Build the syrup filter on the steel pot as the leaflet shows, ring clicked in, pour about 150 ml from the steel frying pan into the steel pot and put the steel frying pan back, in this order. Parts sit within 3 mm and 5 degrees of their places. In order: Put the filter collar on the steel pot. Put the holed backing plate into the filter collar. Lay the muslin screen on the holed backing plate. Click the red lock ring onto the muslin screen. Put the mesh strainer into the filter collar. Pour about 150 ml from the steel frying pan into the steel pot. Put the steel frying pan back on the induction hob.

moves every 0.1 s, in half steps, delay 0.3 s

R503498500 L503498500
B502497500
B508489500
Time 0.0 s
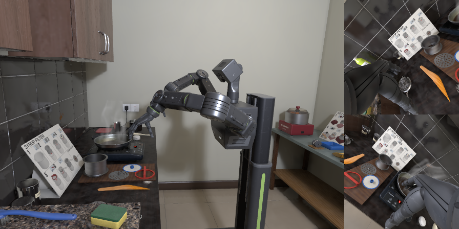C511 R479574618500600500400500490081t513490603i518589604m503590605r489590602l476588586e554514674 L466576513500600500600500510080t513510603i518411604m503410605r489410602l476412586e541531458

B516479499
B523468499
B529460498
B534453498
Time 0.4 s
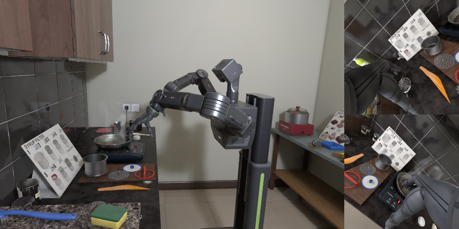C511 R476573621500600500400500490081t513490603i518589604m503590605r489590602l476588586e550513678 L464576516500600501600500510080t513510603i518411604m503410605r489410602l476412586e537531462

B537449498
B538447499
B537448499
B535451498
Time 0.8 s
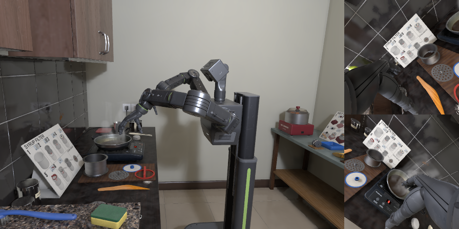C511 R460574641500600500400500491081t513490603i518589604m503590605r489590602l476588586e536514696 L447576535500600500600500509080t513510603i518411604m503410605r489410602l476412586e521531480

B531457498
B526465499
B519474499
R506496492 B511484499
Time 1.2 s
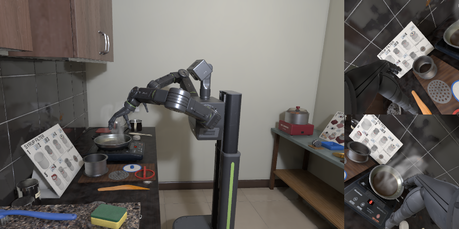C511 R443574661501600499400500491081t513490603i518589604m503590605r489590602l476588586e520514715 L430576555500600500600500509080t513510603i518411604m503410605r489410602l476412586e504531499

hold
L506498495
hold
hold
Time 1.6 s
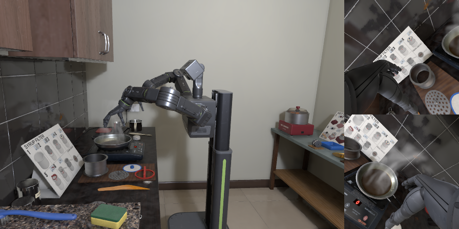C511 R437574668501600499400501491081t513490603i518589604m503590605r489590602l476588586e514513722 L424576563500600500600500509080t513510603i518411604m503410605r489410602l476412586e498531506

hold
hold
hold
hold
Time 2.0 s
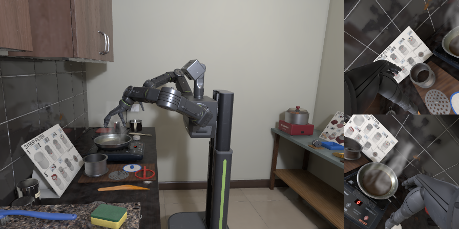C511 R438574667500600500400500491081t513490603i518589604m503590605r489590602l476588586e514514722 L424576562500600500600500509080t513510603i518411604m503410605r489410602l476412586e498531506

hold
hold
hold
Rt500504501i500496501m500496500r500496500l500497502 L504498491499500502500
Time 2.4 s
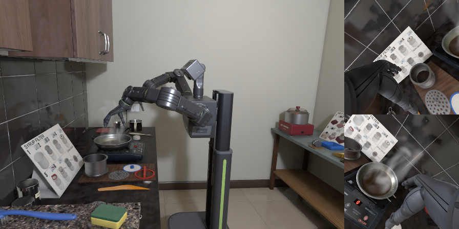C511 R438574667500600500400500491081t513490603i518589604m503590605r489590602l476588586e514514722 L424576562500600500600500509080t513510603i518411604m503410605r489410602l476412586e498531506

Rt500510501i500490501m500490500r500490500l500493504 L507498478499500504500
Rt500510501i500487501m500488500r500488500l500491504 L511498456500498507500
Rt500512500i500488500m500488500r500488500l501490504 L517498435499496512500
Rt500511500i500489500m500488500r500488500l501491502 L522498409499496514500
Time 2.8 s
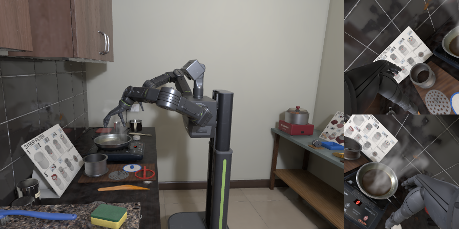C511 R438574668500600500400500491078t513494604i518584605m503585605r490585602l476585588e514514722 L424576561499600500600501509080t513510603i518411604m503410605r489410602l476412586e499531506

Rt500511500i500489500m500488500r500488500l500491501 L527498389497496518500
Rt500502500i500500499m500499500r500494500 L528498378497496520500e591548437
Rt500512499i500495499m500498499r500495500l500494500 L530498375497494520500e597552443
Rt500501500i500497500m500497500r500498500l500497500 L530498372497494520500e599556450
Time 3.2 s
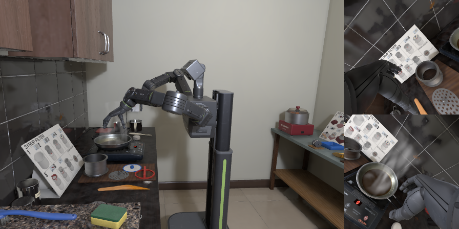C511 R438574668500600499400500491048t513508605i518568606m503569605r490569602l477572591e514514722 L427576548492600499599508510080t513510603i518411604m503410605r489410602l476412586e508536497

Rt500504500i500495500m500495500r500497500l500497500 L530500372497494520500
Rt500501500m500495500 L529498373496494522500
Rt501515497i500493499m500498499 L529498376495494519500
Rt500501500i500499500m500499500 L528498388495494519500
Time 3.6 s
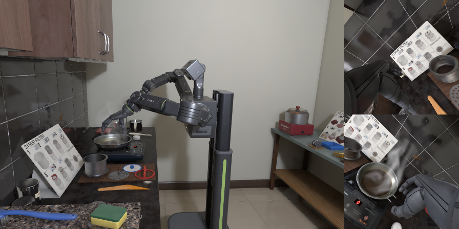C511 R438574667500600500400500491039t513513605i518564605m503566605r490565602l477566591e514514722 L430575527480598498597520513080t513510603i518411604m503410605r489410602l476412586e524545488

L524498403496496515500
Ri500503501 L518498428497496513500
L512500451
L508500473
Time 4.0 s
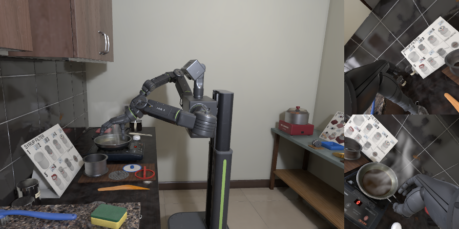C511 R438574667500600500400500491032t513518604i518561605m503564605r490564602l477566591e514514722 L434575508470595495594531515080t513510603i518411604m503410605r489410602l476412586e537555484

hold
L504498498499500502500
hold
hold
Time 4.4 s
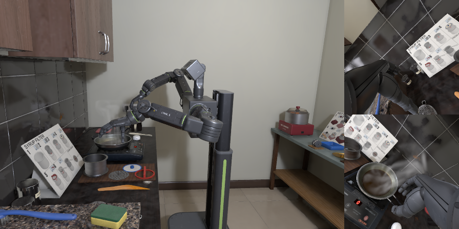C511 R438574667500600500400500491035t513515604i518563606m503564605r490564602l477566591e514514722 L435575501467594494593534516080t513510603i518411604m503410605r489410602l476412586e541558484

L502498501
hold
hold
R503498502 L503496502
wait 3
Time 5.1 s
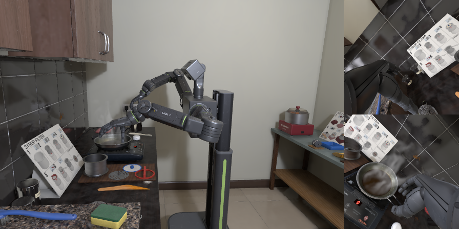C511 R438574667500600500400500491035t513515604i518563606m503564605r490564602l477566591e514514722 L435575501466594494593534516080t513510603i518411604m503410605r489410602l476412586e542559484

hold
R502498504
R499496512499502502500
R491492528494506505500
R482486549488512509500
R474484573484518511500
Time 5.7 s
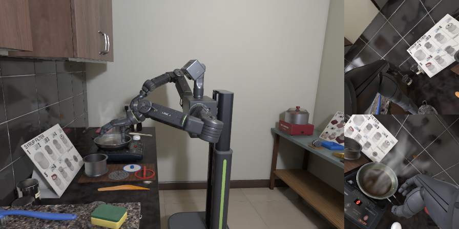C511 R438574668500600500400500491035t513515604i518563606m503564605r490564602l477566591e514514723 L435575501466594494593534516080t513510603i518411604m503410605r489410602l476412586e542559484

R468488594479522511500
R463498610475524513500
R460514621469526514500e534610561
R458536621466526512500e526630558
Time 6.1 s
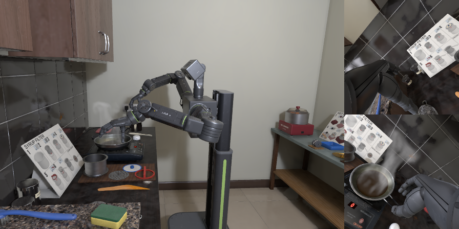C511 R435572675496600493400496498035t513515604i518563606m503564605r490564602l477566591e518521729 L435575501466594494593534516080t513510603i518411604m503410605r489410602l476412586e542559484

R454562609463524509500e511652549
R447592583462518506500e490672536
R438618541462510504500e465684516
R429638488464500500500e440688489
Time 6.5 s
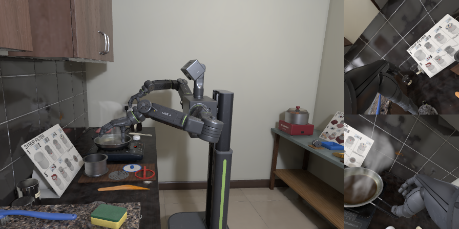C511 R428574694486596477402489514035t513515604i518563606m503564605r490564602l477565591e523542739 L435575501466594494593534516080t513510603i518411604m503410605r489410602l476412586e542559484

R418646427468488498500e409682461
R410640361474476498500e381664432
R409622299483464499500e359640402
R417594247493454502500e345608376 L501500498
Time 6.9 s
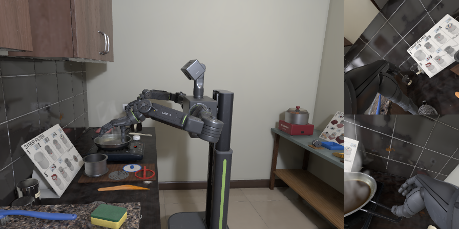C511 R418592700483589457403492521035t513515604i518563606m503564605r490564602l477565591e516571740 L435575502466594494593534516080t513510603i518411604m503410605r489410602l476412586e541559484

R432564211504446508500e341574356
R452532191512440514500e344538338
R476506189521438521500e356506329
R499484199528438526500e373478327
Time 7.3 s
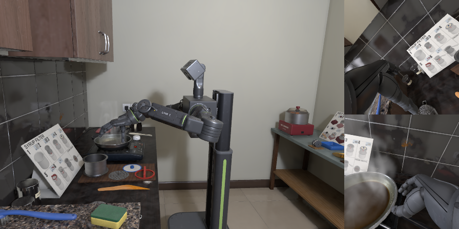C511 R403612669494584446400494502035t513515604i518563606m503564605r490564602l477565591e492591722 L435575502466594494593534516080t513510603i518411604m503410605r489410602l476412586e541559484

R519472222533440533500e392458332
R533464253535444537500e413444340
R540462286536450538500e436440353
R542464323532458537500e454438372
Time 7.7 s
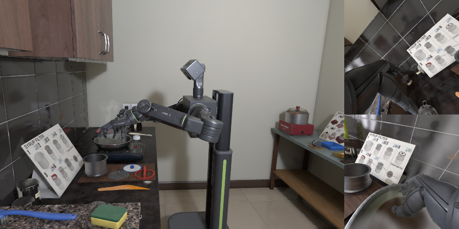C511 R398614619503590456407487466035t513515604i518563606m503564605r490564602l477565591e470590695 L435575501466594494593534516080t513510603i518411604m503410605r489410602l476412586e542559484

R540468359529466535500e468444390
R534474393524474528500e482452415
R526480427519480522500e489464436
R518486456512488514500
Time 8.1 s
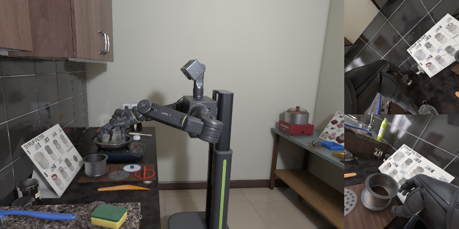C511 R403609585494597474423479439035t513515604i518563606m503564605r490564602l477565591e460581674 L435575501466594494593534516080t513510603i518411604m503410605r489410602l476412586e542559484

hold
hold
hold
hold
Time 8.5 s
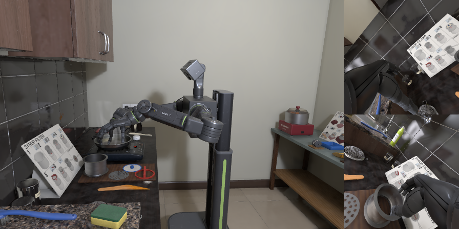C511 R406606573485598484433478429035t513515604i518563606m503564605r490564602l477565591e459576666 L435575501466594494593534516080t513510603i518411604m503410605r489410602l476412586e542559484

R502506501
R502518501
R502534501
R502548504
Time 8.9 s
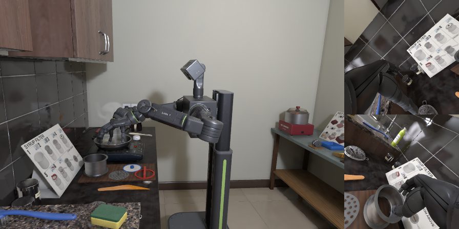C511 R406606573485598484433478429035t513515604i518563606m503564605r490564602l477565591e459576666 L435575501466594494593534516080t513510603i518411604m503410605r489410602l476412586e542559484

R502556504
R502558504499500502500
R500550503
R502538501
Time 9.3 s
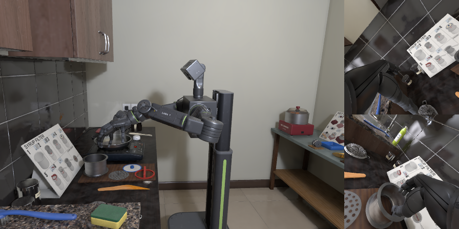C511 R406613573485598484433478429035t513515604i518563606m503564605r490564602l477565591e460580666 L435575501466594494593534516080t513510603i518411604m503410605r489410602l476412586e542559484

R502522501
hold
hold
hold
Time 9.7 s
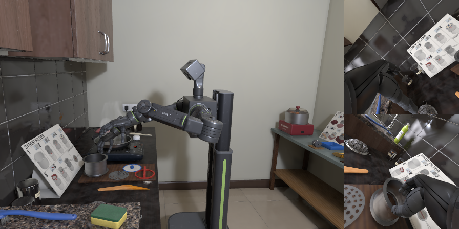C511 R406620573484597484434477429035t513515604i518563606m503564605r490564602l477565591e461584665 L435575501466594494593534516080t513510603i518411604m503410605r489410602l476412586e542559484

hold
R503506502
R503518502
R503534502
R503546500
R503548500
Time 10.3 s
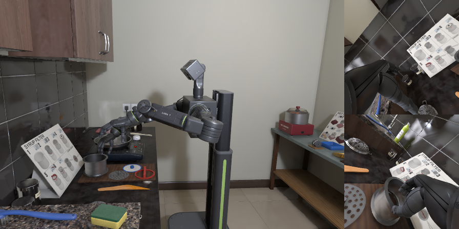C511 R406621573484597483434477429035t513515604i518563606m503564605r490564602l477565591e461585665 L435575501466594494593534516080t513510603i518411604m503410605r489410602l476412586e542559484

R504544501
R504532501500498500500
R503522502
R502510501
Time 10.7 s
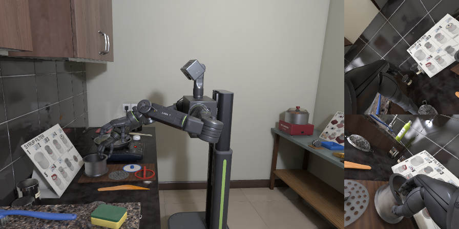C511 R406628572484597483434477429035t513515604i518563606m503564605r490564602l477565591e462588664 L435575501466594494593534516080t513510603i518411604m503410605r489410602l476412586e542559484

hold
hold
Rt500503500i500496500m500497500r500497500l500496500
Rt500505500i500494500m500495500r500495500l500494500
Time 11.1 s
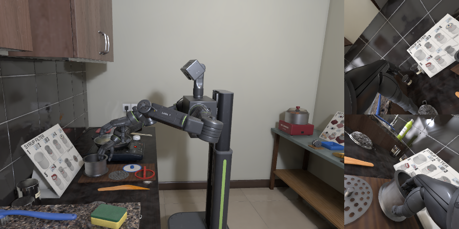C511 R406632572485597483434477428035t513515604i518563606m503564605r490564602l477565591e463590664 L435575501466594494593534516080t513510603i518411604m503410605r489410602l476412586e542559484

Rt500505500i500494500r500495500l500494500
Rt500505500i500494500m500495500r500495500l500495500
Rt500504500i500494500m500495500r500495500l500495500
Rt500504500i500494500m500495500r500495500l500495500
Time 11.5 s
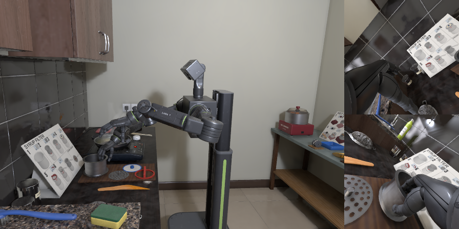C511 R406632572485597483434477428027t513519604i518558606m503559605r490559602l477560591e463590664 L435575501466594494593534516080t513510603i518411604m503410605r489410602l476412586e542559484

Rt500504500i500494500m500495500r500494500l500495500
Rt500504500i500493500m500495500r500494500l500495500
Rt500505500i500493500m500495500r500494500l500495500
Rt500505500i500493499m500495500r500494500l501495500
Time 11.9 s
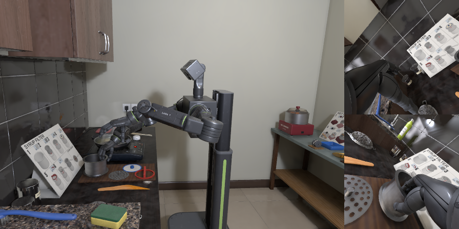C511 R406632572485597483434477428015t513524605i518551606m503553605r490553602l476554591e463590664 L435575501466594494593534516080t513510603i518411604m503410605r489410602l476412586e542559484

Rt500505500i500495499m500495500r500494500l501495500
Rt500501500i500498500m500495500r500495500l500495500
Rm500495500l500496500
Rt500510497i499494498m500499499r500495500l500495500
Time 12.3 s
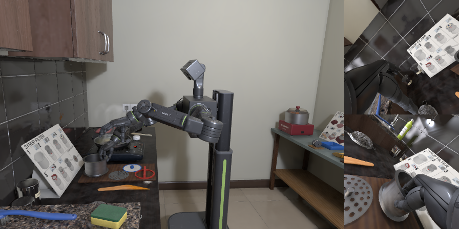C511 R406632572485597483434477428005t513529605i518544606m503547605r490545603l477548592e463590664 L435575501466594494593534516080t513510603i518411604m503410605r489410602l476412586e542559484

Rt502525490i498485494m500496497
Rt505537479i498480489m501493495
Rt506540475i497479488l501497499
Rt505540476i496478488m500494497r502493496
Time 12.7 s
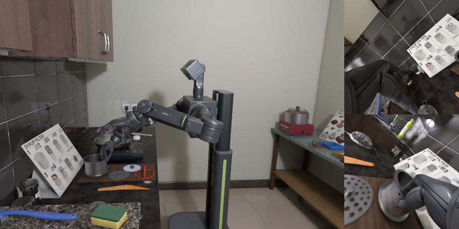C511 R406632572485597484434478428001t513529605i518542606m503543604r489540603l476543592e463590664 L435575501466594494593534516080t513510603i518411604m503410605r489410602l476412586e542559484

Rt504537477i497476487l501496499
R503498502t503536478i497475486
Rr500496498l499498499
hold
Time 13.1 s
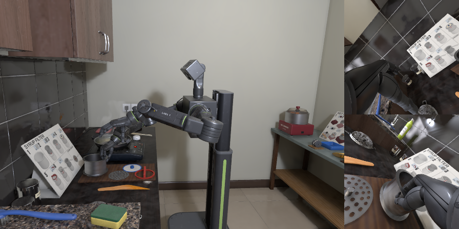C511 R406632572485597484434478428000t515533604i518544606m503539602r490538602l478541592e463590664 L435575501466594494593534516080t513510603i518411604m503410605r489410602l476412586e542559484

hold
hold
hold
Rt501536477m502495497l499500500
hold
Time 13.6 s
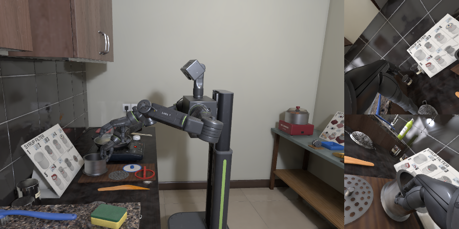C511 R406632572485597484434478428000t515533604i518543606m503539602r489537602l477540591e463590664 L435575501466594494593534516080t513510603i518411604m503410605r489410602l476412586e542559484

hold
Re498494499
R502492501
R502484501t499534481i497477488m498495498
R502468501t497527487i498481491m498498499r501498499
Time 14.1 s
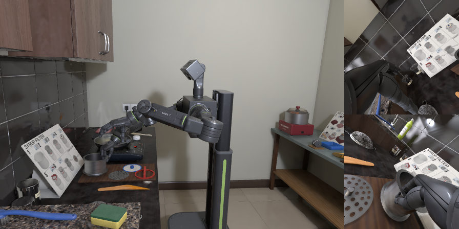C511 R406632572485597484434478428000t515533604i518543606m506540602r489537602l477541591e463590664 L435575501466594494593534516080t513510603i518411604m503410605r489410602l476412586e542559484

R503452502m498497499
R503436502i498482491l500499500
R503430502t499532483i498480490m500496498r501497498
R502444504t500535480i498478489m501495497r501496498
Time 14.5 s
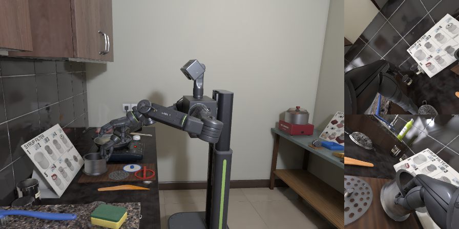C511 R406630572485597484434478428000t515531605i518542606m504539603r489538602l477541591e462588664 L435575501466594494593534516080t513510603i518411604m503410605r489410602l476412586e542559484

Rt501538477i497476487m501494496
hold
hold
Rt500538476i497477487
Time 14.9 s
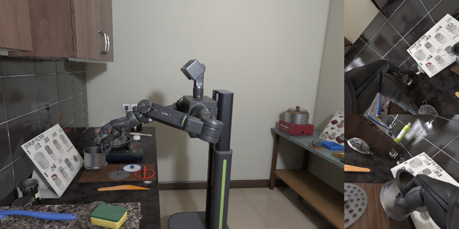C511 R407621572485597484434478428000t515532605i517542606m505539603r490538602l477541592e461584665 L435575501466594494593534516080t513510603i518411604m503410605r489410602l476412586e542559484

hold
R503492502499502502500
R502482504
R504464508499506502500
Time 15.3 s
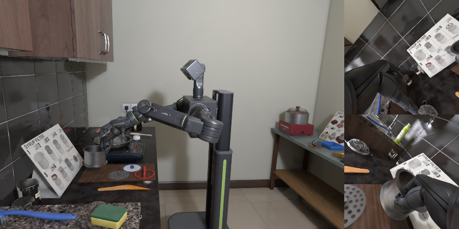C511 R406620573485597484434478428000t515532605i518542605m506539603r490538602l477541592e461584665 L435575501466594494593534516080t513510603i518411604m503410605r489410602l476412586e542559484

R503442512499508502500e491470508
R505422524498512499500
R505408536498516499500
R505406556498522499500
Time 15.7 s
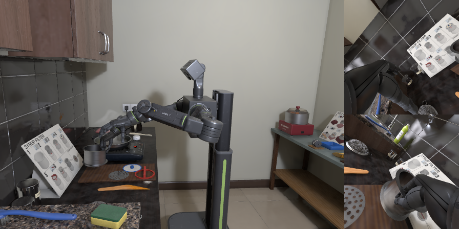C511 R407617573485597484433477430000t515532605i518542606m506539603r490538602l477541592e460582666 L435575501466594494593534516080t513510603i518411604m503410605r489410602l476412586e542559484

R506414578500524500500t499537477l500498499
R507432599500526500500
R509454620501526498500e511480591
R508472634501526498500e519488603
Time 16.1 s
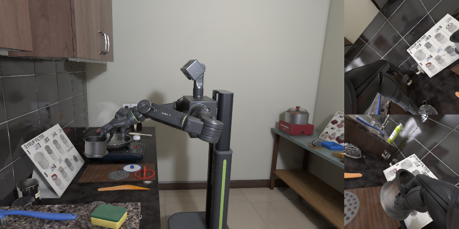C511 R407603579484597484426477437000t515532605i518542606m506539603r490538602l477541592e459575673 L435575501466594494593534516080t513510603i518411604m503410605r489410602l476412586e542559484

R509482643501526498500m498493495l500499500e529492610
R511488647501526498500e538498612
R511492650500526497500e544496610
R511492650500526497500
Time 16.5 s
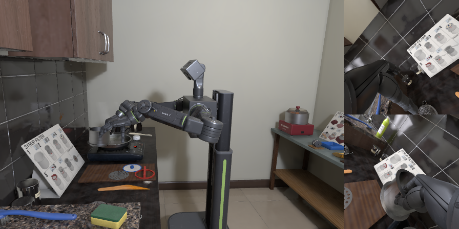C511 R408596598482598487418478448000t515532605i518542606m506539603r490537602l478540591e462573689 L435575501466594494593534516080t513510603i518411604m503410605r489410602l476412586e542559484

R510492651501526498500
R510492651501526498500
R510492651501526498500
R510492651501526498500
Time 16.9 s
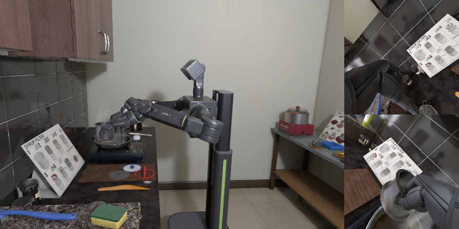C511 R410595622482598489411479460000t515532605i518542606m505539602r490537602l478540592e470572706 L435575501466594494593534516080t513510603i518411604m503410605r489410602l476412586e542559484

R510492651501526498500t498537477e576480581
R511494650501526498500e582478578
R511494650501526498500
R510494649501526498500
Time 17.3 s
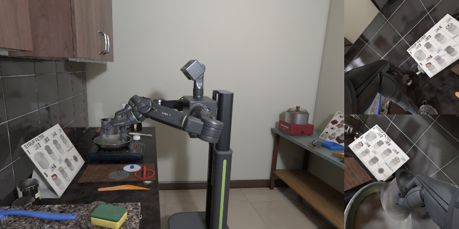C511 R411593646481598492406480474000t515532605i518542606m505539602r490537602l478540592e482571721 L435575501466594494593534516080t513510603i518411604m503410605r489410602l476412586e542559484

R510494649501528498500
R510494649501528498500
R510496649501526498500
R510496649501526498500
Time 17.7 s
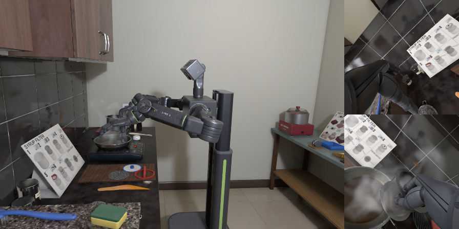C511 R413593670481598495403481488000t515532605i518542606m505539602r490537602l478540592e496568732 L435575501466594494593534516080t513510603i518411604m503410605r489410602l476412586e542559484

R511498647501526498500
R511498647501526498500
R511498647500526500500
R511496647500526500500
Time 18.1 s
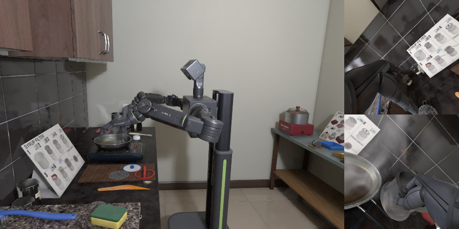C511 R414593694482598498402482502000t515532605i518542606m505539602r490538602l478540592e509564738 L435575501466594494593534516080t513510603i518411604m503410605r489410602l476412586e542559484

R511496647500526500500
R511496647503526500500t497537477l499498499
R511498647503528500500
R509502646503528500500
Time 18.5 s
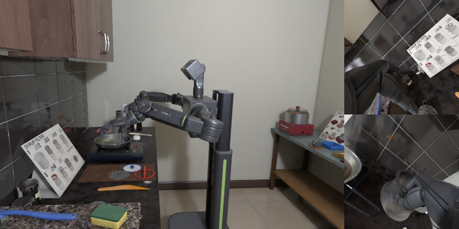C511 R416593718483599500403484517000t515532605i518542606m505539602r490537602l478540592e518561741 L435575501466594494593534516080t513510603i518411604m503410605r489410602l476412586e542559484

R511506644501528498500
R511510644501526498500
R511516644501526498500
R511520644503526500500
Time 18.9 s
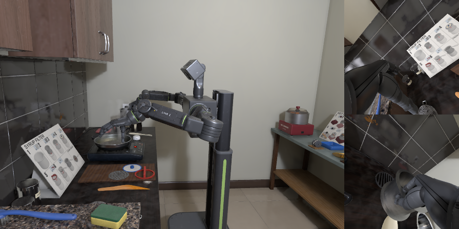C511 R418593742484599502406484531000t514532605i518542606m505539602r490537602l477540591e522560741 L435575501466594494593534516080t513510603i518411604m503410605r489410602l476412586e542559484

R509524643503526500500
R510530639503526500500
R508534634503526500500
R508536622503524500500
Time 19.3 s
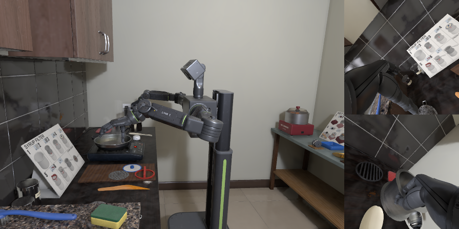C511 R419596766486599504411486544000t514532605i518542606m505539602r490537602l477540591e520561741 L435575502466594494593534516080t513510603i518411604m503410605r489410602l476412586e542559484

R508534604503522500500e442516483
R508528579503516500500
R504520554503512500500
R503510532
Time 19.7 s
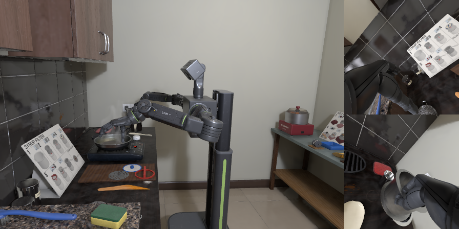C511 R421602788488599506418487556000t514532605i518542606m505539602r490537602l477540591e511565739 L435575502466594494593534516080t513510603i518411604m503410605r489410602l476412586e542559484

R501504516
hold
Rt496537477i497477488
R500496497503502500500
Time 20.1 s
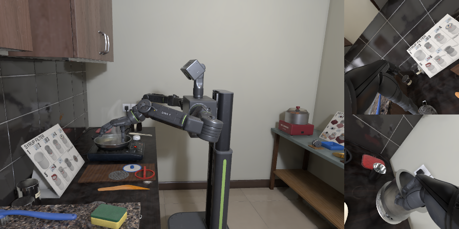C511 R422606797489599507422487561000t514532605i518542606m505539602r490537602l477540591e505566737 L435575502466594494593534516080t513510603i518411604m503410605r489410602l476412586e542559484

hold
hold
R502496497502500501500
hold
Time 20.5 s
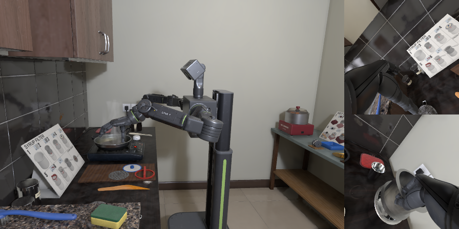C511 R421606798489599508422487562000t514532605i518542606m505539602r490538602l477540591e505566736 L435575502466594494593534516080t513510603i518411604m503410605r489410602l476412586e542559484

hold
hold
hold
hold
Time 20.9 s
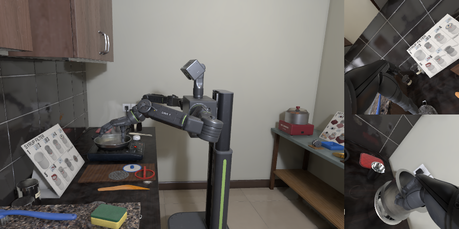C511 R421606798489599508422486562000t514532605i518542606m505539602r490538602l477540591e505566737 L435575502466594494593534516080t513510603i518411604m503410605r489410602l476412586e542559484

hold
R502494497
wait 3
R502500497
R502504497
R504510498500500503500
R504514498
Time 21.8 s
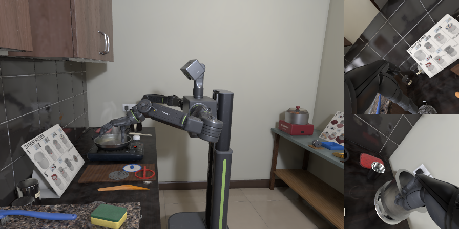C511 R421606798489599508422486562000t514532605i518542605m505539602r490538602l477540591e506566737 L435575502466594494593534516080t513510603i518411604m503410605r489410602l476412586e542559484

R504520498
R503520500t496537477i497478488m499492495r501497499
R503522500
R501520498
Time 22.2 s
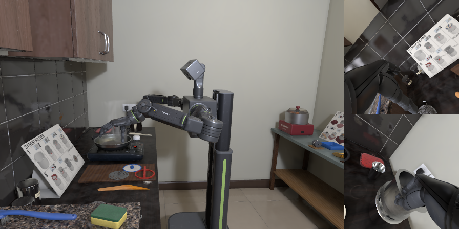C511 R421609797488599508423486562000t514532605i518542606m505539602r490538602l477540591e506567737 L435575502466594494593534516080t513510603i518411604m503410605r489410602l476412586e542559484

R502516497
R502514497500500500500t498530485i498483492m499494496r500498499l499499500
Rt497511496i499494498m500498499r500499500
Rt500499500i500501500m500501500r500501500l500501500
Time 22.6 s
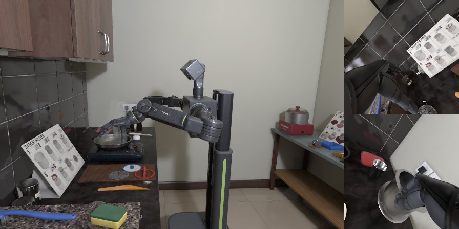C511 R421613797488599508423486562000t514532605i518542606m505539602r490538603l477540591e506568737 L435575502466594494593534516080t513510603i518411604m503410605r489410602l476412586e542559484

Ri500501500m499501500r500502500
Rt499499499i500502500m500502500r500503500l499503500
Rt499499499i500504500m500503500r500503500l499503500
Rt499496500i500508500m500507501r500507500l499506500
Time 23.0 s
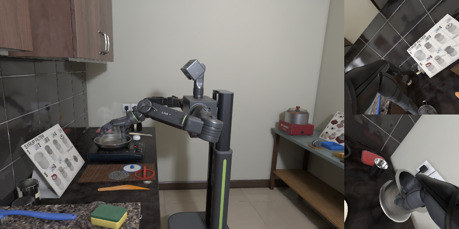C511 R422614797488599507423486562000t515530605i517543606m505540603r490538603l478541591e506568737 L435575501466594494593534516080t513510603i518411604m503410605r489410602l476412586e542559484

Rt498490500i500517499m500513502r500519501l499515500
R503498500t498486500i500519499m499516502r500521501l499519500
Rt499487499i500517499m499518501r500518499l499515501
Rt499493500i500509500m499512501l500511500
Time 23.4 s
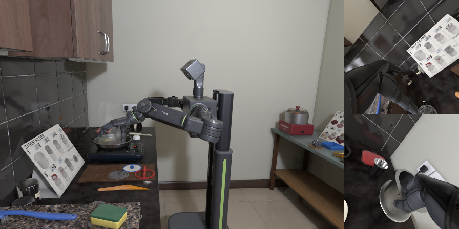C511 R421614797488599508423486562007t514526605i517547606m505545603r490544603l477546591e506568737 L435575502466594494593534516080t513510603i518411604m503410605r489410602l476412586e541559484

Ri500503500l501506500
Rm499502500r500502500
Rm499501500
hold
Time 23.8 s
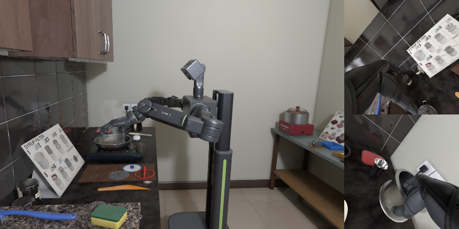C511 R422614797488599508423486562040t513513604i517566605m504564605r490565602l476565592e506568737 L435575502466594494593534516080t513510603i518411604m503410605r489410602l476412586e542559484

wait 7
R503496500
R503486500
R503472500
R501448498
R501430498
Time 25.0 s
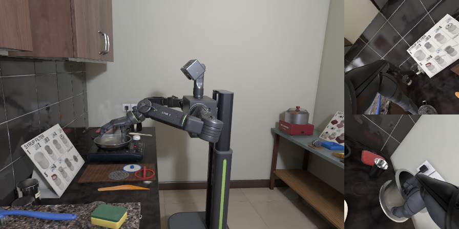C511 R422614797488599508423486562041t513513605i517566605m503566605r490566602l477567592e506568737 L435575502466594494593534516080t513510603i518411604m503410605r489410602l476412586e542559484

R501430498
R503444500
R503466500
R503482500
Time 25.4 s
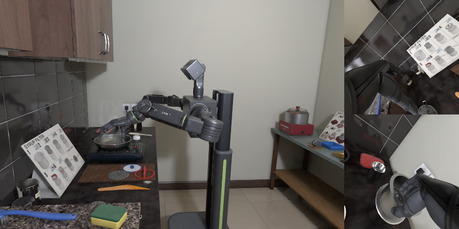C511 R421605797488599508423486562041t513513605i517566605m503566605r490566602l477567592e506566737 L435575502466594494593534516080t513510603i518411604m503410605r489410602l476412586e542558484

hold
hold
hold
hold
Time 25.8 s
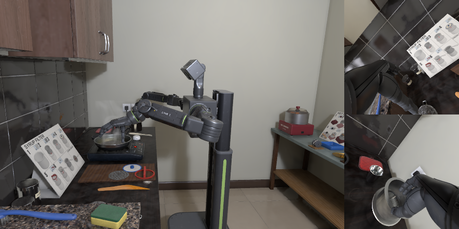C511 R421601797488599508423486562041t513513605i517566605m503566605r490566602l477567592e506564737 L435575502466594494593534516080t513510603i518411604m503410605r489410602l476412586e541559484

Rt500498500i501503501m500502500r500499500
Rt500491501i501511501m500507501r500488495l501495499
Rt500483500i502517500m501516501r501472480l503479493
Rt500480498i502516499m502520500r502470464l505467477
Ri501511499m502516499r501482463l504474465
Ri501506498r500496476l502487468
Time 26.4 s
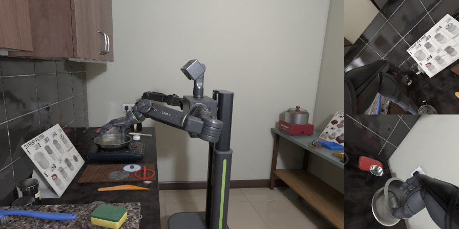C511 R421600797488599508423486562059t512504606i519577606m503573606r490551595l478559590e506564737 L435575502466594494593534516080t513510603i518411604m503410605r489410602l476412586e541558484

Ri500503499r500500491l500499482
Rl500500493
Rr501500498l500501498
R502496497l501500499
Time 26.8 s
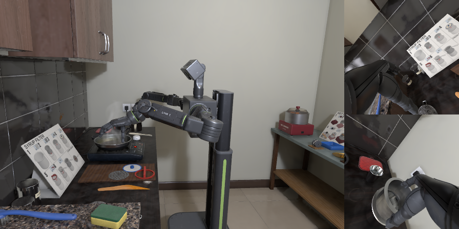C511 R421600797488599508423486562081t512490603i520586605m505589605r491534558l482532553e506564737 L435575502466594494593534516080t513510603i518411604m503410605r489410602l476412586e541559484

R503492492500498500500
R505486481500496500500t500509501i500496501m500496500r500500499
R504482462500492500500t500515501i500490501m500490500
R505482438500488500500t500515501i500488501m500488500
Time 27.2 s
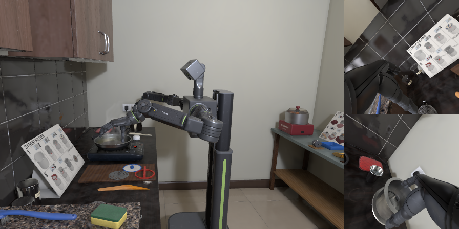C511 R421600797488599508423486562081t512490603i520589604m505589605r492534557l482533551e506564737 L435575502466594494593534516080t513510603i518411604m503410605r489410602l476412586e541559484

R505484411501482498500t500513500i500489500m500488500
R506490386500478497500t500513500i500489500m500488500
R508496368500474497500t500514500i500490500m500488500
R509502356498472496500t500512500i500489500m500488500
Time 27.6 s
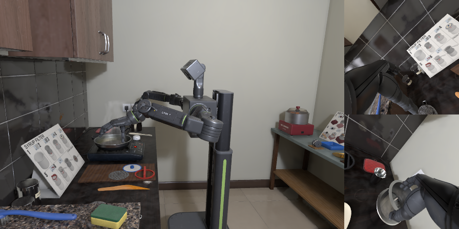C511 R422598789488599508419486557058t513506604i520576606m505577605r492534556l482533550e513563739 L435575502466594494593534516080t513510603i518411604m503410605r489410602l476412586e541559484

R509506350498470496500t500504500i500489500m500488500
R510510349498470496500t500503500i500494500m500495500
R510512349498470496500t500502500i500494500m500495500
R508512348497470498500t501508499i500496499m500497499r500500499l500500499
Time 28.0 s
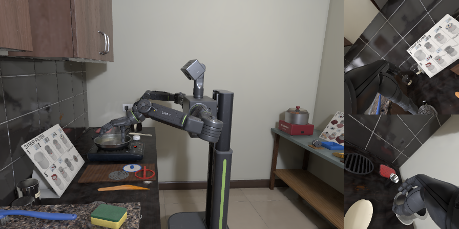C511 R422598767489599507411487545029t512520604i520562606m505561605r492534556l482533550e522560741 L435575501466594494593534516080t513510603i518411604m503410605r489410602l476412586e541558484

R508512348498470499500t501500500i500498500m500499500
R508512348500470497500t500499500m500499500
R508512348500470497500
R507512349498470496500
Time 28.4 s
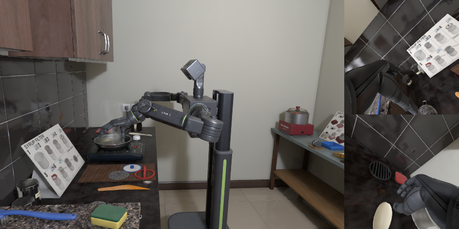C511 R423600743489599505405488530020t513525604i520557605m505557605r492534555l482533550e525559742 L435575501466594494593534516080t513510603i518411604m503410605r489410602l476412586e541558484

R507512349498470496500
R507512349500470497500
R507512349500470497500
R507512349500470497500e438524485
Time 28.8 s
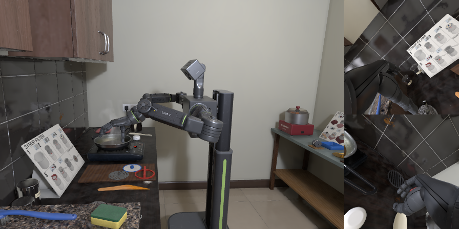C511 R424602718490599504401490514022t513522604i520557606m505556605r492534555l482533550e522561741 L435575501466594494593534516080t513510603i518411604m503410605r489410602l476412586e541558484

R509512350500470497500e430522479
R509512350500470497500
R509512350500470497500
R507512352500470497500
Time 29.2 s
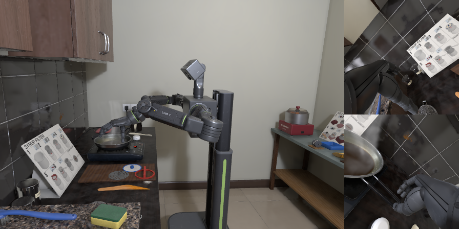C511 R424604694491600503400491497022t513522604i520557606m505556605r492534555l482533550e512565739 L435575501466594494593534516080t513510603i518411604m503410605r489410602l476412586e541558484

R507512352500470497500
R507510352500470497500
R509510350500470497500e407526434
R509510350500472497500
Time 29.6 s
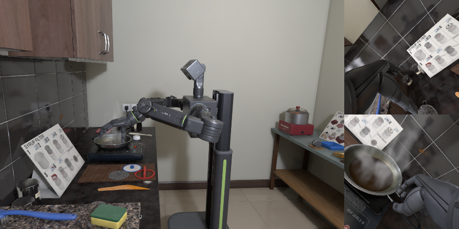C511 R425606670493600502402493481022t513522604i520557606m505556605r492534555l482533550e498569733 L435575501466594494593534516080t513510603i518411604m503410605r489410602l476412586e541558484

R507512352500472497500
R507512352498470499500e414506412
R509512353498470499500e419498405
R509512353498470499500
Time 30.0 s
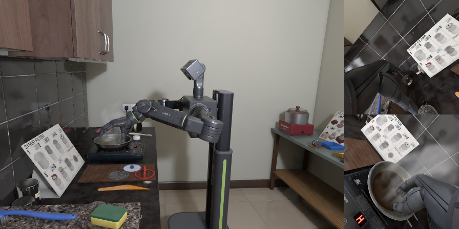C511 R425608645494600501406495465022t513522604i520557606m505556605r492534555l482533550e483574721 L435575501466594494593534516080t513510603i518411604m503410605r489410602l476412586e542559484

R508516355500472497500
R509522356500472497500
R507530359500472500500
R507540362500470500500e461522387
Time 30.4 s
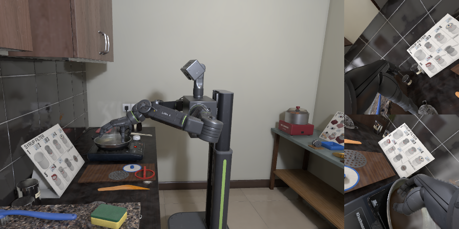C511 R426611621496600500413497450022t513522604i520557606m505556605r492534555l482533550e470574706 L435575501466594494593534516080t513510603i518411604m503410605r489410602l476412586e542559484

R507550366498470499500e470522388
R507560369498470499500
R507566369498472499500
R507568372498472499500
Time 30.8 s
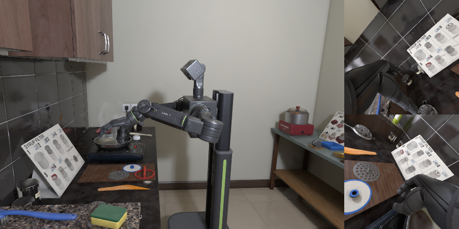C511 R427617598497600500423498437023t513522604i520557606m505556605r492534555l482533550e462578687 L435575501466594494593534516080t513510603i518411604m503410605r489410602l476412586e542559484

R506568376498472499500
R506566386498474499500
R504560402498476499500
R503550424498482499500
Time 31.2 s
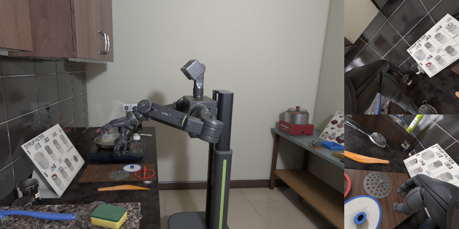C511 R428628576499600500434500425023t513522604i520557606m505556605r492534555l482533550e460583668 L435575501466594494593534516080t513510603i518411604m503410605r489410602l476412586e542559484

R502536448499486502500
R502524468
hold
hold
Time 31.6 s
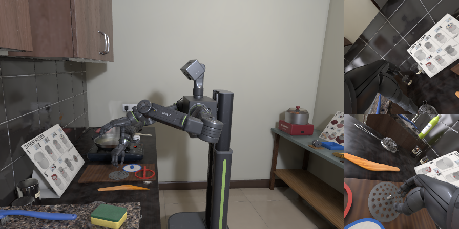C511 R428636562501600501443501418023t513522604i520557606m505556605r492534555l482533550e462586653 L435575501466594494593534516080t513510603i518411604m503410605r489410602l476412586e542559484

hold
hold
hold
hold
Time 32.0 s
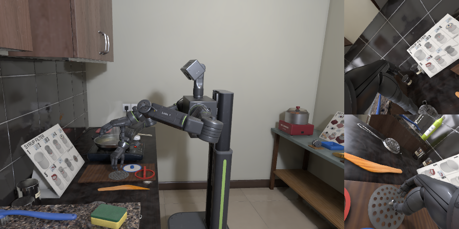C511 R428638560500600500445500417023t513522604i520557606m505556605r492534555l482533550e463587651 L435575501466594494593534516080t513510603i518411604m503410605r489410602l476412586e542559484

R502500504
R501500506
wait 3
R502508504e500498497
R502520504
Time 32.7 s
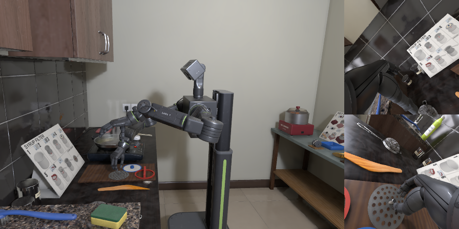C511 R428638560500600500445500417023t513522604i520557606m505556605r492534555l482533550e463588652 L435575501466594494593534516080t513510603i518411604m503410605r489410602l476412586e542559484

R502532504
R502538501498500499500
R502532501
R502524501
R503512502500500500500
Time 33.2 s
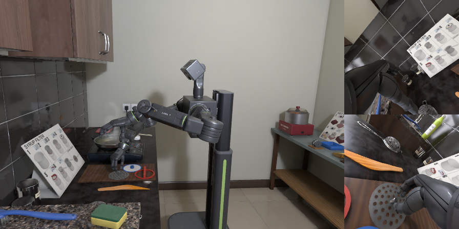C511 R428642560500600500445500417023t513522604i520557606m505556605r492534555l482533550e464589651 L435575501466594494593534516080t513510603i518411604m503410605r489410602l476412586e542559484

hold
hold
R500500503t500502500i500496500m500497500
Rt500505500i500494500m500495500
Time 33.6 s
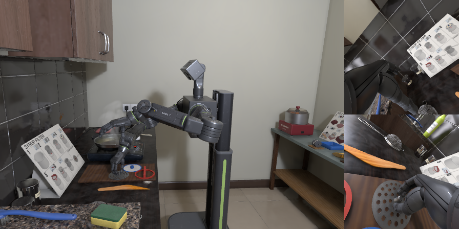C511 R428646560500600500445500417023t513522604i520557606m505556605r492534555l482533550e465590651 L435575501466594494593534516080t513510603i518411604m503410605r489410602l476412586e542559484

Ri500493500m500495500
Rt500504500i500493499m500495500
Rt500504500m500495500
Rt500504500i500497500
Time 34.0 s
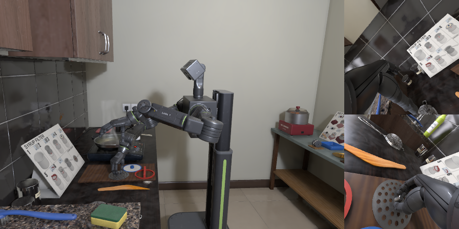C511 R428646560500600500445500417014t513526604i520552606m505552605r492534555l482533550e465591651 L435575501466594494593534516080t513510603i518411604m503410605r489410602l476412586e542559484

Rt500504500i500499500
Rt500503499i499498499m500499499
Rt501508497i499495498m500497498r500500498l500500498
Rt501509497m500496498
Rt501509497i499494498r500500497l501500498
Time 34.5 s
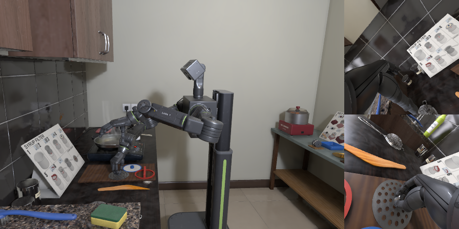C511 R428646560500600500445500417006t513529604i520548605m505547605r492534554l482533548e465591651 L435575501466594494593534516080t513510603i518411604m503410605r489410602l476412586e542559484

Rl501500498
Rt501510497i499493498m499496499r500500498
Rr500500498l500500498
Rt501511496r500500498l500500498
Rt501512496i498493497m500496498r500500498
hold
Ri498492497m500496498r500501498l500501499
R503496502t501512496
R503488502l500501499
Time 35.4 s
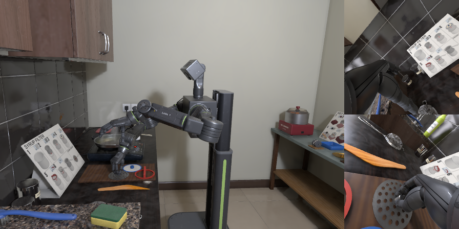C511 R428646560500600500445500417004t513530604i520547605m505545605r492534549l482533544e465591651 L435575501466594494593534516080t513510603i518411604m503410605r489410602l476412586e542559484

R503474502r499501499l500501499
R502450501
R502424501
R502396501
R502376501t502514495i498491497m500495498r500501499e480438507
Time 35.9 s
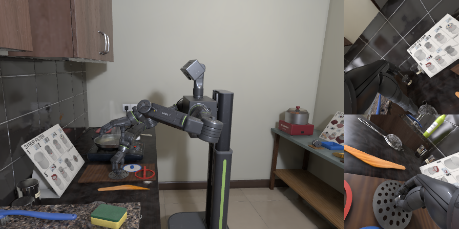C511 R428643560500600500445500417003t513530604i520547605m505546605r491535548l482535543e464589651 L435575501466594494593534516080t513510603i518411604m503410605r489410602l476412586e542559484

R503362502e479428504
R503356502m500494497e482424501
R503352502i497491496e486422499
R503350502
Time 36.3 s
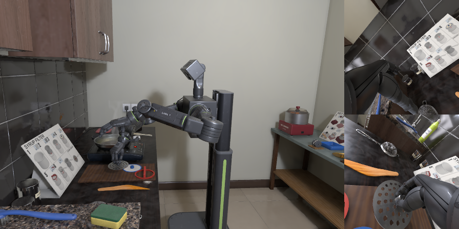C511 R428625560500600500445500417003t513531604i521547606m505546605r491536547l482535543e461581653 L435575501466594494593534516080t513510603i518411604m503410605r489410602l476412586e542559484

R502348504t501512496m500496498
R503350502e497412488 Le497498500
R503362502t502514495i498490496m500495498e502400491
R503380502e506396492
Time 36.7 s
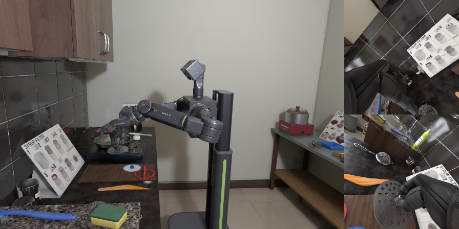C511 R428602560500600500445500417003t513531604i520547605m505545605r491536547l482535543e459568653 L435575501466594494593534516080t513510603i518411604m503410605r489410602l476412586e542559484

R503418502e508422496
R503454502t502513495e507456498
Rt502512496i498491497e502488497
Rt502511496m500496498
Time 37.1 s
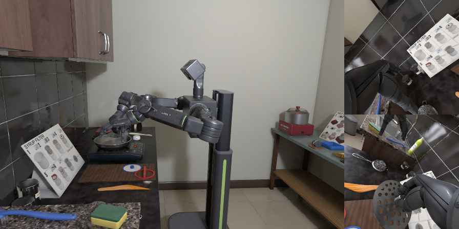C511 R428582560500600500445500417003t513531604i520547605m505546605r491536547l482535543e459552652 L435575501466594494593534516080t513510603i518411604m503410605r489410602l476412586e542559484

hold
Rt501510497i497492497
Rt501509497i497493497m500497498
Rt501507498m500498499 B501496500
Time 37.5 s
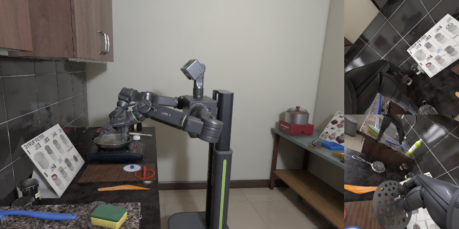C511 R428580560500600500445500417003t513531604i521546606m505546605r491536547l482535543e459551652 L435575501466594494593534516080t513510603i518411604m503410605r489410602l476412586e542558484

Ri498494497 B502485499
Rt502509497i498493497 B504471498
Rt502510497i499492497m500497499 B506457497
Rt502512496i498491497m500496498 B508447496
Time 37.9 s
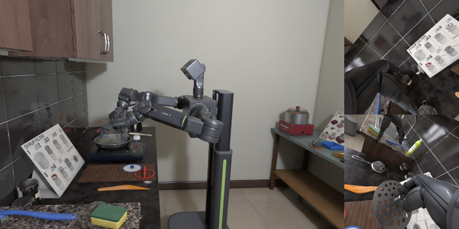C511 R428580562500600500445500417004t513530604i520547606m505546605r491536547l482535543e459551655 L435576502466594495593534516080t513510603i518411604m503410605r489410602l476412586e541558486

Rt502513495i498490496 B509442495
Rt502513496m500495498 B508444496
Rt502512496 B507451497
Ri498491497m499496498 B506463497
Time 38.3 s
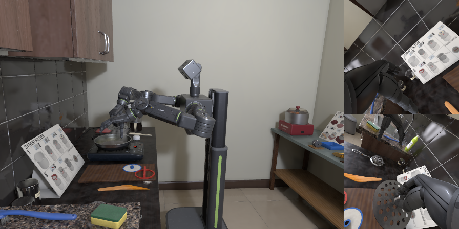C511 R422580585500600500444500417004t513530604i520547606m505546605r491536547l482535543e454551676 L428575526466594494593534515080t513510603i518411604m503410605r489410602l476412586e534558507

Rt502511496i498492497 B504477498
Rt502509497m500497498
Ri498493497m500498499
Ri498492497
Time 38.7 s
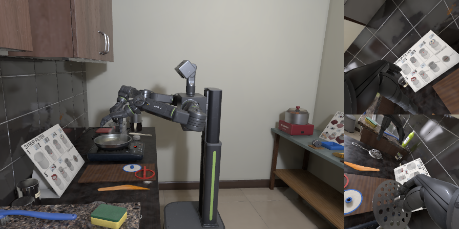C511 R418580603500600499443500418003t513530604i520547606m505545605r491536547l482535543e451551692 L424575544466594494593534514080t513510603i518411604m503410605r489410602l476412586e530558523

Rt502510497
Rt502511497i498491497m500497499
hold
hold
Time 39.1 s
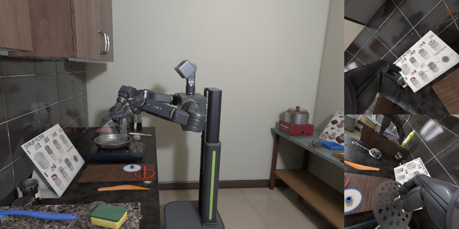C511 R418580601500600500443500418004t513530604i520547606m505545605r491536547l482535543e451551693 L424575542466594495593534514080t513510603i518411604m503410605r489410602l476412586e530558523

Rt501508498i498493497m500498499
Rt501506498i499494497m500499499
Rt501504498i499495498r500500501l500500501
Rt501504499i499496499m501500500r500499502l500499502
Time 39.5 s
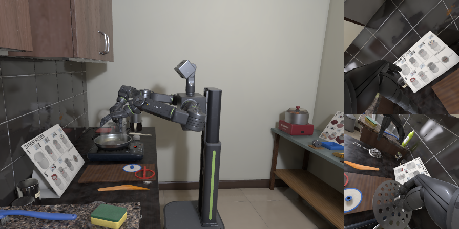C511 R418580602500600500443500418004t513530605i520547606m505546605r491536547l482535543e451551693 L424575543466594495593534514080t513510603i518411604m503410605r489410602l476412586e530558523

Rt501505499i499495499m500499500r500499503l500499503
Rt502510497i498493497m500497498l501500502
R504498505t502511496i498492497m500496498r500501500l500501500
R502498514500502500500t501508498i498494498m500498499r500501498l500501498
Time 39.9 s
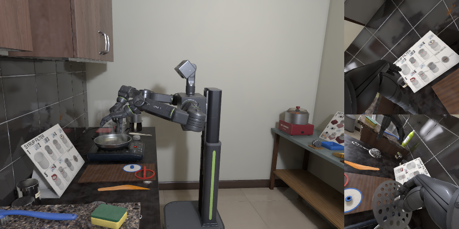C511 R418580602500600500443500418005t513529605i520547606m505546605r492535549l482534545e451551693 L424575543466594495593534514080t513510603i518411604m503410605r489410602l476412586e530558523

R501500531500506500500t501507498
R500500556500510500500e495490549
R499502580500516500500t501506498e496480575
R500504606501522498500t501505499i499495498m500499500r500500501l501500501e500478598
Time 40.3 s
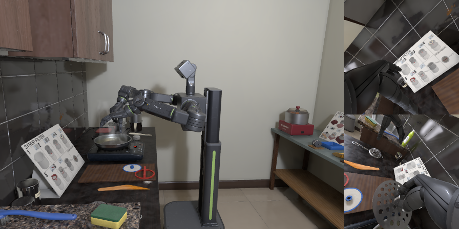C511 R418580603500600500442500418004t513530605i520547606m505546605r492536548l482535544e451551695 L424575542466594495593534514080t513510603i518411604m503410605r489410602l476412586e530558523

R500508626501526498500t501504499l501499501
R499508640500528497500i499496498r500499502l501499502
R498508647500530497500t501503499r500499502l500499502
R498508650501530496500i500497499r500499502e529486623
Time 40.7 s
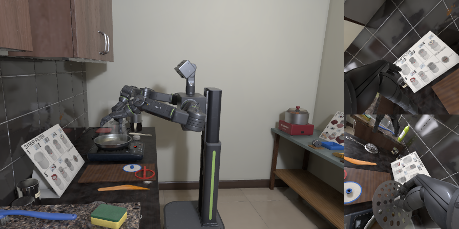C511 R418581618500600500434500425005t513529605i520547606m505546606r492536549l482535544e450548709 L424575543466594495593534514080t513510603i518411604m503410605r489410602l476412586e530558523

R498508650502530497500t501504499i499496499r500500502l500500502e539480620
R498508650502530497500t501507498i499495499m500499499r500500501l500500501e545484615
R498510650502530497500t501508498i499494498m500498499r500500499l500500499e550500612
R497510652502530497500t501506498i499495498e556510608
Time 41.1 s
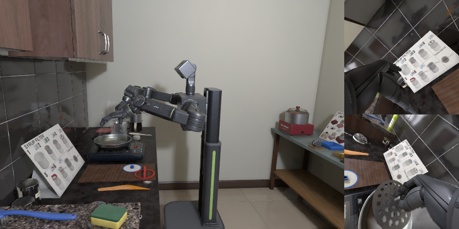C511 R417583642501600500422501437005t513529605i520547606m505546606r492534551l482534546e455547730 L424575543466594495593534514080t513510603i518411604m503410605r489410602l476412586e530558523

R497510652502532497500m500499499e562510603
R497508652501532498500t501504499
R497508652501532498500t501506498
R497508652501530498500t501510497i498493498m500497499r500501499
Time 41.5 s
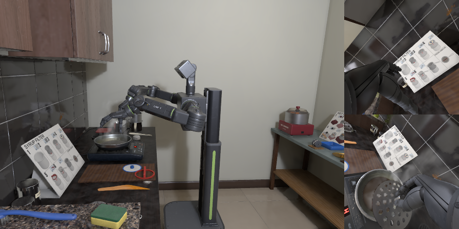C511 R417585666502600500413502451004t513529604i521547606m505546605r492534551l482534546e464548748 L424575543466594495593534514080t513510603i518411604m503410605r489410602l476412586e530558523

R497510652502530497500t502512496i498492497m500496498r500501498l500501499
R498510650502530497500t502512496m500495498l501501498
R498510650502532497500t502511497m500496498r500501498
R498510650501532498500t501510497i498493497l500501498e580512554
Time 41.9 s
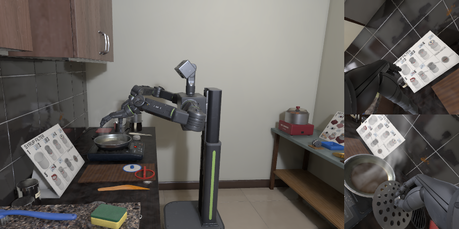C511 R416586690503600500406502467004t513530604i520547606m505546605r492535550l482534545e477551763 L424575543466594495593534514080t513510603i518411604m503410605r489410602l476412586e530558523

R498510650501532498500t501509497
R498508650501530498500t501508498i498494498m500497499
R497508649501530498500t501507498m500498499
R497510649501530498500t501506498l500499501
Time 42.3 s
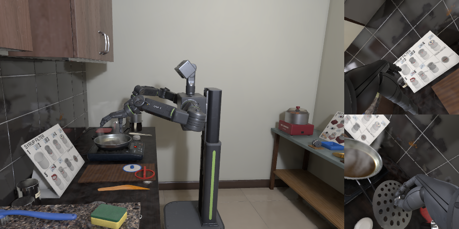C511 R416588714504600499401504484004t513530604i520547605m505546605r492536548l482535543e490554772 L424575543466594495593534514080t513510603i518411604m503410605r489410602l476412586e530559523

R497510649501532498500t501505498i499495498m500499499r500500501
R498510650502532497500t501504499m500499500r500499502l501499502
R500508648504530498500t501505499
R500508648503530500500t501509498i498494498m500497499
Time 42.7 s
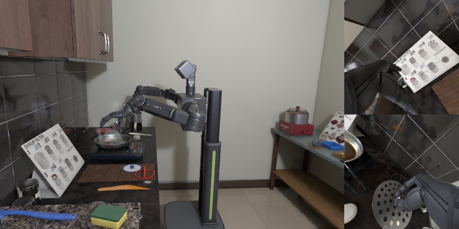C511 R415590738505600498400505501004t513529604i520547606m505546605r492536548l481535543e501557778 L424575543466594495593534514080t513510603i518411604m503410605r489410602l476412586e530559523

R498508647503530500500t501510497i498493498r500500499
R497510649503532500500t501508498i499494498l500501499
R497510649503532500500t501505498i499495498m500498499
R498512647503532500500t501504499m500499499l500500501
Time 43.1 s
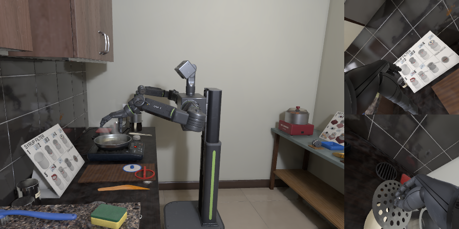C511 R415592763506600498402506518004t513530605i520547606m505546606r492535549l482534545e508559780 L424575543466594495593534514080t513510603i518411604m503410605r489410602l476412586e530559523

R498514644501530498500t501503499i499497499r500500502
R497518639501530498500l500499502
R498520627503528500500t501505499i499496499r500499502
R497520609503524500500e473496492
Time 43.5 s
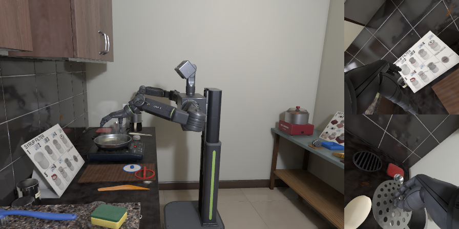C511 R415594787507600498407507535005t513529605i520547606m505546605r492535549l482534545e509560780 L424575543466594495593534514080t513510603i518411604m503410605r489410602l476412586e530559523

R498518584503520500500e476496492
R499516557503514500500t501504499e480496493
R500512533503510500500t501503499e488500496
Ri499497499m500499500r500500501l500500501e492500497
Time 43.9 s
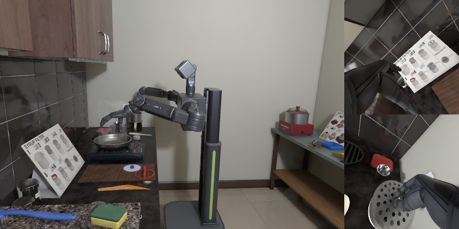C511 R415598806507600497413508548005t513529605i521547606m505546605r492534551l482534546e505559779 L424575543466594495593534514080t513510603i518411604m503410605r489410602l476412586e530558523

Rt500502499
R502498501r500500502
R503498500502500501500l501499501
Rt500504499
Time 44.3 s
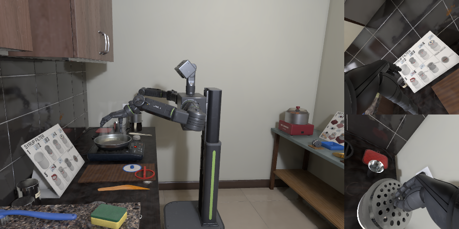C511 R415600810507600497415508552005t513529605i520547606m505546606r492534552l482534547e504559778 L424575543466594495593534514080t513510603i518411604m503410605r489410602l476412586e530558523

Rt501507498i499496498m500498499
Ri499495498r500500498l500501499
R501500498498500499500t501507498
R501504498494500498500t501509497i498494498m500497498r500500498l500500498
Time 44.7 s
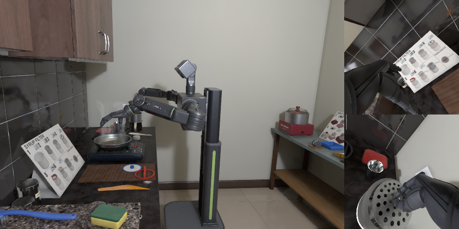C511 R415600810507600498415507552005t513529605i520547606m505546606r492534553l482533548e504559779 L424575543466594495593534514080t513510603i518411604m503410605r489410602l476412586e530558523

R501512498491500496500t501510497i498493498m500496498r500500498l500500498
R501518498489500494500r499500498
R502522501491502496500t501510497i498492497r499500498l500501498
R500524500t501509497i498493497r500501498
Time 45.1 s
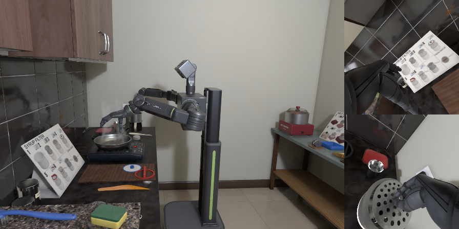C511 R415601810508600495415509551004t513530604i520547606m505546605r492534551l482533546e503559778 L424575543466594495593534514080t513510603i518411604m503410605r489410602l476412586e530558523

R500526500499500502500t501508498i498494498l500501498
R503530500504500505500t501507498m500497499r500501499
R504532498507500510500i499494498r500501499
R507538498511500516500t501506498i499495498m500498499r500501500l500500501
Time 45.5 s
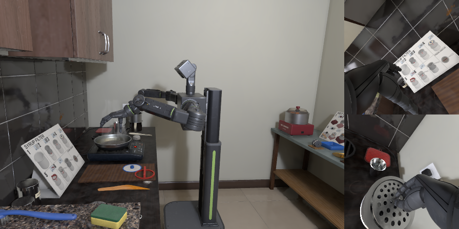C511 R414605810510599491415513551004t513530604i520547606m505546605r492535548l482534544e501560778 L424575543466594495593534514080t513510603i518411604m503410605r489410602l476412586e530558523

R506540495509500517500t501505499r500500501
R508542496508500516500t501504499i499496498m500499499r500499502l501499502
R505538496r500499502l501499502
R504534498
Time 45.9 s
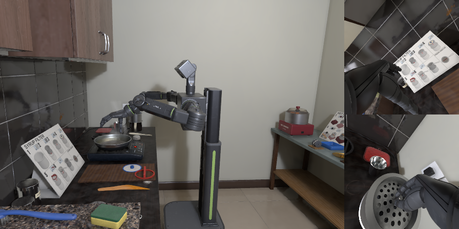C511 R415611810503600496415505552005t513529605i520547606m505546605r492536548l482535544e506562779 L424575543466594495593534514080t513510603i518411604m503410605r489410602l476412586e530558523

R503528500t501508498i499495498m500498499
R501526498t502510497i498494498m500497499l500500499
R501522498t502510497i498493498r500501498
R501522498m500496498l500501498
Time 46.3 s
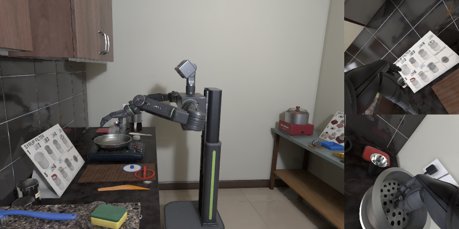C511 R415618810499600498414500552005t513529605i520547605m505546605r492535550l482534546e508563780 L424575543466594495593534514080t513510603i518411604m503410605r489410602l476412586e530558523

R503518500t501508498i499493498
R503516500t501506498i499495498m500498499
Rt500503499i499498499m500499499
Rt500500499i499501500m500501500r500500501l500499501
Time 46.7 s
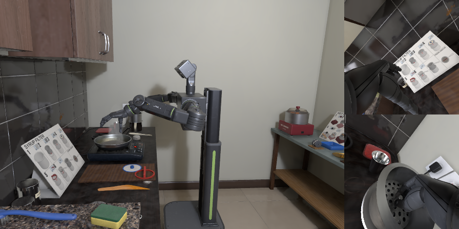C511 R415622810499600498414500552004t513530605i520547606m506546605r492536548l482535544e507563779 L424575543466594495593534514080t513510603i518411604m503410605r489410602l476412586e530558523

Rt500499500i500501500
Rt500499500i500502500m500502500
Rt500498500i500502500m500503500
Rt500496500i500505500m500506500
Rt500494500i500508500m500509500r500499502l500499503
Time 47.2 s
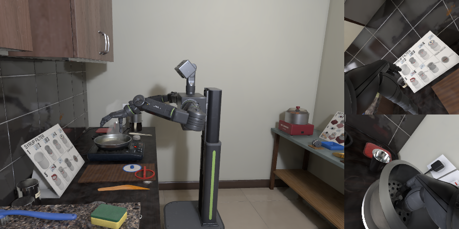C511 R415623810499600498414500552008t513528605i520549606m506547605r492536549l482534544e507564779 L424575543466594495593534514080t513510603i518411604m503410605r489410602l476412586e530558523

Rt500496500r500498503
Ri500503500r500499502
Rr500500502l501500501
Rr500500502l501500501
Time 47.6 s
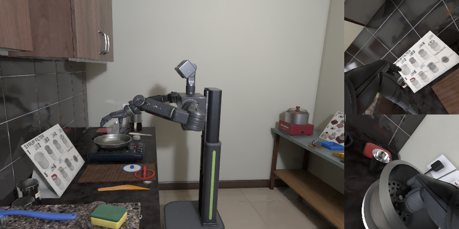C511 R415623810499600498414500552021t513523605i520556606m506556605r492534551l482533547e506564779 L424575543466594495593534514080t513510603i518411604m503410605r489410602l476412586e530558523

Rl500500501
Rr500500502l500500502
hold
Rr500500502
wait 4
R502498497
hold
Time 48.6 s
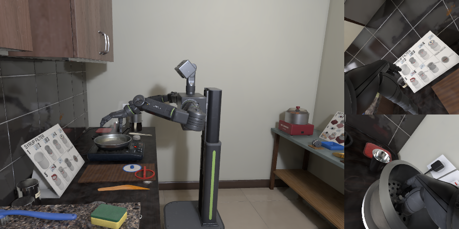C511 R415623810499600498414500552022t513522604i520557606m506557605r492534556l482533550e506564779 L424575543466594495593534514080t513510603i518411604m503410605r489410602l476412586e530558523

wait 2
R501490498
R501478498
R501456498
R501434498
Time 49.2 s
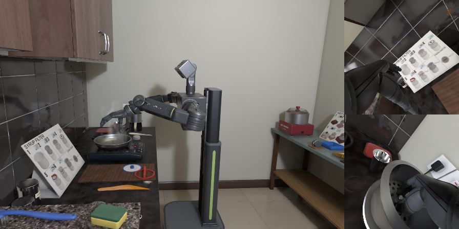C511 R415623810499600498414500552022t513522604i520557606m506557605r492534556l482533550e507564779 L424575543466594495593534514080t513510603i518411604m503410605r489410602l476412586e530558523

R503412492
R505398486500496500500t500498500i500502499m500502500
R509400469500492500500t500494500i500506499m500505500
R511412450500488500500i500506500
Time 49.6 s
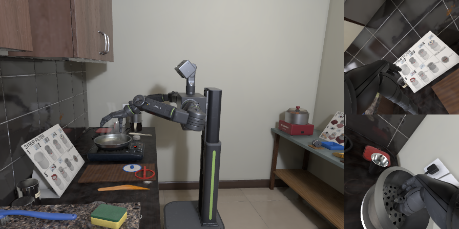C511 R415614809499600498415500552022t513522604i520557606m506557605r492534556l482533550e508562780 L424575543466594495593534514080t513510603i518411604m503410605r489410602l476412586e530558523

R512434421500484500500
R517456399500480500500
R518478378500476500500
R521492367500472500500
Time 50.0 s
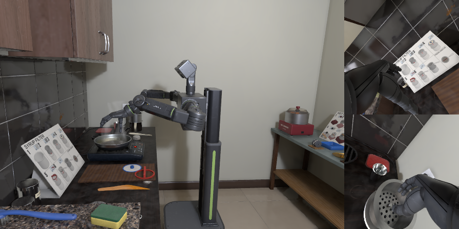C511 R416599802499600498412500547033t513517605i520562605m506562605r492534556l482533550e512560781 L424575543466594495593534514080t513510603i518411604m503410605r489410602l476412586e530558523

R521502357500470500500
R522506356498468499500
R523510354498468499500
R522512356498468499500
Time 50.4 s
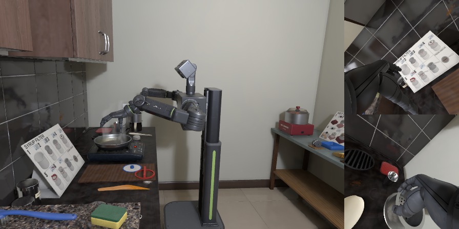C511 R418597782498600499406499534034t513516604i520563606m506562605r492534556l482533550e516560781 L424575543466594495593534514080t513510603i518411604m503410605r489410602l476412586e530558523

R522514356498470499500
R521516355498470499500
R521516355498468499500
R523516354498468499500
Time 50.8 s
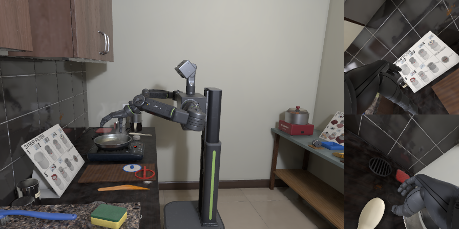C511 R421598759499600499402499518034t513516604i520563606m506562605r492534556l482533550e516560781 L424575543466594495593534514080t513510603i518411604m503410605r489410602l476412586e530558523

R523514354498468499500e449498488 Le500502500
R522514356498470499500
R521512357500470500500
R522514366500470500500
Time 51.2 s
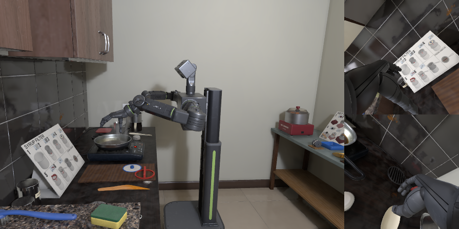C511 R424601735499600499400499500034t513516604i520563606m506562605r492534556l482533550e510561780 L424575543466594495593534514080t513510603i518411604m503410605r489410602l476412586e530558523

R517510402
R511506446497488500500
hold
hold
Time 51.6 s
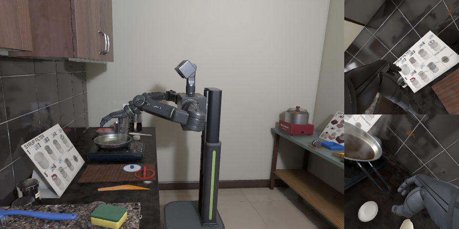C511 R427603714499600500401499485034t513516604i520563606m506562605r492534556l482533550e499560777 L424575543466594495593534514080t513510603i518411604m503410605r489410602l476412586e530558523

hold
hold
hold
hold
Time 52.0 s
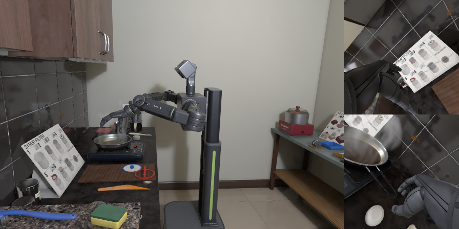C511 R427603711499600499401499483034t513516604i520563606m506562605r492534556l482533550e497560776 L424575543466594495593534514080t513510603i518411604m503410605r489410602l476412586e530558523

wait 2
R508504456500490500500
R512508411500480500500
R519512373500472500500e412498450
R520514362500470500500e404494441
R523512359500470500500
R524512360500470500500
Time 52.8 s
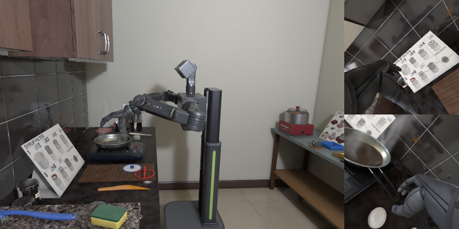C511 R428604703499600499403499477034t513516604i520563606m506562605r492534556l482533550e490560773 L424575543466594495593534514080t513510603i518411604m503410605r489410602l476412586e530558523

R523512359500470500500
R523514359500470500500
R523514359500470500500e413508396
R523512359499470502500e423504390
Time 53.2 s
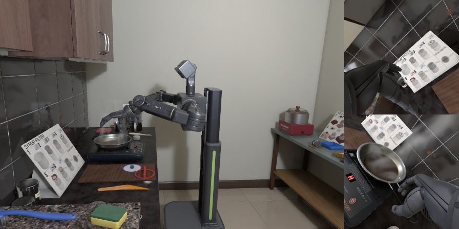C511 R431606680500600499408500461034t513516604i520563606m506562605r492534556l482533550e473560761 L424575543466594495593534514080t513510603i518411604m503410605r489410602l476412586e530558523

R523512359499470502500e430504384
R523512359499470502500e439506383
R521514360499470502500
R521516360499470502500
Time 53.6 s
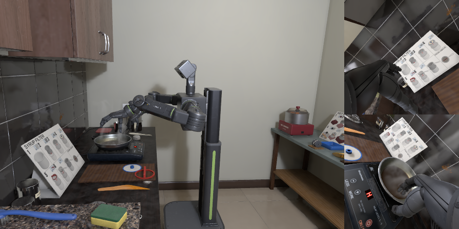C511 R434609657500600500416500446034t513516604i520563606m506562605r492534556l482533550e460561743 L424575543466594495593534514080t513510603i518411604m503410605r489410602l476412586e530558523

R522520363500470500500
R521526365498470499500e477518379
R521538370497470500500e486522383
R519550376497470500500
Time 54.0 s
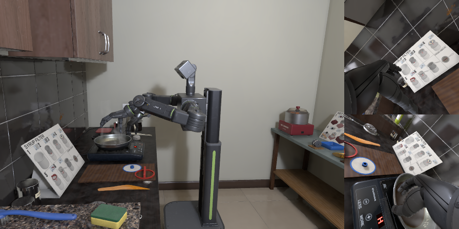C511 R437611634500600500426500432034t513516604i520563606m506562605r492534556l482533550e451563723 L424575543466594495593534514080t513510603i518411604m503410605r489410602l476412586e530559523

R519566383499470502500
R515576388499470502500
R515584395499470502500
R514584403498472503500e528576408
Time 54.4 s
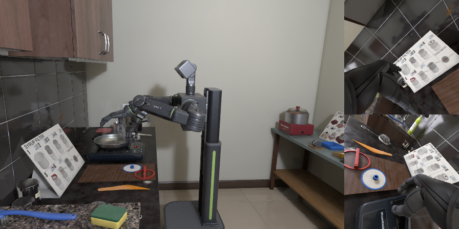C511 R440618612501600501439501421034t513516604i520563606m506562605r492534556l482533550e449567704 L424575543466594495593534514080t513510603i518411604m503410605r489410602l476412586e530558523

R512578416498476503500e535586421
R511566430497480500500e540590435
R508550450497486500500e536574452
R504534468499490502500e528552466
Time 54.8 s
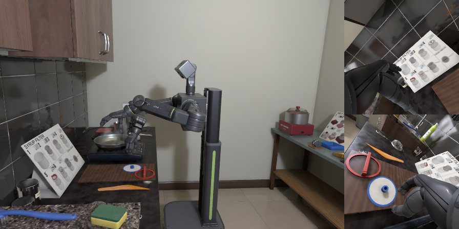C511 R442631594500600501453501412034t513516604i520563606m506562605r492534556l482533550e453578688 L424575543466594495593534514080t513510603i518411604m503410605r489410602l476412586e530558523

R501520486
hold
R500502500
hold
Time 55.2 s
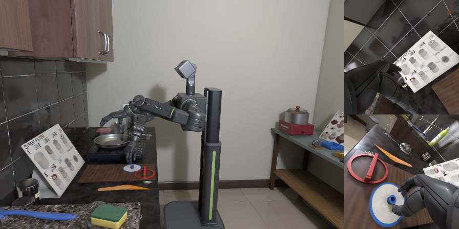C511 R443639585500600501460501408034t513516604i520563606m506562605r492534556l482533550e458587682 L424575543466594495593534514080t513510603i518411604m503410605r489410602l476412586e530558523

hold
hold
R502508504
R502518504
R502532504
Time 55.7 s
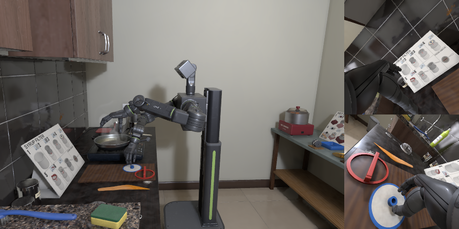C511 R443640585500600500461500408034t513516604i520563606m506562605r492534556l482533550e458588681 L424575543466594495593534514080t513510603i518411604m503410605r489410602l476412586e530558523

R502538501
R502532501
R502522501
hold
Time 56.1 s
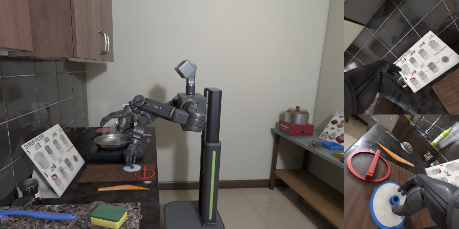C511 R443644585500600501461500408034t513516604i520563606m506562605r492534556l482533550e459590681 L424575543466594495593534514080t513510603i518411604m503410605r489410602l476412586e530558523

hold
hold
Rt500504500i500497500m499497500
Rt500509500i500491500m500491500
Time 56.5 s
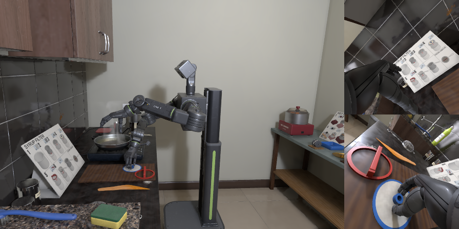C511 R443647585500600500461500408033t513516604i520563605m506562605r492534556l482533550e460591681 L424575543466594495593534514080t513510603i518411604m503410605r489410602l476412586e530558523

Rt500512500i500487500m500488500
Rt500504499i499497499m500498499
R502506504t501510497i499495498m499498498r500500498l500500499
Rt502516495i499495498m499495497l501500498
Rt502517495i499494498m500493497r500500497
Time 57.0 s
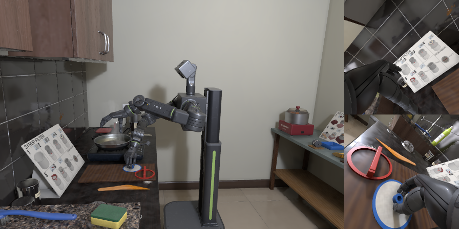C511 R443647585500600500461500408020t512522605i520555606m506554606r492534556l482533550e460591681 L424575543466594495593534514080t513510603i518411604m503410605r489410602l476412586e530558523

Ri499493498m500493497l501500498
Ri499492498m500493497r499500498l500500498
Rr499500498l500500498
Rt501516495m500493498r500500498l500500498
hold
Rr500500498l500501498
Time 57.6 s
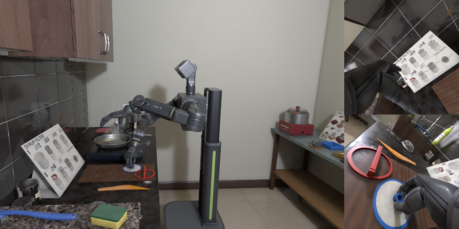C511 R443647585500600500461500408017t513525604i520555605m505553604r492534551l482533546e460591681 L424575543466594495593534514080t513510603i518411604m503410605r489410602l476412586e530558523

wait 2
Rr500501498l500501499
hold
R502498501
R502492501
R503474502
R503454502t501513496i499494499m500494498r500501499
R502438504t500510497i499495499m500496498
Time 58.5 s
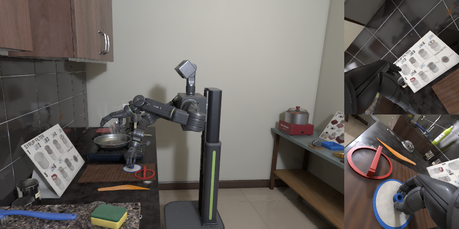C511 R443647585500600500461500408017t512525604i520555605m505553605r492535548l482535543e460591681 L424575543466594495593534514080t513510603i518411604m503410605r489410602l476412586e530558523

R503432502l500501500
R502448501m500495498r499501500
R502470501t501510497
hold
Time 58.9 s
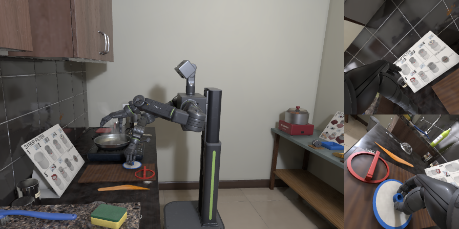C511 R443639585499600500461500408017t512525604i520556605m505554605r492535547l482535543e458588682 L424575543466594495593534514080t513510603i518411604m503410605r489410602l476412586e530558523

hold
hold
hold
hold
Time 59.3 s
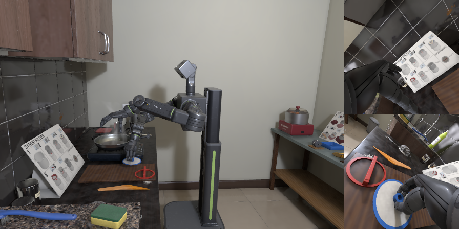C511 R443635585500600500461500408017t512525604i520556605m505554605r491536547l482535543e457586682 L424575543466594495593534514080t513510603i518411604m503410605r489410602l476412586e530558523

R502498504
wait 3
R502490504
R503480510498502499500
R500464523498504499500e487480520
R496450538498510499500
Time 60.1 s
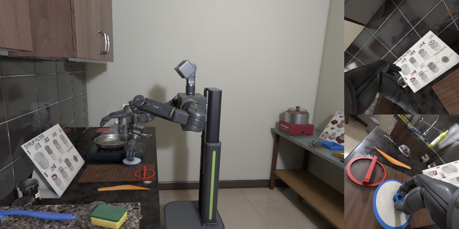C511 R443635585500600500461500408017t512525604i520556605m505554605r491536547l482535543e457586682 L424575543466594495593534514080t513510603i518411604m503410605r489410602l476412586e530558523

R495432556500514500500
R491422574501520498500t502511497
R488416594501524498500t502513496i499493498m500493497
R486418607501528496500t502514496e477456593
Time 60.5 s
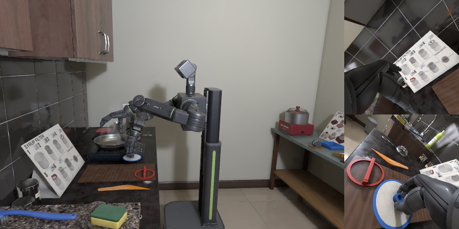C511 R442628590500600500457500410017t512525604i520556605m505554605r491536547l482535543e455583687 L424575543466594495593534514080t513510603i518411604m503410605r489410602l476412586e530558523

R484428619501528496500t502515495i499492497m500492497e479440603
R484438626501530496500t502516495e486432607
R483452633502530497500i499492498e495428612
R484464639502530497500e506440620
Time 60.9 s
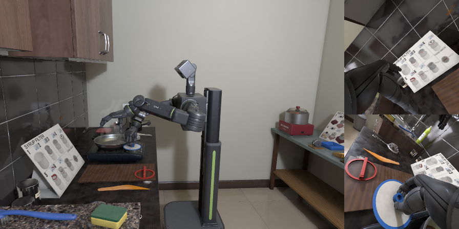C511 R440615606501600499444500417017t512525604i520555605m505554604r491536547l482535543e451576702 L424575543466594495593534514080t513510603i518411604m503410605r489410602l476412586e530558523

R483474643502530497500
R482482645502530497500e528464625
R482484645501530496500e538460622
R482486645501530496500e548464622
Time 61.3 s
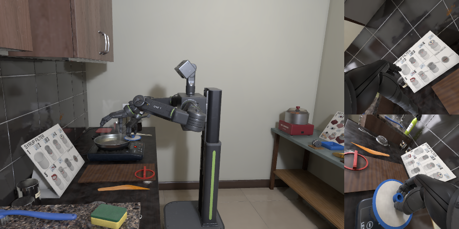C511 R438608628502600499431501427017t512525604i521555605m506554604r491536547l482535543e451566722 L424575543466594495593534514080t513510603i518411604m503410605r489410602l476412586e530559523

R482486645501532496500
R481486647502532497500
R481486647502532497500
R481486647502530497500
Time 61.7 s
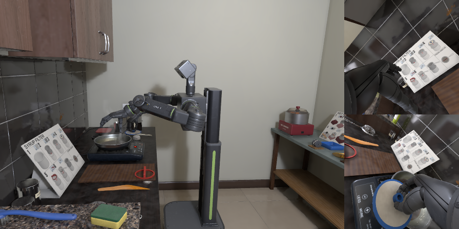C511 R435606651504600498420502440017t512525604i521555605m506554604r491536547l482535543e459561742 L424575543466594495593534514080t513510603i518411604m503410605r489410602l476412586e530558523

R483486648501530496500
R483486648501530496500
R483486648501530496500e593490579 Le497500500
R481486647502530497500
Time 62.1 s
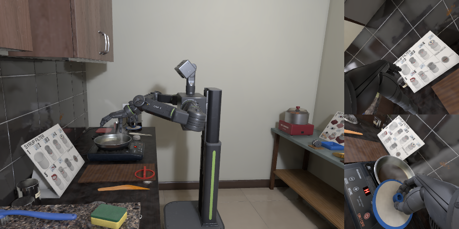C511 R432604674505600498411504455017t512525604i521555605m506554604r491536547l482535543e472561759 L424575543466594495593534514080t513510603i518411604m503410605r489410602l476412586e530558523

R481486647502530497500
R482486645502532497500
R482486645502532497500
R482486645502532497500
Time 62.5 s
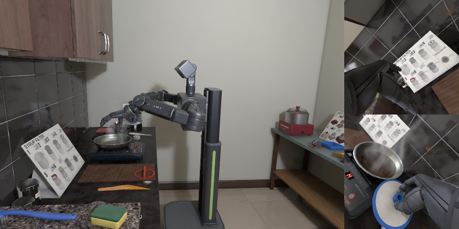C511 R429602698507600497405506470017t512525604i521555605m506554604r491536547l482535543e487559771 L424575543466594495593534514080t513510603i518411604m503410605r489410602l476412586e530558523

R482486645502530497500
R482486645500530497500
R481486644501530498500
R482486642501530498500
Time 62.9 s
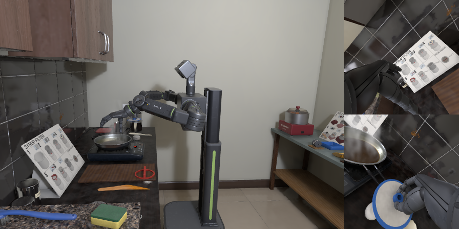C511 R426599721508600497401508488017t512525604i521555605m506554604r491536547l482535543e501560778 L424575543466594495593534514080t513510603i518411604m503410605r489410602l476412586e530558523

R483486643502530497500
R483486643502530497500
R482486645501530498500
R482488645501532498500
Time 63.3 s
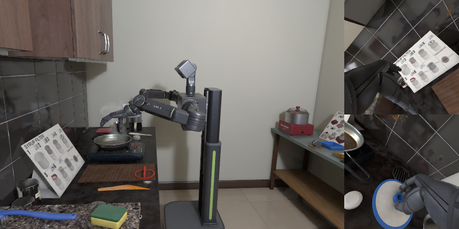C511 R423597745509599495401509504017t512525604i521555605m506554604r491536547l482535543e509560780 L424575543466594495593534514080t513510603i518411604m503410605r489410602l476412586e530558523

R482490642501532498500
R482494642502532497500
R482498642502530497500
R480504641504530498500
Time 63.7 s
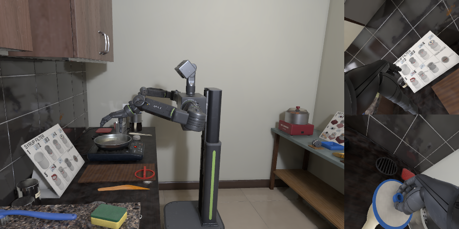C511 R420595768510599493403511522017t512525604i521555605m506554604r491536547l482535543e512560781 L424575543466594495593534514080t513510603i518411604m503410605r489410602l476412586e530558523

R482512635503530500500
R483518628503528500500t503516495
R486520610503526500500
R489518590503522500500e461496488 Le500500500
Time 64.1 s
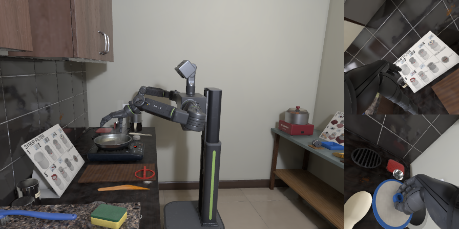C511 R417596791510599492408513538017t512525604i521555605m506554604r491536547l482535543e508560780 L424575543466594495593534514080t513510603i518411604m503410605r489410602l476412586e530558523

R493516562503516500500
R495512539503510500500
R498506519503506500500
R500502507t502513496i498492498m499494498
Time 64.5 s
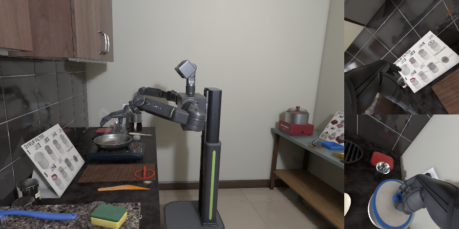C511 R415599808510599490414514549017t513525604i521555605m506554604r491536547l482535543e502560778 L424575543466594495593534514080t513510603i518411604m503410605r489410602l476412586e530558523

Rt501511497i498494498m499495498
hold
hold
Rm500495499
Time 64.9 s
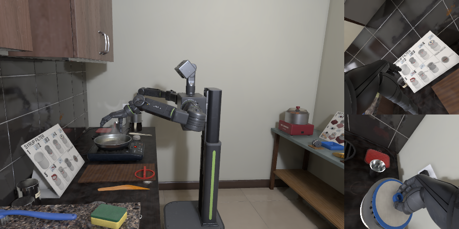C511 R415600810510599491415513551017t513525604i520556605m505554604r491536547l482535543e501560778 L424575543466594495593534514080t513510603i518411604m503410605r489410602l476412586e530558523

hold
R501498498
R501498496
hold
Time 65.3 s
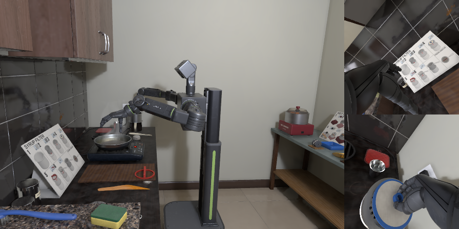C511 R415600810510599491415513551017t513525604i519556605m505554605r491536547l482535543e501560778 L424575543466594495593534514080t513510603i518411604m503410605r489410602l476412586e530558523

hold
R503498500t500511497
hold
hold
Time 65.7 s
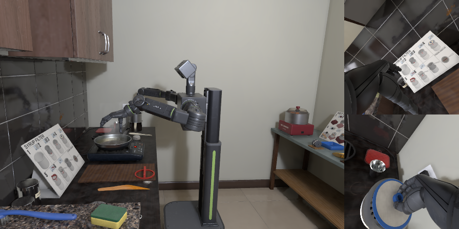C511 R414600810510599491415513551017t513525604i519556605m505553605r491536547l482535543e501560778 L424575543466594495593534514080t513510603i518411604m503410605r489410602l476412586e530558523

R503502500
R504506498501500498500
R504514498504500498500
R506520499505500496500
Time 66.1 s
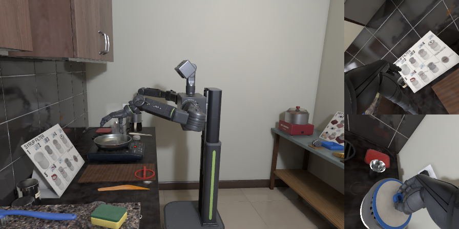C511 R414600810510599491415513551017t513525604i519556605m505554605r491536547l482535543e501560778 L424575543466594495593534514080t513510603i518411604m503410605r489410602l476412586e530558523

R504524498
R503526500t499511497i500494499
R503528500503500500500
R502528501503500502500
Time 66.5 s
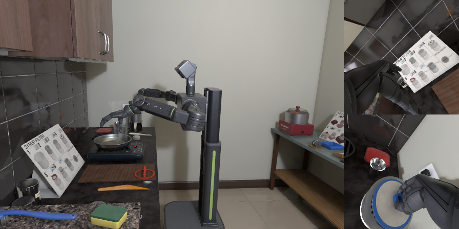C511 R415603810512599493416513552017t513525604i519556605m505554605r491536547l482535543e501560778 L424575543466594495593534514080t513510603i518411604m503410605r489410602l476412586e530558523

R503534500506500509500
R504538498509500514500
R505540496511500519500
R506542495509500517500t502511497m500494497
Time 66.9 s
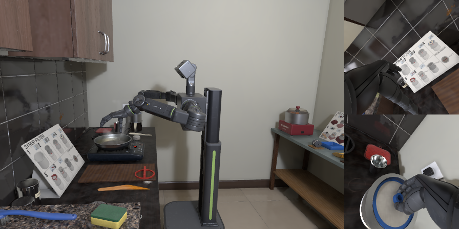C511 R415609810511599495415512552017t511525604i520555605m505554605r491536547l482535543e502562778 L424575543466594495593534514080t513510603i518411604m503410605r489410602l476412586e530558523

R505540496
R504536498502500507500
R501532498m500495498
R501528498
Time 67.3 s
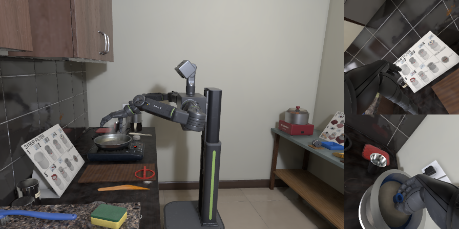C511 R415616810502600501415501552017t511525604i520555605m505553605r491536547l482535543e507563779 L424575543466594495593534514080t513510603i518411604m503410605r489410602l476412586e530558523

R503526500
R503522500
R503520500
R501514498t502509498i499496499m500496499
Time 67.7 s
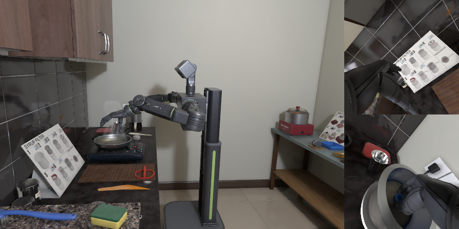C511 R415621810501600501415500552017t511525604i520555605m505553605r491536547l482535543e507564779 L424575543466594495593534514080t513510603i518411604m503410605r489410602l476412586e530558523

R501508498t501503500i500499500m500499500
Rt500499500i500501500m500501500
Rt500499500
Rt500498500i500502500m500502500
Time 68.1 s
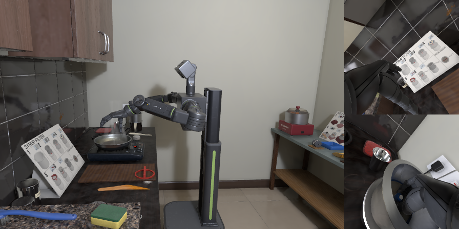C511 R415624810500600501415500552018t512524604i520555605m505554605r491536547l482535543e506564779 L424575543466594495593534514080t513510603i518411604m503410605r489410602l476412586e530558523

Rt500497500i500503500m500502500
Rt500494500i500506500m500506500r500499501l500499501
Rt501492500i500508500m500506500r500500503
Rt501492500i499507500r500499504l500499503
Rt501493500i499505500l501498505
Rt501495500r501498504
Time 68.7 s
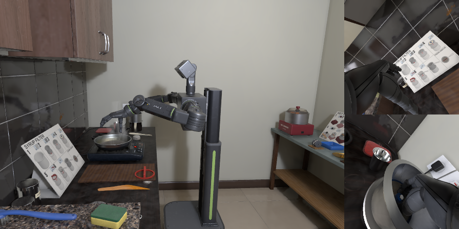C511 R415624810500600501415500552027t511520604i520560605m505559605r491536548l481535544e506564779 L424575543466594495593534514080t513510603i518411604m503410605r489410602l476412586e530558523

Rr500499504l500500502
R502500501t500502500i501500500l500500502
Rt500507500i500498500m500498500
Rt501514498i500495499m500495498r500500499l501500499
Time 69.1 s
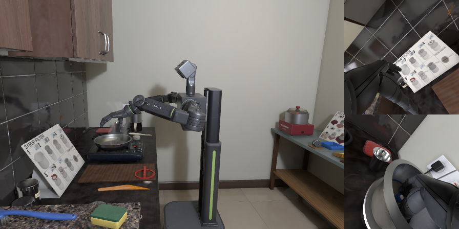C511 R415624810500600501415500552038t513513604i519565605m505562605r492534553l482533548e506564779 L424575543466594495593534514080t513510603i518411604m503410605r489410602l476412586e530558523

Rt501519497i499491499m500492498r500500498
Rt501514497m500495498
Rt500505499i500496500m500496500r500500498l501500498
Rt500501500i500499500m500498500r500500498
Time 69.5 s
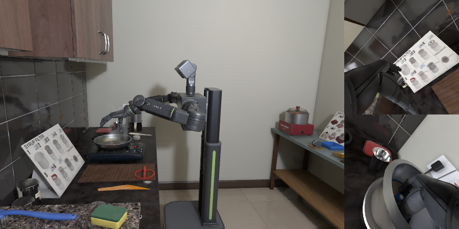C511 R415624810501600501415500552026t513522603i520561605m505559604r491534554l482533549e506564779 L424575543466594495593534514080t513510603i518411604m503410605r489410602l476412586e530558523

R503494500t500497501i500501501m500499501r500500498l500500498
R503484500r500501498
R503466500t500499500i501500500r500501499
R501442498t500496500i500502500m500505500r500501500l500500501
R501418498t500495500r500500502
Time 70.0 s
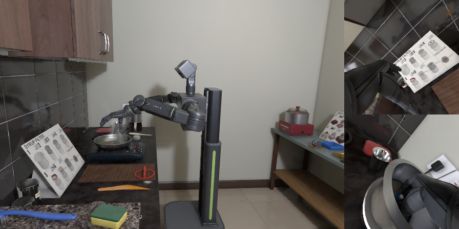C511 R415624810501600501415500552021t513524604i519559605m505556605r491534551l482533546e507564779 L424575543466594495593534514080t513510603i518411604m503410605r489410602l476412586e530558523

R501396498t500493500i500504500m501506500r500499504l500500503
R503390500t500496501r500499504l500500503
R503418500l501500503
hold
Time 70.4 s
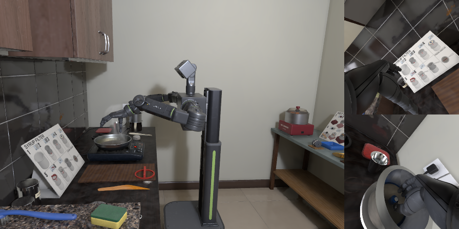C511 R415614810500600501415500552028t513520604i519561605m505560605r492534552l482533547e508562780 L424575543466594495593534514080t513510603i518411604m503410605r489410602l476412586e530558523

hold
hold
hold
R502492497
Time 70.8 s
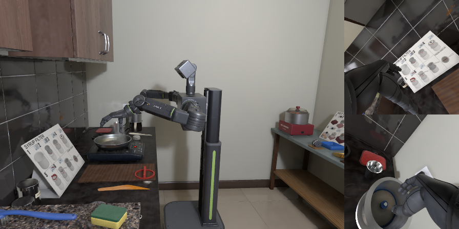C511 R415602810500600501415500552034t513516605i520563605m506563605r492534555l482533550e508561780 L424575543466594495593534514080t513510603i518411604m503410605r489410602l476412586e530558523

R503484490t500504499i500498500m500498500
R505478474500498500500i500499500m499500500
R507474455t500509499i500497500m499497500r500500499l500500499
R511474430500496500500t500501500i500497500r500500501l500499500
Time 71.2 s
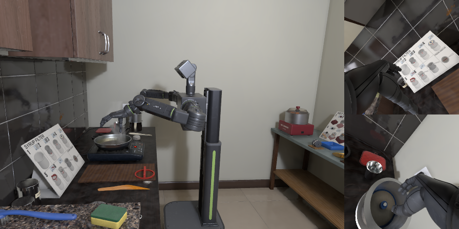C511 R415601809501600501415500552033t513517605i520562605m506562605r492534555l482533550e508561780 L424575543466594495593534514080t513510603i518411604m503410605r489410602l476412586e530558523

R513476407500494500500t500504500m500497500r500500499
R516480384500492500500t500497500m500499500r500500501l500500501
R518486368498492499500t500503500i500498500m500499500r500501500l500501500
R519492356498492499500t500497500i500499500r500500501
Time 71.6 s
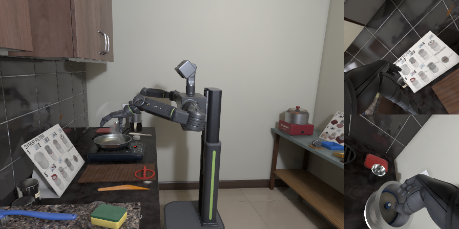C511 R416597800500600501414500551024t513522604i520559605m505559605r492534555l482532550e511560780 L424575543466594495593534514080t513510603i518411604m503410605r489410602l476412586e530558523

R519496353498492499500
R520496352497490500500i500501500
R519496353497490500500l500499500
R520496352497490500500
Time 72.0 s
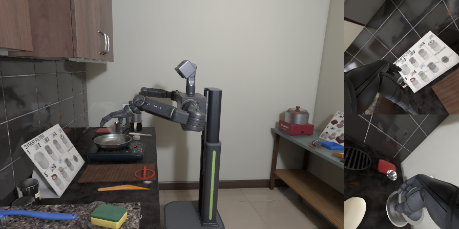C511 R418595778500600502412499547024t513521604i520558605m505558605r492534556l482533550e513560781 L424575543466594495593534514080t513510603i518411604m503410605r489410602l476412586e530558523

R521496355498492499500
R517496362498492499500e450486487 Le499500502
R515496375498492499500e448466483 Le499500502
R516494381498492499500e446448479
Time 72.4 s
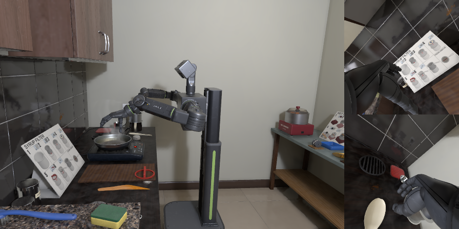C511 R421595754500600501410499543026t513520604i520559605m505558605r492534556l482532550e509560780 L424575543466594495593534514080t513510603i518411604m503410605r489410602l476412586e530558523

R516494377498492499500e438430470
R520494369498492499500e429424461
R520494362500492500500e421420449
R521494357500492500500e414414434
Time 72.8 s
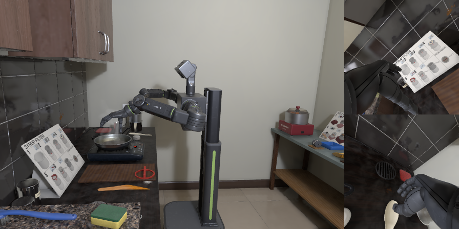C511 R423594733500600501408500539026t513520604i520559605m505558605r492534556l482532550e500554777 L424575543466594495593534514080t513510603i518411604m503410605r489410602l476412586e530559523

R521494355498492499500e413404416
R521494355498490499500e418392397
R519494356498490499500e427384378
R521494357e435392367
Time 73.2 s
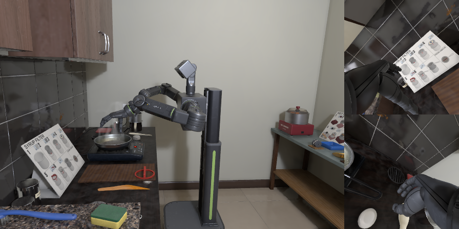C511 R425594710500600501406500534026t513520604i520559605m505558605r492534556l482532550e486540767 L424575543466594495593534514080t513510603i518411604m503410605r489410602l476412586e530558523

R521494357499492502500e444408359
R519494356499492502500e452424352
R519494356497490500500e458446357
R519494356498490499500e465458358
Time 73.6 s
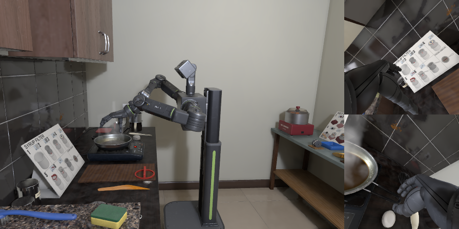C511 R428593687500600501405500530026t513520604i520559605m505558605r492534556l482532550e475522747 L424575543466594495593534514080t513510603i518411604m503410605r489410602l476412586e530559523

R519494356498490499500e478464355
R519494356497490500500e484476359
R520494359497490500500e487490369
R520496369497492500500e488504385
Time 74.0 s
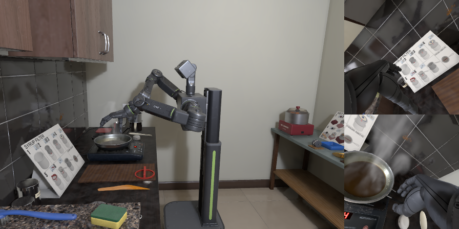C511 R430592663500600501403500525026t513520604i520559605m505558605r492534556l482532550e468513723 L424575543466594495593534514080t513510603i518411604m503410605r489410602l476412586e530558523

R516496387497492500500e491512403
R512496409e494514422
R510496434497494500500e497512445
R509496459
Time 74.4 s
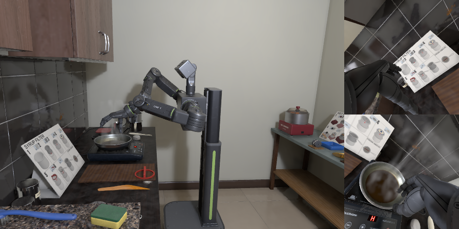C511 R433592641500600501402500521026t513520604i520559605m505558605r492534556l482532550e466512703 L424575542466594495593534514080t513510603i518411604m503410605r489410602l476412586e530558523

R506498479
hold
hold
hold
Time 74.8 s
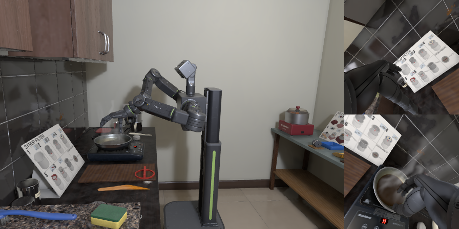C511 R434591632500600500402500519026t513520604i520559605m505558605r492534556l482532550e466514696 L424575543466594495593534514080t513510603i518411604m503410605r489410602l476412586e530558523

hold
hold
R502498504
R502498507
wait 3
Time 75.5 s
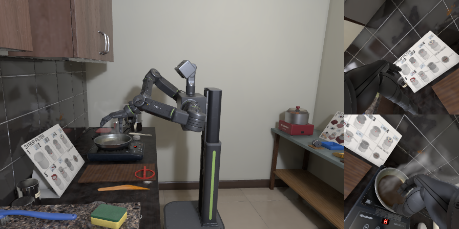C511 R434591632500600500402500519026t513520604i520559605m505558605r492534556l482532550e466514696 L424575543466594495593534514080t513510603i518411604m503410605r489410602l476412586e530558523

hold
B499502502
B497510509
B493522521
B489534533
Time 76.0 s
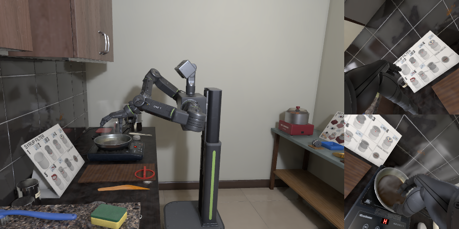C511 R434591632500600500402500518026t513520604i520559605m505558605r492534556l482532550e466514696 L424575542466594495593534514080t513510603i518411604m503410605r489410602l476412586e530558523

B485544543
B482551548
B481553550
B482551549
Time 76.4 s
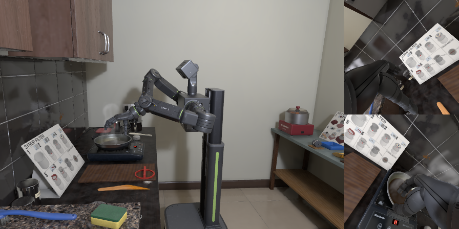C511 R441591610500600500400500510026t513520604i520559605m505558605r492534556l482532550e468514676 L439575520467594491591534522080t513510603i518411604m503410605r489410602l476412586e547559509

B484545545
B487536536
B492525525
B496513512
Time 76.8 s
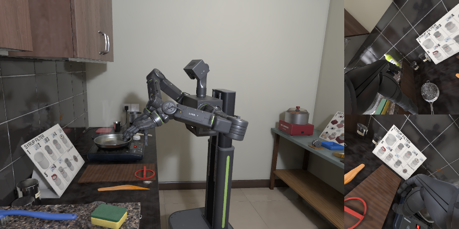C511 R459591574500600500400500496026t513520604i520559605m505558605r492534556l482532550e475514644 L470575484468594487587534535080t513510603i518411604m503410605r489410602l476412586e577558490

hold
hold
hold
hold
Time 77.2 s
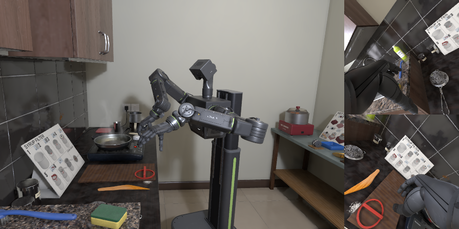C511 R465591563500600500400500491026t513520604i520559605m505558605r492534556l482532550e478514635 L480575475469594486585534539080t513510603i518411604m503410605r489410602l476412586e587558485

R505498496
hold
hold
hold
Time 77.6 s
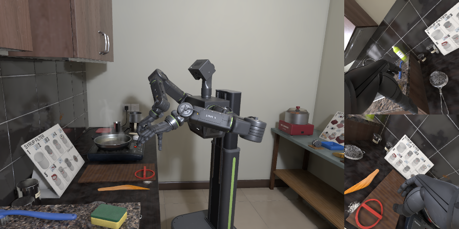C511 R465591564500600500400500491026t513520604i520559605m505558605r492534556l482532550e478514634 L480575475469594486585534539080t513510603i518411604m503410605r489410602l476412586e587558485

hold
hold
R502506501
R500516503
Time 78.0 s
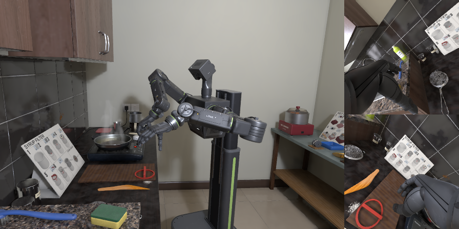C511 R464591564500600500400500491026t513520604i520559605m505558605r492534556l482532550e478514634 L479575475469594486585534539080t513510603i518411604m503410605r489410602l476412586e587558485

R500534503
R502552504
R503574502
R503592502e469564471
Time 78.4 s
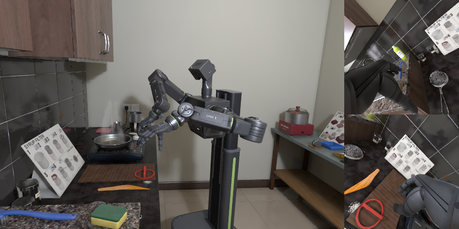C511 R465594564500600500400500491026t513520604i520559605m505558605r492534556l482532550e478515634 L480575475469594486585534539080t513510603i518411604m503410605r489410602l476412586e587558485

R500610503e456590472
R500620503e451608475
R500622503e455616480
R503614502e461620485
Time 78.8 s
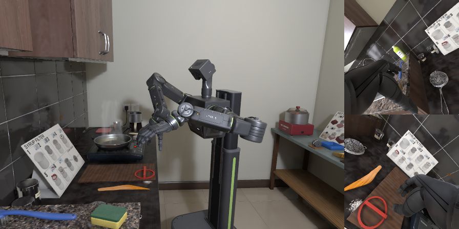C511 R465607564500600500400500491026t513520604i520559605m505558605r492534556l482532550e473523629 L480575475469594486585534539080t513510603i518411604m503410605r489410602l476412586e587558485

R503598502e473606487
R503580502e480588493
R502560504e488562496
R502540504
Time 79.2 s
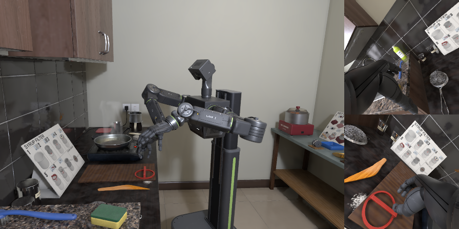C511 R465626564500600500400500491026t513520604i520559605m505558605r492534556l482532550e467542627 L479575475469594486585534539080t513510603i518411604m503410605r489410602l476412586e587558485

R500522503
hold
hold
hold
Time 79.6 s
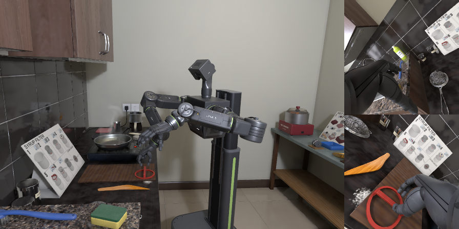C511 R465635564500600500400500491026t513520604i520559605m505558605r492534556l482532550e465550626 L480575475469594486585534539080t513510603i518411604m503410605r489410602l476412586e587558485

hold
R503508502
R502518504500498500500e496522502
R500532503e497538498
R500538503e494548505
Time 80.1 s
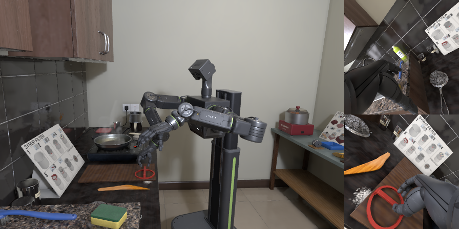C511 R465635564500600500400500491026t513520604i520559605m505558605r492534556l482532550e465550626 L480575475469594486585534539080t513510603i518411604m503410605r489410602l476412586e587558485

R500534503 Le498500499
R500524503
hold
hold
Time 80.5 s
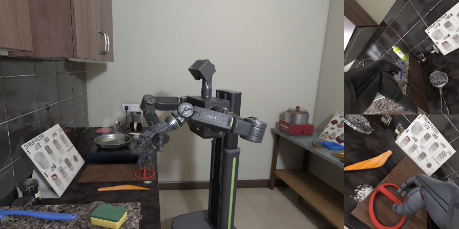C511 R465641564500600500400500490026t513520604i520559605m505558605r492534556l482532550e464557626 L480575475469594486585534539080t513510603i518411604m503410605r489410602l476412586e587559485

hold
Rt500502500i500498500m500498500
Rt500507500i500492500m500493500
Rt500505500i500495500m500497500
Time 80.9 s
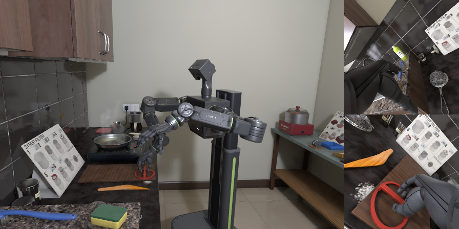C511 R465643564500600500400500490026t513520604i520559605m505558605r492534556l482532550e464558626 L480575475469594486585534539080t513510603i518411604m503410605r489410602l476412586e587558485

Rt500505499i500498499r500500499
Rt500499500i500498500m500499500
Rt500502501i500496501m500496501
Ri500497501
Rt500503500i500496500m500495500
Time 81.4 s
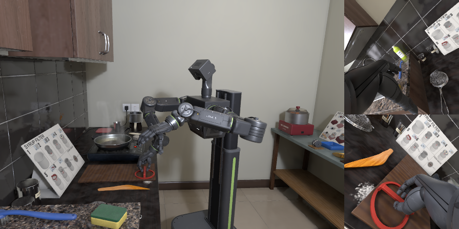C511 R465643564500600500400500490015t513526604i520553605m505554605r492534555l482532550e464558626 L480575475469594486585534539080t513510603i518411604m503410605r489410602l476412586e587558485

Ri500497499m500498499
Rt500509497i499494498m500496498r500500499l501501499
Rt501516495i498492497m500494497r500500497l501500498
Rt502518494i498491497m500492497l501500498
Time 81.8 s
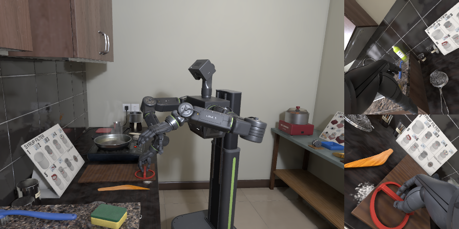C511 R465643564500600500400500490010t513527605i520549606m505550605r492534555l482532550e464558626 L480575475469594486585534539080t513510603i518411604m503410605r489410602l476412586e587558485

Rl501500498
Ri499490497r500500498l501500498
Rm499492496r500500498l500500498
Rr500500498l500500498
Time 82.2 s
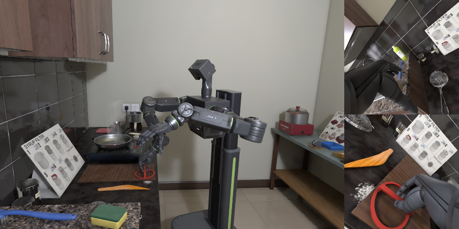C511 R465643564500600500400500490007t513529604i519548605m505549605r492533553l483533548e464558626 L480575475469594486585534539080t513510603i518411604m503410605r489410602l476412586e587558485

hold
Rt502515495i498492497m500494497r500500498l500500498
Rl500501498
Rt502514495i498493497r500501498
hold
R502492501t502513495m500495497l500501499
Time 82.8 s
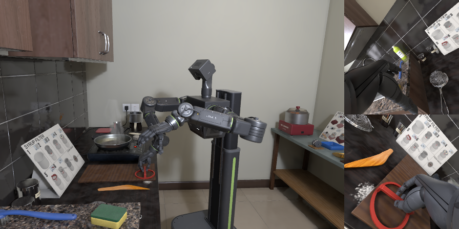C511 R465643564500600500400500490007t513528604i520548606m505549605r492533549l482533544e464558626 L480575475469594486585534539080t513510603i518411604m503410605r489410602l476412586e587558485

R502484501t502515495m500494497r499501499
R502464501t502516494i498491497m500493497e502468501
R500444503t502517494r500501499l500501500e507444498
R500416503m499493497r500501499e512416501
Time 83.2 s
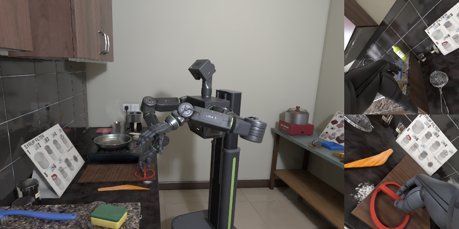C511 R465642564500600500400500490007t513529604i520548605m505549605r492534548l482534543e464557626 L479575475469594486585534539080t513510603i518411604m503410605r489410602l476412586e587558485

R502392501e519394505
R503372502e527376513
R503360502e534376518
R503354502e542376524
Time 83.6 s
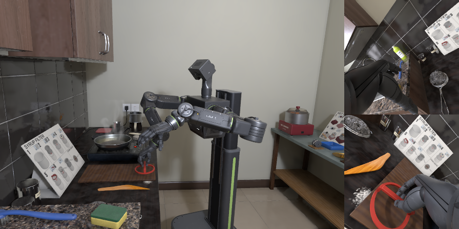C511 R465630564500600500400500490007t513529604i519548606m505549605r492535547l482535543e466546627 L479575475469594486585534539080t513510603i518411604m503410605r489410602l476412586e587558485

R502352501e545386530
R502350501e553390533
R502352501e556400535
R503362502e553414533
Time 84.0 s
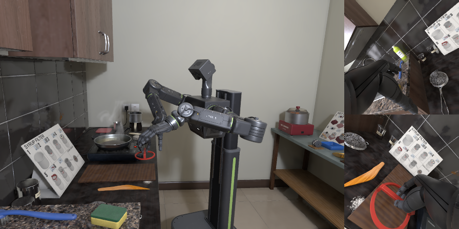C511 R465608564500600500400500490007t513529604i519549606m505549605r492536547l482535543e472526630 L480575475469594486585534539080t513510603i518411604m503410605r489410602l476412586e587558485

R503380502e552426527
R503418502e541450516
hold
hold
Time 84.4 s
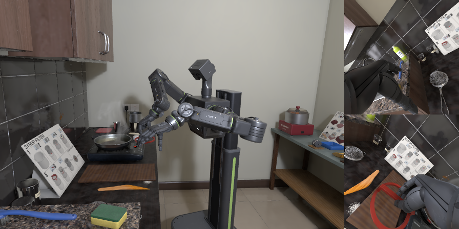C511 R465585564500600500400500490007t513529604i519549606m505549605r492536547l482535543e480510636 L480575475469594486585534539080t513510603i518411604m503410605r489410602l476412586e587558485

hold
hold
hold
B501497497
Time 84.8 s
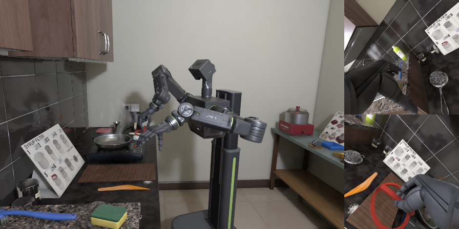C511 R465580564500600500400500490007t513529604i519549606m505549605r492536547l482535543e484507637 L479575475469594486585534539080t513510603i518411604m503410605r489410602l476412586e587558485

B502486488
B504472475
B506458462
B507448452
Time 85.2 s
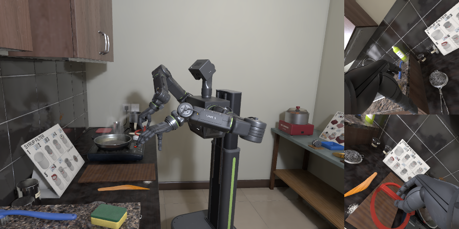C511 R464580566500600501400500492007t513529604i519549606m505549605r492536547l482535543e483507640 L477576477468594487586534538080t513510603i518411604m503410605r489410602l476412586e584558487

B507441447
B507440446
B507443449
B506451455
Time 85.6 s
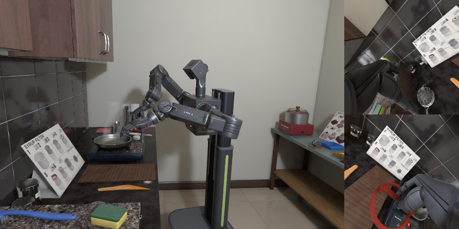C511 R448580600500600500400500505007t513529604i519549606m505549605r492536547l482535543e478507670 L450575511467594490590534526080t513510603i518411604m503410605r489410602l476412586e558558504

B505461465
Rt501515494i499490496r500501500 B503475477
hold
hold
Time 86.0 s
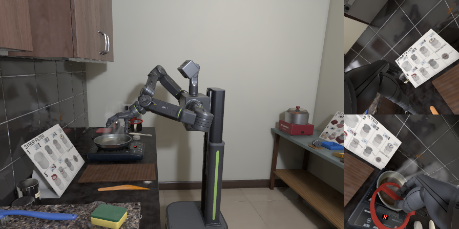C511 R438580636500600500402500518007t513529604i519549606m505549605r492536547l482535543e477507700 L428575546466594494593534514080t513510603i518411604m503410605r489410602l476412586e535559526

hold
hold
Rt502517494
hold
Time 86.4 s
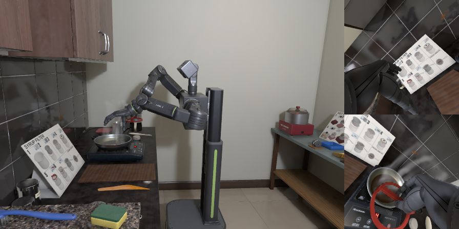C511 R438580638500600500402500519007t512529604i520548605m505549605r492536547l482535543e477507704 L427575549466594495593534513080t513510603i518411604m503410605r489410602l476412586e532559529

hold
hold
R502498501
R500500513
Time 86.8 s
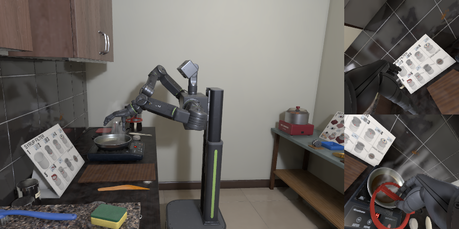C511 R438580639500600500402500519007t512529604i520548605m505549605r492536547l482535543e477507704 L426575550466594495593534513080t513510603i518411604m503410605r489410602l476412586e532558529

R498500526
R495502549498502499500
R492502570498504499500
R489506597498506499500e503496578
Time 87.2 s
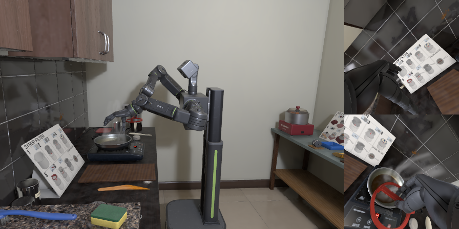C511 R438580640500600500402500519007t512529604i520548605m505549605r492536547l482535543e477507705 L426575550466594495593534513080t513510603i518411604m503410605r489410602l476412586e532558529

R484506619498506499500t503517494e510498596
R482508635498508499500e516502611
R481508644500508497500e520510619
R481510647500508497500e525518622
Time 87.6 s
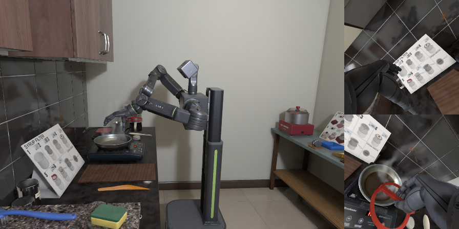C511 R436581654500600499402501522007t513529604i520548605m505549605r492536547l482535543e478506717 L426575550466594495593534513080t513510603i518411604m503410605r489410602l476412586e532558529

R481508647500508497500e532524623
R480510648500508497500e538530622
R480510648e538548625
R480510648500508497500e541564627
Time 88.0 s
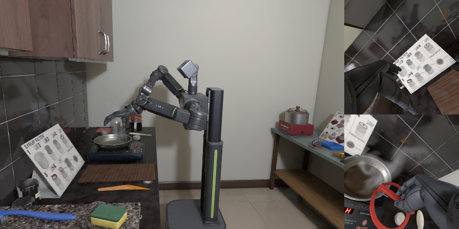C511 R432583677502600498403502526007t513529604i520548605m505549605r492536547l482535543e482508737 L426575550466594495593534513080t513510603i518411604m503410605r489410602l476412586e532559529

R481510649500508497500e547570619
R478510650498508499500e552582613
R478510650500508500500e555588605
R478510650500508500500
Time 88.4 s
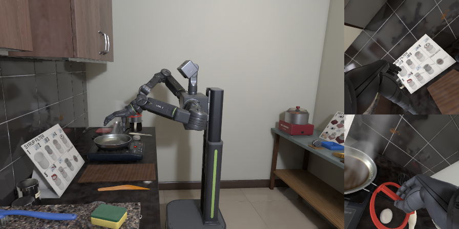C511 R429584701503600497405504530007t513529604i520548605m505549605r492536547l482535543e489517758 L426575550466594495593534513080t513510603i518411604m503410605r489410602l476412586e532559529

R480510651501508498500e556596581
R481510649500508497500
R478510650500508497500
R478510650500508497500
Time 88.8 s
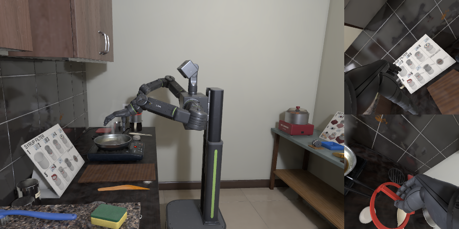C511 R426586725503600495406505533007t513529604i520548605m505549605r492536547l482535543e499532774 L426575550466594495593534513080t513510603i518411604m503410605r489410602l476412586e532558529

R478510650501508498500e543568533
R480508651501508498500e536560525
R480508651501510498500
R480508651500510500500 L502498501
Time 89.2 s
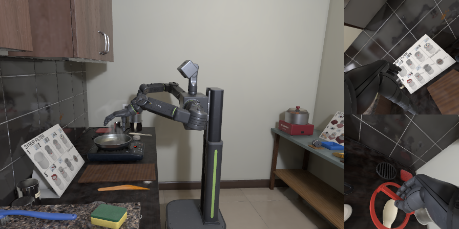C511 R422588748505600494407507537007t513529604i520548605m505549605r492536547l482535543e508545782 L426575550466594495593534513080t513510603i518411604m503410605r489410602l476412586e532558529

R480510648500508500500
R480510648500508500500
R480512648501508498500
R479514643501508498500t504516494i498490496
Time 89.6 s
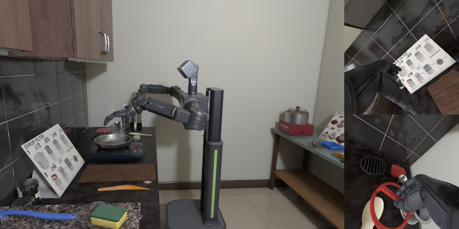C511 R419589773505600493409508541007t513529604i520548605m505549605r492536547l482535543e512551784 L426575550466594495593534513080t513510603i518411604m503410605r489410602l476412586e532558529

R479516635500508500500
R483518618500508500500
R487516596
R491514568
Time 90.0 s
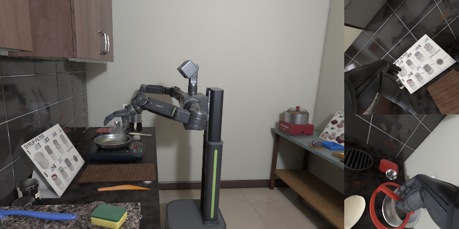C511 R416592796507599492411510545007t514528604i521548605m505549605r492536547l482535543e509552784 L426575550466594495593534513080t513510603i518411604m503410605r489410602l476412586e532558529

R494510544
R496504522502502501500
R498500509
hold
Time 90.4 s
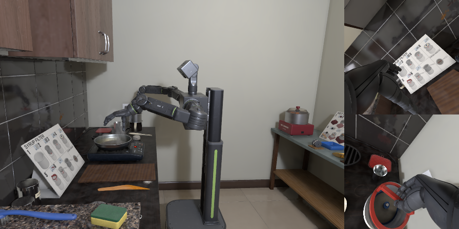C511 R414595809507599491412510547007t514528604i521548605m505548605r492536547l482535543e505551782 L426575550466594495593534513080t513510603i518411604m503410605r489410602l476412586e532558529

hold
hold
Rt502517494m500494498
hold
R502498497
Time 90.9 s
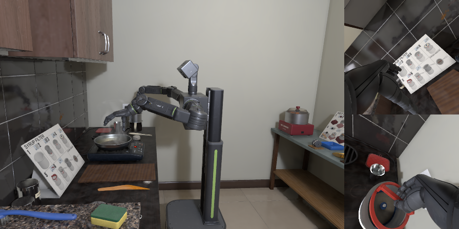C511 R414596810507599492412510547007t514528604i521548605m505548605r492536547l482535543e504551782 L426575550466594495593534513080t513510603i518411604m503410605r489410602l476412586e532558529

hold
Rt502515495i497490496m499494497
hold
hold
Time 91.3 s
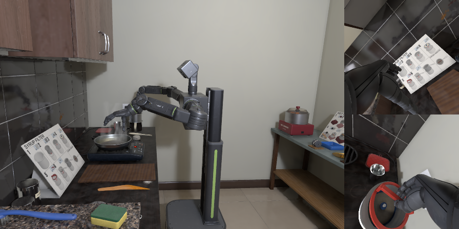C511 R414596810506599492412510547007t514529604i521548605m505549605r492536547l482535543e504551782 L426575550466594495593534513080t513510603i518411604m503410605r489410602l476412586e532558529

R504502498503500500500t502514495i498491496m500495498
R504508498504500498500
R504514498507500498500t502516495i498490496
R502520497508500496500
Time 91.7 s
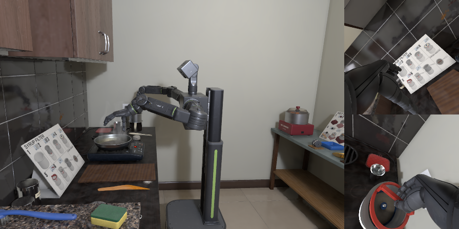C511 R414596810507599492412510547007t513528604i520548605m505548605r492536547l482535543e504551782 L426575550466594495593534513080t513510603i518411604m503410605r489410602l476412586e532558529

R502524497t503517494m500494497
R501528498504500498500
R501528498503500500500t502515495
R503528500505500504500
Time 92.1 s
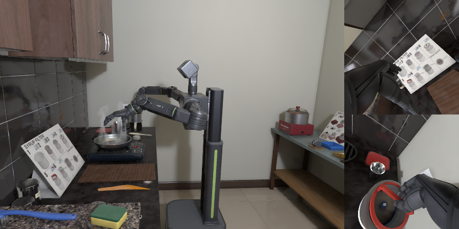C511 R414599810508600496413509548007t513529604i520548605m505549605r492536547l482535543e504552782 L426575550466594495593534513080t513510603i518411604m503410605r489410602l476412586e532558529

R504534498507500510500t502513495i498491496m499495497
R507538498509500517500m499495498e531530516
R508542496508500519500t503512496
R508542496509500517500t503515494i499490496m500494497
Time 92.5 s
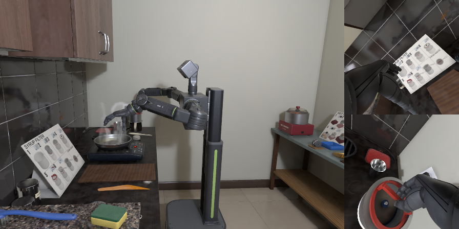C511 R414604810507600498412507548007t513529604i520548605m506549605r492536547l482535543e505553782 L426575550466594495593534513080t513510603i518411604m503410605r489410602l476412586e532558529

R507542498506500512500t503516494
R504540498t502517494
R502536497
R502530497i497490496
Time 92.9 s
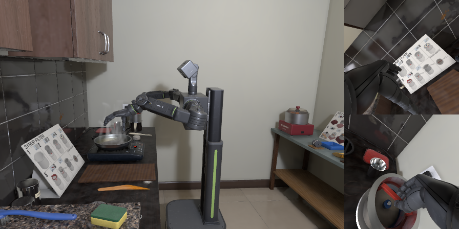C511 R415611810498600504412496548007t514528604i521548605m505548605r492536547l482535543e510558784 L426575550466594495593534513080t513510603i518411604m503410605r489410602l476412586e532558529

R503522500
R503516500
hold
hold
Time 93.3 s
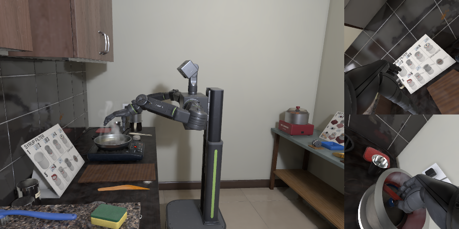C511 R415617810497600504412495548007t513529604i520548605m506549605r492536547l482535543e510559784 L426575550466594495593534513080t513510603i518411604m503410605r489410602l476412586e532558529

hold
hold
R501500498t504524489i497486494m499490495
R501504498t504529486i497483493m499488494
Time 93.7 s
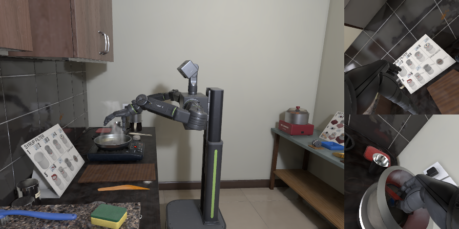C511 R415618810497600504412495548007t513529604i520548605m506549605r492536547l482535543e509559784 L426575550466594495593534513080t513510603i518411604m503410605r489410602l476412586e532558529

R503508500t504530485i497482492m499487494
R503512500m499488494
R504514498
R504518498
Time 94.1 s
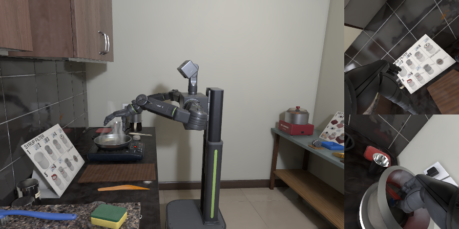C511 R414619809497600504412495548006t514529604i519548605m506548604r492536547l482535543e509559784 L426575550466594495593534513080t513510603i518411604m503410605r489410602l476412586e532558529

R504520498
R504524498
R506528499t502529485i495484493m498487493
R504532501
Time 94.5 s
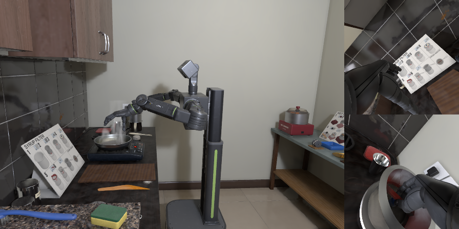C511 R415619809496600504413494548006t514530604i521548606m506548604r492536547l482535543e509559784 L427575550466594495593534513080t513510603i518411604m503410605r489410602l476412586e532558529

R504534501
R504500505
R502500507
hold
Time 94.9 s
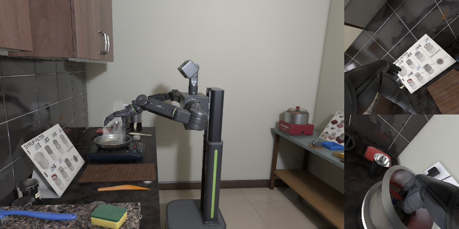C511 R414620808495600504412494548006t511531603i514549605m501549604r492536547l482535543e508559784 L427575549466594495593534513080t513510603i518411604m503410605r489410602l476412586e532558529

hold
hold
hold
R506502502
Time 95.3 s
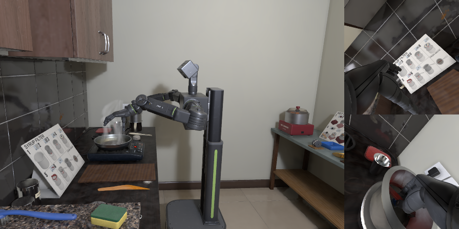C511 R414619809496600504412495548006t511530603i514549605m501548604r492536547l482535543e509559784 L426575550466594495593534513080t513510603i518411604m503410605r489410602l476412586e532558529

R506500502
R506498502
R506496502
hold
hold
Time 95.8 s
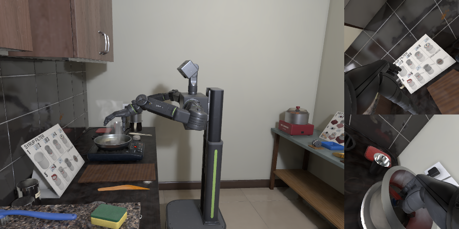C511 R414619809496600504412495548006t511531603i514549605m500548604r492536547l482535543e509559784 L426575550466594495593534513080t513510603i518411604m503410605r489410602l476412586e532558529

R503496500
hold
hold
hold
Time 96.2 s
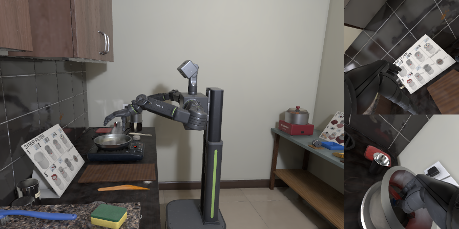C511 R415619809497600504412495548006t512530603i513549605m501548604r492536547l482535543e510559784 L426575550466594495593534513080t513510603i518411604m503410605r489410602l476412586e532559529

R501498498t502522490m504490495
Rt500508498i501495499m501497499
R501500498t499500500i500501500m499501500
Rt500499500m498501500
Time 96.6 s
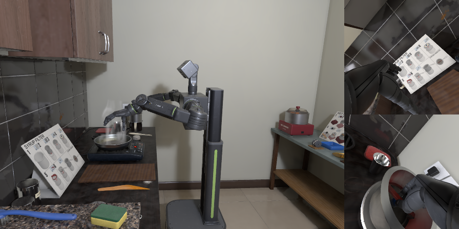C511 R415619809497600504412495548006t512530603i513549605m501547604r492536547l482535543e510559784 L426575550466594495593534513080t513510603i518411604m503410605r489410602l476412586e532558529

Rt500499500i499502500m499502500
Rt500498500i499502500m499502500
Rt500494500i501506500m500507500r500499502l500499502
Rt501493500i503506500m502507501r500498503
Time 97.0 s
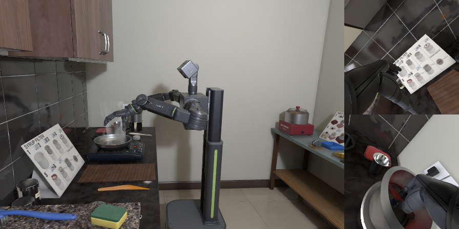C511 R415619809497600504412495548010t512528604i513552606m501550605r492536547l482535543e509559784 L426575550466594495593534513080t513510603i518411604m503410605r489410602l476412586e532558529

Rt501495500i505504499r500498506l501498504
R503496500m503502500r500500504l500499503
R503486500i503500500m503501500r500500502l500500503
R503468500i502500500r500500502l500500502
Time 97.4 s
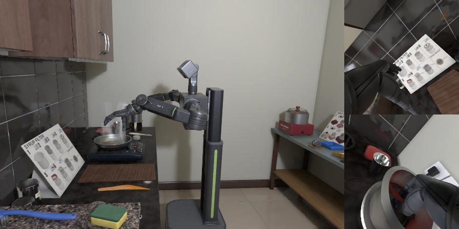C511 R415619809497600504412495548023t512521604i516557606m502557605r492534550l482534545e509559784 L426575550466594495593534513080t513510603i518411604m503410605r489410602l476412586e532558529

R503438500
R503410500i501500500l500500501
R503392500r500500502l500500501
R503388500
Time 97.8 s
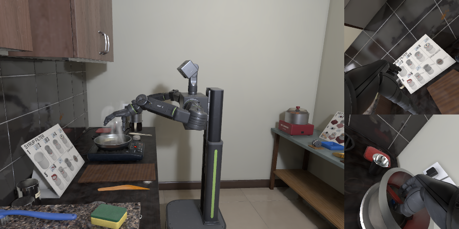C511 R415615809497600504412495548024t512521604i519557605m505557605r492534554l482533548e510559785 L426575550466594495593534513080t513510603i518411604m503410605r489410602l476412586e532558529

R501404498
R501430498l501499501
R501460498
R503480500
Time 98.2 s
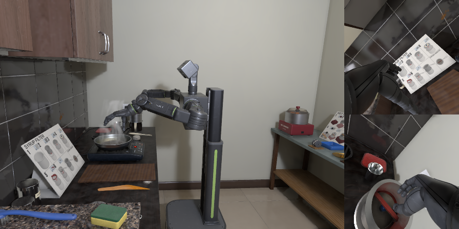C511 R415598809496600504412495548024t512521604i520558605m505557605r492534555l482533549e512557785 L426575550466594495593534513080t513510603i518411604m503410605r489410602l476412586e532558529

hold
hold
hold
hold
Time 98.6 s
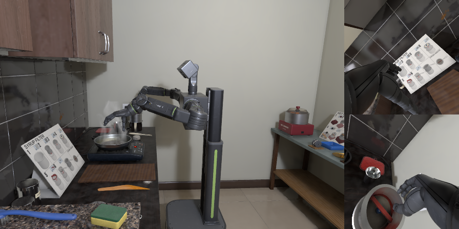C511 R415593809497600504412495548024t512521604i520558605m505557605r492534556l482532550e511556785 L426575550466594495593534513080t513510603i518411604m503410605r489410602l476412586e532558529

B500504501
B500511502
B501519504
B501526507
B501534509
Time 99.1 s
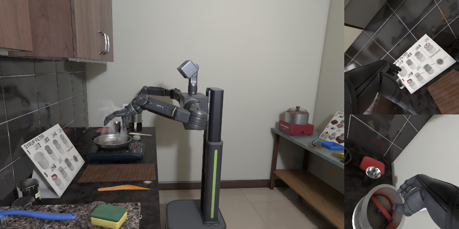C511 R415594808497600503412496548024t512521604i520558605m505557605r492534556l482532550e511556783 L427575549466594495593534513080t513510603i518411604m503410605r489410602l476412586e532558527

B501541510
B501548511
B501554513
B502559514
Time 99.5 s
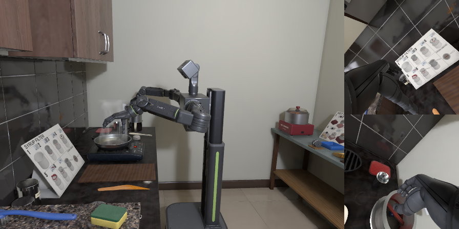C511 R411593790497600503411495546024t512521604i520558605m505557605r492534556l482532550e508556768 L430575532466594494593534515080t513510603i518411604m503410605r489410602l476412586e536559513

B502563515
B502567516
B501570517
B501572517
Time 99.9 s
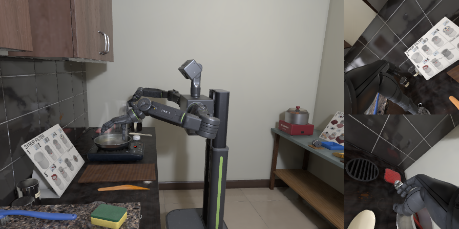C511 R407593760496600503409495542024t512521604i520558605m505557605r492534556l482532550e505556742 L436575503466594493592534519080t513510603i518411604m503410605r489410602l476412586e543559488

B501574518
B502574518
B502573518
B502572517
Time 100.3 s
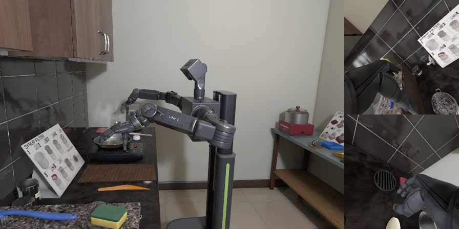C511 R403593723496600503407495537024t512521604i520558605m505557605r492534556l482532550e502556709 L445575467467594491591534523080t513510603i518411604m503410605r489410602l476412586e552559457

B501570517
B501567516
B501562515
B502558514
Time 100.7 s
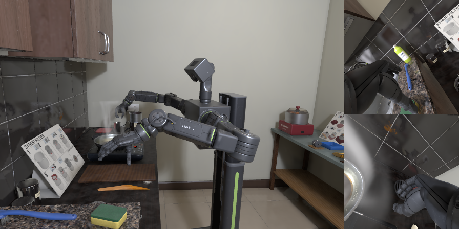C511 R401593684496600503406495533024t512521604i520558605m505557605r492534556l482532550e500556676 L456575431467594490590534528080t513510603i518411604m503410605r489410602l476412586e564558427

B502552513
B501546511
B501540509
B501533508
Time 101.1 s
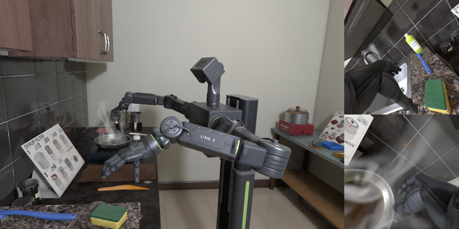C511 R401593653496600503404495529024t512521604i520558605m505557605r492534556l482532550e500556649 L467575402468594488588534532080t513510603i518411604m503410605r489410602l476412586e574558403

B501525506
B500517504
B500509502
hold
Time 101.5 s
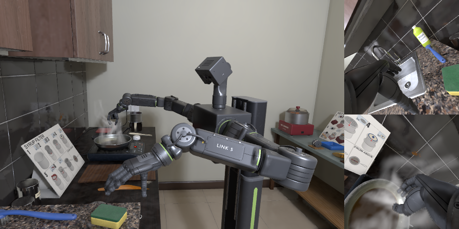C511 R402592635496600503404495526024t512521604i520558605m505557605r492534556l482532550e501556634 L473575385468594488588534534080t513510603i518411604m503410605r489410602l476412586e581559390

hold
hold
hold
hold
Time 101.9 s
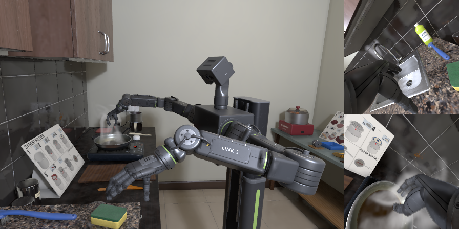C511 R402593633496600503404495526024t512521604i520558605m505557605r492534556l482532550e501556631 L474575384468594487587534534080t513510603i518411604m503410605r489410602l476412586e582558387

hold
Rt500497501i500505501m500497498
Rt500487502i498515502m499486488
Rt500477501i495525500m500479472
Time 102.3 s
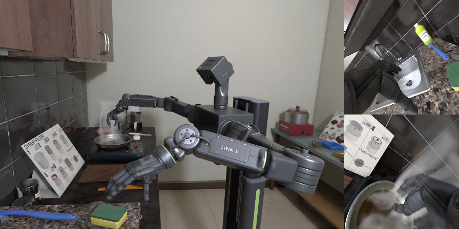C511 R402593632496600503404495526024t512521604i520558605m505557605r492534556l482532550e501556631 L474575383468594487587534534080t513510603i518411604m503410605r489410602l476412586e582558387

Rt501474498i495525497m500485468
Rt500481497i495516496m501494472
Ri497507498m501499486
Rm501499494
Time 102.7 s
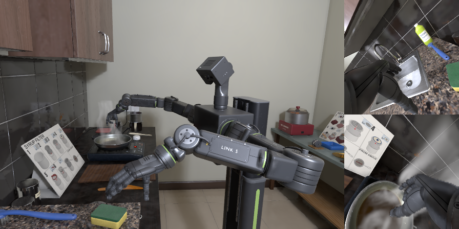C511 R402593633496600503404495526047t512500606i516582606m505537578r492534556l482532550e501556631 L474575384468594487587534534080t513510603i518411604m503410605r489410602l476412586e582558387

Rt500498500m500500497
hold
hold
Lr500504501
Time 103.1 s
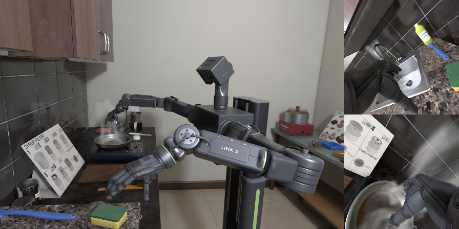C511 R402593633496600503404495526061t512490603i513589604m505536564r492534556l482532550e501556631 L474575384468594487587534534080t513510603i518411604m503410605r489410602l476412586e582558387

Li501500500m501500500r500524499l501513505
Li502500500r501550481l504539502
Lm502500500r502549459l506553481
Lr502528457l505539461
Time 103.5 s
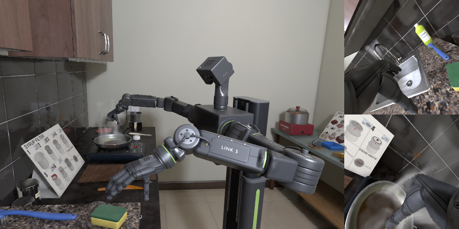C511 R402593633496600503404495526061t512489603i513589604m505537562r492534556l482532550e501556631 L474575384468594487587534534080t513510603i518411604m504410605r489418603l477415587e582558387

Lr501507473l502516466
Ll500500483
Lr500499497l500498495
R502498497 L502498501r500500499l500499497
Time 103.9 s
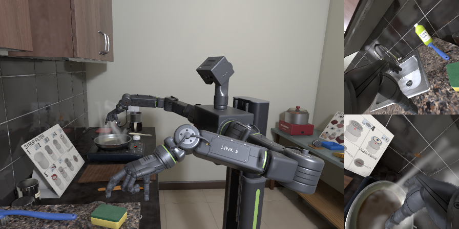C511 R402593633496600503404495526061t512489603i513589604m505537562r492534556l482532550e501556631 L474575384468594487587534534080t513511603i520411604m505410605r491466559l482469556e582558387

R507500488500496500500 L500498507496502502500
R511502473500492500500t500506501i500496501 L498496516492506504500t500496501i500507501m500504500
R516506452500486500500t500510500i500491500 L495496529485510506500t500490501i500513501m500510500
R522508426500480500500t500512495i500489496 L491494541480514510500t500489501i500514501m500512500
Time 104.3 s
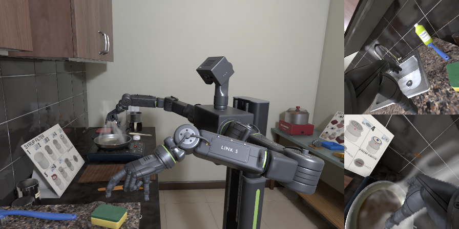C511 R402593632496600503403495526061t512489603i513589604m505537562r492534556l482532550e502556631 L474575384468594487587535534080t513511603i520411604m505410605r491466556l482467551e582558387

R528512401500472500500t500511492i500488489 L489492554473520512500t500487500i500511500m500512500
R534516383498468499500t500506495i500489488 L485490566467524513500t500488500i500511500m500512500
R538518368500464497500t504498493i500490492 L483488575463526515500t500488500i500511500m500512500
R541518360500462497500i501490496 L480488578461528515500t500487500i500511500m500512500
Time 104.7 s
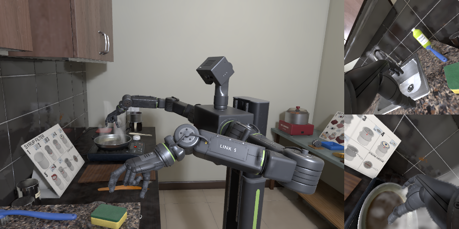C511 R405595622496600503401495516037t509507602i513575600m505537562r492534556l482532550e503557633 L472574389463590480588542524061t513498605i520427606m505423605r491467556l482467550e582559387

R541520358500460497500i501491499 L480488578459528517500t500489500i500505500m500512500
R542518356498460499500t500499490 L480488578459530517500t500492500i500505500m500505500
R542520356498460499500t501508493i501495500 L480488578462530516500t500497500m500504500
R542518356498458499500t501511495e470482480 L482490579462530516500t500499499i500503499
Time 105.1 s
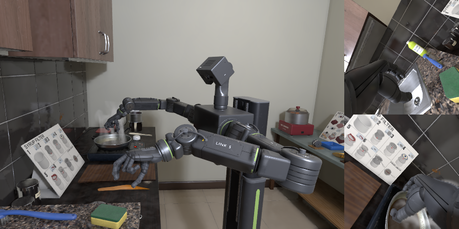C511 R410598600496600503400496496030t513507598i514561592m505537562r492534556l482532550e504558633 L469572401451581467586552501032t513483605i520439606m505438605r491467556l482467550e580558387

R542520356498458499500t500510497e461480475 L482490577462528516500t501488497i500508498m500508498r500499498l501500498
R541518358500460497500t500504499 L482490577459528517500t500498500i500502500m500501500r500499500l501500500
R543520359500460497500 L482490577459528517500t500491498i500504499m500504498r500500499l500500499
R541520358500460497500t501502500 L482490577459530517500t499505501i500496501m500497501r500500501l500500501
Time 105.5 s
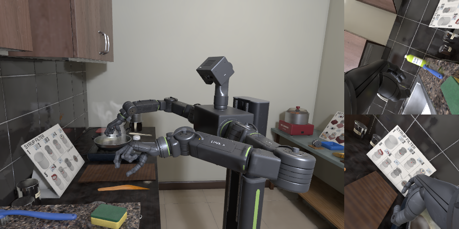C511 R416601577496600502404497473018t514516591i515557592m505537562r492534556l482532550e499556630 L465570414438568460579557475021t513477604i520444605m505443605r491466555l482467550e575557387

R542520356498460499500t501504500 L482490577462530516500e456484502
R542518356498460499500t500501500i500498500 L482490577462530516500e453488502
R542518356498460499500t500506498i501494497m500500498r500500498l500501498 L480488575459528517500e452486501
R542518356498460499500t500501500i499500500m501500500r500499500l500501500e433482423 L480490575459528517500e448488503
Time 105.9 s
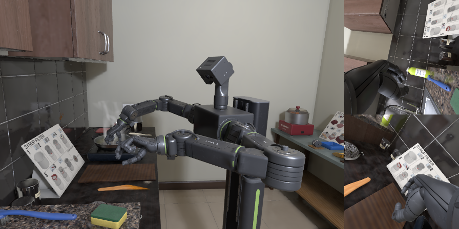C511 R422605554497600502412498453015t514519591i515557592m505537562r492534556l482532550e490554624 L461568426426552457567555451020t512476604i520443605m505444605r492466555l482467550e569556386

R542520356498460499500t500501501m500500501e433482416 L480490575459528517500
R541520358498460499500t500499501r500500501l500500501 L481490574459530517500
R543520359498460499500i500502500 L481488574459530517500
R541520358498460499500i500501500 L481488574462530516500
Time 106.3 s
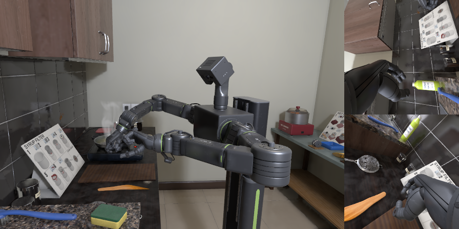C511 R429608530498600501425499434011t514522590i514555591m506537562r492533555l482533550e479551612 L458566439415535460553547429023t512479604i520442605m505443605r492466556l482467550e561553387

R541520358498460499500e445504387 L480488575462528516500
R541524360498460499500e452506385 L480490573462528516500
R538534368498460499500e459516386 L480490573461528515500
R537550380498460499500e467528392 L482490567463526515500
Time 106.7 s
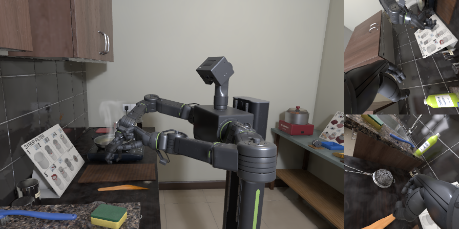C511 R435611507499600501441500419012t514522591i514557591m505537563r492534556l482533550e469550596 L454563451407518469536534413023t512479604i520442605m505443605r492466556l482467550e552552388

R531568393498460499500e475542398 L484490561467524513500
R527588409499460502500e481558407 L488492549474520511500
R522604426499462502500e488570417 L492494537481514508500
R518610441497464500500e495578431 L495494524488510506500
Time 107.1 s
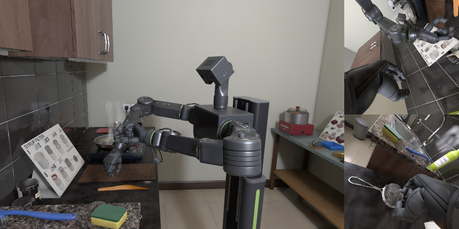C511 R440619487500600501461501408012t514522591i514557591m505537563r492534556l482533550e463553579 L450562462402505480520517404023t512479604i520442605m505443605r492466556l482467550e544549391

R514604453497468500500e501578440 L499498514
R511586463497474500500e503568447
R508564473499482502500
R505542484499488502500
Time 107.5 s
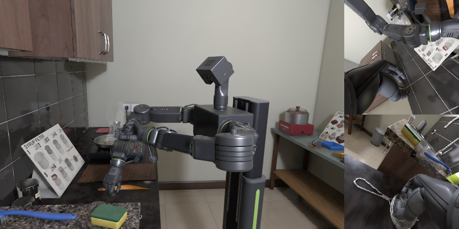C511 R443636475500600501481501402012t514522591i514557591m505537563r492534556l482533550e462565567 L449561467401499487513509401023t512479604i520442605m505443605r492466556l482467550e541548392

hold
hold
R502502501
hold
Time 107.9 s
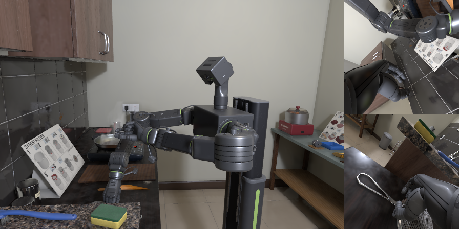C511 R444644472500600500489500401012t514522591i514557591m505537563r492534556l482533550e462571562 L449561467401499487513509401023t512479604i520442605m505443605r492466556l482467550e541548392

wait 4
R502498504
hold
hold
R500498503
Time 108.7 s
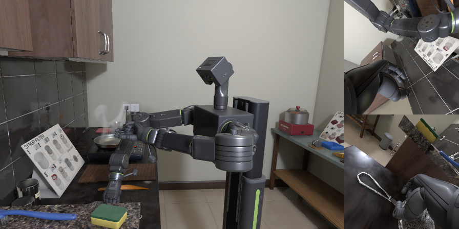C511 R444645472500600500489500401012t514522591i514557591m505537563r492534556l482533550e462572562 L449561467401499487513509401023t512479604i520442605m505443605r492466556l482467550e541548392

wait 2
R503510502
R504522501
R504536501
R504542501
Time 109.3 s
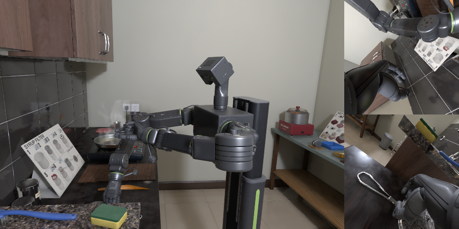C511 R444645472500600500489500401012t514522591i514557591m505537563r492534556l482533550e462572562 L449561467401499487513509401023t512479604i520442605m505443605r492466556l482467550e541548392

R503536502
R503524502
R503512502
hold
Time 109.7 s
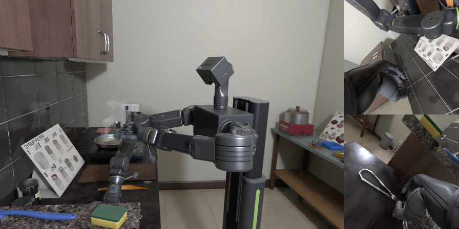C511 R444650472500600500490500401012t514522591i514557591m505537563r492534556l482533550e463576561 L449561467401499487513509401023t512479604i520442605m505443605r492466556l482467550e541548392

hold
R502500501
hold
hold
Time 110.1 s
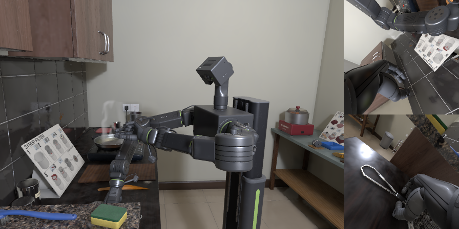C511 R444653472500600500489500401012t514522591i514557591m505537563r492534556l482533550e463577560 L449561467401499487513509401023t512479604i520442605m505443605r492466556l482467550e541548392

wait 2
R502500501
R502502501
Rt500505500i500495500
hold
Ri500495500
Ri500495500
Rt500501500i500495500
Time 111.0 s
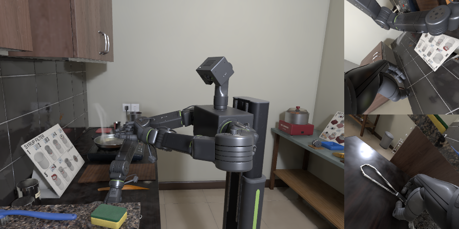C511 R444653472500600500489500401009t514524591i515555592m505537563r492534556l482533550e463577560 L449561467401499487513509401023t512479604i520442605m505443605r492466556l482467550e541548392

Rt500502500i500495500
Rt500502500i500497500
Rt500500499i500499499
Rt501503497i501495497m500500498r500500498l500500498
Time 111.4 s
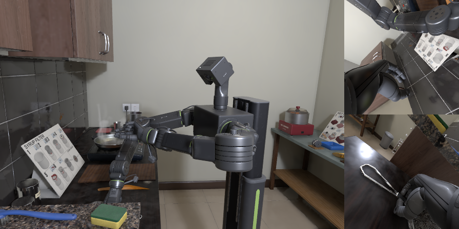C511 R444653472500600500489500401003t514527591i515549592m505537563r492534556l482533550e463578560 L449561467401499487513509401023t512479604i520442605m505443605r492466556l482467550e541548392

Rt501507495i501492495m500500497
R503500502t501508496r500500497
Rt501509497i502491496m500500497l501500498
R503500502r500500498
R502502501m500500497r500500498l501500498
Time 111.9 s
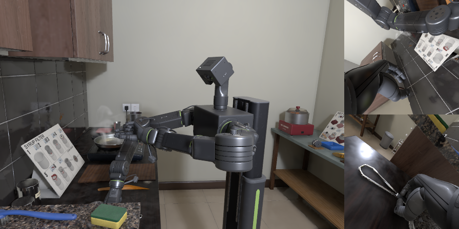C511 R444654472500600500489500401002t515527590i515548591m505537560r492534554l482533548e463578560 L449561467401499487513509401023t512479604i520442605m505443605r492466556l482467550e541548392

R502502501t501509496r500500498l500500498
hold
R502500501m500500498r500500498l500500498
hold
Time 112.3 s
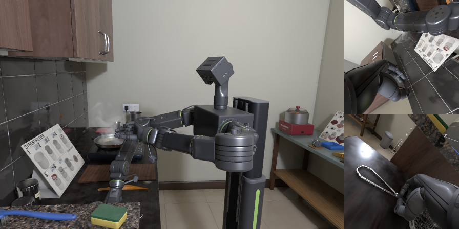C511 R444654472500600500489500401002t515528590i517547592m505537557r492534551l482533546e463578560 L449561467401499487513509401023t512479604i520442605m505443605r492466556l482467550e541548392

hold
R503496502501502496500m500500498r500501498l500501499
R505488504499502492500
R506476505498504483500
R508462506495506476500m500501499r499501499l500501499
R508450509496510466500
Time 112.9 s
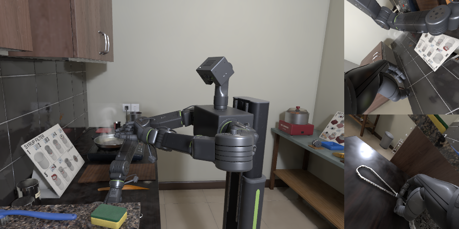C511 R444653472501600500489500401002t515528590i517547592m505537554r492534548l482534544e463578560 L449561467401499487513509401023t512479604i520442605m505443605r492466556l482467550e541548392

R510442510495510461500
R513438510494512458500
R514438511492512458500
R517442511490516457500
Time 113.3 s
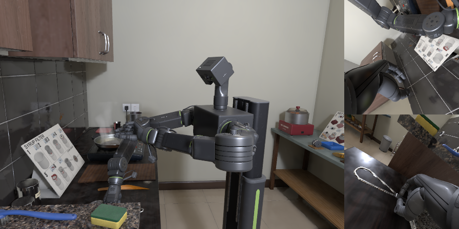C511 R446648473515599498485500401002t514528590i517547592m505538553r491535547l482535543e463578563 L449561467401499487513509401023t512479604i520442605m505443605r492466556l482467550e541548392

R517446511489518459500e502502527
R519448512489518459500e502502527
R517448511488518460500
R519450512488520460500
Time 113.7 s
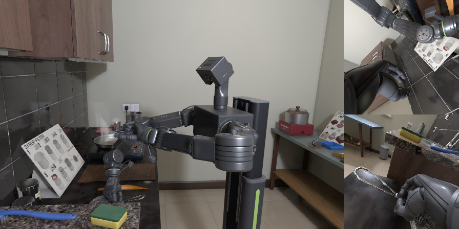C511 R449638474537592491477500403002t514528590i517547592m505538553r491535547l482535543e464578568 L449561467401499487513509401023t512479604i520442605m505443605r492466556l482467550e541548392

R519452512486520459500
R521456511486520459500
R521458511485522461500t503509496i500491494r500501500
R521462511484522462500
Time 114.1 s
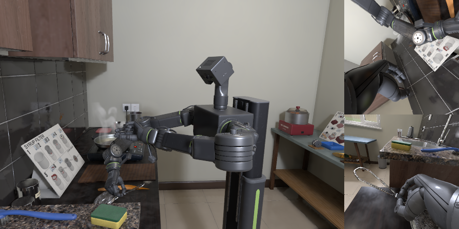C511 R452629475555581480467499406002t514528590i517547592m505538553r491535547l482535543e464579574 L449561467401499487513509401023t512479604i520442605m505443605r492466556l482467550e541548392

R523464510482524464500
R521468511481524465500
R523470510480524467500
R523472510480524467500
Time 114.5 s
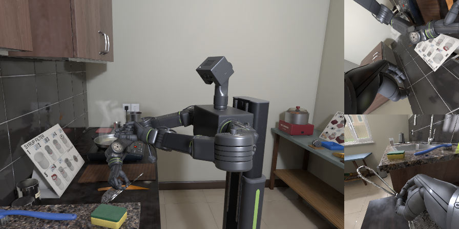C511 R456622476568565466455500411003t516527591i515547592m505538553r491536547l482535543e466582580 L449561467401499487513509401023t512479604i520442605m505443605r492466556l482467550e541548392

R524476511477526467500
R524480511476526469500e527534541
R526484509475526471500e531540539
R526486509476526472500e536550535
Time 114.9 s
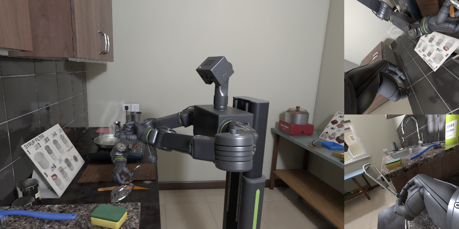C511 R459617477572547450443500418003t516527591i515547592m505538553r491536547l482535543e470586587 L449561467401499487513509401023t512479604i520442605m505443605r492466556l482467550e541548392

R524488511476526472500e544562534
R513488513477526475500e548566529
R495486516479526479500e547560524
R466484522482524484500
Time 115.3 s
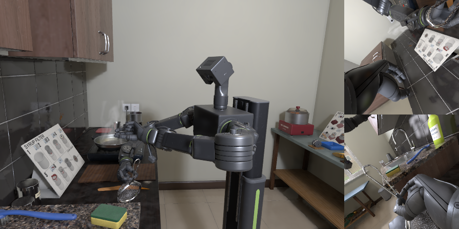C511 R463614478570528434431499427003t516527591i516547592m505538553r491536547l482535543e475593594 L449561467401499487513509401023t512479604i520442605m505443605r492466556l482467550e541548392

R439484527489522489500
R412482533492520494500e515518504
R394480537497520498500e504506498
R390476539498520499500t500509496e494496495 L501498508
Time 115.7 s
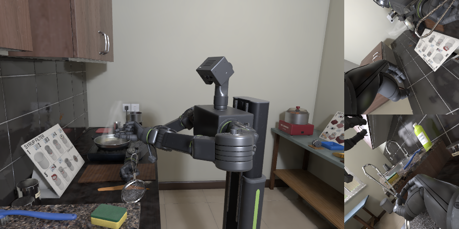C511 R461611480562512422422500438003t516527591i516547592m505538553r491536547l482535543e482601597 L449561467401499487513509401023t512479604i520442605m505443605r492466556l482467550e541548392

R395466535500520500500 L501498516
R414448530500520500500 L498496529
R435426523500522500500 L496494542
R461402515500522500500 L495492556
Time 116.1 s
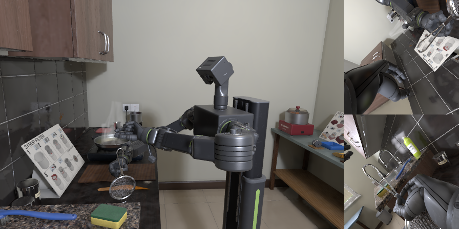C511 R444608486553509416415500447003t516527591i516547592m505538553r491536547l482535543e481601597 L449561468401499487513509401023t512479604i520442605m505443605r492466556l482467550e540548393

R481384508499524502500 L493492568e436474537
R498372503499524502500 L492492577499500502500e429470546
R504368501499524502500 L492492577
R506376502500522500500 L492494572
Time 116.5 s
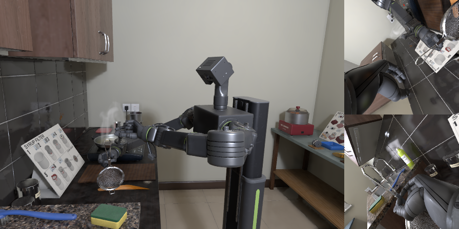C511 R433596489543509410410501457003t516527591i516547592m505538553r491536547l482535543e477591600 L448560474401499487513509401023t512479604i520442605m505443605r492466556l482467550e533545397

R505390504500520500500 L495494562
R502414504500516500500 L498494546500500500500
R500440503500512500500 L498494532
R502466501 L501496518
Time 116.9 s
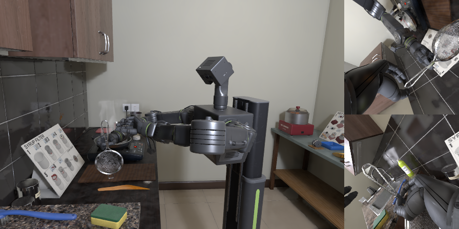C511 R432576489531509405405500469003t516527591i516547592m505538553r491536547l482535543e473565605 L446559487401499487513509401023t512479604i520442605m505443605r492466556l482467550e523541405

R503482500
hold
hold
hold
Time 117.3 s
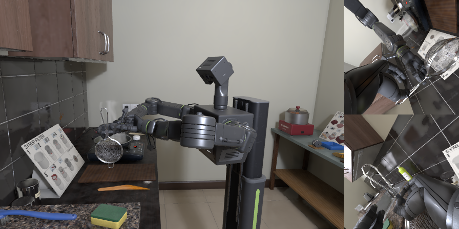C511 R432566489525509403403500475003t516527591i516547592m505538553r491536547l482535543e474554605 L445558492401499487513509401023t512479604i520442605m505443605r492466556l482467550e519540408

hold
hold
L504500498
R504500498
hold
Rt499509495 L504498498
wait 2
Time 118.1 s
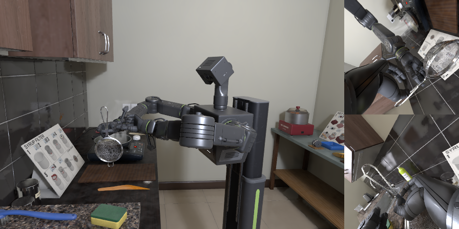C511 R432566489525509403403500475003t516527591i516547592m505538553r491536547l482535543e474553605 L446559492401499487513509401023t512479604i520442605m505443605r492466556l482467550e519540408

hold
L495498496501506498500
L489498491502512497500
L478498486505520496500
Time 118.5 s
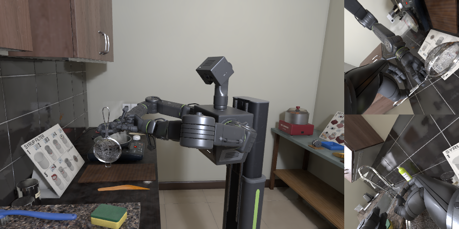C511 R432566489525509403403500475003t514527591i516547592m505538553r491536547l482535543e474553605 L446559492401499487513509401023t512479604i520442605m505443605r492466556l482467550e520540407

L472498481505524496500
L471498483504520498500
L473500487502512497500
L475498496
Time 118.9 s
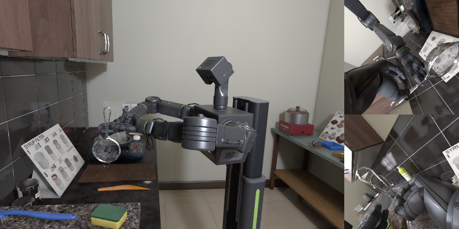C511 R432566489525509403403500475003t514527591i516547592m505538553r491536547l482535543e474553605 L443558491400501494506510401023t512479604i520442605m505443605r492466556l482467550e522543405

L477498500
L482498501
L487498500e492498507
hold
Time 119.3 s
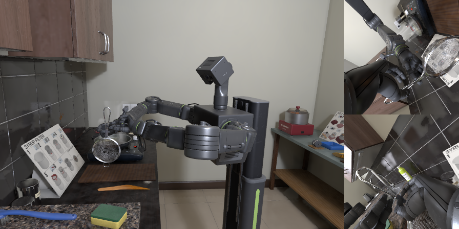C511 R432566489525509403403500475003t514527591i516547592m505538553r491536547l482535543e474553605 L438559489400502501499512401023t512479604i520442605m505443605r492466556l482467550e522546404

hold
hold
L503500500
hold
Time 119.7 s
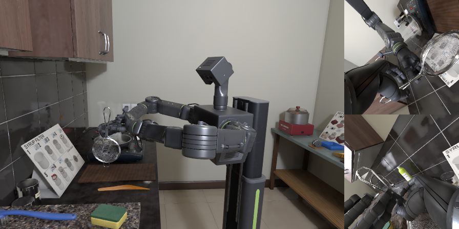C511 R432566489525509403403500475003t514527591i516547592m505538553r491536547l482535543e474553605 L436558489400502501499512401023t512479604i520442605m505443605r492466556l482467550e521545405

hold
L500500500500500507500
L497500500499500512500
L497502500499500517500
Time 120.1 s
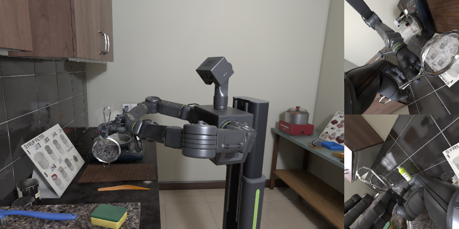C511 R432566489525509403403500475003t514527591i516547592m505538553r491536547l482535543e474553605 L436559489400502501499512401023t512479604i520442605m505443605r492466556l482467550e521545405

L497502500499498517500
hold
L500500500
hold
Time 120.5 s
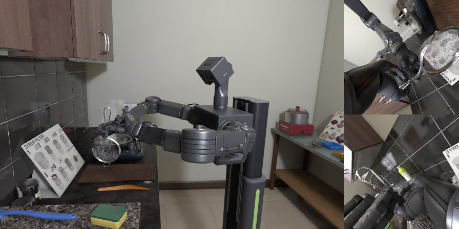C511 R432566489525509403403500475003t514527591i516547592m505538553r491536547l482535543e474553605 L435559489400495501498511401023t512479604i520442605m505443605r492466556l482467550e520550404

Lt500498500i500503500m500503500
Lt500495500i500505500m500505500
Li500505500m500505500
Lt500496500i500506500m500505500
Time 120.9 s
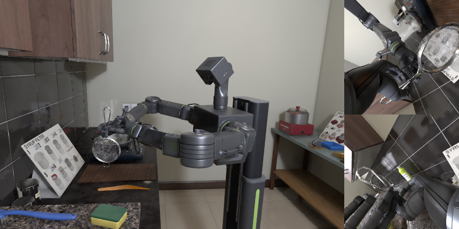C511 R432566489525509403403500475003t514527591i516547592m505538553r491536547l482535543e474553605 L435559489400492500499511401023t512478604i520443605m505443605r492466556l482467550e519552405

Lt500497500i500506500m500505500
Lt500497501i500506500m500506500
Lt500497501i500506500m500506500
Lt500495500i500506500m500506500
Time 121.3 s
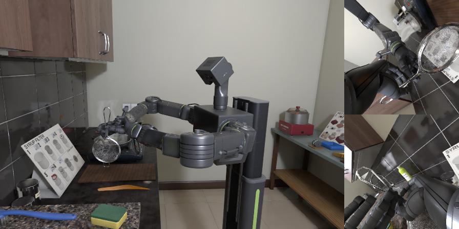C511 R432566489525509403403500475003t514527591i516547592m505538553r491536547l482535543e474553605 L435559489400492500499511401011t512473604i520450606m505450606r492466556l482467550e519552405

Lt500493499i500501499m500501499
Lt500493499
Lt500498500i499503499m500503499
Lt501495498i499508498m499507498r500500499l500500499
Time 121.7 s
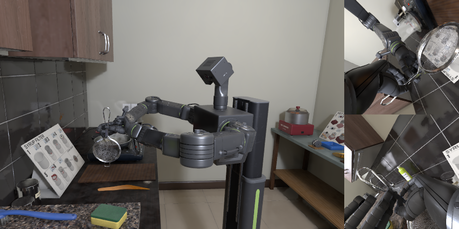C511 R432566489525509404403500475003t514527591i516547592m505538553r491536547l482535543e473553605 L435559489400492500499511401001t512468605i520454606m506455606r492466556l482467550e519552405

Lt501491496i498511497m499509497r500500497l500500498
Rt503510495 Lt502488495i498511496m499508496l501500498
Ll501500498
Lt501488495r500500498l501500498
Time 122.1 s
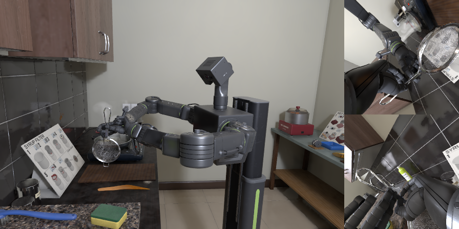C511 R432566489525509404403500475003t513527591i516547591m505538553r491536547l482535543e473553605 L435559489400492500499511401000t513467604i521456606m505457605r492466554l482467549e519552405

Lm500505497r500500498
Lr500500498l500500498
R502496501
Rt502505498i501496498 Lr500500498l500500498
Rt500499500i500499500
Ri500501500
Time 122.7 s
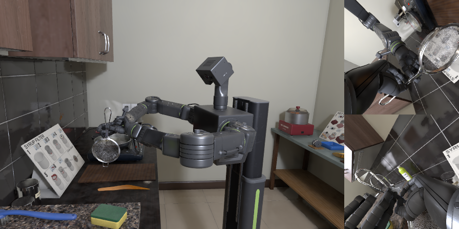C511 R432566489525509404403500475003t514527591i516547592m505538553r491536547l482535543e473553605 L435559490400492500499511401000t513467604i522457606m506457605r492466551l482467546e519552405

Rt500498500i500502500 Lr500499498l500499499
Rt500495500i499508500m500499503r500499502l500499501
Rt500493501i498510500m500499506r500499503l500498505 Lt503488496i497506498l500499499
Rt500496500m500499506r500497504l500499504
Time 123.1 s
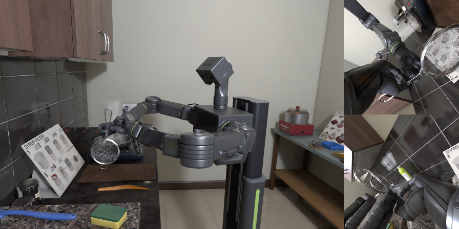C511 R432566489525509403403500475003t514526591i516547592m505538553r491536547l482535543e474553605 L435559489400492500499511401000t512467604i521458605m506457605r492466549l482467545e519552405

Rm500500505r500499505
Rm500500504l500500501
Rr500501503l500500501 Lr500499499l500499499
Rr500500502l500500501
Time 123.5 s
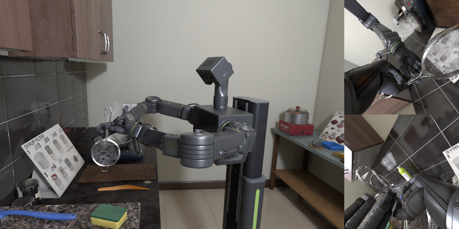C511 R432566489525509403403500475013t514521591i514557592m505536559r492534551l482534547e474553605 L435559489400492500499511401000t513466604i520457606m506457605r492465548l482466543e519552405

Rm500500501l501500501
Rl501500501
Rl500500501
R503498502l500500501
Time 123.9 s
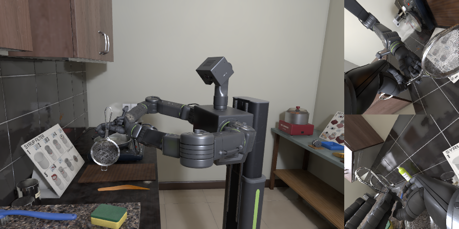C511 R432566489525509403403500475014t514521591i514558592m505536562r492534555l481534548e474553605 L435559489400492500499511401000t513467604i520458606m506457605r492465547l482465543e519552405

R501498508
R496496525
R492494547502500501500
R488494569505500504500 L503498500497500500500
R487496586511502506500 L503498500494500501500
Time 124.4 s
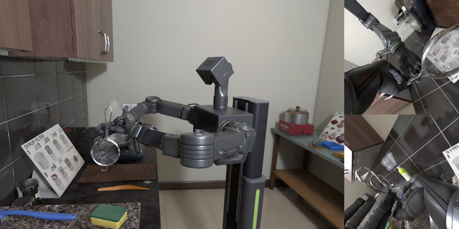C511 R432566490525509403403500475014t514521591i514558592m505536562r492534555l482534549e474554606 L435559489400492500499511401000t513467604i520458606m506457605r492465547l482465543e519552405

R493500591520504510500 L504498498488500499500
R503504585530506513500 L505498494482498497500
R510508579538508516500 L507498490474498495500
R513510575541508519500 L507496488468496493500
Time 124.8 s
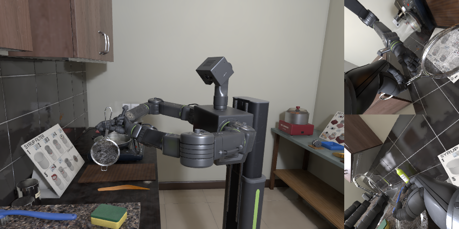C511 R430566501524513404403499476014t514521591i514558592m505536562r492534555l482534549e480556614 L435559489400492500499509400000t513467604i520458606m506457605r492465547l482465543e520550405

R514510571539508518500 L508496486463496492500
R513508563536508515500 L507496488463496492500
R513508555532506514500e541450516 L507498488465496493500
R513508553533506516500e536486522 L505496486465494493500
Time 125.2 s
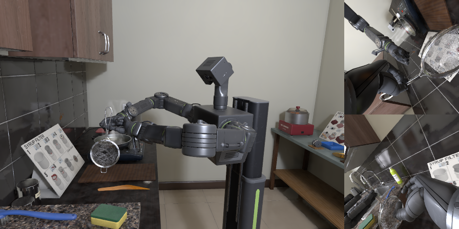C511 R430568514518533407402495479014t514521591i514558592m505536562r492534555l482534549e489543621 L435559488400495500500495400000t513466604i520457606m506457605r492465547l482465543e522540406

R511510559538508516500e536520535 L507498485460494492500
R511512564541510519500e537542541 L507496485456494489500
R512512570543512520500e537556541 L508496483453494489500
R514514571543510520500e536560538 L509496482450494489500
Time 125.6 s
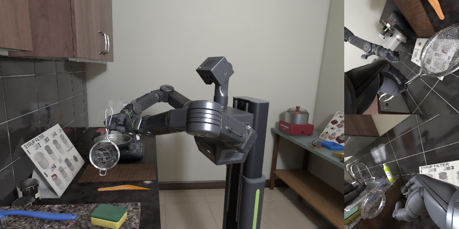C511 R432570524511551415402491481014t514521591i514558592m505536562r492534555l482534549e497539625 L436559486400498499502475403000t513466604i520457606m506457605r492465547l482465543e525526411

R513514568541510519500e531558529 L509496482452492491500t502487495m499504498r499499500
R512512560538508516500e526548522 L507496480452492491500
R512508544529506512500 L507496480452492491500
R508504529521504509500 L507496480450492489500
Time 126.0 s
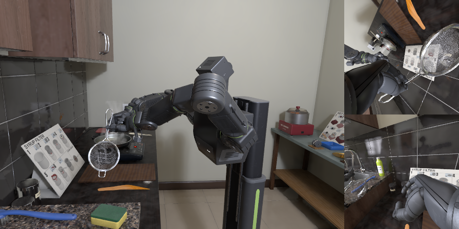C511 R433573536500570429402484485014t514521591i514558592m505536562r492534555l482534549e503549631 L437559483400502496502450413000t513467604i520457606m506458605r492465547l482465543e530508422

L507496480450492489500e526442608
R504500505 L507496480450492489500e517460586
L508498483452494491500e511476564
L508500483453494489500e506482555
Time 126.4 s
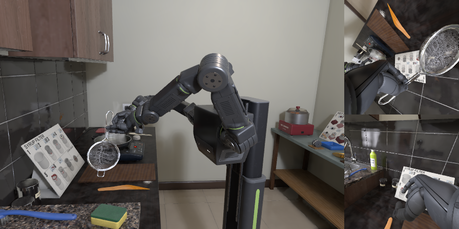C511 R435575543493580441403480486014t514521591i514558592m505536562r492534555l482534549e506553633 L437559480401505491502428430000t513466604i521456606m506458605r491464547l481465543e535495440

L509500484453494489500t501488495i497509496m499503499e505486556
L509500484451494488500e501490551
L509500484450494489500e495496536
L509502484450494489500e486504515
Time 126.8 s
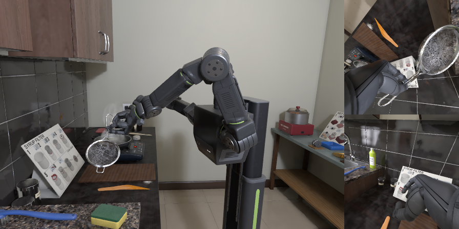C511 R435575544492581442403480485014t514521591i514558592m505536562r492534555l482534549e506553633 L438559477401507486501412452000t513466604i521456606m506458605r491464547l481465543e537492449

L511500483450494489500e478510496
L509502482451494488500e474514491
L508500483453494489500e474514495
L507498485457496490500e474514498
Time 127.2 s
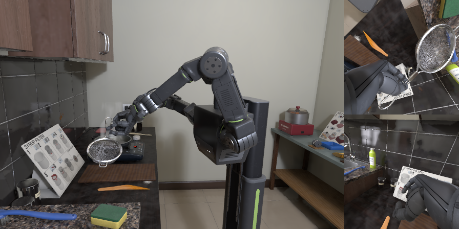C511 R435575544492581442403480485014t514521591i514558592m505536562r492534555l482534549e506553633 L439559475402507481497402478000t513466604i520455606m505458605r491464547l481465543e536492453

L507498488462496494500e475514496
L507498490471496495500t500489496i498511496m500502499e478514493
L506500492480498497500e480512493
L505498494487498497500e485510493
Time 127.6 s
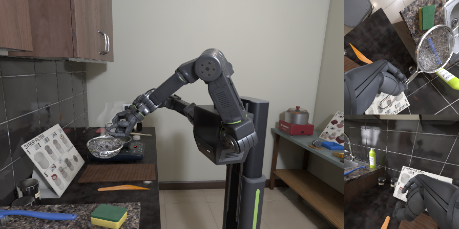C511 R435575544492581442403480485014t514521591i514558592m505536562r492534555l482534549e506553633 L440559472403508476491400504000t513466604i520455606m505458605r491464547l481465543e532494452

L504498495
hold
hold
hold
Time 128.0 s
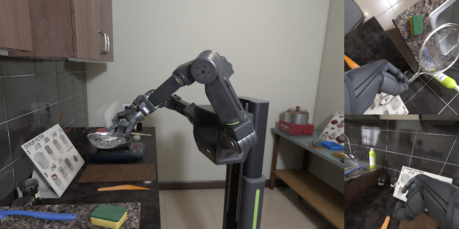C511 R435575544492581442403480485014t514521591i514558592m505536562r492534555l482534549e506553633 L440559471404507474489402516000t513466604i522457606m505458605r491464547l481465543e530495450

B500497497
B501489487
B502476473
B502463458
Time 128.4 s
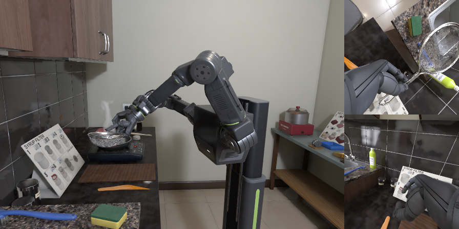C511 R435575544492581442403480485014t514521591i514558592m505536562r492534555l482534549e506553634 L440559471404506474489402516000t513466604i522457606m505458605r491464547l481465543e529496451

B502453447
B502448440
B502446438
B502448440
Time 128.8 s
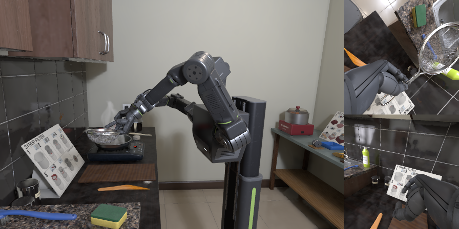C511 R434575566487581443402480494014t514521591i514558592m505536562r492534555l482534549e515554653 L433559492402507483491402517000t513466604i522457606m505458605r491464547l481465543e518496469

B502453447
B502463457
B502475471
B501488486
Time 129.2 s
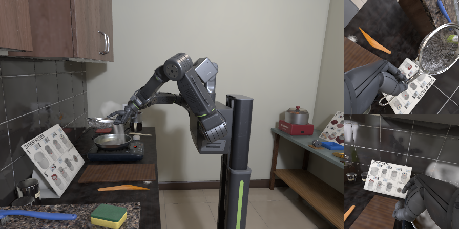C511 R438575612477581446403480512014t514521591i514558592m505536562r492534555l482534549e532553682 L424559540400506500494402519000t513466604i522457606m505458605r491464547l481465543e504495499

B502494493
Lt500488495i496511495m500501499 B505492490
B510484481
B514475471
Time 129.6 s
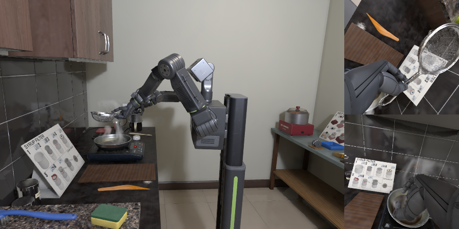C511 R442575630473581448404480519014t514521591i514558592m505536562r492534555l482534549e539553690 L423559559400506507495402519000t513466604i522457606m505458605r491464547l481465543e500495509

B518467462
Lm500504499 B521461454
B523455447
B526449441
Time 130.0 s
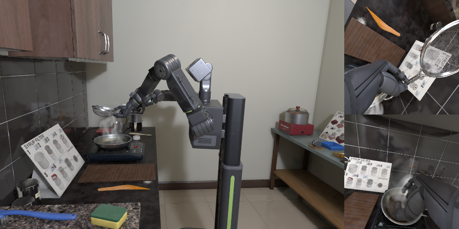C511 R443575645470581450405480525014t514521591i514558592m505536562r492534555l482534549e545553702 L419559575401506514496402519000t512466604i522459605m505456605r491464547l481465543e491496525

B528445436
R503500502 B530441431
B531438428
B532436425
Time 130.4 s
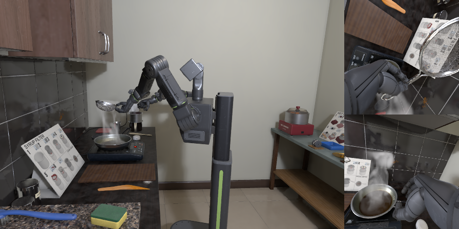C511 R449575683462581455410480540014t514521591i514558592m505536562r492534555l482534549e560553724 L415559618405506530500402519000t512466604i522459605m506457606r491464547l481465543e478496559

B532435424
B532435425
B532436426
Lt502488496i495510496 B531438428
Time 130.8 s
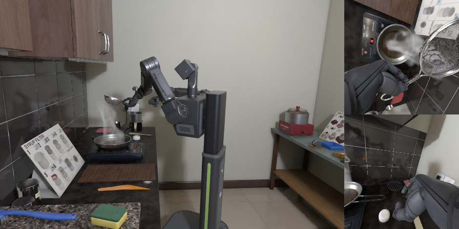C511 R467575732454581464421480558014t514521591i514558592m505536562r492534555l482534549e585554748 L419559676413507549504402519000t512466604i522459605m506457606r491464547l481465543e469495605

B529441431
B528445436
B526450442
B523455448
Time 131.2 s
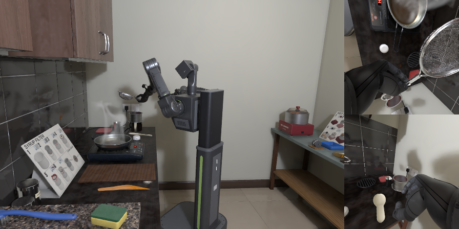C511 R496575776447581475435480574014t514521591i514558592m505536562r492534555l482534549e613554766 L437559732426507567508402518000t512467604i523459605m506457606r491464547l481465543e470495650

B520462455
B517469463
Lt502487495 B513476471
B509483480
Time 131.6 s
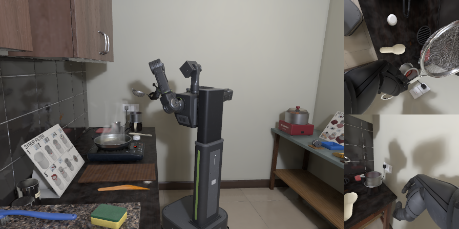C511 R524575805444581484448480583014t514521591i514558592m505536562r492534555l482534549e636553776 L459559771438507578511402517000t513467604i523459605m506458606r491464547l481465543e476495683

B505491489
hold
hold
hold
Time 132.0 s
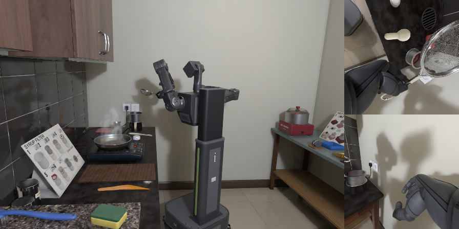C511 R539575817442581488455480587014t514521591i514558592m505536562r492534555l482534549e646553778 L471559788444506583512402516000t513467604i523459605m506458606r491464547l481465543e481495696

hold
Lt503487495i494509496
hold
hold
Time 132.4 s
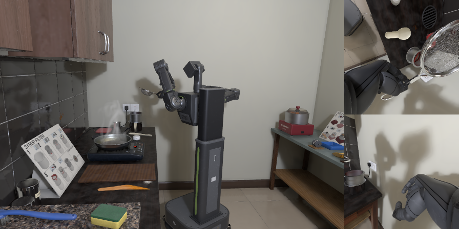C511 R538575816443581489455480587014t514521591i514558592m505536562r492534555l482534549e646553778 L471559788444506583512402516000t513467604i523459605m506458606r491464547l481465543e481496697

hold
L496502499i498511495m500500499
L492506507501500498500e479514511
L485512516502500497500e463526519
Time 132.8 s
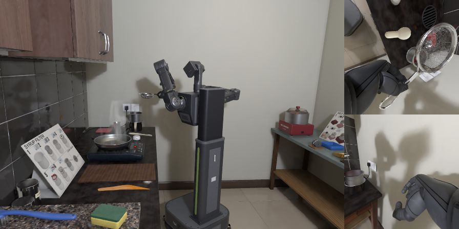C511 R539575817442581489455480587014t514521591i514558592m505536562r492534555l482534549e646553778 L471559788444506583512402516000t514467604i519456606m506459605r491464547l481465543e481496697

L476518525504500495500e446538524
L466524534505500494500t500488495e433554532
L456532544504498491500e424568537
L447540555506498489500e420584542
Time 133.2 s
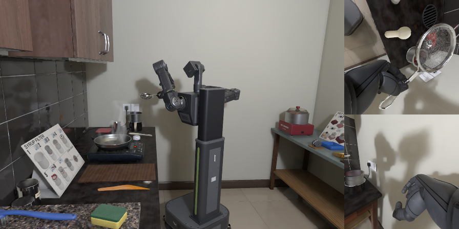C511 R539575817442581489455480587014t514521591i514558592m505536562r492534555l482534549e646553778 L470560790444507583511402515000t514466604i520456606m506458605r491464547l481465543e476499699

L441546563507498488500e423596544
L436550567509498489500e434598543
L435550569509500489500
L439548564509500489500
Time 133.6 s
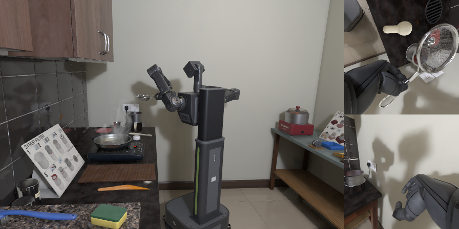C511 R539575817442581489455480587014t514521591i514558592m505536562r492534555l482534549e646553778 L463565798444508582505401513000t514466604i520456606m506458605r491464547l481465543e464511705

L444546560509500489500e476574537
L450542555507500490500e479574534
L454540550506500492500
L459536544506500492500
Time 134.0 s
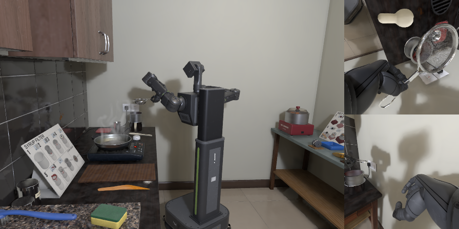C511 R539575817442581489455480587014t514521591i514558592m505536562r492534555l482534549e646554778 L453574810443508582498400509000t514466604i520456606m506458605r491464547l481465543e457524712

L465534536505500494500t499488496m499502500e493558525
L471530531505500494500e493558522
L475526526504500495500e497550518
L480520520504500495500
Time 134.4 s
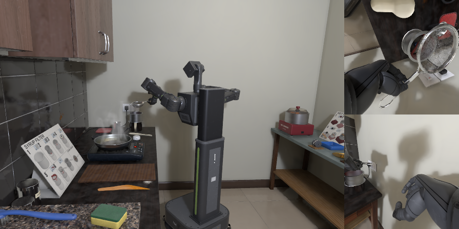C511 R539575817443581489455480587014t514521591i514558592m505536562r492534555l482534549e646553778 L445581819443509582493400506000t514466604i520456606m506458605r491464547l481465543e455534717

L485516516m500503498
L490510510
L492506507
hold
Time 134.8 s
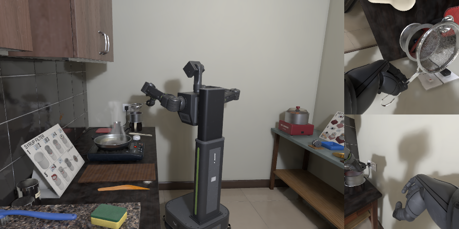C511 R539575817442581489455480587014t514521591i514558592m505536562r492534555l482534549e646554778 L441585823443509582490401504000t513466604i520456606m505458605r491464547l481465543e455541719

hold
hold
hold
L500502497501500498500
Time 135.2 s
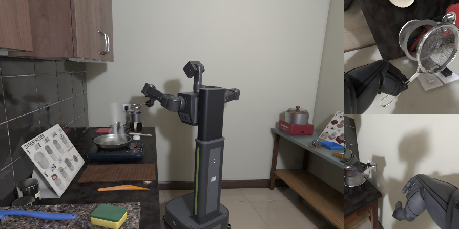C511 R539575817442581489455480587014t514521591i514558592m505536562r492534555l482534549e646554778 L440586825444509582489401504000t513466604i520456606m505458605r491464547l481465543e455542720

L500506497
L500514497500500497500
L500520497498500496500
L501528496496500495500
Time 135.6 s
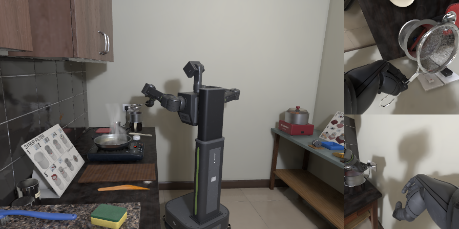C511 R539575817442581489455480587014t514521591i514558592m505536562r492534555l482534549e646554778 L440587825444509582489401504000t513466604i520456606m505458605r491464547l481465543e455543720

L501532496496500495500
L501536496496502495500
L500538497495502496500
L500534497
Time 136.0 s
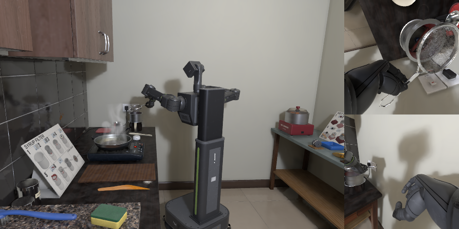C511 R539575817442581489455480587014t514521591i514558592m505536562r492534555l482534549e646554778 L440590825444512582487401505000t513466604i520456606m505458605r491464547l481465543e455545721

L500532497498500499500
L501528496
L501524496
L501520496
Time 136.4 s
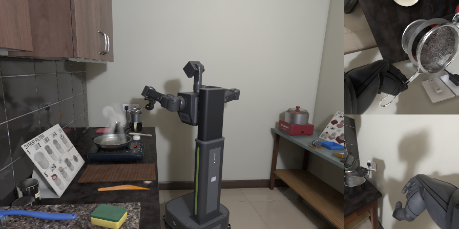C511 R539575817442581489455480587014t514521591i514558592m505536562r492534555l482534549e646554778 L440597825445515582485401507000t513466604i520456606m505458605r491464547l481465543e455548721

L500516497
L500510497
L500506497t499491496i497509496m500502499
Lt500497499i499503499m500501500
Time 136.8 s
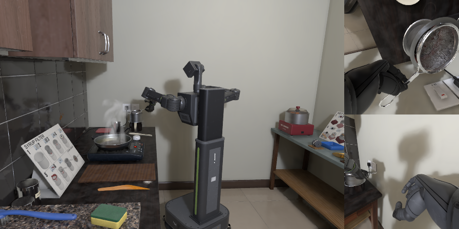C511 R539575817442581489455480587014t514521591i514558592m505536562r492534555l482534549e646554778 L440601825445515582484402507000t513466604i520456606m505458605r491464547l481465543e455551722

Lt500501500i500499500m500499500
Lt500501500i501498500
Lt500502500i500498500m500498500
Lt500502500i500498500m500497500
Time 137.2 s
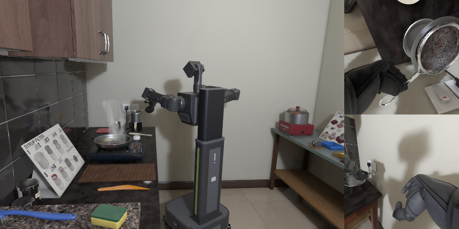C511 R539575817442581489455480587014t514521591i514558592m505536562r492534555l482534549e646554778 L440602825445515582484401507000t513467604i520456606m505458605r491464547l481465543e455551722

Lt500506500i500493500m500492500r500501501l500501501
Lt500505500i500493499m500491499l501502502
Li499494498m500492499r500502505l501502504
Li499497499r500501503
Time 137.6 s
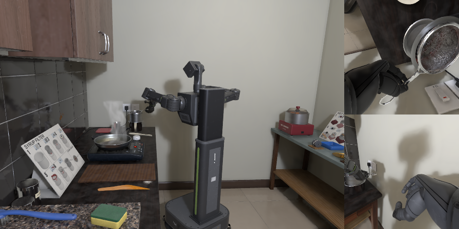C511 R539575817442581489455480587014t514521591i514558592m505536562r492534555l482534549e646554778 L440602825445515582484401507003t513469604i520453606m505454605r491464547l481465543e455551722

Lm500500501r500501506
Lm500502501l500500503
Li500501500l500500503
Li500502500m500502500r500500502l500501502
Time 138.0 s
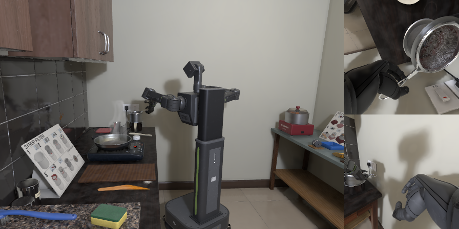C511 R539575817442581489455480587014t514521591i514558592m505536562r492534555l482534549e646554778 L440602825445515582484401507016t513473604i520445605m505445604r491466551l482467546e455551722

Li500503500l500500501
hold
hold
L499500494i500502500
hold
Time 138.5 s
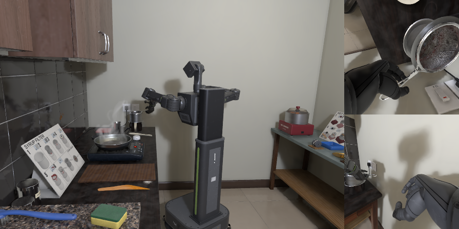C511 R539575817442581489455480587014t514521591i514558592m505536562r492534555l482534549e646554778 L440602825445515582484401507013t513474604i520447605m505448605r491466556l482467550e455551722

L499502494
L498504496
L500510497
L500514497
L501518496
L501518496
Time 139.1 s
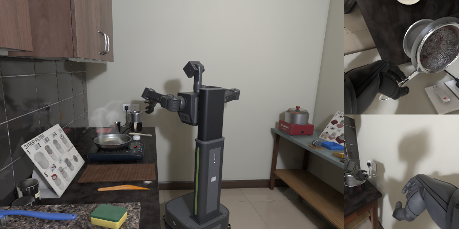C511 R539575817442581489455480587014t514521591i514558592m505536562r492534555l482534549e646554778 L440603825445515582484401507013t513474604i520448605m505448605r491466556l482467550e455552722

L501514496
L501510496t500502501i500499501m500497500
L504506491t500502500i500497500
L509504482t500502500
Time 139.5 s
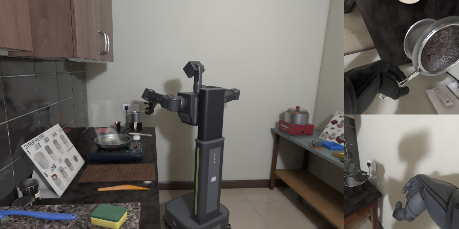C511 R539575817442581489455480587014t514521591i514558592m505536562r492534555l482534549e646554778 L440606825445515582484401507013t513474604i520448605m505448605r491466556l482467550e455553722

L517502471e482500484
L524500463e477498477
L524498463
L519498469
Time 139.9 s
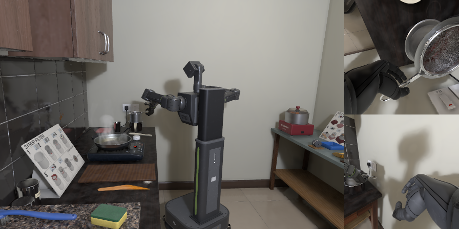C511 R539575817442581489455480587014t514521591i514558592m505536562r492534555l482534549e646553778 L441607824445515582484401507017t512476604i520446605m505445605r491466556l482467550e454553721

L511498479
hold
hold
hold
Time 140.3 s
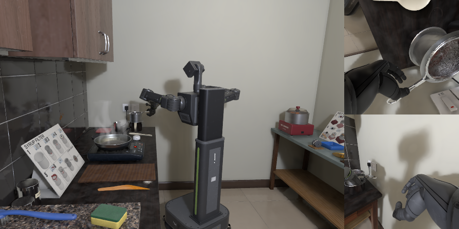C511 R539575817442581489455480587014t514521591i514558592m505536562r492534555l482534549e646553778 L444607818445515582484401507018t512476604i520445605m505445605r491466556l482467550e451552718

hold
L496488495502500497500
L494474491505500494500
L489450484510500487500
L487426477515498481500
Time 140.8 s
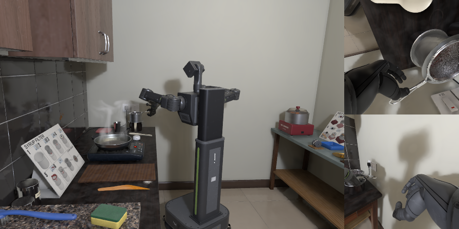C511 R539575817442581489455480587014t514521591i514558592m505536562r492534555l482534549e646553778 L445607818445515582484402507018t512476604i520445605m505445605r491466556l482467550e450552718

L479406469519498475500
L473396459525496471500
L466402446529496469500
L461418435531494466500e450482401
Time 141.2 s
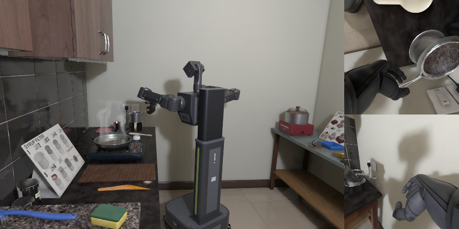C511 R539575817442581489455480587014t514521591i514558592m505536562r492534555l482534549e646553778 L443597815445514583475403500018t512476604i520445605m505445605r491466556l482467550e445548711

L452442421534492466500
L448462410534490466500
L444476402536490467500
L442484398534490468500
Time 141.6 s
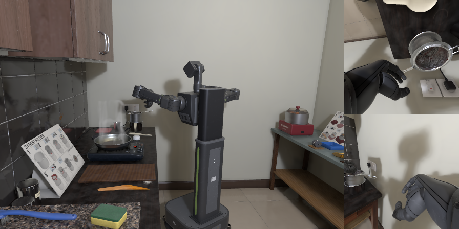C511 R539575817442581489455480587014t514521591i514558592m505536562r492534555l482534549e646554778 L437583806445511583458411484018t512476604i520445605m505445605r491466556l482467550e437544696

L441488397534488468500
L442490395533488467500
L443490396534488466500
L443490396536488467500
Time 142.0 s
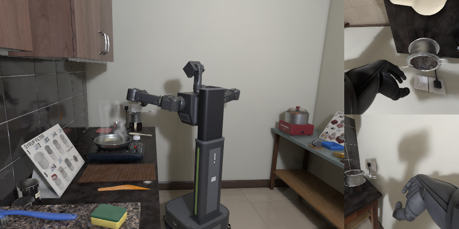C511 R539575817442581489455480587014t514521591i514558592m505536562r492534555l482534549e646554778 L427580790442506581444425465018t512476604i520445605m505445605r491466556l482467550e430550675

L442488398536488467500
L442488398534490468500
L442488398534490468500
L445488400533488470500
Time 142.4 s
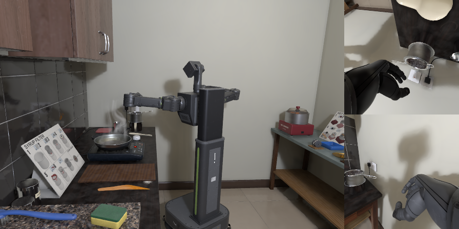C511 R539575817442581489455480587014t514521591i514558592m505536562r492534555l482534549e646554778 L418578774437503578434445448018t512476604i520445605m505445605r491466556l482467550e429557655

L456490419527490475500
L469494441519492482500
L478494460514496488500
Re497498500 L483496469513496490500e510486477
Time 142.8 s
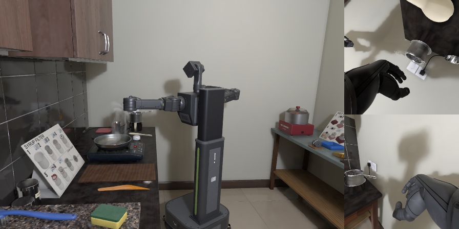C511 R539575817443581489455480587014t514521591i514558592m505536562r492534555l482534549e646553778 L408576758433501574430468436018t512476604i520445605m505445605r491466556l482467550e433560638

L483494469512496491500
L483494467510496490500
L479494461511496489500
L474492452517496485500
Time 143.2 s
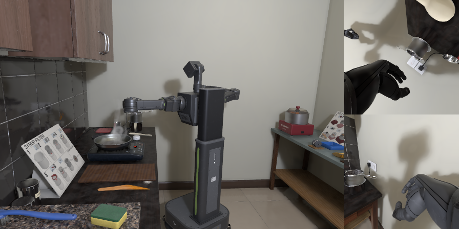C511 R539575817443581489455480587014t514521591i514558592m505536562r492534555l482534549e646553778 L405575752431500572430477432018t512476604i520445605m505445605r491466556l482467550e435559633

L469492441519496482500e522526459
L465492433521496479500e526536457
Re499496502 L464492429523494477500e530542455
L464492435521494479500e528540463
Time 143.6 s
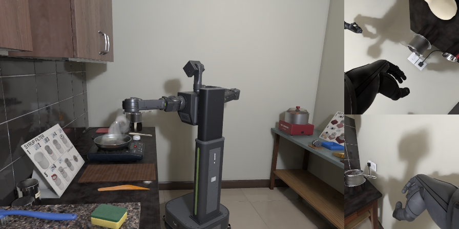C511 R539575817443581489455480587014t514521591i514558592m505536562r492534555l482534549e646553778 L400575745428499570431489429018t512476604i520445605m505445605r491466556l482467550e437560628

L473492449518494483500
L484494465511496489500
L492496481
hold
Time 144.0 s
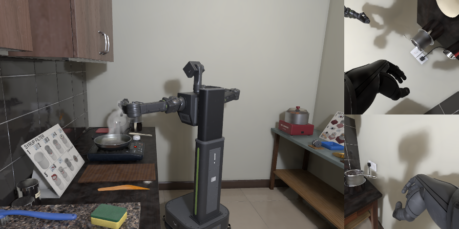C511 R539575817443581489455480587014t514521591i514558592m505536562r492534555l482534549e646553778 L394574735426500568433506426018t512476604i520445605m505445605r491466556l482467550e442567621

hold
hold
hold
hold
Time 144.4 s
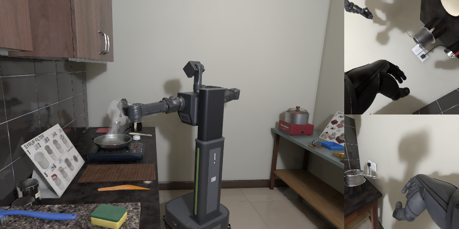C511 R539575817443581489455480587014t514521591i514558592m505536562r492534555l482534549e646553778 L393573733426500567434509426018t512476604i520445605m505445605r491466556l482467550e443568620

L503498500
hold
hold
L503498500
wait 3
R503494500e499496502 L502492497e500492500
R501482498e499486502 L502480497e500482500
R503468500e499470502 L502466497e500466500
R501454498e500452500 L501452498e499452502
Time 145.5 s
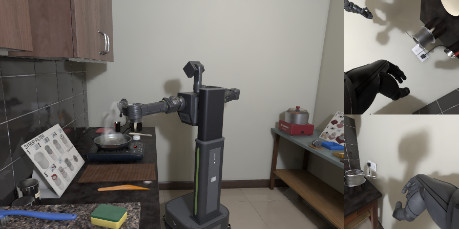C511 R539575817443581489455480587014t514521591i514558592m505536562r492534555l482534549e646553778 L393573733426500567434509426018t512476604i520445605m505445605r491466556l482467550e443568620

R501440498e500442500 L501438498e499442502
R501430498e499438502 L501430498e500438500
R501430498e499438502 L502430497e500438500
R504434498e500438500 L502432497e500438500
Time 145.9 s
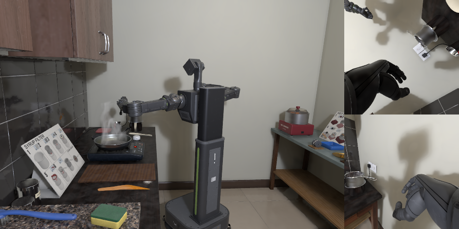C511 R538568817442581489455480587014t514521591i514558592m505536562r492534555l482534549e646547778 L393566733426500567434509426018t512476604i520445605m505445605r491466556l482467550e443561620

R504438498e500438500 L502436497e500438500
R504438498e500438500 L503436500e499438502
R501440498e499438502 L503438500e499438502
R501438498e499438502 L503438500e499438502
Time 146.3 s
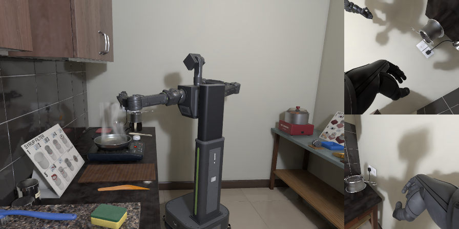C511 R539557817443581489455480587014t514521591i514558592m505536562r492534555l482534549e646537778 L393555733426500567434509426018t512476604i520445605m505445605r491466556l482467550e443551620

R501438498e499438502 L501438498e500438500
R501438498e499438502 L502438497e500438500
R501438498e499438502 L502438497e500440500
R501438498e500438500 L502438497e500440500
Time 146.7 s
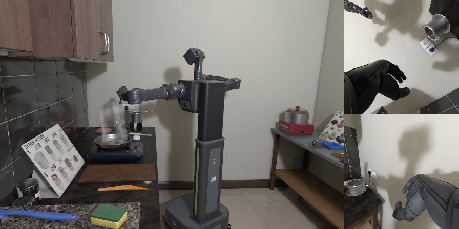C511 R539547817443581489455480587014t514521591i514558592m505536562r492534555l482534549e646527778 L393546733426500567434509426018t512476604i520445605m505445605r491466556l482467550e443541620

R501444498e500442500 L501442498e499442502
R503454500e500448500 L501452498e499448502
R503470500e500460500 L501468498e499460502
hold
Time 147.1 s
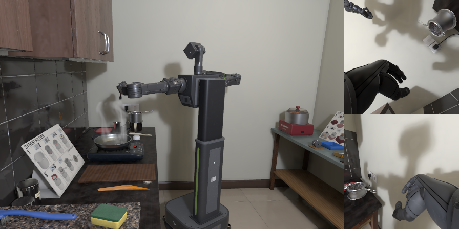C511 R538538817443581489455480587014t514521591i514558592m505536562r492534555l482534549e646517778 L393536733426500567434509426018t512476604i520445605m505445605r491466556l482467550e443531620

R502492497
hold
hold
hold
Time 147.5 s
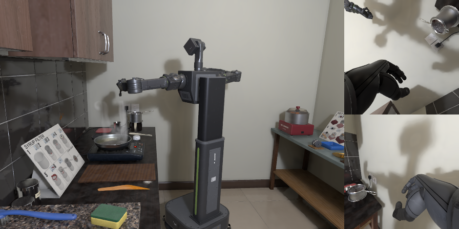C511 R539534817443581489455480587014t514521591i514558592m505536562r492534555l482534549e646512778 L393532733426500567433509426018t512476604i520445605m505445605r491466556l482467550e443526620

hold
B499503505
B496509517
B493516532
B490522545
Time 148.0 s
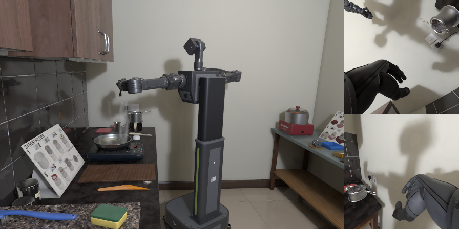C511 R538534817443581488455480587014t514521591i514558592m505536562r492534555l482534549e646512778 L393532732425500566434509426018t512476604i520445605m505445605r491466556l482467550e443526619

B487528556
B485533565
B483536572
B482537576
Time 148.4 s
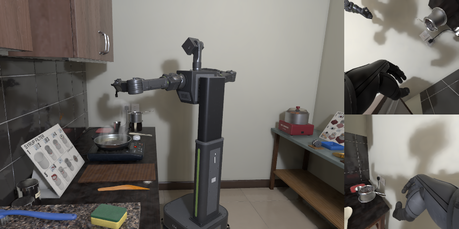C511 R517534805444581481444480581014t514521591i514558592m505536562r492534555l482534549e628512780 L383532703418500557443509418018t512476604i520445605m505445605r491466556l482467550e447527597

B482538576
B483536573
B484533567
B486529559
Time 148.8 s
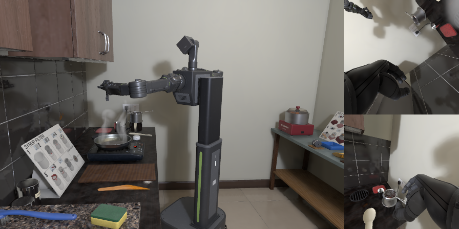C511 R483534777450581470428480567014t514521591i514558592m505536562r492534555l482534549e598512777 L374532649407500538462509408018t512476604i520445605m505445605r491466556l482467550e459527560

B489524548
B492518535
B496511520
hold
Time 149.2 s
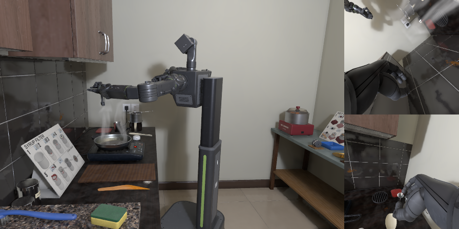C511 R461534750456581462418480553014t514521591i514558592m505536562r492534555l482534549e574512771 L376532605402500521479509403018t512476604i520445605m505445605r491466556l482467550e476526532

hold
hold
hold
hold
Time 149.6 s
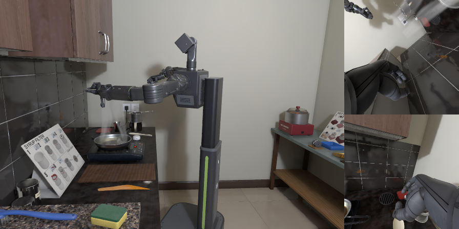C511 R457534744457581460416480550014t514521591i514558592m505536562r492534555l482534549e569512768 L377532596402500518483509402018t512476604i520445605m505445605r491466556l482467550e479526527

hold
hold
hold
hold
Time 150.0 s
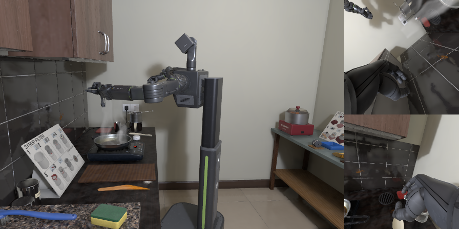C511 R457534744457581460416480550014t514521591i514558592m505536562r492534555l482534549e569512769 L378532596402500518483509402018t512476604i520445605m505445605r491466556l482467550e479526527

hold
hold
hold
Rt502501500i500502501
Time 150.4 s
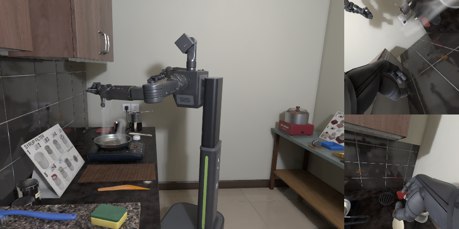C511 R457534745457581460416480550014t514521591i514558592m505536562r492534555l482534549e569512769 L377532597402500518483509402018t512476604i520445605m505445605r491466556l482467550e479526527

Rt517509502i499512506m500500509r500499503l500500501
Rt535525497i500535505m498517534r499504523l500499510
Rt539540487i503552493m498559540r496534544l496511531
Rt524548475i508546485m499586515r494579529l487546534
Rt501544472i507524487m501570492r495582502l482566513
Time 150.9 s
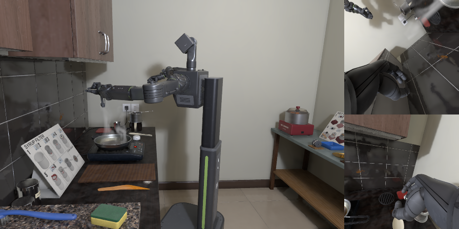C511 R457534744457581460416480550013t524525593i513566596m505536569r492533558l482533550e569512769 L377532597402500518483509402018t512476604i520445605m505445605r491466556l482467550e479526527

Ri506510492r498549486l488553494
Rt491514490i503503497m500509493r500514490l495523489
Rt496505496i501491506m500496502r500499500l499508493
Rt500499502i498470512m500478510r501487507l501499500
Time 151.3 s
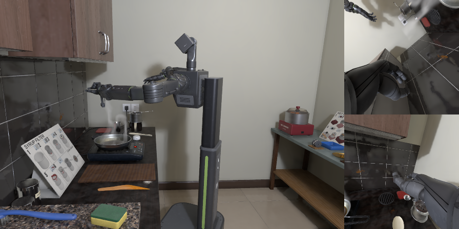C511 R457534744457581460416480550027t556579567i520617585m504620594r486612591l467586584e569512769 L377532597402500518483509402018t512476604i520445605m505445605r491466556l482467550e479526527

Rt500497505i498461507m500459507r502468509l504483507
Ri498464497m500456498r502459503l507467505
Rt504496502i499479495m500472494r502467496l506467498
Rt502498501m500489496r501481493l504478494
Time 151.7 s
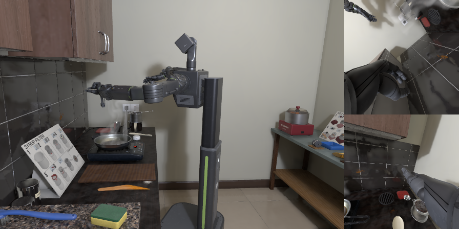C511 R457534744457581460416480550005t550586563i521598594m504609599r487608592l466597577e569512769 L377532597402500518483509402018t512476604i520445605m505445605r491466556l482467550e479526527

Rt503497501i500496499m500496498
Ri500498499l501496498
R501502498 L505500496
R498508493 L509508489501498498500
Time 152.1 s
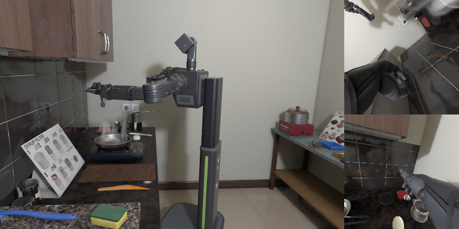C511 R457534744457581460416480550000t552582566i519569589m504572595r489567590l473560577e569512769 L377532597402500518483509402018t512476604i520445605m505445605r491466556l482467550e479526527

R489520484504498501500 L515520477501496496500
R481536473507496500500e471488505 L523536457500492493500
R469556461510494500500e451490508 L532552439502488491500
R457576447512494501500e431494511 L540568422501486488500
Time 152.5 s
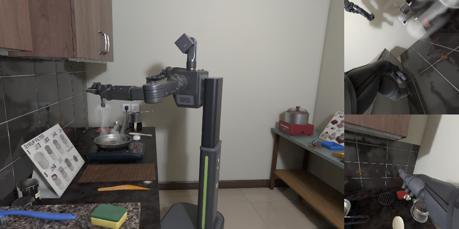C511 R456535744457581460416480550000t554580567i519568588m504570593r489566589l474558576e568512769 L378533596401501517483509402018t512476604i520445605m505445605r491466556l482467550e481527526

R449590435513492503500e410496509 L545580411503484487500
R440600427515490504500e390504506 L550586405501482486500
R438604423518490503500 L551588403502482484500
R437608421518490503500 L553590402502482484500
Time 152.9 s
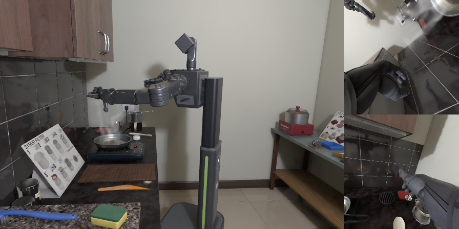C511 R451544738458583464414477547000t554580567i519568588m504570593r489566589l474557576e558510770 L383542586401506511490511401018t512476604i520445605m505445605r491466556l482467550e491532524

R438610420518490503500 L553590402502482484500
R437610421516490505500 L553590402502482484500
R437608421516490505500e373556468 L551588403502482484500
R437608421516490505500e377560456 L551588403502482484500e534504501
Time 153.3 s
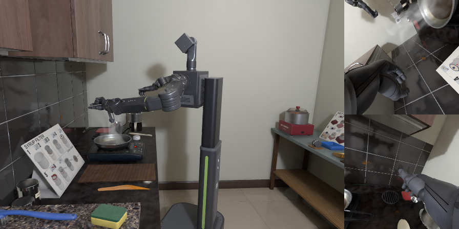C511 R440561726460586470412473539000t554580567i519568588m504570593r489566589l474557576e538513770 L390557569401514501501512401018t512476604i520445605m505445605r491466556l482467550e503535522

R438608423518490503500 L550588402502480484500e545510504
R437610424518490503500 L550588402501480483500e539510505
R437610424518490503500 L551588403502480484500
R437610424518490503500 L551588403502482484500
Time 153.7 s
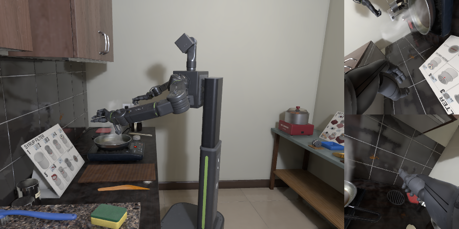C511 R429579714460588475410468531000t554580567i519568588m504570593r489566589l474557576e518522764 L398572553403523491512513402018t512476604i520445605m505445605r491466556l482467550e512536522

R439608425518490503500 L551588403501482486500
R441606429518492503500e422576408 L551588403501482486500
R444600435518492503500e434566409 L549586406501482486500
R454588445515492504500e449560415 L546578414501484486500
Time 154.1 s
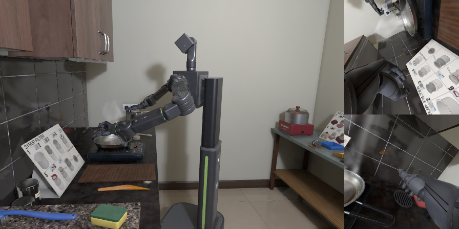C511 R419598701460590481409465522000t554580567i519568588m504570593r489566589l474557576e502535753 L406587536407532482523513404018t512476604i520445605m505445605r491466556l482467550e517539523

R464572458513494503500e464550429 L539564429501486486500
R478552473510496503500 L530546448500488490500
R488534486 L521530466500492493500
R495518496
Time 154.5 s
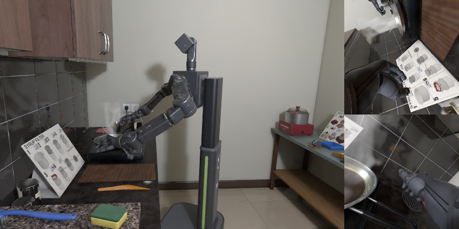C511 R409614691460591487409462515000t554580567i519568588m504570593r489566589l474557576e493545739 L413601521412539473533511406018t512476604i520445605m505445605r491466556l482467550e517541524

hold
hold
hold
hold
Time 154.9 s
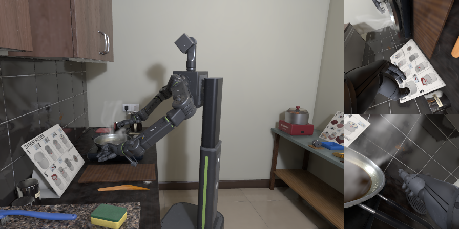C511 R407620688460591489409461512000t554580567i519568588m504570593r489566589l474557576e491549735 L416607515415543470537510408018t512476604i520445605m505445605r491466556l482467550e517542524

hold
hold
R502498504
hold
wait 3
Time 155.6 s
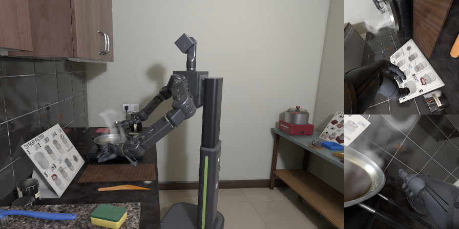C511 R407620688460591490409461512000t554580567i519568588m504570593r489566589l474557576e491549735 L416607515415543470538510408018t512476604i520445605m505445605r491466556l482467550e517542524

R502510501
R503526502
R504548501
R504562501e503542470
R504564501
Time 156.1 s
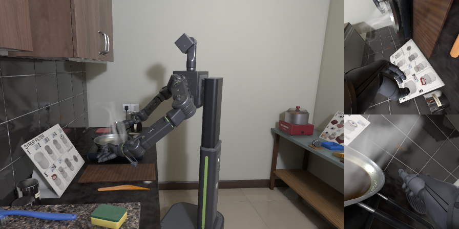C511 R407622689460591490409461512000t554580567i519568588m504570593r489566589l474557576e491550735 L416607515415543470538510408018t512476604i520445605m505445605r491466556l482467550e517542524

R503554500
R502538501
R502526501
hold
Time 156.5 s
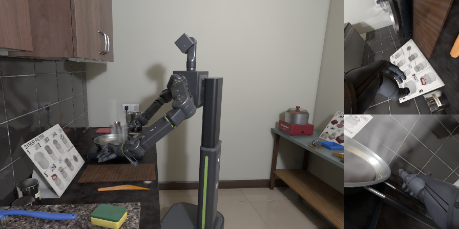C511 R407631688460591489409461512000t554580567i519568588m504570593r489566589l474557576e492556730 L416607515415543470538510408018t512476604i520445605m505445605r491466556l482467550e517542524

hold
hold
Ri500493497m500493497r500493496l501494497
Ri499489494m500488493r501489493l501491495
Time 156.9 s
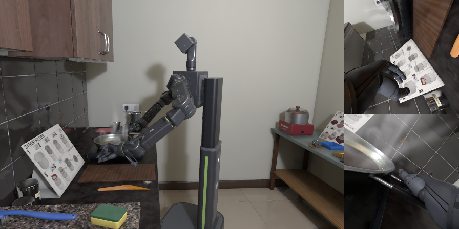C511 R407635688460591489409461512000t554580567i519568588m504570593r489566589l474557576e493559728 L416607515415543470538510408018t512476604i520445605m505445605r491466556l482467550e517542524

Ri499490494m500489493r501489493l501491494
Ri500491493m500490492r501490492l501493493
Ri500492492m500491491r500492492l500501501
Ri500493492m500492491r500493491
Ri500494492m500493491r500494491
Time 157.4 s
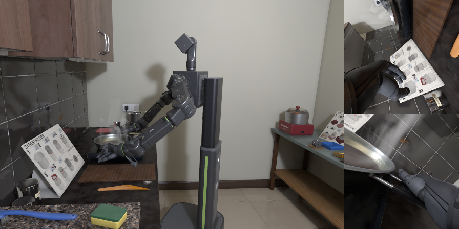C511 R407635688460591490409461512000t554580567i519557582m504559586r490554582l475548570e493559728 L416607515415543470538510408018t512476604i520445605m505445605r491466556l482467550e517542524

Ri500495491m500494491r500495491
Ri500495491m501494490r500495491
Ri500496493m500494490r500495490
Ri500501502m500495490r500495490
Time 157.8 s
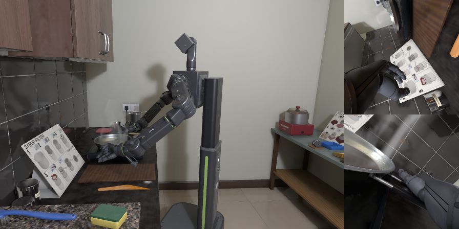C511 R407635688460591490409461512000t554580567i519548572m504548575r490545570l475550572e493559728 L416607515415543470538510408018t512476604i520445605m505445605r491466556l482467550e517542524

Ri500500499m499500500r500501500l500498499 L504498501
Rt499501500i500500499m500500499r500500499l500498498
Rt498501500i500499498m500500499l500498498
Rt496502499i500499498m501500498r500500498l500498498
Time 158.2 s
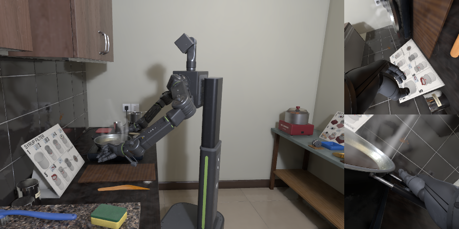C511 R407635689460591490409461512000t554580567i519544567m504541562r490539558l475550572e493559728 L416607515415543470538510408018t512476604i520445605m505445605r491466556l482467550e517542524

Ri500499497m500500497r500500498l500497498
Rt496501499r500500498l500498498
Rt497501500i500499497m500500497r500500497l500498498
Rt497501500i500499497m500500497
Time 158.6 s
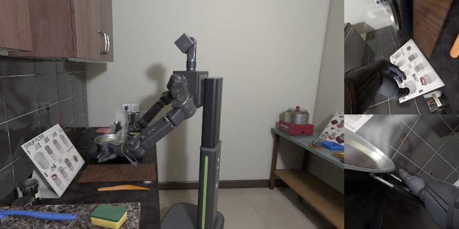C511 R407635689460591490409461512000t551582566i519543566m504542562r490540558l475547570e493559728 L416607515415543470538510408018t512476604i520445605m505445605r491466556l482467550e517542524

R504496501497500500500i500499497m500500497r500500497
R504496498496500499500t498501499i500499497m500500497l501499499
R504496498490502497500i500499497m500500497r500500498
R504494498485502496500i500499497m500500497r500500498l500499499
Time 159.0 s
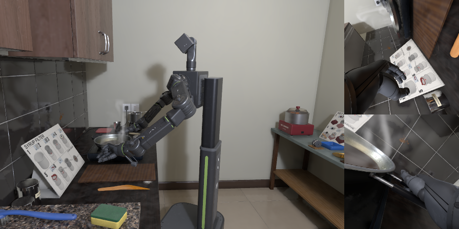C511 R407635689460591490409461512000t547583566i519542563m504541559r490540555l475545567e493559728 L416607515415543470538510408018t512476604i520445605m505445605r491466556l482467550e517542524

R504492495481502495500i500500497m500500497r500500498l500499499
R504490495480502497500i500500497m500500497r500500498
R504486495480502497500i500500497m500500497r500500498l500499499
R502482497484502498500i500500497m500500497r500500498l500499499
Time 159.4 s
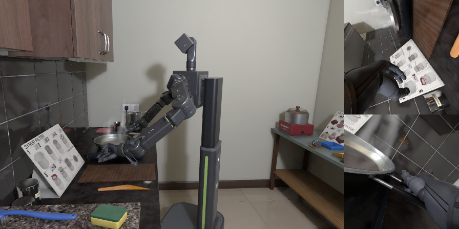C511 R407635688461591485408463514000t545584565i519540560m504540556r490540553l475544567e493559729 L416607515415543470538510408018t512476604i520445605m505445605r491466556l482467550e517542524

R504472498488502499500i500500496m500501497r500501498
R503460500490502500500m500501497r500501498l500499499e495474519
R504448501m500501497r500501498
R503440500i501501494m500501497l500499499
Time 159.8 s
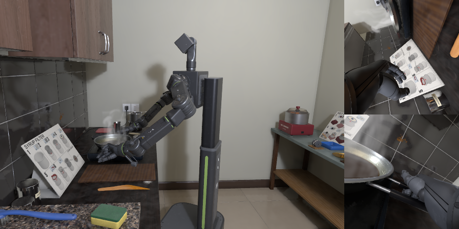C511 R407633687463590478408466518000t545584565i518538561m504539553r490539550l475544566e494558731 L416607515415543470538510408018t512476604i520445605m505445605r491466556l482467550e517542524

R503438500m500501497r500501498l500499499
R503442500m500501497
R504446501i500501493m500501497r500501498l500499499
R504456501
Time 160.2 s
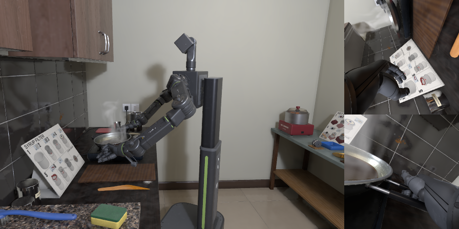C511 R407627687463591479407467518000t545584565i518537561m504539550r490539549l475543565e492552734 L416607515415543470538510408018t512476604i520445605m505445605r491466556l482467550e517542524

Rm500501497r499501498l501499499e503492510
Rr499501498l501499499
Rm500501497r500501498
Rr500501498l500499499
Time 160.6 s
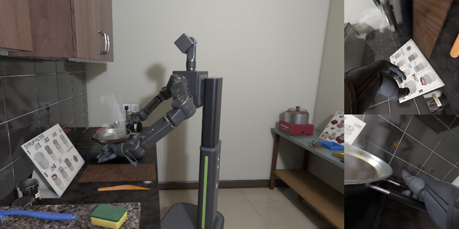C511 R407620687464591480407467518000t545584565i518536561m504539549r490538548l475542564e492548737 L416607515415543470538510408018t512476604i520445605m505445605r491466556l482467550e517542524

Rr500501498l500499499
Ri501502493m500501497r500501498
Rr500501498l500499499
Rr500501498
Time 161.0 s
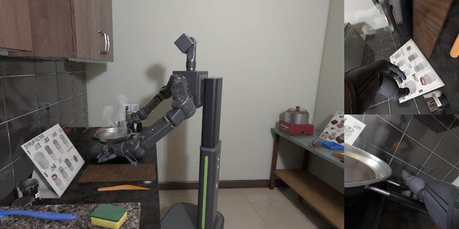C511 R407619687463591480407467518000t545584565i518535560m504539548r490538547l475542563e492548737 L416607515415543470538510408018t512476604i520445605m505445605r491466556l482467550e517542524

R504490498i500502493r500501498l500499499
Rm500501497r500501498l500499499
Rr500501498
R506490499r500501498l500499499
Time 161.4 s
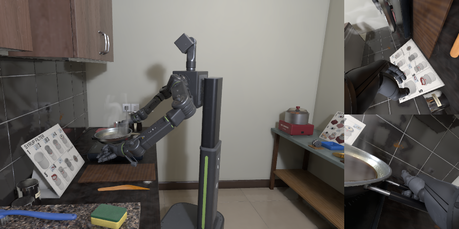C511 R407619687463591480407467518000t545584565i518535560m504538547r490537546l475541562e492548737 L416607515415543470538510408018t512476604i520445605m505445605r491466556l482467550e517542524

Rr500501498l500499499
Ri501502493
Rr500501498l500499499
R505490504
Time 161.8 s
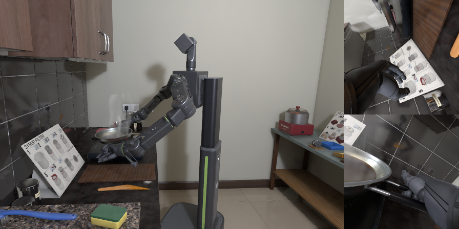C511 R407619687463591480407467518000t545584565i518534559m504538547r490537545l475540561e492548737 L416607515415543470538510408018t512476604i520445605m505445605r491466556l482467550e517542524

R508490509m500501497l500499499
R514488518489504501500r499501498l500499499
R520486530489506501500e518500526
R527482543489508501500l500499498e525496537
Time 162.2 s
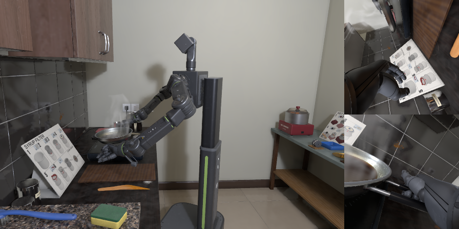C511 R407619687463591480407467518000t545584565i518534559m504538547r490537545l475539560e492547737 L416607515415543470538510408018t512476604i520445605m505445605r491466556l482467550e517542524

R533478558489510501500r500501498e533494546
R541476572489514501500e543488556
R548472585489516501500l500500498e553484563
R554468594489518501500r500501498e562482567
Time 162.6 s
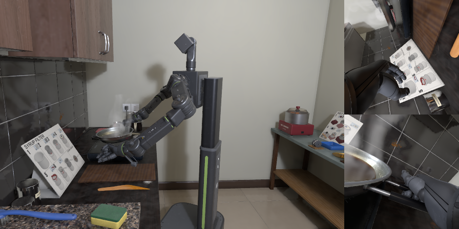C511 R410618692463591481408467521000t545584565i518534559m504538546r489537544l475539559e495546742 L416607515415543470538510408018t512476604i520445605m505445605r491466556l482467550e517542524

R557464599489518501500e569480568
R558462602488520503500l500500499e573478566
R559460603488520503500r500501498l500500499e574474562
R559460603488520503500e579474558
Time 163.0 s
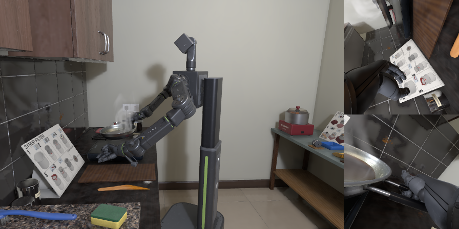C511 R417615705461591485410467529000t545584565i518534559m504538546r489537544l475539557e503542752 L416607515415543470537510408018t512476604i520445605m505445605r491466556l482467550e517542524

R559458601488520503500l500500499e583474553
R559454601488520503500e584470549
R557452599488520503500l500500499e583468543
R557448599488520503500l500500499e588468540
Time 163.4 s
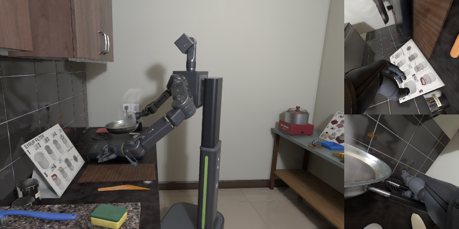C511 R426610722460591490414467539000t545584565i518534558m504538546r490536544l475539556e515537761 L416607515415543470537510408018t512476604i520445605m505445605r491466556l482467550e517542524

R556446598489522504500e587468534
R556446598489522504500l500500499e587470528
R556448598489522504500r500501498l500500499e593468526
R557452599488520506500e595474520 L503498500
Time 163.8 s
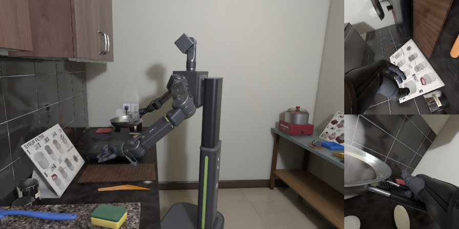C511 R435603738460591494419467549000t545584565i518534558m504538546r490536544l475539555e528532767 L416607515415543470537510408018t512476604i520445605m505445605r491466556l482467550e517542524

R559458598490520507500l500500499e592478515
R557464599490522507500
R559472601492524507500l500500499
R558478602492524507500i501502494l500500499
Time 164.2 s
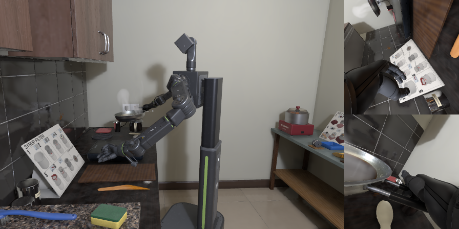C511 R444596754459591498425468558000t545584565i518534558m504538546r490536544l475540554e542527771 L416607515415543470537510408018t512476604i520445605m505445605r491466556l482467550e516542524

R558482605492524507500
R558484605492524504500l500500499
R558482605493524502500l500500499
R558478602496524499500
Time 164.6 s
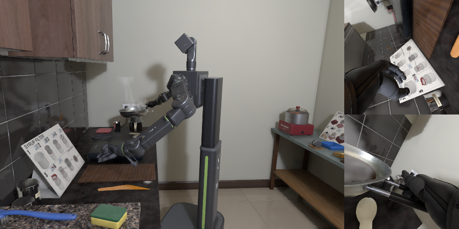C511 R453593771459591504433468567000t545584565i518534558m504538546r490536544l475540553e553525771 L416607515415543470537510408018t512476604i520445605m505445605r491466556l482467550e516542524

R558476602498524499500l500500499
R556470601500524497500
R555464600502524494500l500500499
R551458597502522494500l500500499
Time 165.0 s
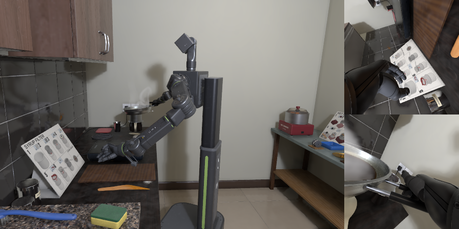C511 R462591789464593510441469575000t545584565i519534558m504538546r490536544l475540552e561524770 L416607515415543470537510408018t512476604i520445605m505445605r491466556l482467550e516542524

R549454593503522492500
R546454588503522492500r500501498l500500499
R541450584504520491500
R539454578505520494500l500500499
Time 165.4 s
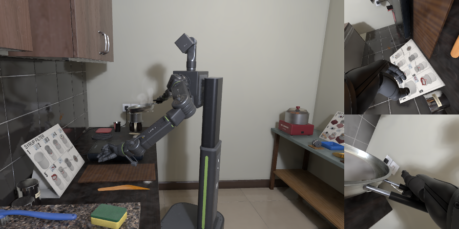C511 R471587806473595518449470581000t545584565i519534558m504538546r490536544l475541552e565523770 L416607515415543470537510408018t512476604i520445605m505445605r491466556l482467550e516542524

R533456568504516495500
R527462556504514498500l500500499e497490500 Le500502500
R523468545503512500500
R518474532l500500499
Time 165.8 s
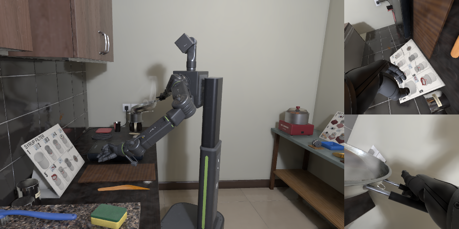C511 R478581820486595526455470584000t545584565i519534558m504538546r490536543l475541551e565522770 L416606515415543470538510408018t512476604i520445605m505445605r491466556l482467550e516542524

R514478521498506506500
R509482512498504509500
Rl500500499
R501488498496500515500
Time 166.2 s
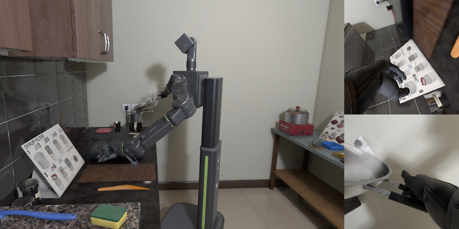C511 R482577828493595530459470586000t545584565i519534558m504538546r490536543l475541551e564521770 L416606515415543470538510408018t512476604i520445605m505445605r491466556l482467550e517543524

R501490496493500515500
R502490494492500517500
R504490495492500517500l500500499
hold
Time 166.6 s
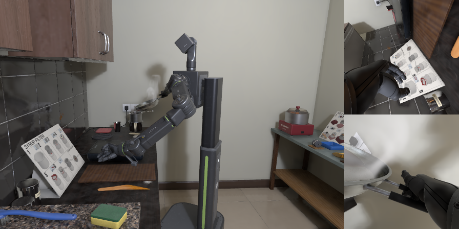C511 R483577830494595531460469586000t545584565i519534558m504538546r490536543l475541550e564521770 L416606515415543470538510408018t512476604i520445605m505445605r491466556l482467550e517543524

R504490495493500515500
hold
hold
hold
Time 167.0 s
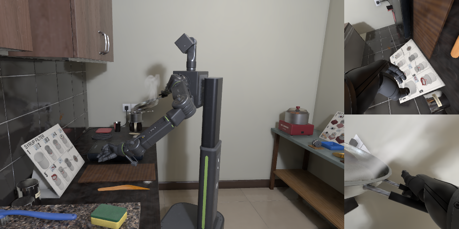C511 R483577830491595530461469587000t545584565i519533558m504538546r490536543l475540550e564521770 L416606515415543470538510408018t512476604i520445605m505445605r491466556l482467550e517543524

hold
R502490494
hold
hold
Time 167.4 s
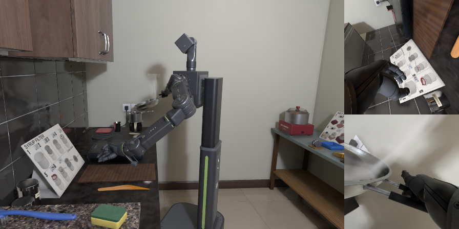C511 R482577830491595529461470587000t545584565i519534558m504538546r490536543l475540550e565521770 L416606515415543470538510408018t512476604i520445605m505445605r491466556l482467550e517543524

hold
R501490496
hold
hold
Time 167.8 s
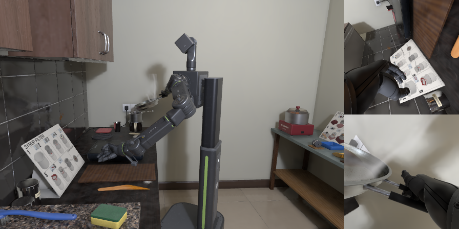C511 R482577830491595529461470587000t545584565i519534558m504538546r490536543l475540550e565521770 L416606515415543470538510408018t512476604i520445605m505445605r491466556l482467550e517543524

hold
hold
hold
hold
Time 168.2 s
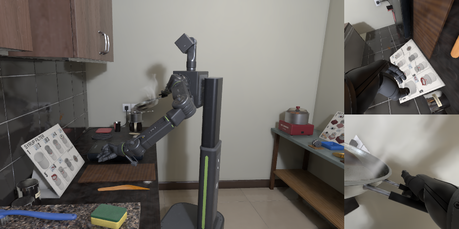C511 R482577830491595529461470587000t545584565i519534558m504538546r490536543l475540550e564521770 L416606515415543470538510408018t512476604i520445605m505445605r491466556l482467550e517543524

hold
hold
hold
hold
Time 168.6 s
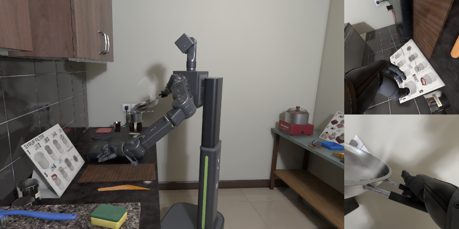C511 R482577830491595529461470587000t545584565i519534558m504538546r490536543l475540550e564521770 L416606515415543470538510408018t512476604i520445605m505445605r491466556l482467550e517543524

hold
hold
hold
hold
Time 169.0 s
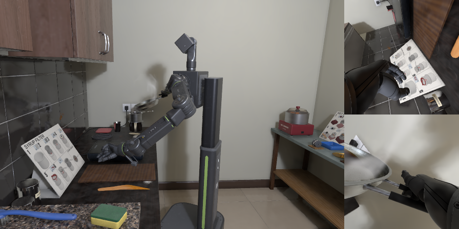C511 R482577830491595529461470587000t545584565i519534558m504538546r490536543l475540550e564521770 L416606515415543470538510408018t512476604i520445605m505445605r491466556l482467550e517543524

hold
hold
hold
R502482494497500508500
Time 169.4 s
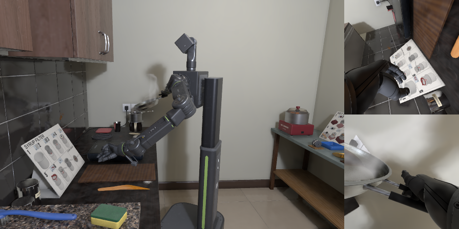C511 R482577830491595529461470587000t545584565i519534558m504538546r490536543l475540550e564521770 L416606515415543470538510408018t512476604i520445605m505445605r491466556l482467550e517543524

R500472493499500502500
R493460492499500494500
R485454493499500489500
R478448493498500486500
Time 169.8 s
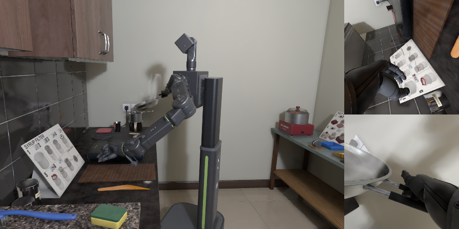C511 R482576830492595529460470587000t545584565i519534558m504538546r490536543l475540550e564521770 L416606515415543470538510408018t512476604i520445605m505445605r491466556l482467550e517543524

R475444493499500484500
R480446493498500486500
R488448493497498488500l500500499
R499460494496500495500
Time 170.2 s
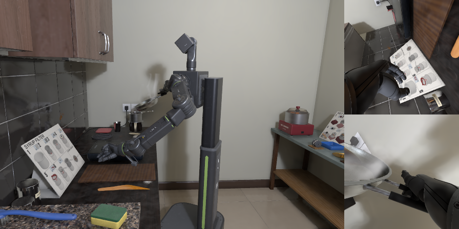C511 R480570829503595531457473586000t545584565i519534558m504538546r490536543l475540550e559518771 L416606515415543470538510408018t512476604i520445605m505445605r491466556l482467550e517543524

R504470495497500500500r500501498
R508478496498500503500i500502494
R508480496496500505500
R508480496496500505500
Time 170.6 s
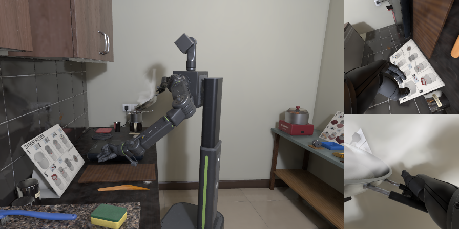C511 R478564829514594532454478586000t545584565i519534558m504538546r490536543l475540550e555517771 L416607515415543470538510408018t512476604i520445605m505445605r491466556l482467550e517543524

R508480496496500505500l500500499e496490502
R504480495496500505500
R499480494496500502500
R496480495496500502500
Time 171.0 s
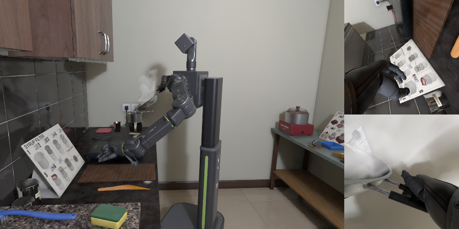C511 R479562829517593533453479586000t545584565i518534558m504538546r490536543l475540550e555516771 L416606515415543470538510408018t512476604i520445605m505445605r491466556l482467550e517542524

R494478495496500502500
R492478494498500503500l500500499
R492478494498500503500
R489478494498500503500
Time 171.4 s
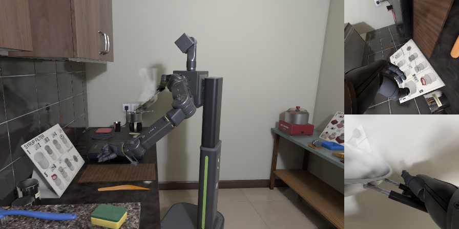C511 R479560829521592533452481586000t545584565i518534558m504538546r490536543l475540550e553514771 L416606515415543470538510408018t512476604i520445605m505445605r491466556l482467550e517542524

R491478496496500502500
R489478494496500502500l500500499
R489478494497500500500
R489478494497500500500
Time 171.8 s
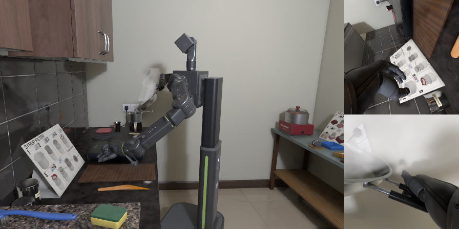C511 R477558829525591533452482586000t545584565i518534558m504538546r490536543l475540549e550513771 L416606515415543470538510408018t512476604i520445605m505445605r491466556l482467550e517542524

R489478494497500500500
R486476495497500500500r500501498l500500499
R485476493498500499500
R485476493497500498500
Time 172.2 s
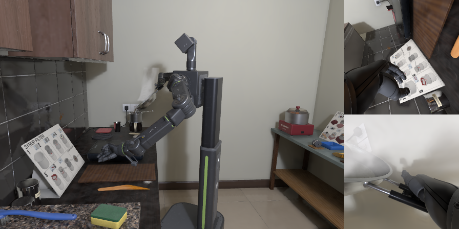C511 R476556829529590533451484586000t545584565i518534558m504538546r490536543l475539549e547512771 L416606515415543470538510408018t512476604i520445605m505445605r491466556l482467550e517542524

R483476492497500498500
R482476494497500498500r499501498l500500499
R482474494498500496500
R481474495498500496500
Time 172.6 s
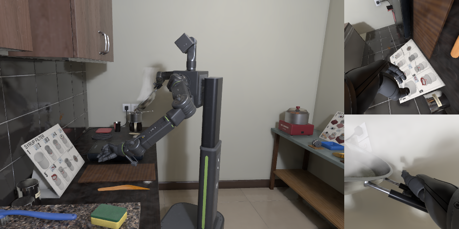C511 R473553829534588534450486586000t545584565i518534557m504538545r490536542l475539549e542510770 L416606515415543470538510408018t512476604i520445605m505445605r491466556l482467550e517542524

R479474494499500494500r500501498
R480476493498500496500l500500499
R480478493498500499500
R479490494498500506500r500501498
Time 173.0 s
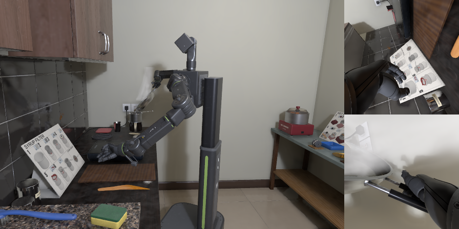C511 R470550828539586534449489586000t545584565i518534557m504538545r489536542l475539549e537509769 L416607515415543470538510408018t512476604i520445605m505445605r491466556l482467550e517542524

R481504495496500515500l500501499
R507526498497500528500
R537544501495500539500r500501498
R563558503494500548500
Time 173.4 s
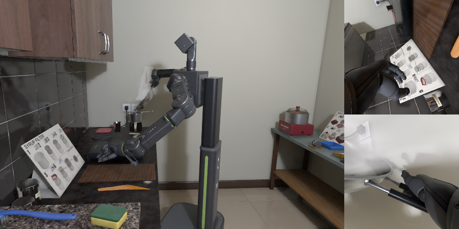C511 R466548828542584534449491586000t545584565i518534557m504538545r490536541l475538548e532508768 L416607515415543470538510408018t512476604i520445605m505445605r491466556l482467550e517542524

R575566504493500552500
R572572502491500554500
R564574501491500554500
R554572499491500554500
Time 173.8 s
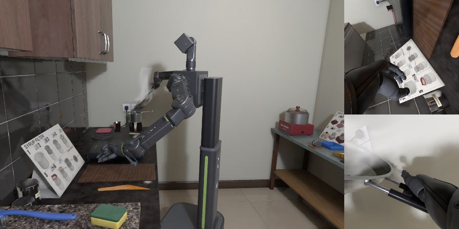C511 R471557828527590534451483586000t545584565i518534557m504538545r490536541l475538548e546513771 L416607515415543470537510408018t512476604i520445605m505445605r491466556l482467550e517542524

R547564498493500552500
R532542497494498541500
R521518496494498528500
hold
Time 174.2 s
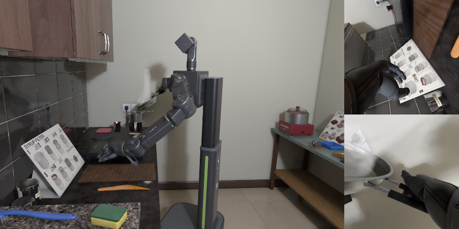C511 R480570829504595532457473586000t545584565i518534557m504538545r490536541l475538548e561519771 L416606515415543470537510408018t512476604i520445605m505445605r491466556l482467550e516542524

hold
hold
hold
hold
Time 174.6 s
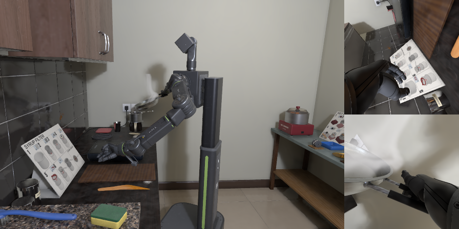C511 R483575829493595531459469586000t545584565i518534557m504537545r490536541l475538548e565521770 L416606515415543470538510408018t512476604i520445605m505445605r491466556l482467550e516542524

hold
R504492498
hold
R501492498
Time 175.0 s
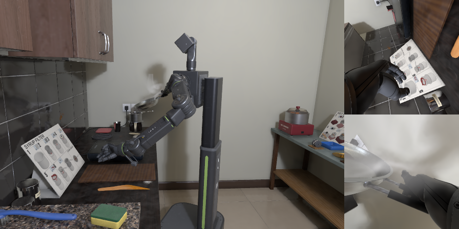C511 R482575829493595531459469586000t545584565i518534557m504537545r490536541l475538548e565521770 L416606515415543470538510408018t512476604i520445605m505445605r491466556l482467550e516542524

hold
hold
hold
hold
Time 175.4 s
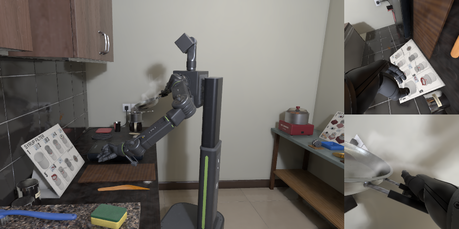C511 R483575830493595531459469586000t545584565i518534557m504537545r490536541l475538548e564521770 L416606515415543470538510408018t512476604i520445605m505445605r491466556l482467550e517542524

hold
hold
hold
hold
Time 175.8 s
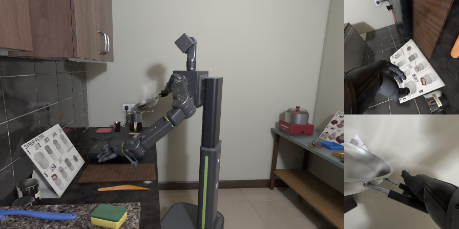C511 R482575830493595531459469586000t545584565i518534557m504537545r490536541l475538548e564521770 L416606515415543470538510408018t512476604i520445605m505445605r491466556l482467550e517542524

R500494490496500512500
R498498483495498514500
R492504468492494517500
R487512455491490518500
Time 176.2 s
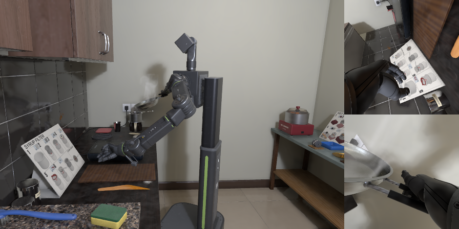C511 R482575830493595531459469586000t545584565i518534557m504537545r490536541l475538548e564521770 L416606515415543470538510408018t512476604i520445605m505445605r491466556l482467550e517542524

R480522437489488521500
R474528422486484525500
R463536406484480528500
R459540396483476529500
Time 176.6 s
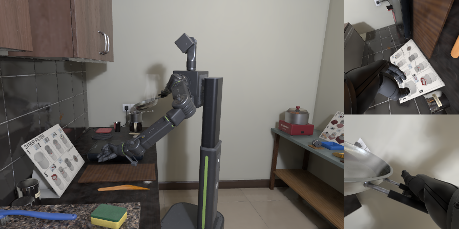C511 R480577825488595528458469585000t545584565i518534557m504537545r490536541l475538548e566521770 L416606515415543470538510408018t512476604i520445605m505445605r491466556l482467550e517542524

R454542386481474531500
R450538381483474529500
R447532379484472528500e471504505 Le498500499
R444524376485472526500e462506504
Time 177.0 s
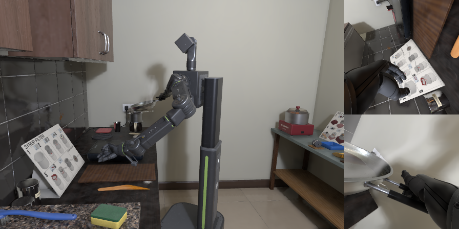C511 R474584810476595520452470582000t545584565i518534557m504537545r490536541l475538548e566523770 L416606515415543470538510408018t512476604i520445605m505445605r491466556l482467550e516542524

R440514374487472523500e456506504
R440508371488472519500e452510504
R439502373491470516500e443512502
R439500373492470514500e437514500
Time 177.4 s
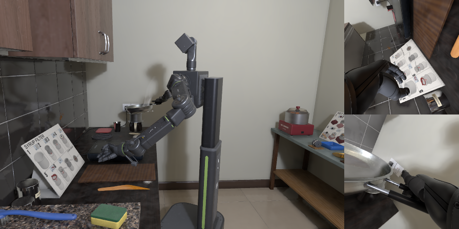C511 R464591791463592510443469576000t545584565i518534557m504537545r490536541l475538548e560523771 L416607515415543470538510408018t512476604i520445605m505445605r491466556l482467550e516542524

R438502374491472511500e427514497
R438508374493472510500e424518494
R440520378494474508500e413524489
R440530381494474508500e414532484
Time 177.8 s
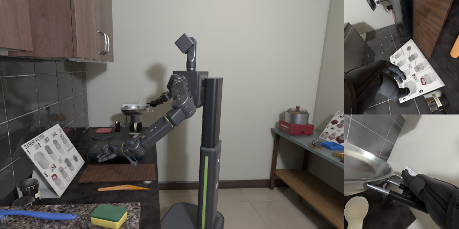C511 R453593770458591503433467567000t545584565i518534557m504537545r490536541l475538548e549525771 L416607515415543470538510408018t512476604i520445605m505445605r491466556l482467550e517542524

R443542383494474508500e411540478
R442548385494474508500e409544471
R442550385494476508500e410550463
R442550385496476509500r500501498e408552455
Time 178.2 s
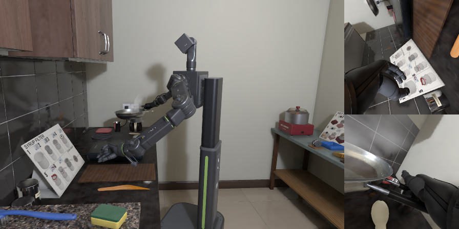C511 R442597750458591497424467556000t545584565i518534557m504537545r490536541l475538548e534529769 L416607515415543470538510408018t512476604i520445605m505445605r491466556l482467550e517542524

R440544384497476510500i501502494l500500499e415554450
R439538383498476509500e419550445
R439530383498476509500e422548440
R439524383497476510500e426544436
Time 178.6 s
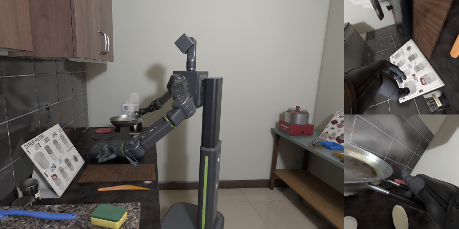C511 R431607731458590492418465544000t545584565i518534557m504537545r490536541l475538548e518536763 L416607515415543470538510408018t512476604i520445605m505445605r491466556l482467550e517542524

R442522385497476510500l500500499e433542433
R444518389497478510500e438540430
R449520398497480508500e447538431
R454522409494482508500l500501499e455540433
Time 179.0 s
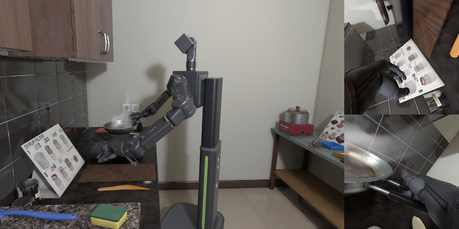C511 R420613712457590490413462531000t545584565i519533557m504537545r490536541l475538548e504542752 L416607515415543470538510408018t512476604i520445605m505445605r491466556l482467550e517542524

R463528426492484507500e467538442
R472532441491488506500e479542449
R482536458489492504500i500502494e490544457
R489536471486494505500e498544466
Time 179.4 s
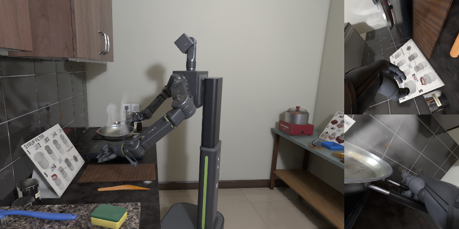C511 R411618695456589487411458520000t545584565i519533557m504537545r490536541l476538548e495548740 L416607515415543470538510408018t512476604i520445605m505445605r491466556l482467550e517542524

R495532486e505540476
R501526496485498503500e508532486
R504518501e510526493
R504510501e508518496
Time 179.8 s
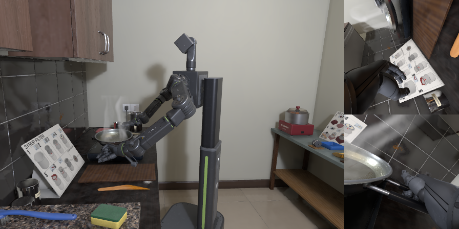C511 R407625688455588484411457515000t545584565i518533556m504537545r490536540l476538548e493554734 L416607515415543470538510408018t512476604i520445605m505445605r491466556l482467550e517542524

Re508514499
Re506510502
R504494501e505506504
R504494501488502499500e505506504
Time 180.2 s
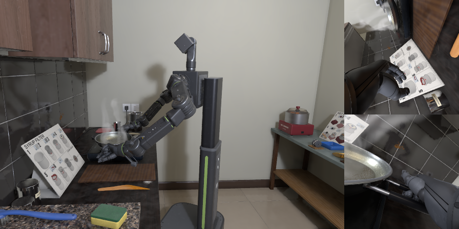C511 R407629687455587482411457516000t545584565i518533556m504537544r490536540l476538548e493556732 L416607515415543470538510408018t512476604i520445605m505445605r491466556l482467550e517542524

R504492501487502497500e504502505
R504492501485500496500e504504505
Re504504505
R504492501488500499500e503508502
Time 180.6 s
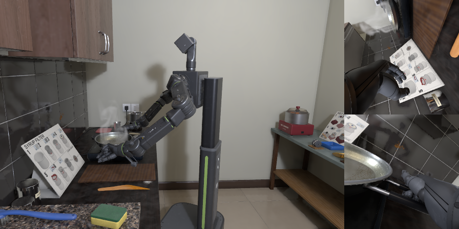C511 R407629687455587482411457516000t545584565i518533556m504537544r490536540l476538548e494557732 L416607515415543470538510408018t512476604i520445605m505445605r491466556l482467550e517542524

R503492502488500499500e503508502
Re503506502
Re504506501
Re503506500
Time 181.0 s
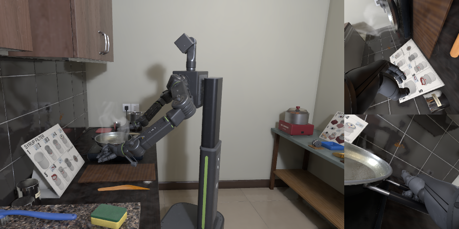C511 R407629687456588480410459517000t545584565i518533556m504537544r490536540l476538548e494557732 L416607515415543470538510408018t512476604i520445605m505445605r491466556l482467550e517542524

R506492499490500500500e502508501
Re502506501
Re503506500
R504492501e502508501
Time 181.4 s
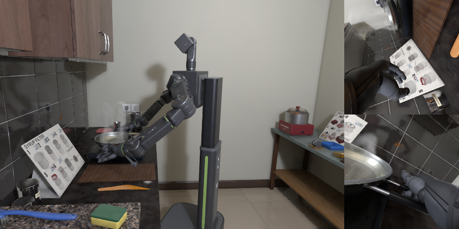C511 R407629687457588480410460517000t545584565i518533556m504537544r490536540l476538548e494557732 L416607515415543470538510408018t512476604i520445605m505445605r491466556l482467550e517542524

Re503508502
hold
hold
hold
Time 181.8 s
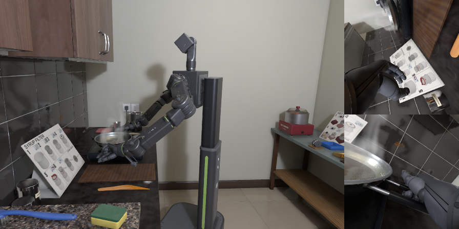C511 R407629687458588480410461517000t545584565i518533556m504537544r490536540l476538548e494557732 L416607515415543470538510408018t512476604i520445605m505445605r491466556l482467550e517542524

hold
hold
hold
hold
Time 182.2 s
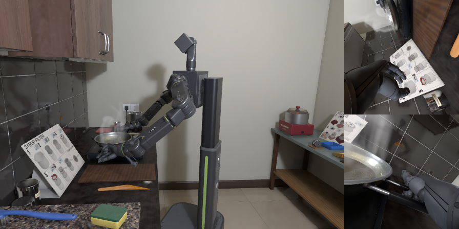C511 R407629687458588480410461517000t545584565i518533556m504537544r490536540l476538548e494557732 L416607515415543470538510408018t512476604i520445605m505445605r491466556l482467550e517542524

hold
hold
hold
hold
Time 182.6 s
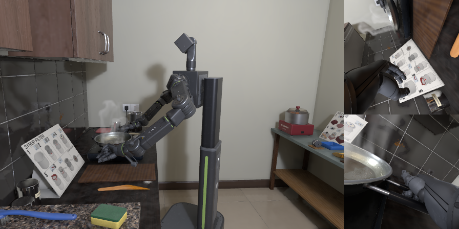C511 R407629687458588480410461517000t545584565i518533556m504537544r490536540l476538548e494557732 L416607515415543470538510408018t512476604i520445605m505445605r491466556l482467550e517542524

hold
hold
hold
hold
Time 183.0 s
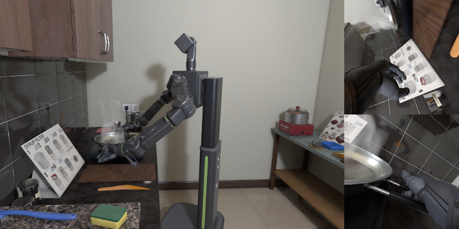C511 R407629687458588480410461517000t545584565i518533556m504537544r490536540l476538548e494557732 L416607515415543470538510408018t512476604i520445605m505445605r491466556l482467550e517542524

R504494501489500501500
R504498498489502501500
R504506498486504502500
R504510498486504502500
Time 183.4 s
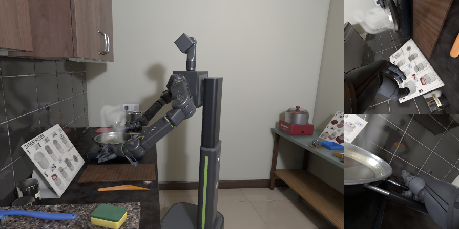C511 R407629687458588480410461517000t545584565i518533556m504537544r490536540l476538548e494557732 L416607515415543470538510408018t512476604i520445605m505445605r491466556l482467550e517542524

R504512498486504502500
R504512498
R504508501
R504504501
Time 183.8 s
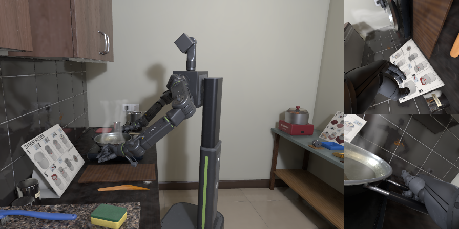C511 R407631687457588479410461520000t545584565i518533556m504537544r490536540l476538548e495559731 L416607515415543470538510408018t512476604i520445605m505445605r491466556l482467550e517542524

R503500502494500501500
R505498504500500500500
R505498504504500501500
R504504505516500499500i500501496m500501498l500500499
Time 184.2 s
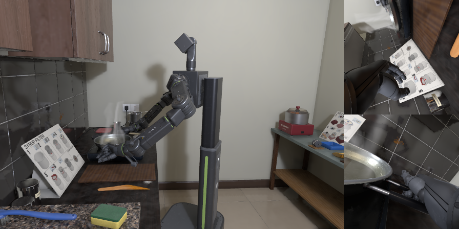C511 R406634687457588479410461521000t545584565i518533556m504537544r490536540l476538548e495561729 L416607515415543470538510408018t512476604i520445605m505445605r491466556l482467550e517542524

R503504502513500500500t502499501i500503506m500498509r500498509l500500505
R503502502t506498502i500515525m500505530r501502529l500507521
Rt507497502i501528530m500528547r500523545l498519527
Rt506497501i501531524m500539539r499529537l498520521
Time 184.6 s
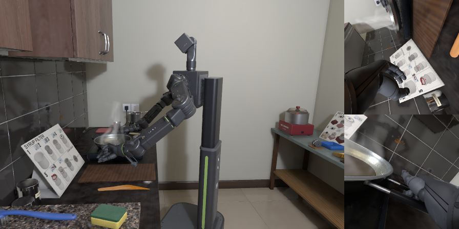C511 R407634688457589485410460518000t545584565i518534554m504537544r490535540l476537548e494560728 L416607515415543470538510408018t512476604i520445605m505445605r491466556l482467550e517542524

Ri501520509m500527518
Ri501510504m500512504r499511505
Rm500503500r499507502
Ri500502501
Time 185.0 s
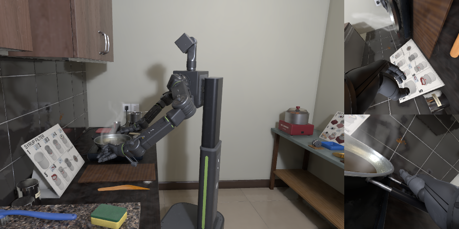C511 R407635688457589486410460517000t553581567i519562586m504564592r490555586l474555576e494560728 L416607515415543470538510408018t512476604i520445605m505445605r491466556l482467550e516542524

hold
hold
R502496501
R502490501
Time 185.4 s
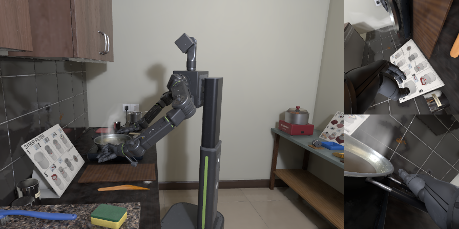C511 R407634688457589486410460517000t554580567i520568588m504570593r489565589l474557576e494560728 L416607515415543470538510408018t512476604i520445605m505445605r491466556l482467550e516542524

R502476501
R503458500
R506434499
R511414499e490440543
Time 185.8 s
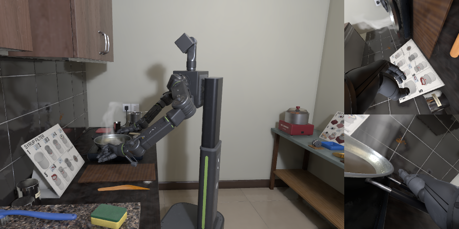C511 R407634688458589486410460517000t554580567i519568588m504570593r489565589l474557576e494560729 L416607515415543470538510408018t512476604i520445605m505445605r491466556l482467550e516542524

R522400494
R535394487
R557396478e507434550
R571400474e509440544
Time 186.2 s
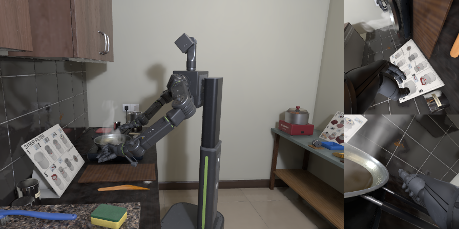C511 R407623687457589486410459517000t554580567i519568588m504570593r489565589l474557576e493552735 L416607515415543470537510408018t512476604i520445605m505445605r491466556l482467550e517542524

R577412471e509452534
R572428472e509462527
R557446478
R541464486
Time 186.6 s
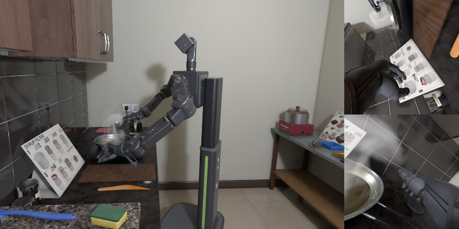C511 R416606684457589486410459517000t554580567i519568588m504570593r489565589l474557576e494542743 L416607515415543470537510408018t512476604i520445605m505445605r491466556l482467550e517542524

R523480493
R512490497
hold
hold
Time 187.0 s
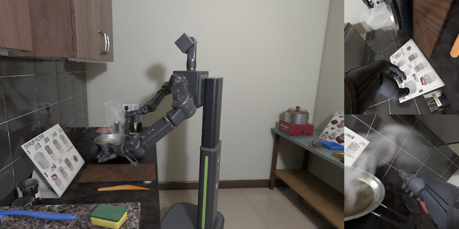C511 R424598680457589486410459517000t554580567i519568588m504570593r489565589l474557576e495539745 L416607515415543470537510408018t512476604i520445605m505445605r491466556l482467550e516542524

hold
hold
hold
R503500502
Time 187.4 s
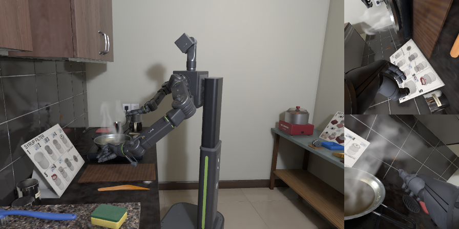C511 R425597680457589486410460517000t554580567i519568588m504570593r489565589l474557576e496538746 L416607515415543470538510408018t512476604i520445605m505445605r491466556l482467550e516542524

R502502504
hold
hold
hold
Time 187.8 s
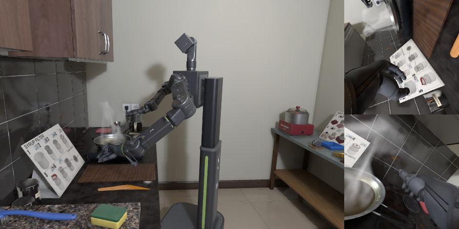C511 R425597680457589486410460517000t554580567i519568588m504570593r489565589l474557576e496539746 L416607515415543470538510408018t512476604i520445605m505445605r491466556l482467550e517542524

hold
hold
hold
hold
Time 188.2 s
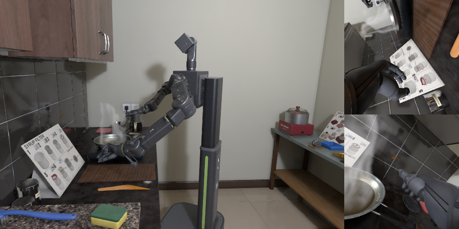C511 R425598680457589486410460517000t554580567i519568588m504570593r489565589l474557576e496539746 L416607515415543470538510408018t512476604i520445605m505445605r491466556l482467550e517542524

hold
hold
hold
hold
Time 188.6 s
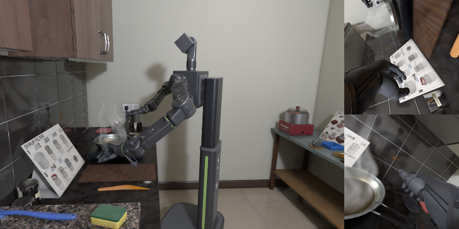C511 R425598680457589486410460517000t554580567i519568588m504570593r489565589l474557576e496539746 L416607515415543470538510408018t512476604i520445605m505445605r491466556l482467550e517542524

hold
hold
hold
hold
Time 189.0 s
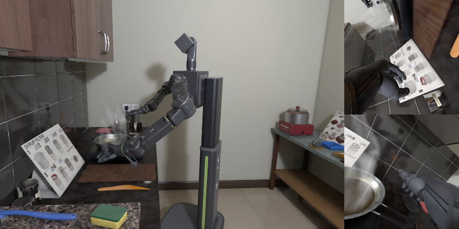C511 R425598680457589486410460517000t554580567i519568588m504570593r489565589l474557576e496539746 L416607515415543470538510408018t512476604i520445605m505445605r491466556l482467550e517542524

hold
hold
hold
hold
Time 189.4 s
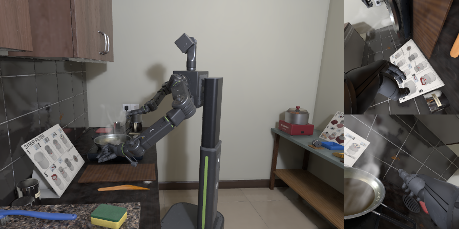C511 R425598680457589486410460517000t554580567i519568588m504570593r489565589l474557576e496539746 L416607515415543470538510408018t512476604i520445605m505445605r491466556l482467550e517542524

done
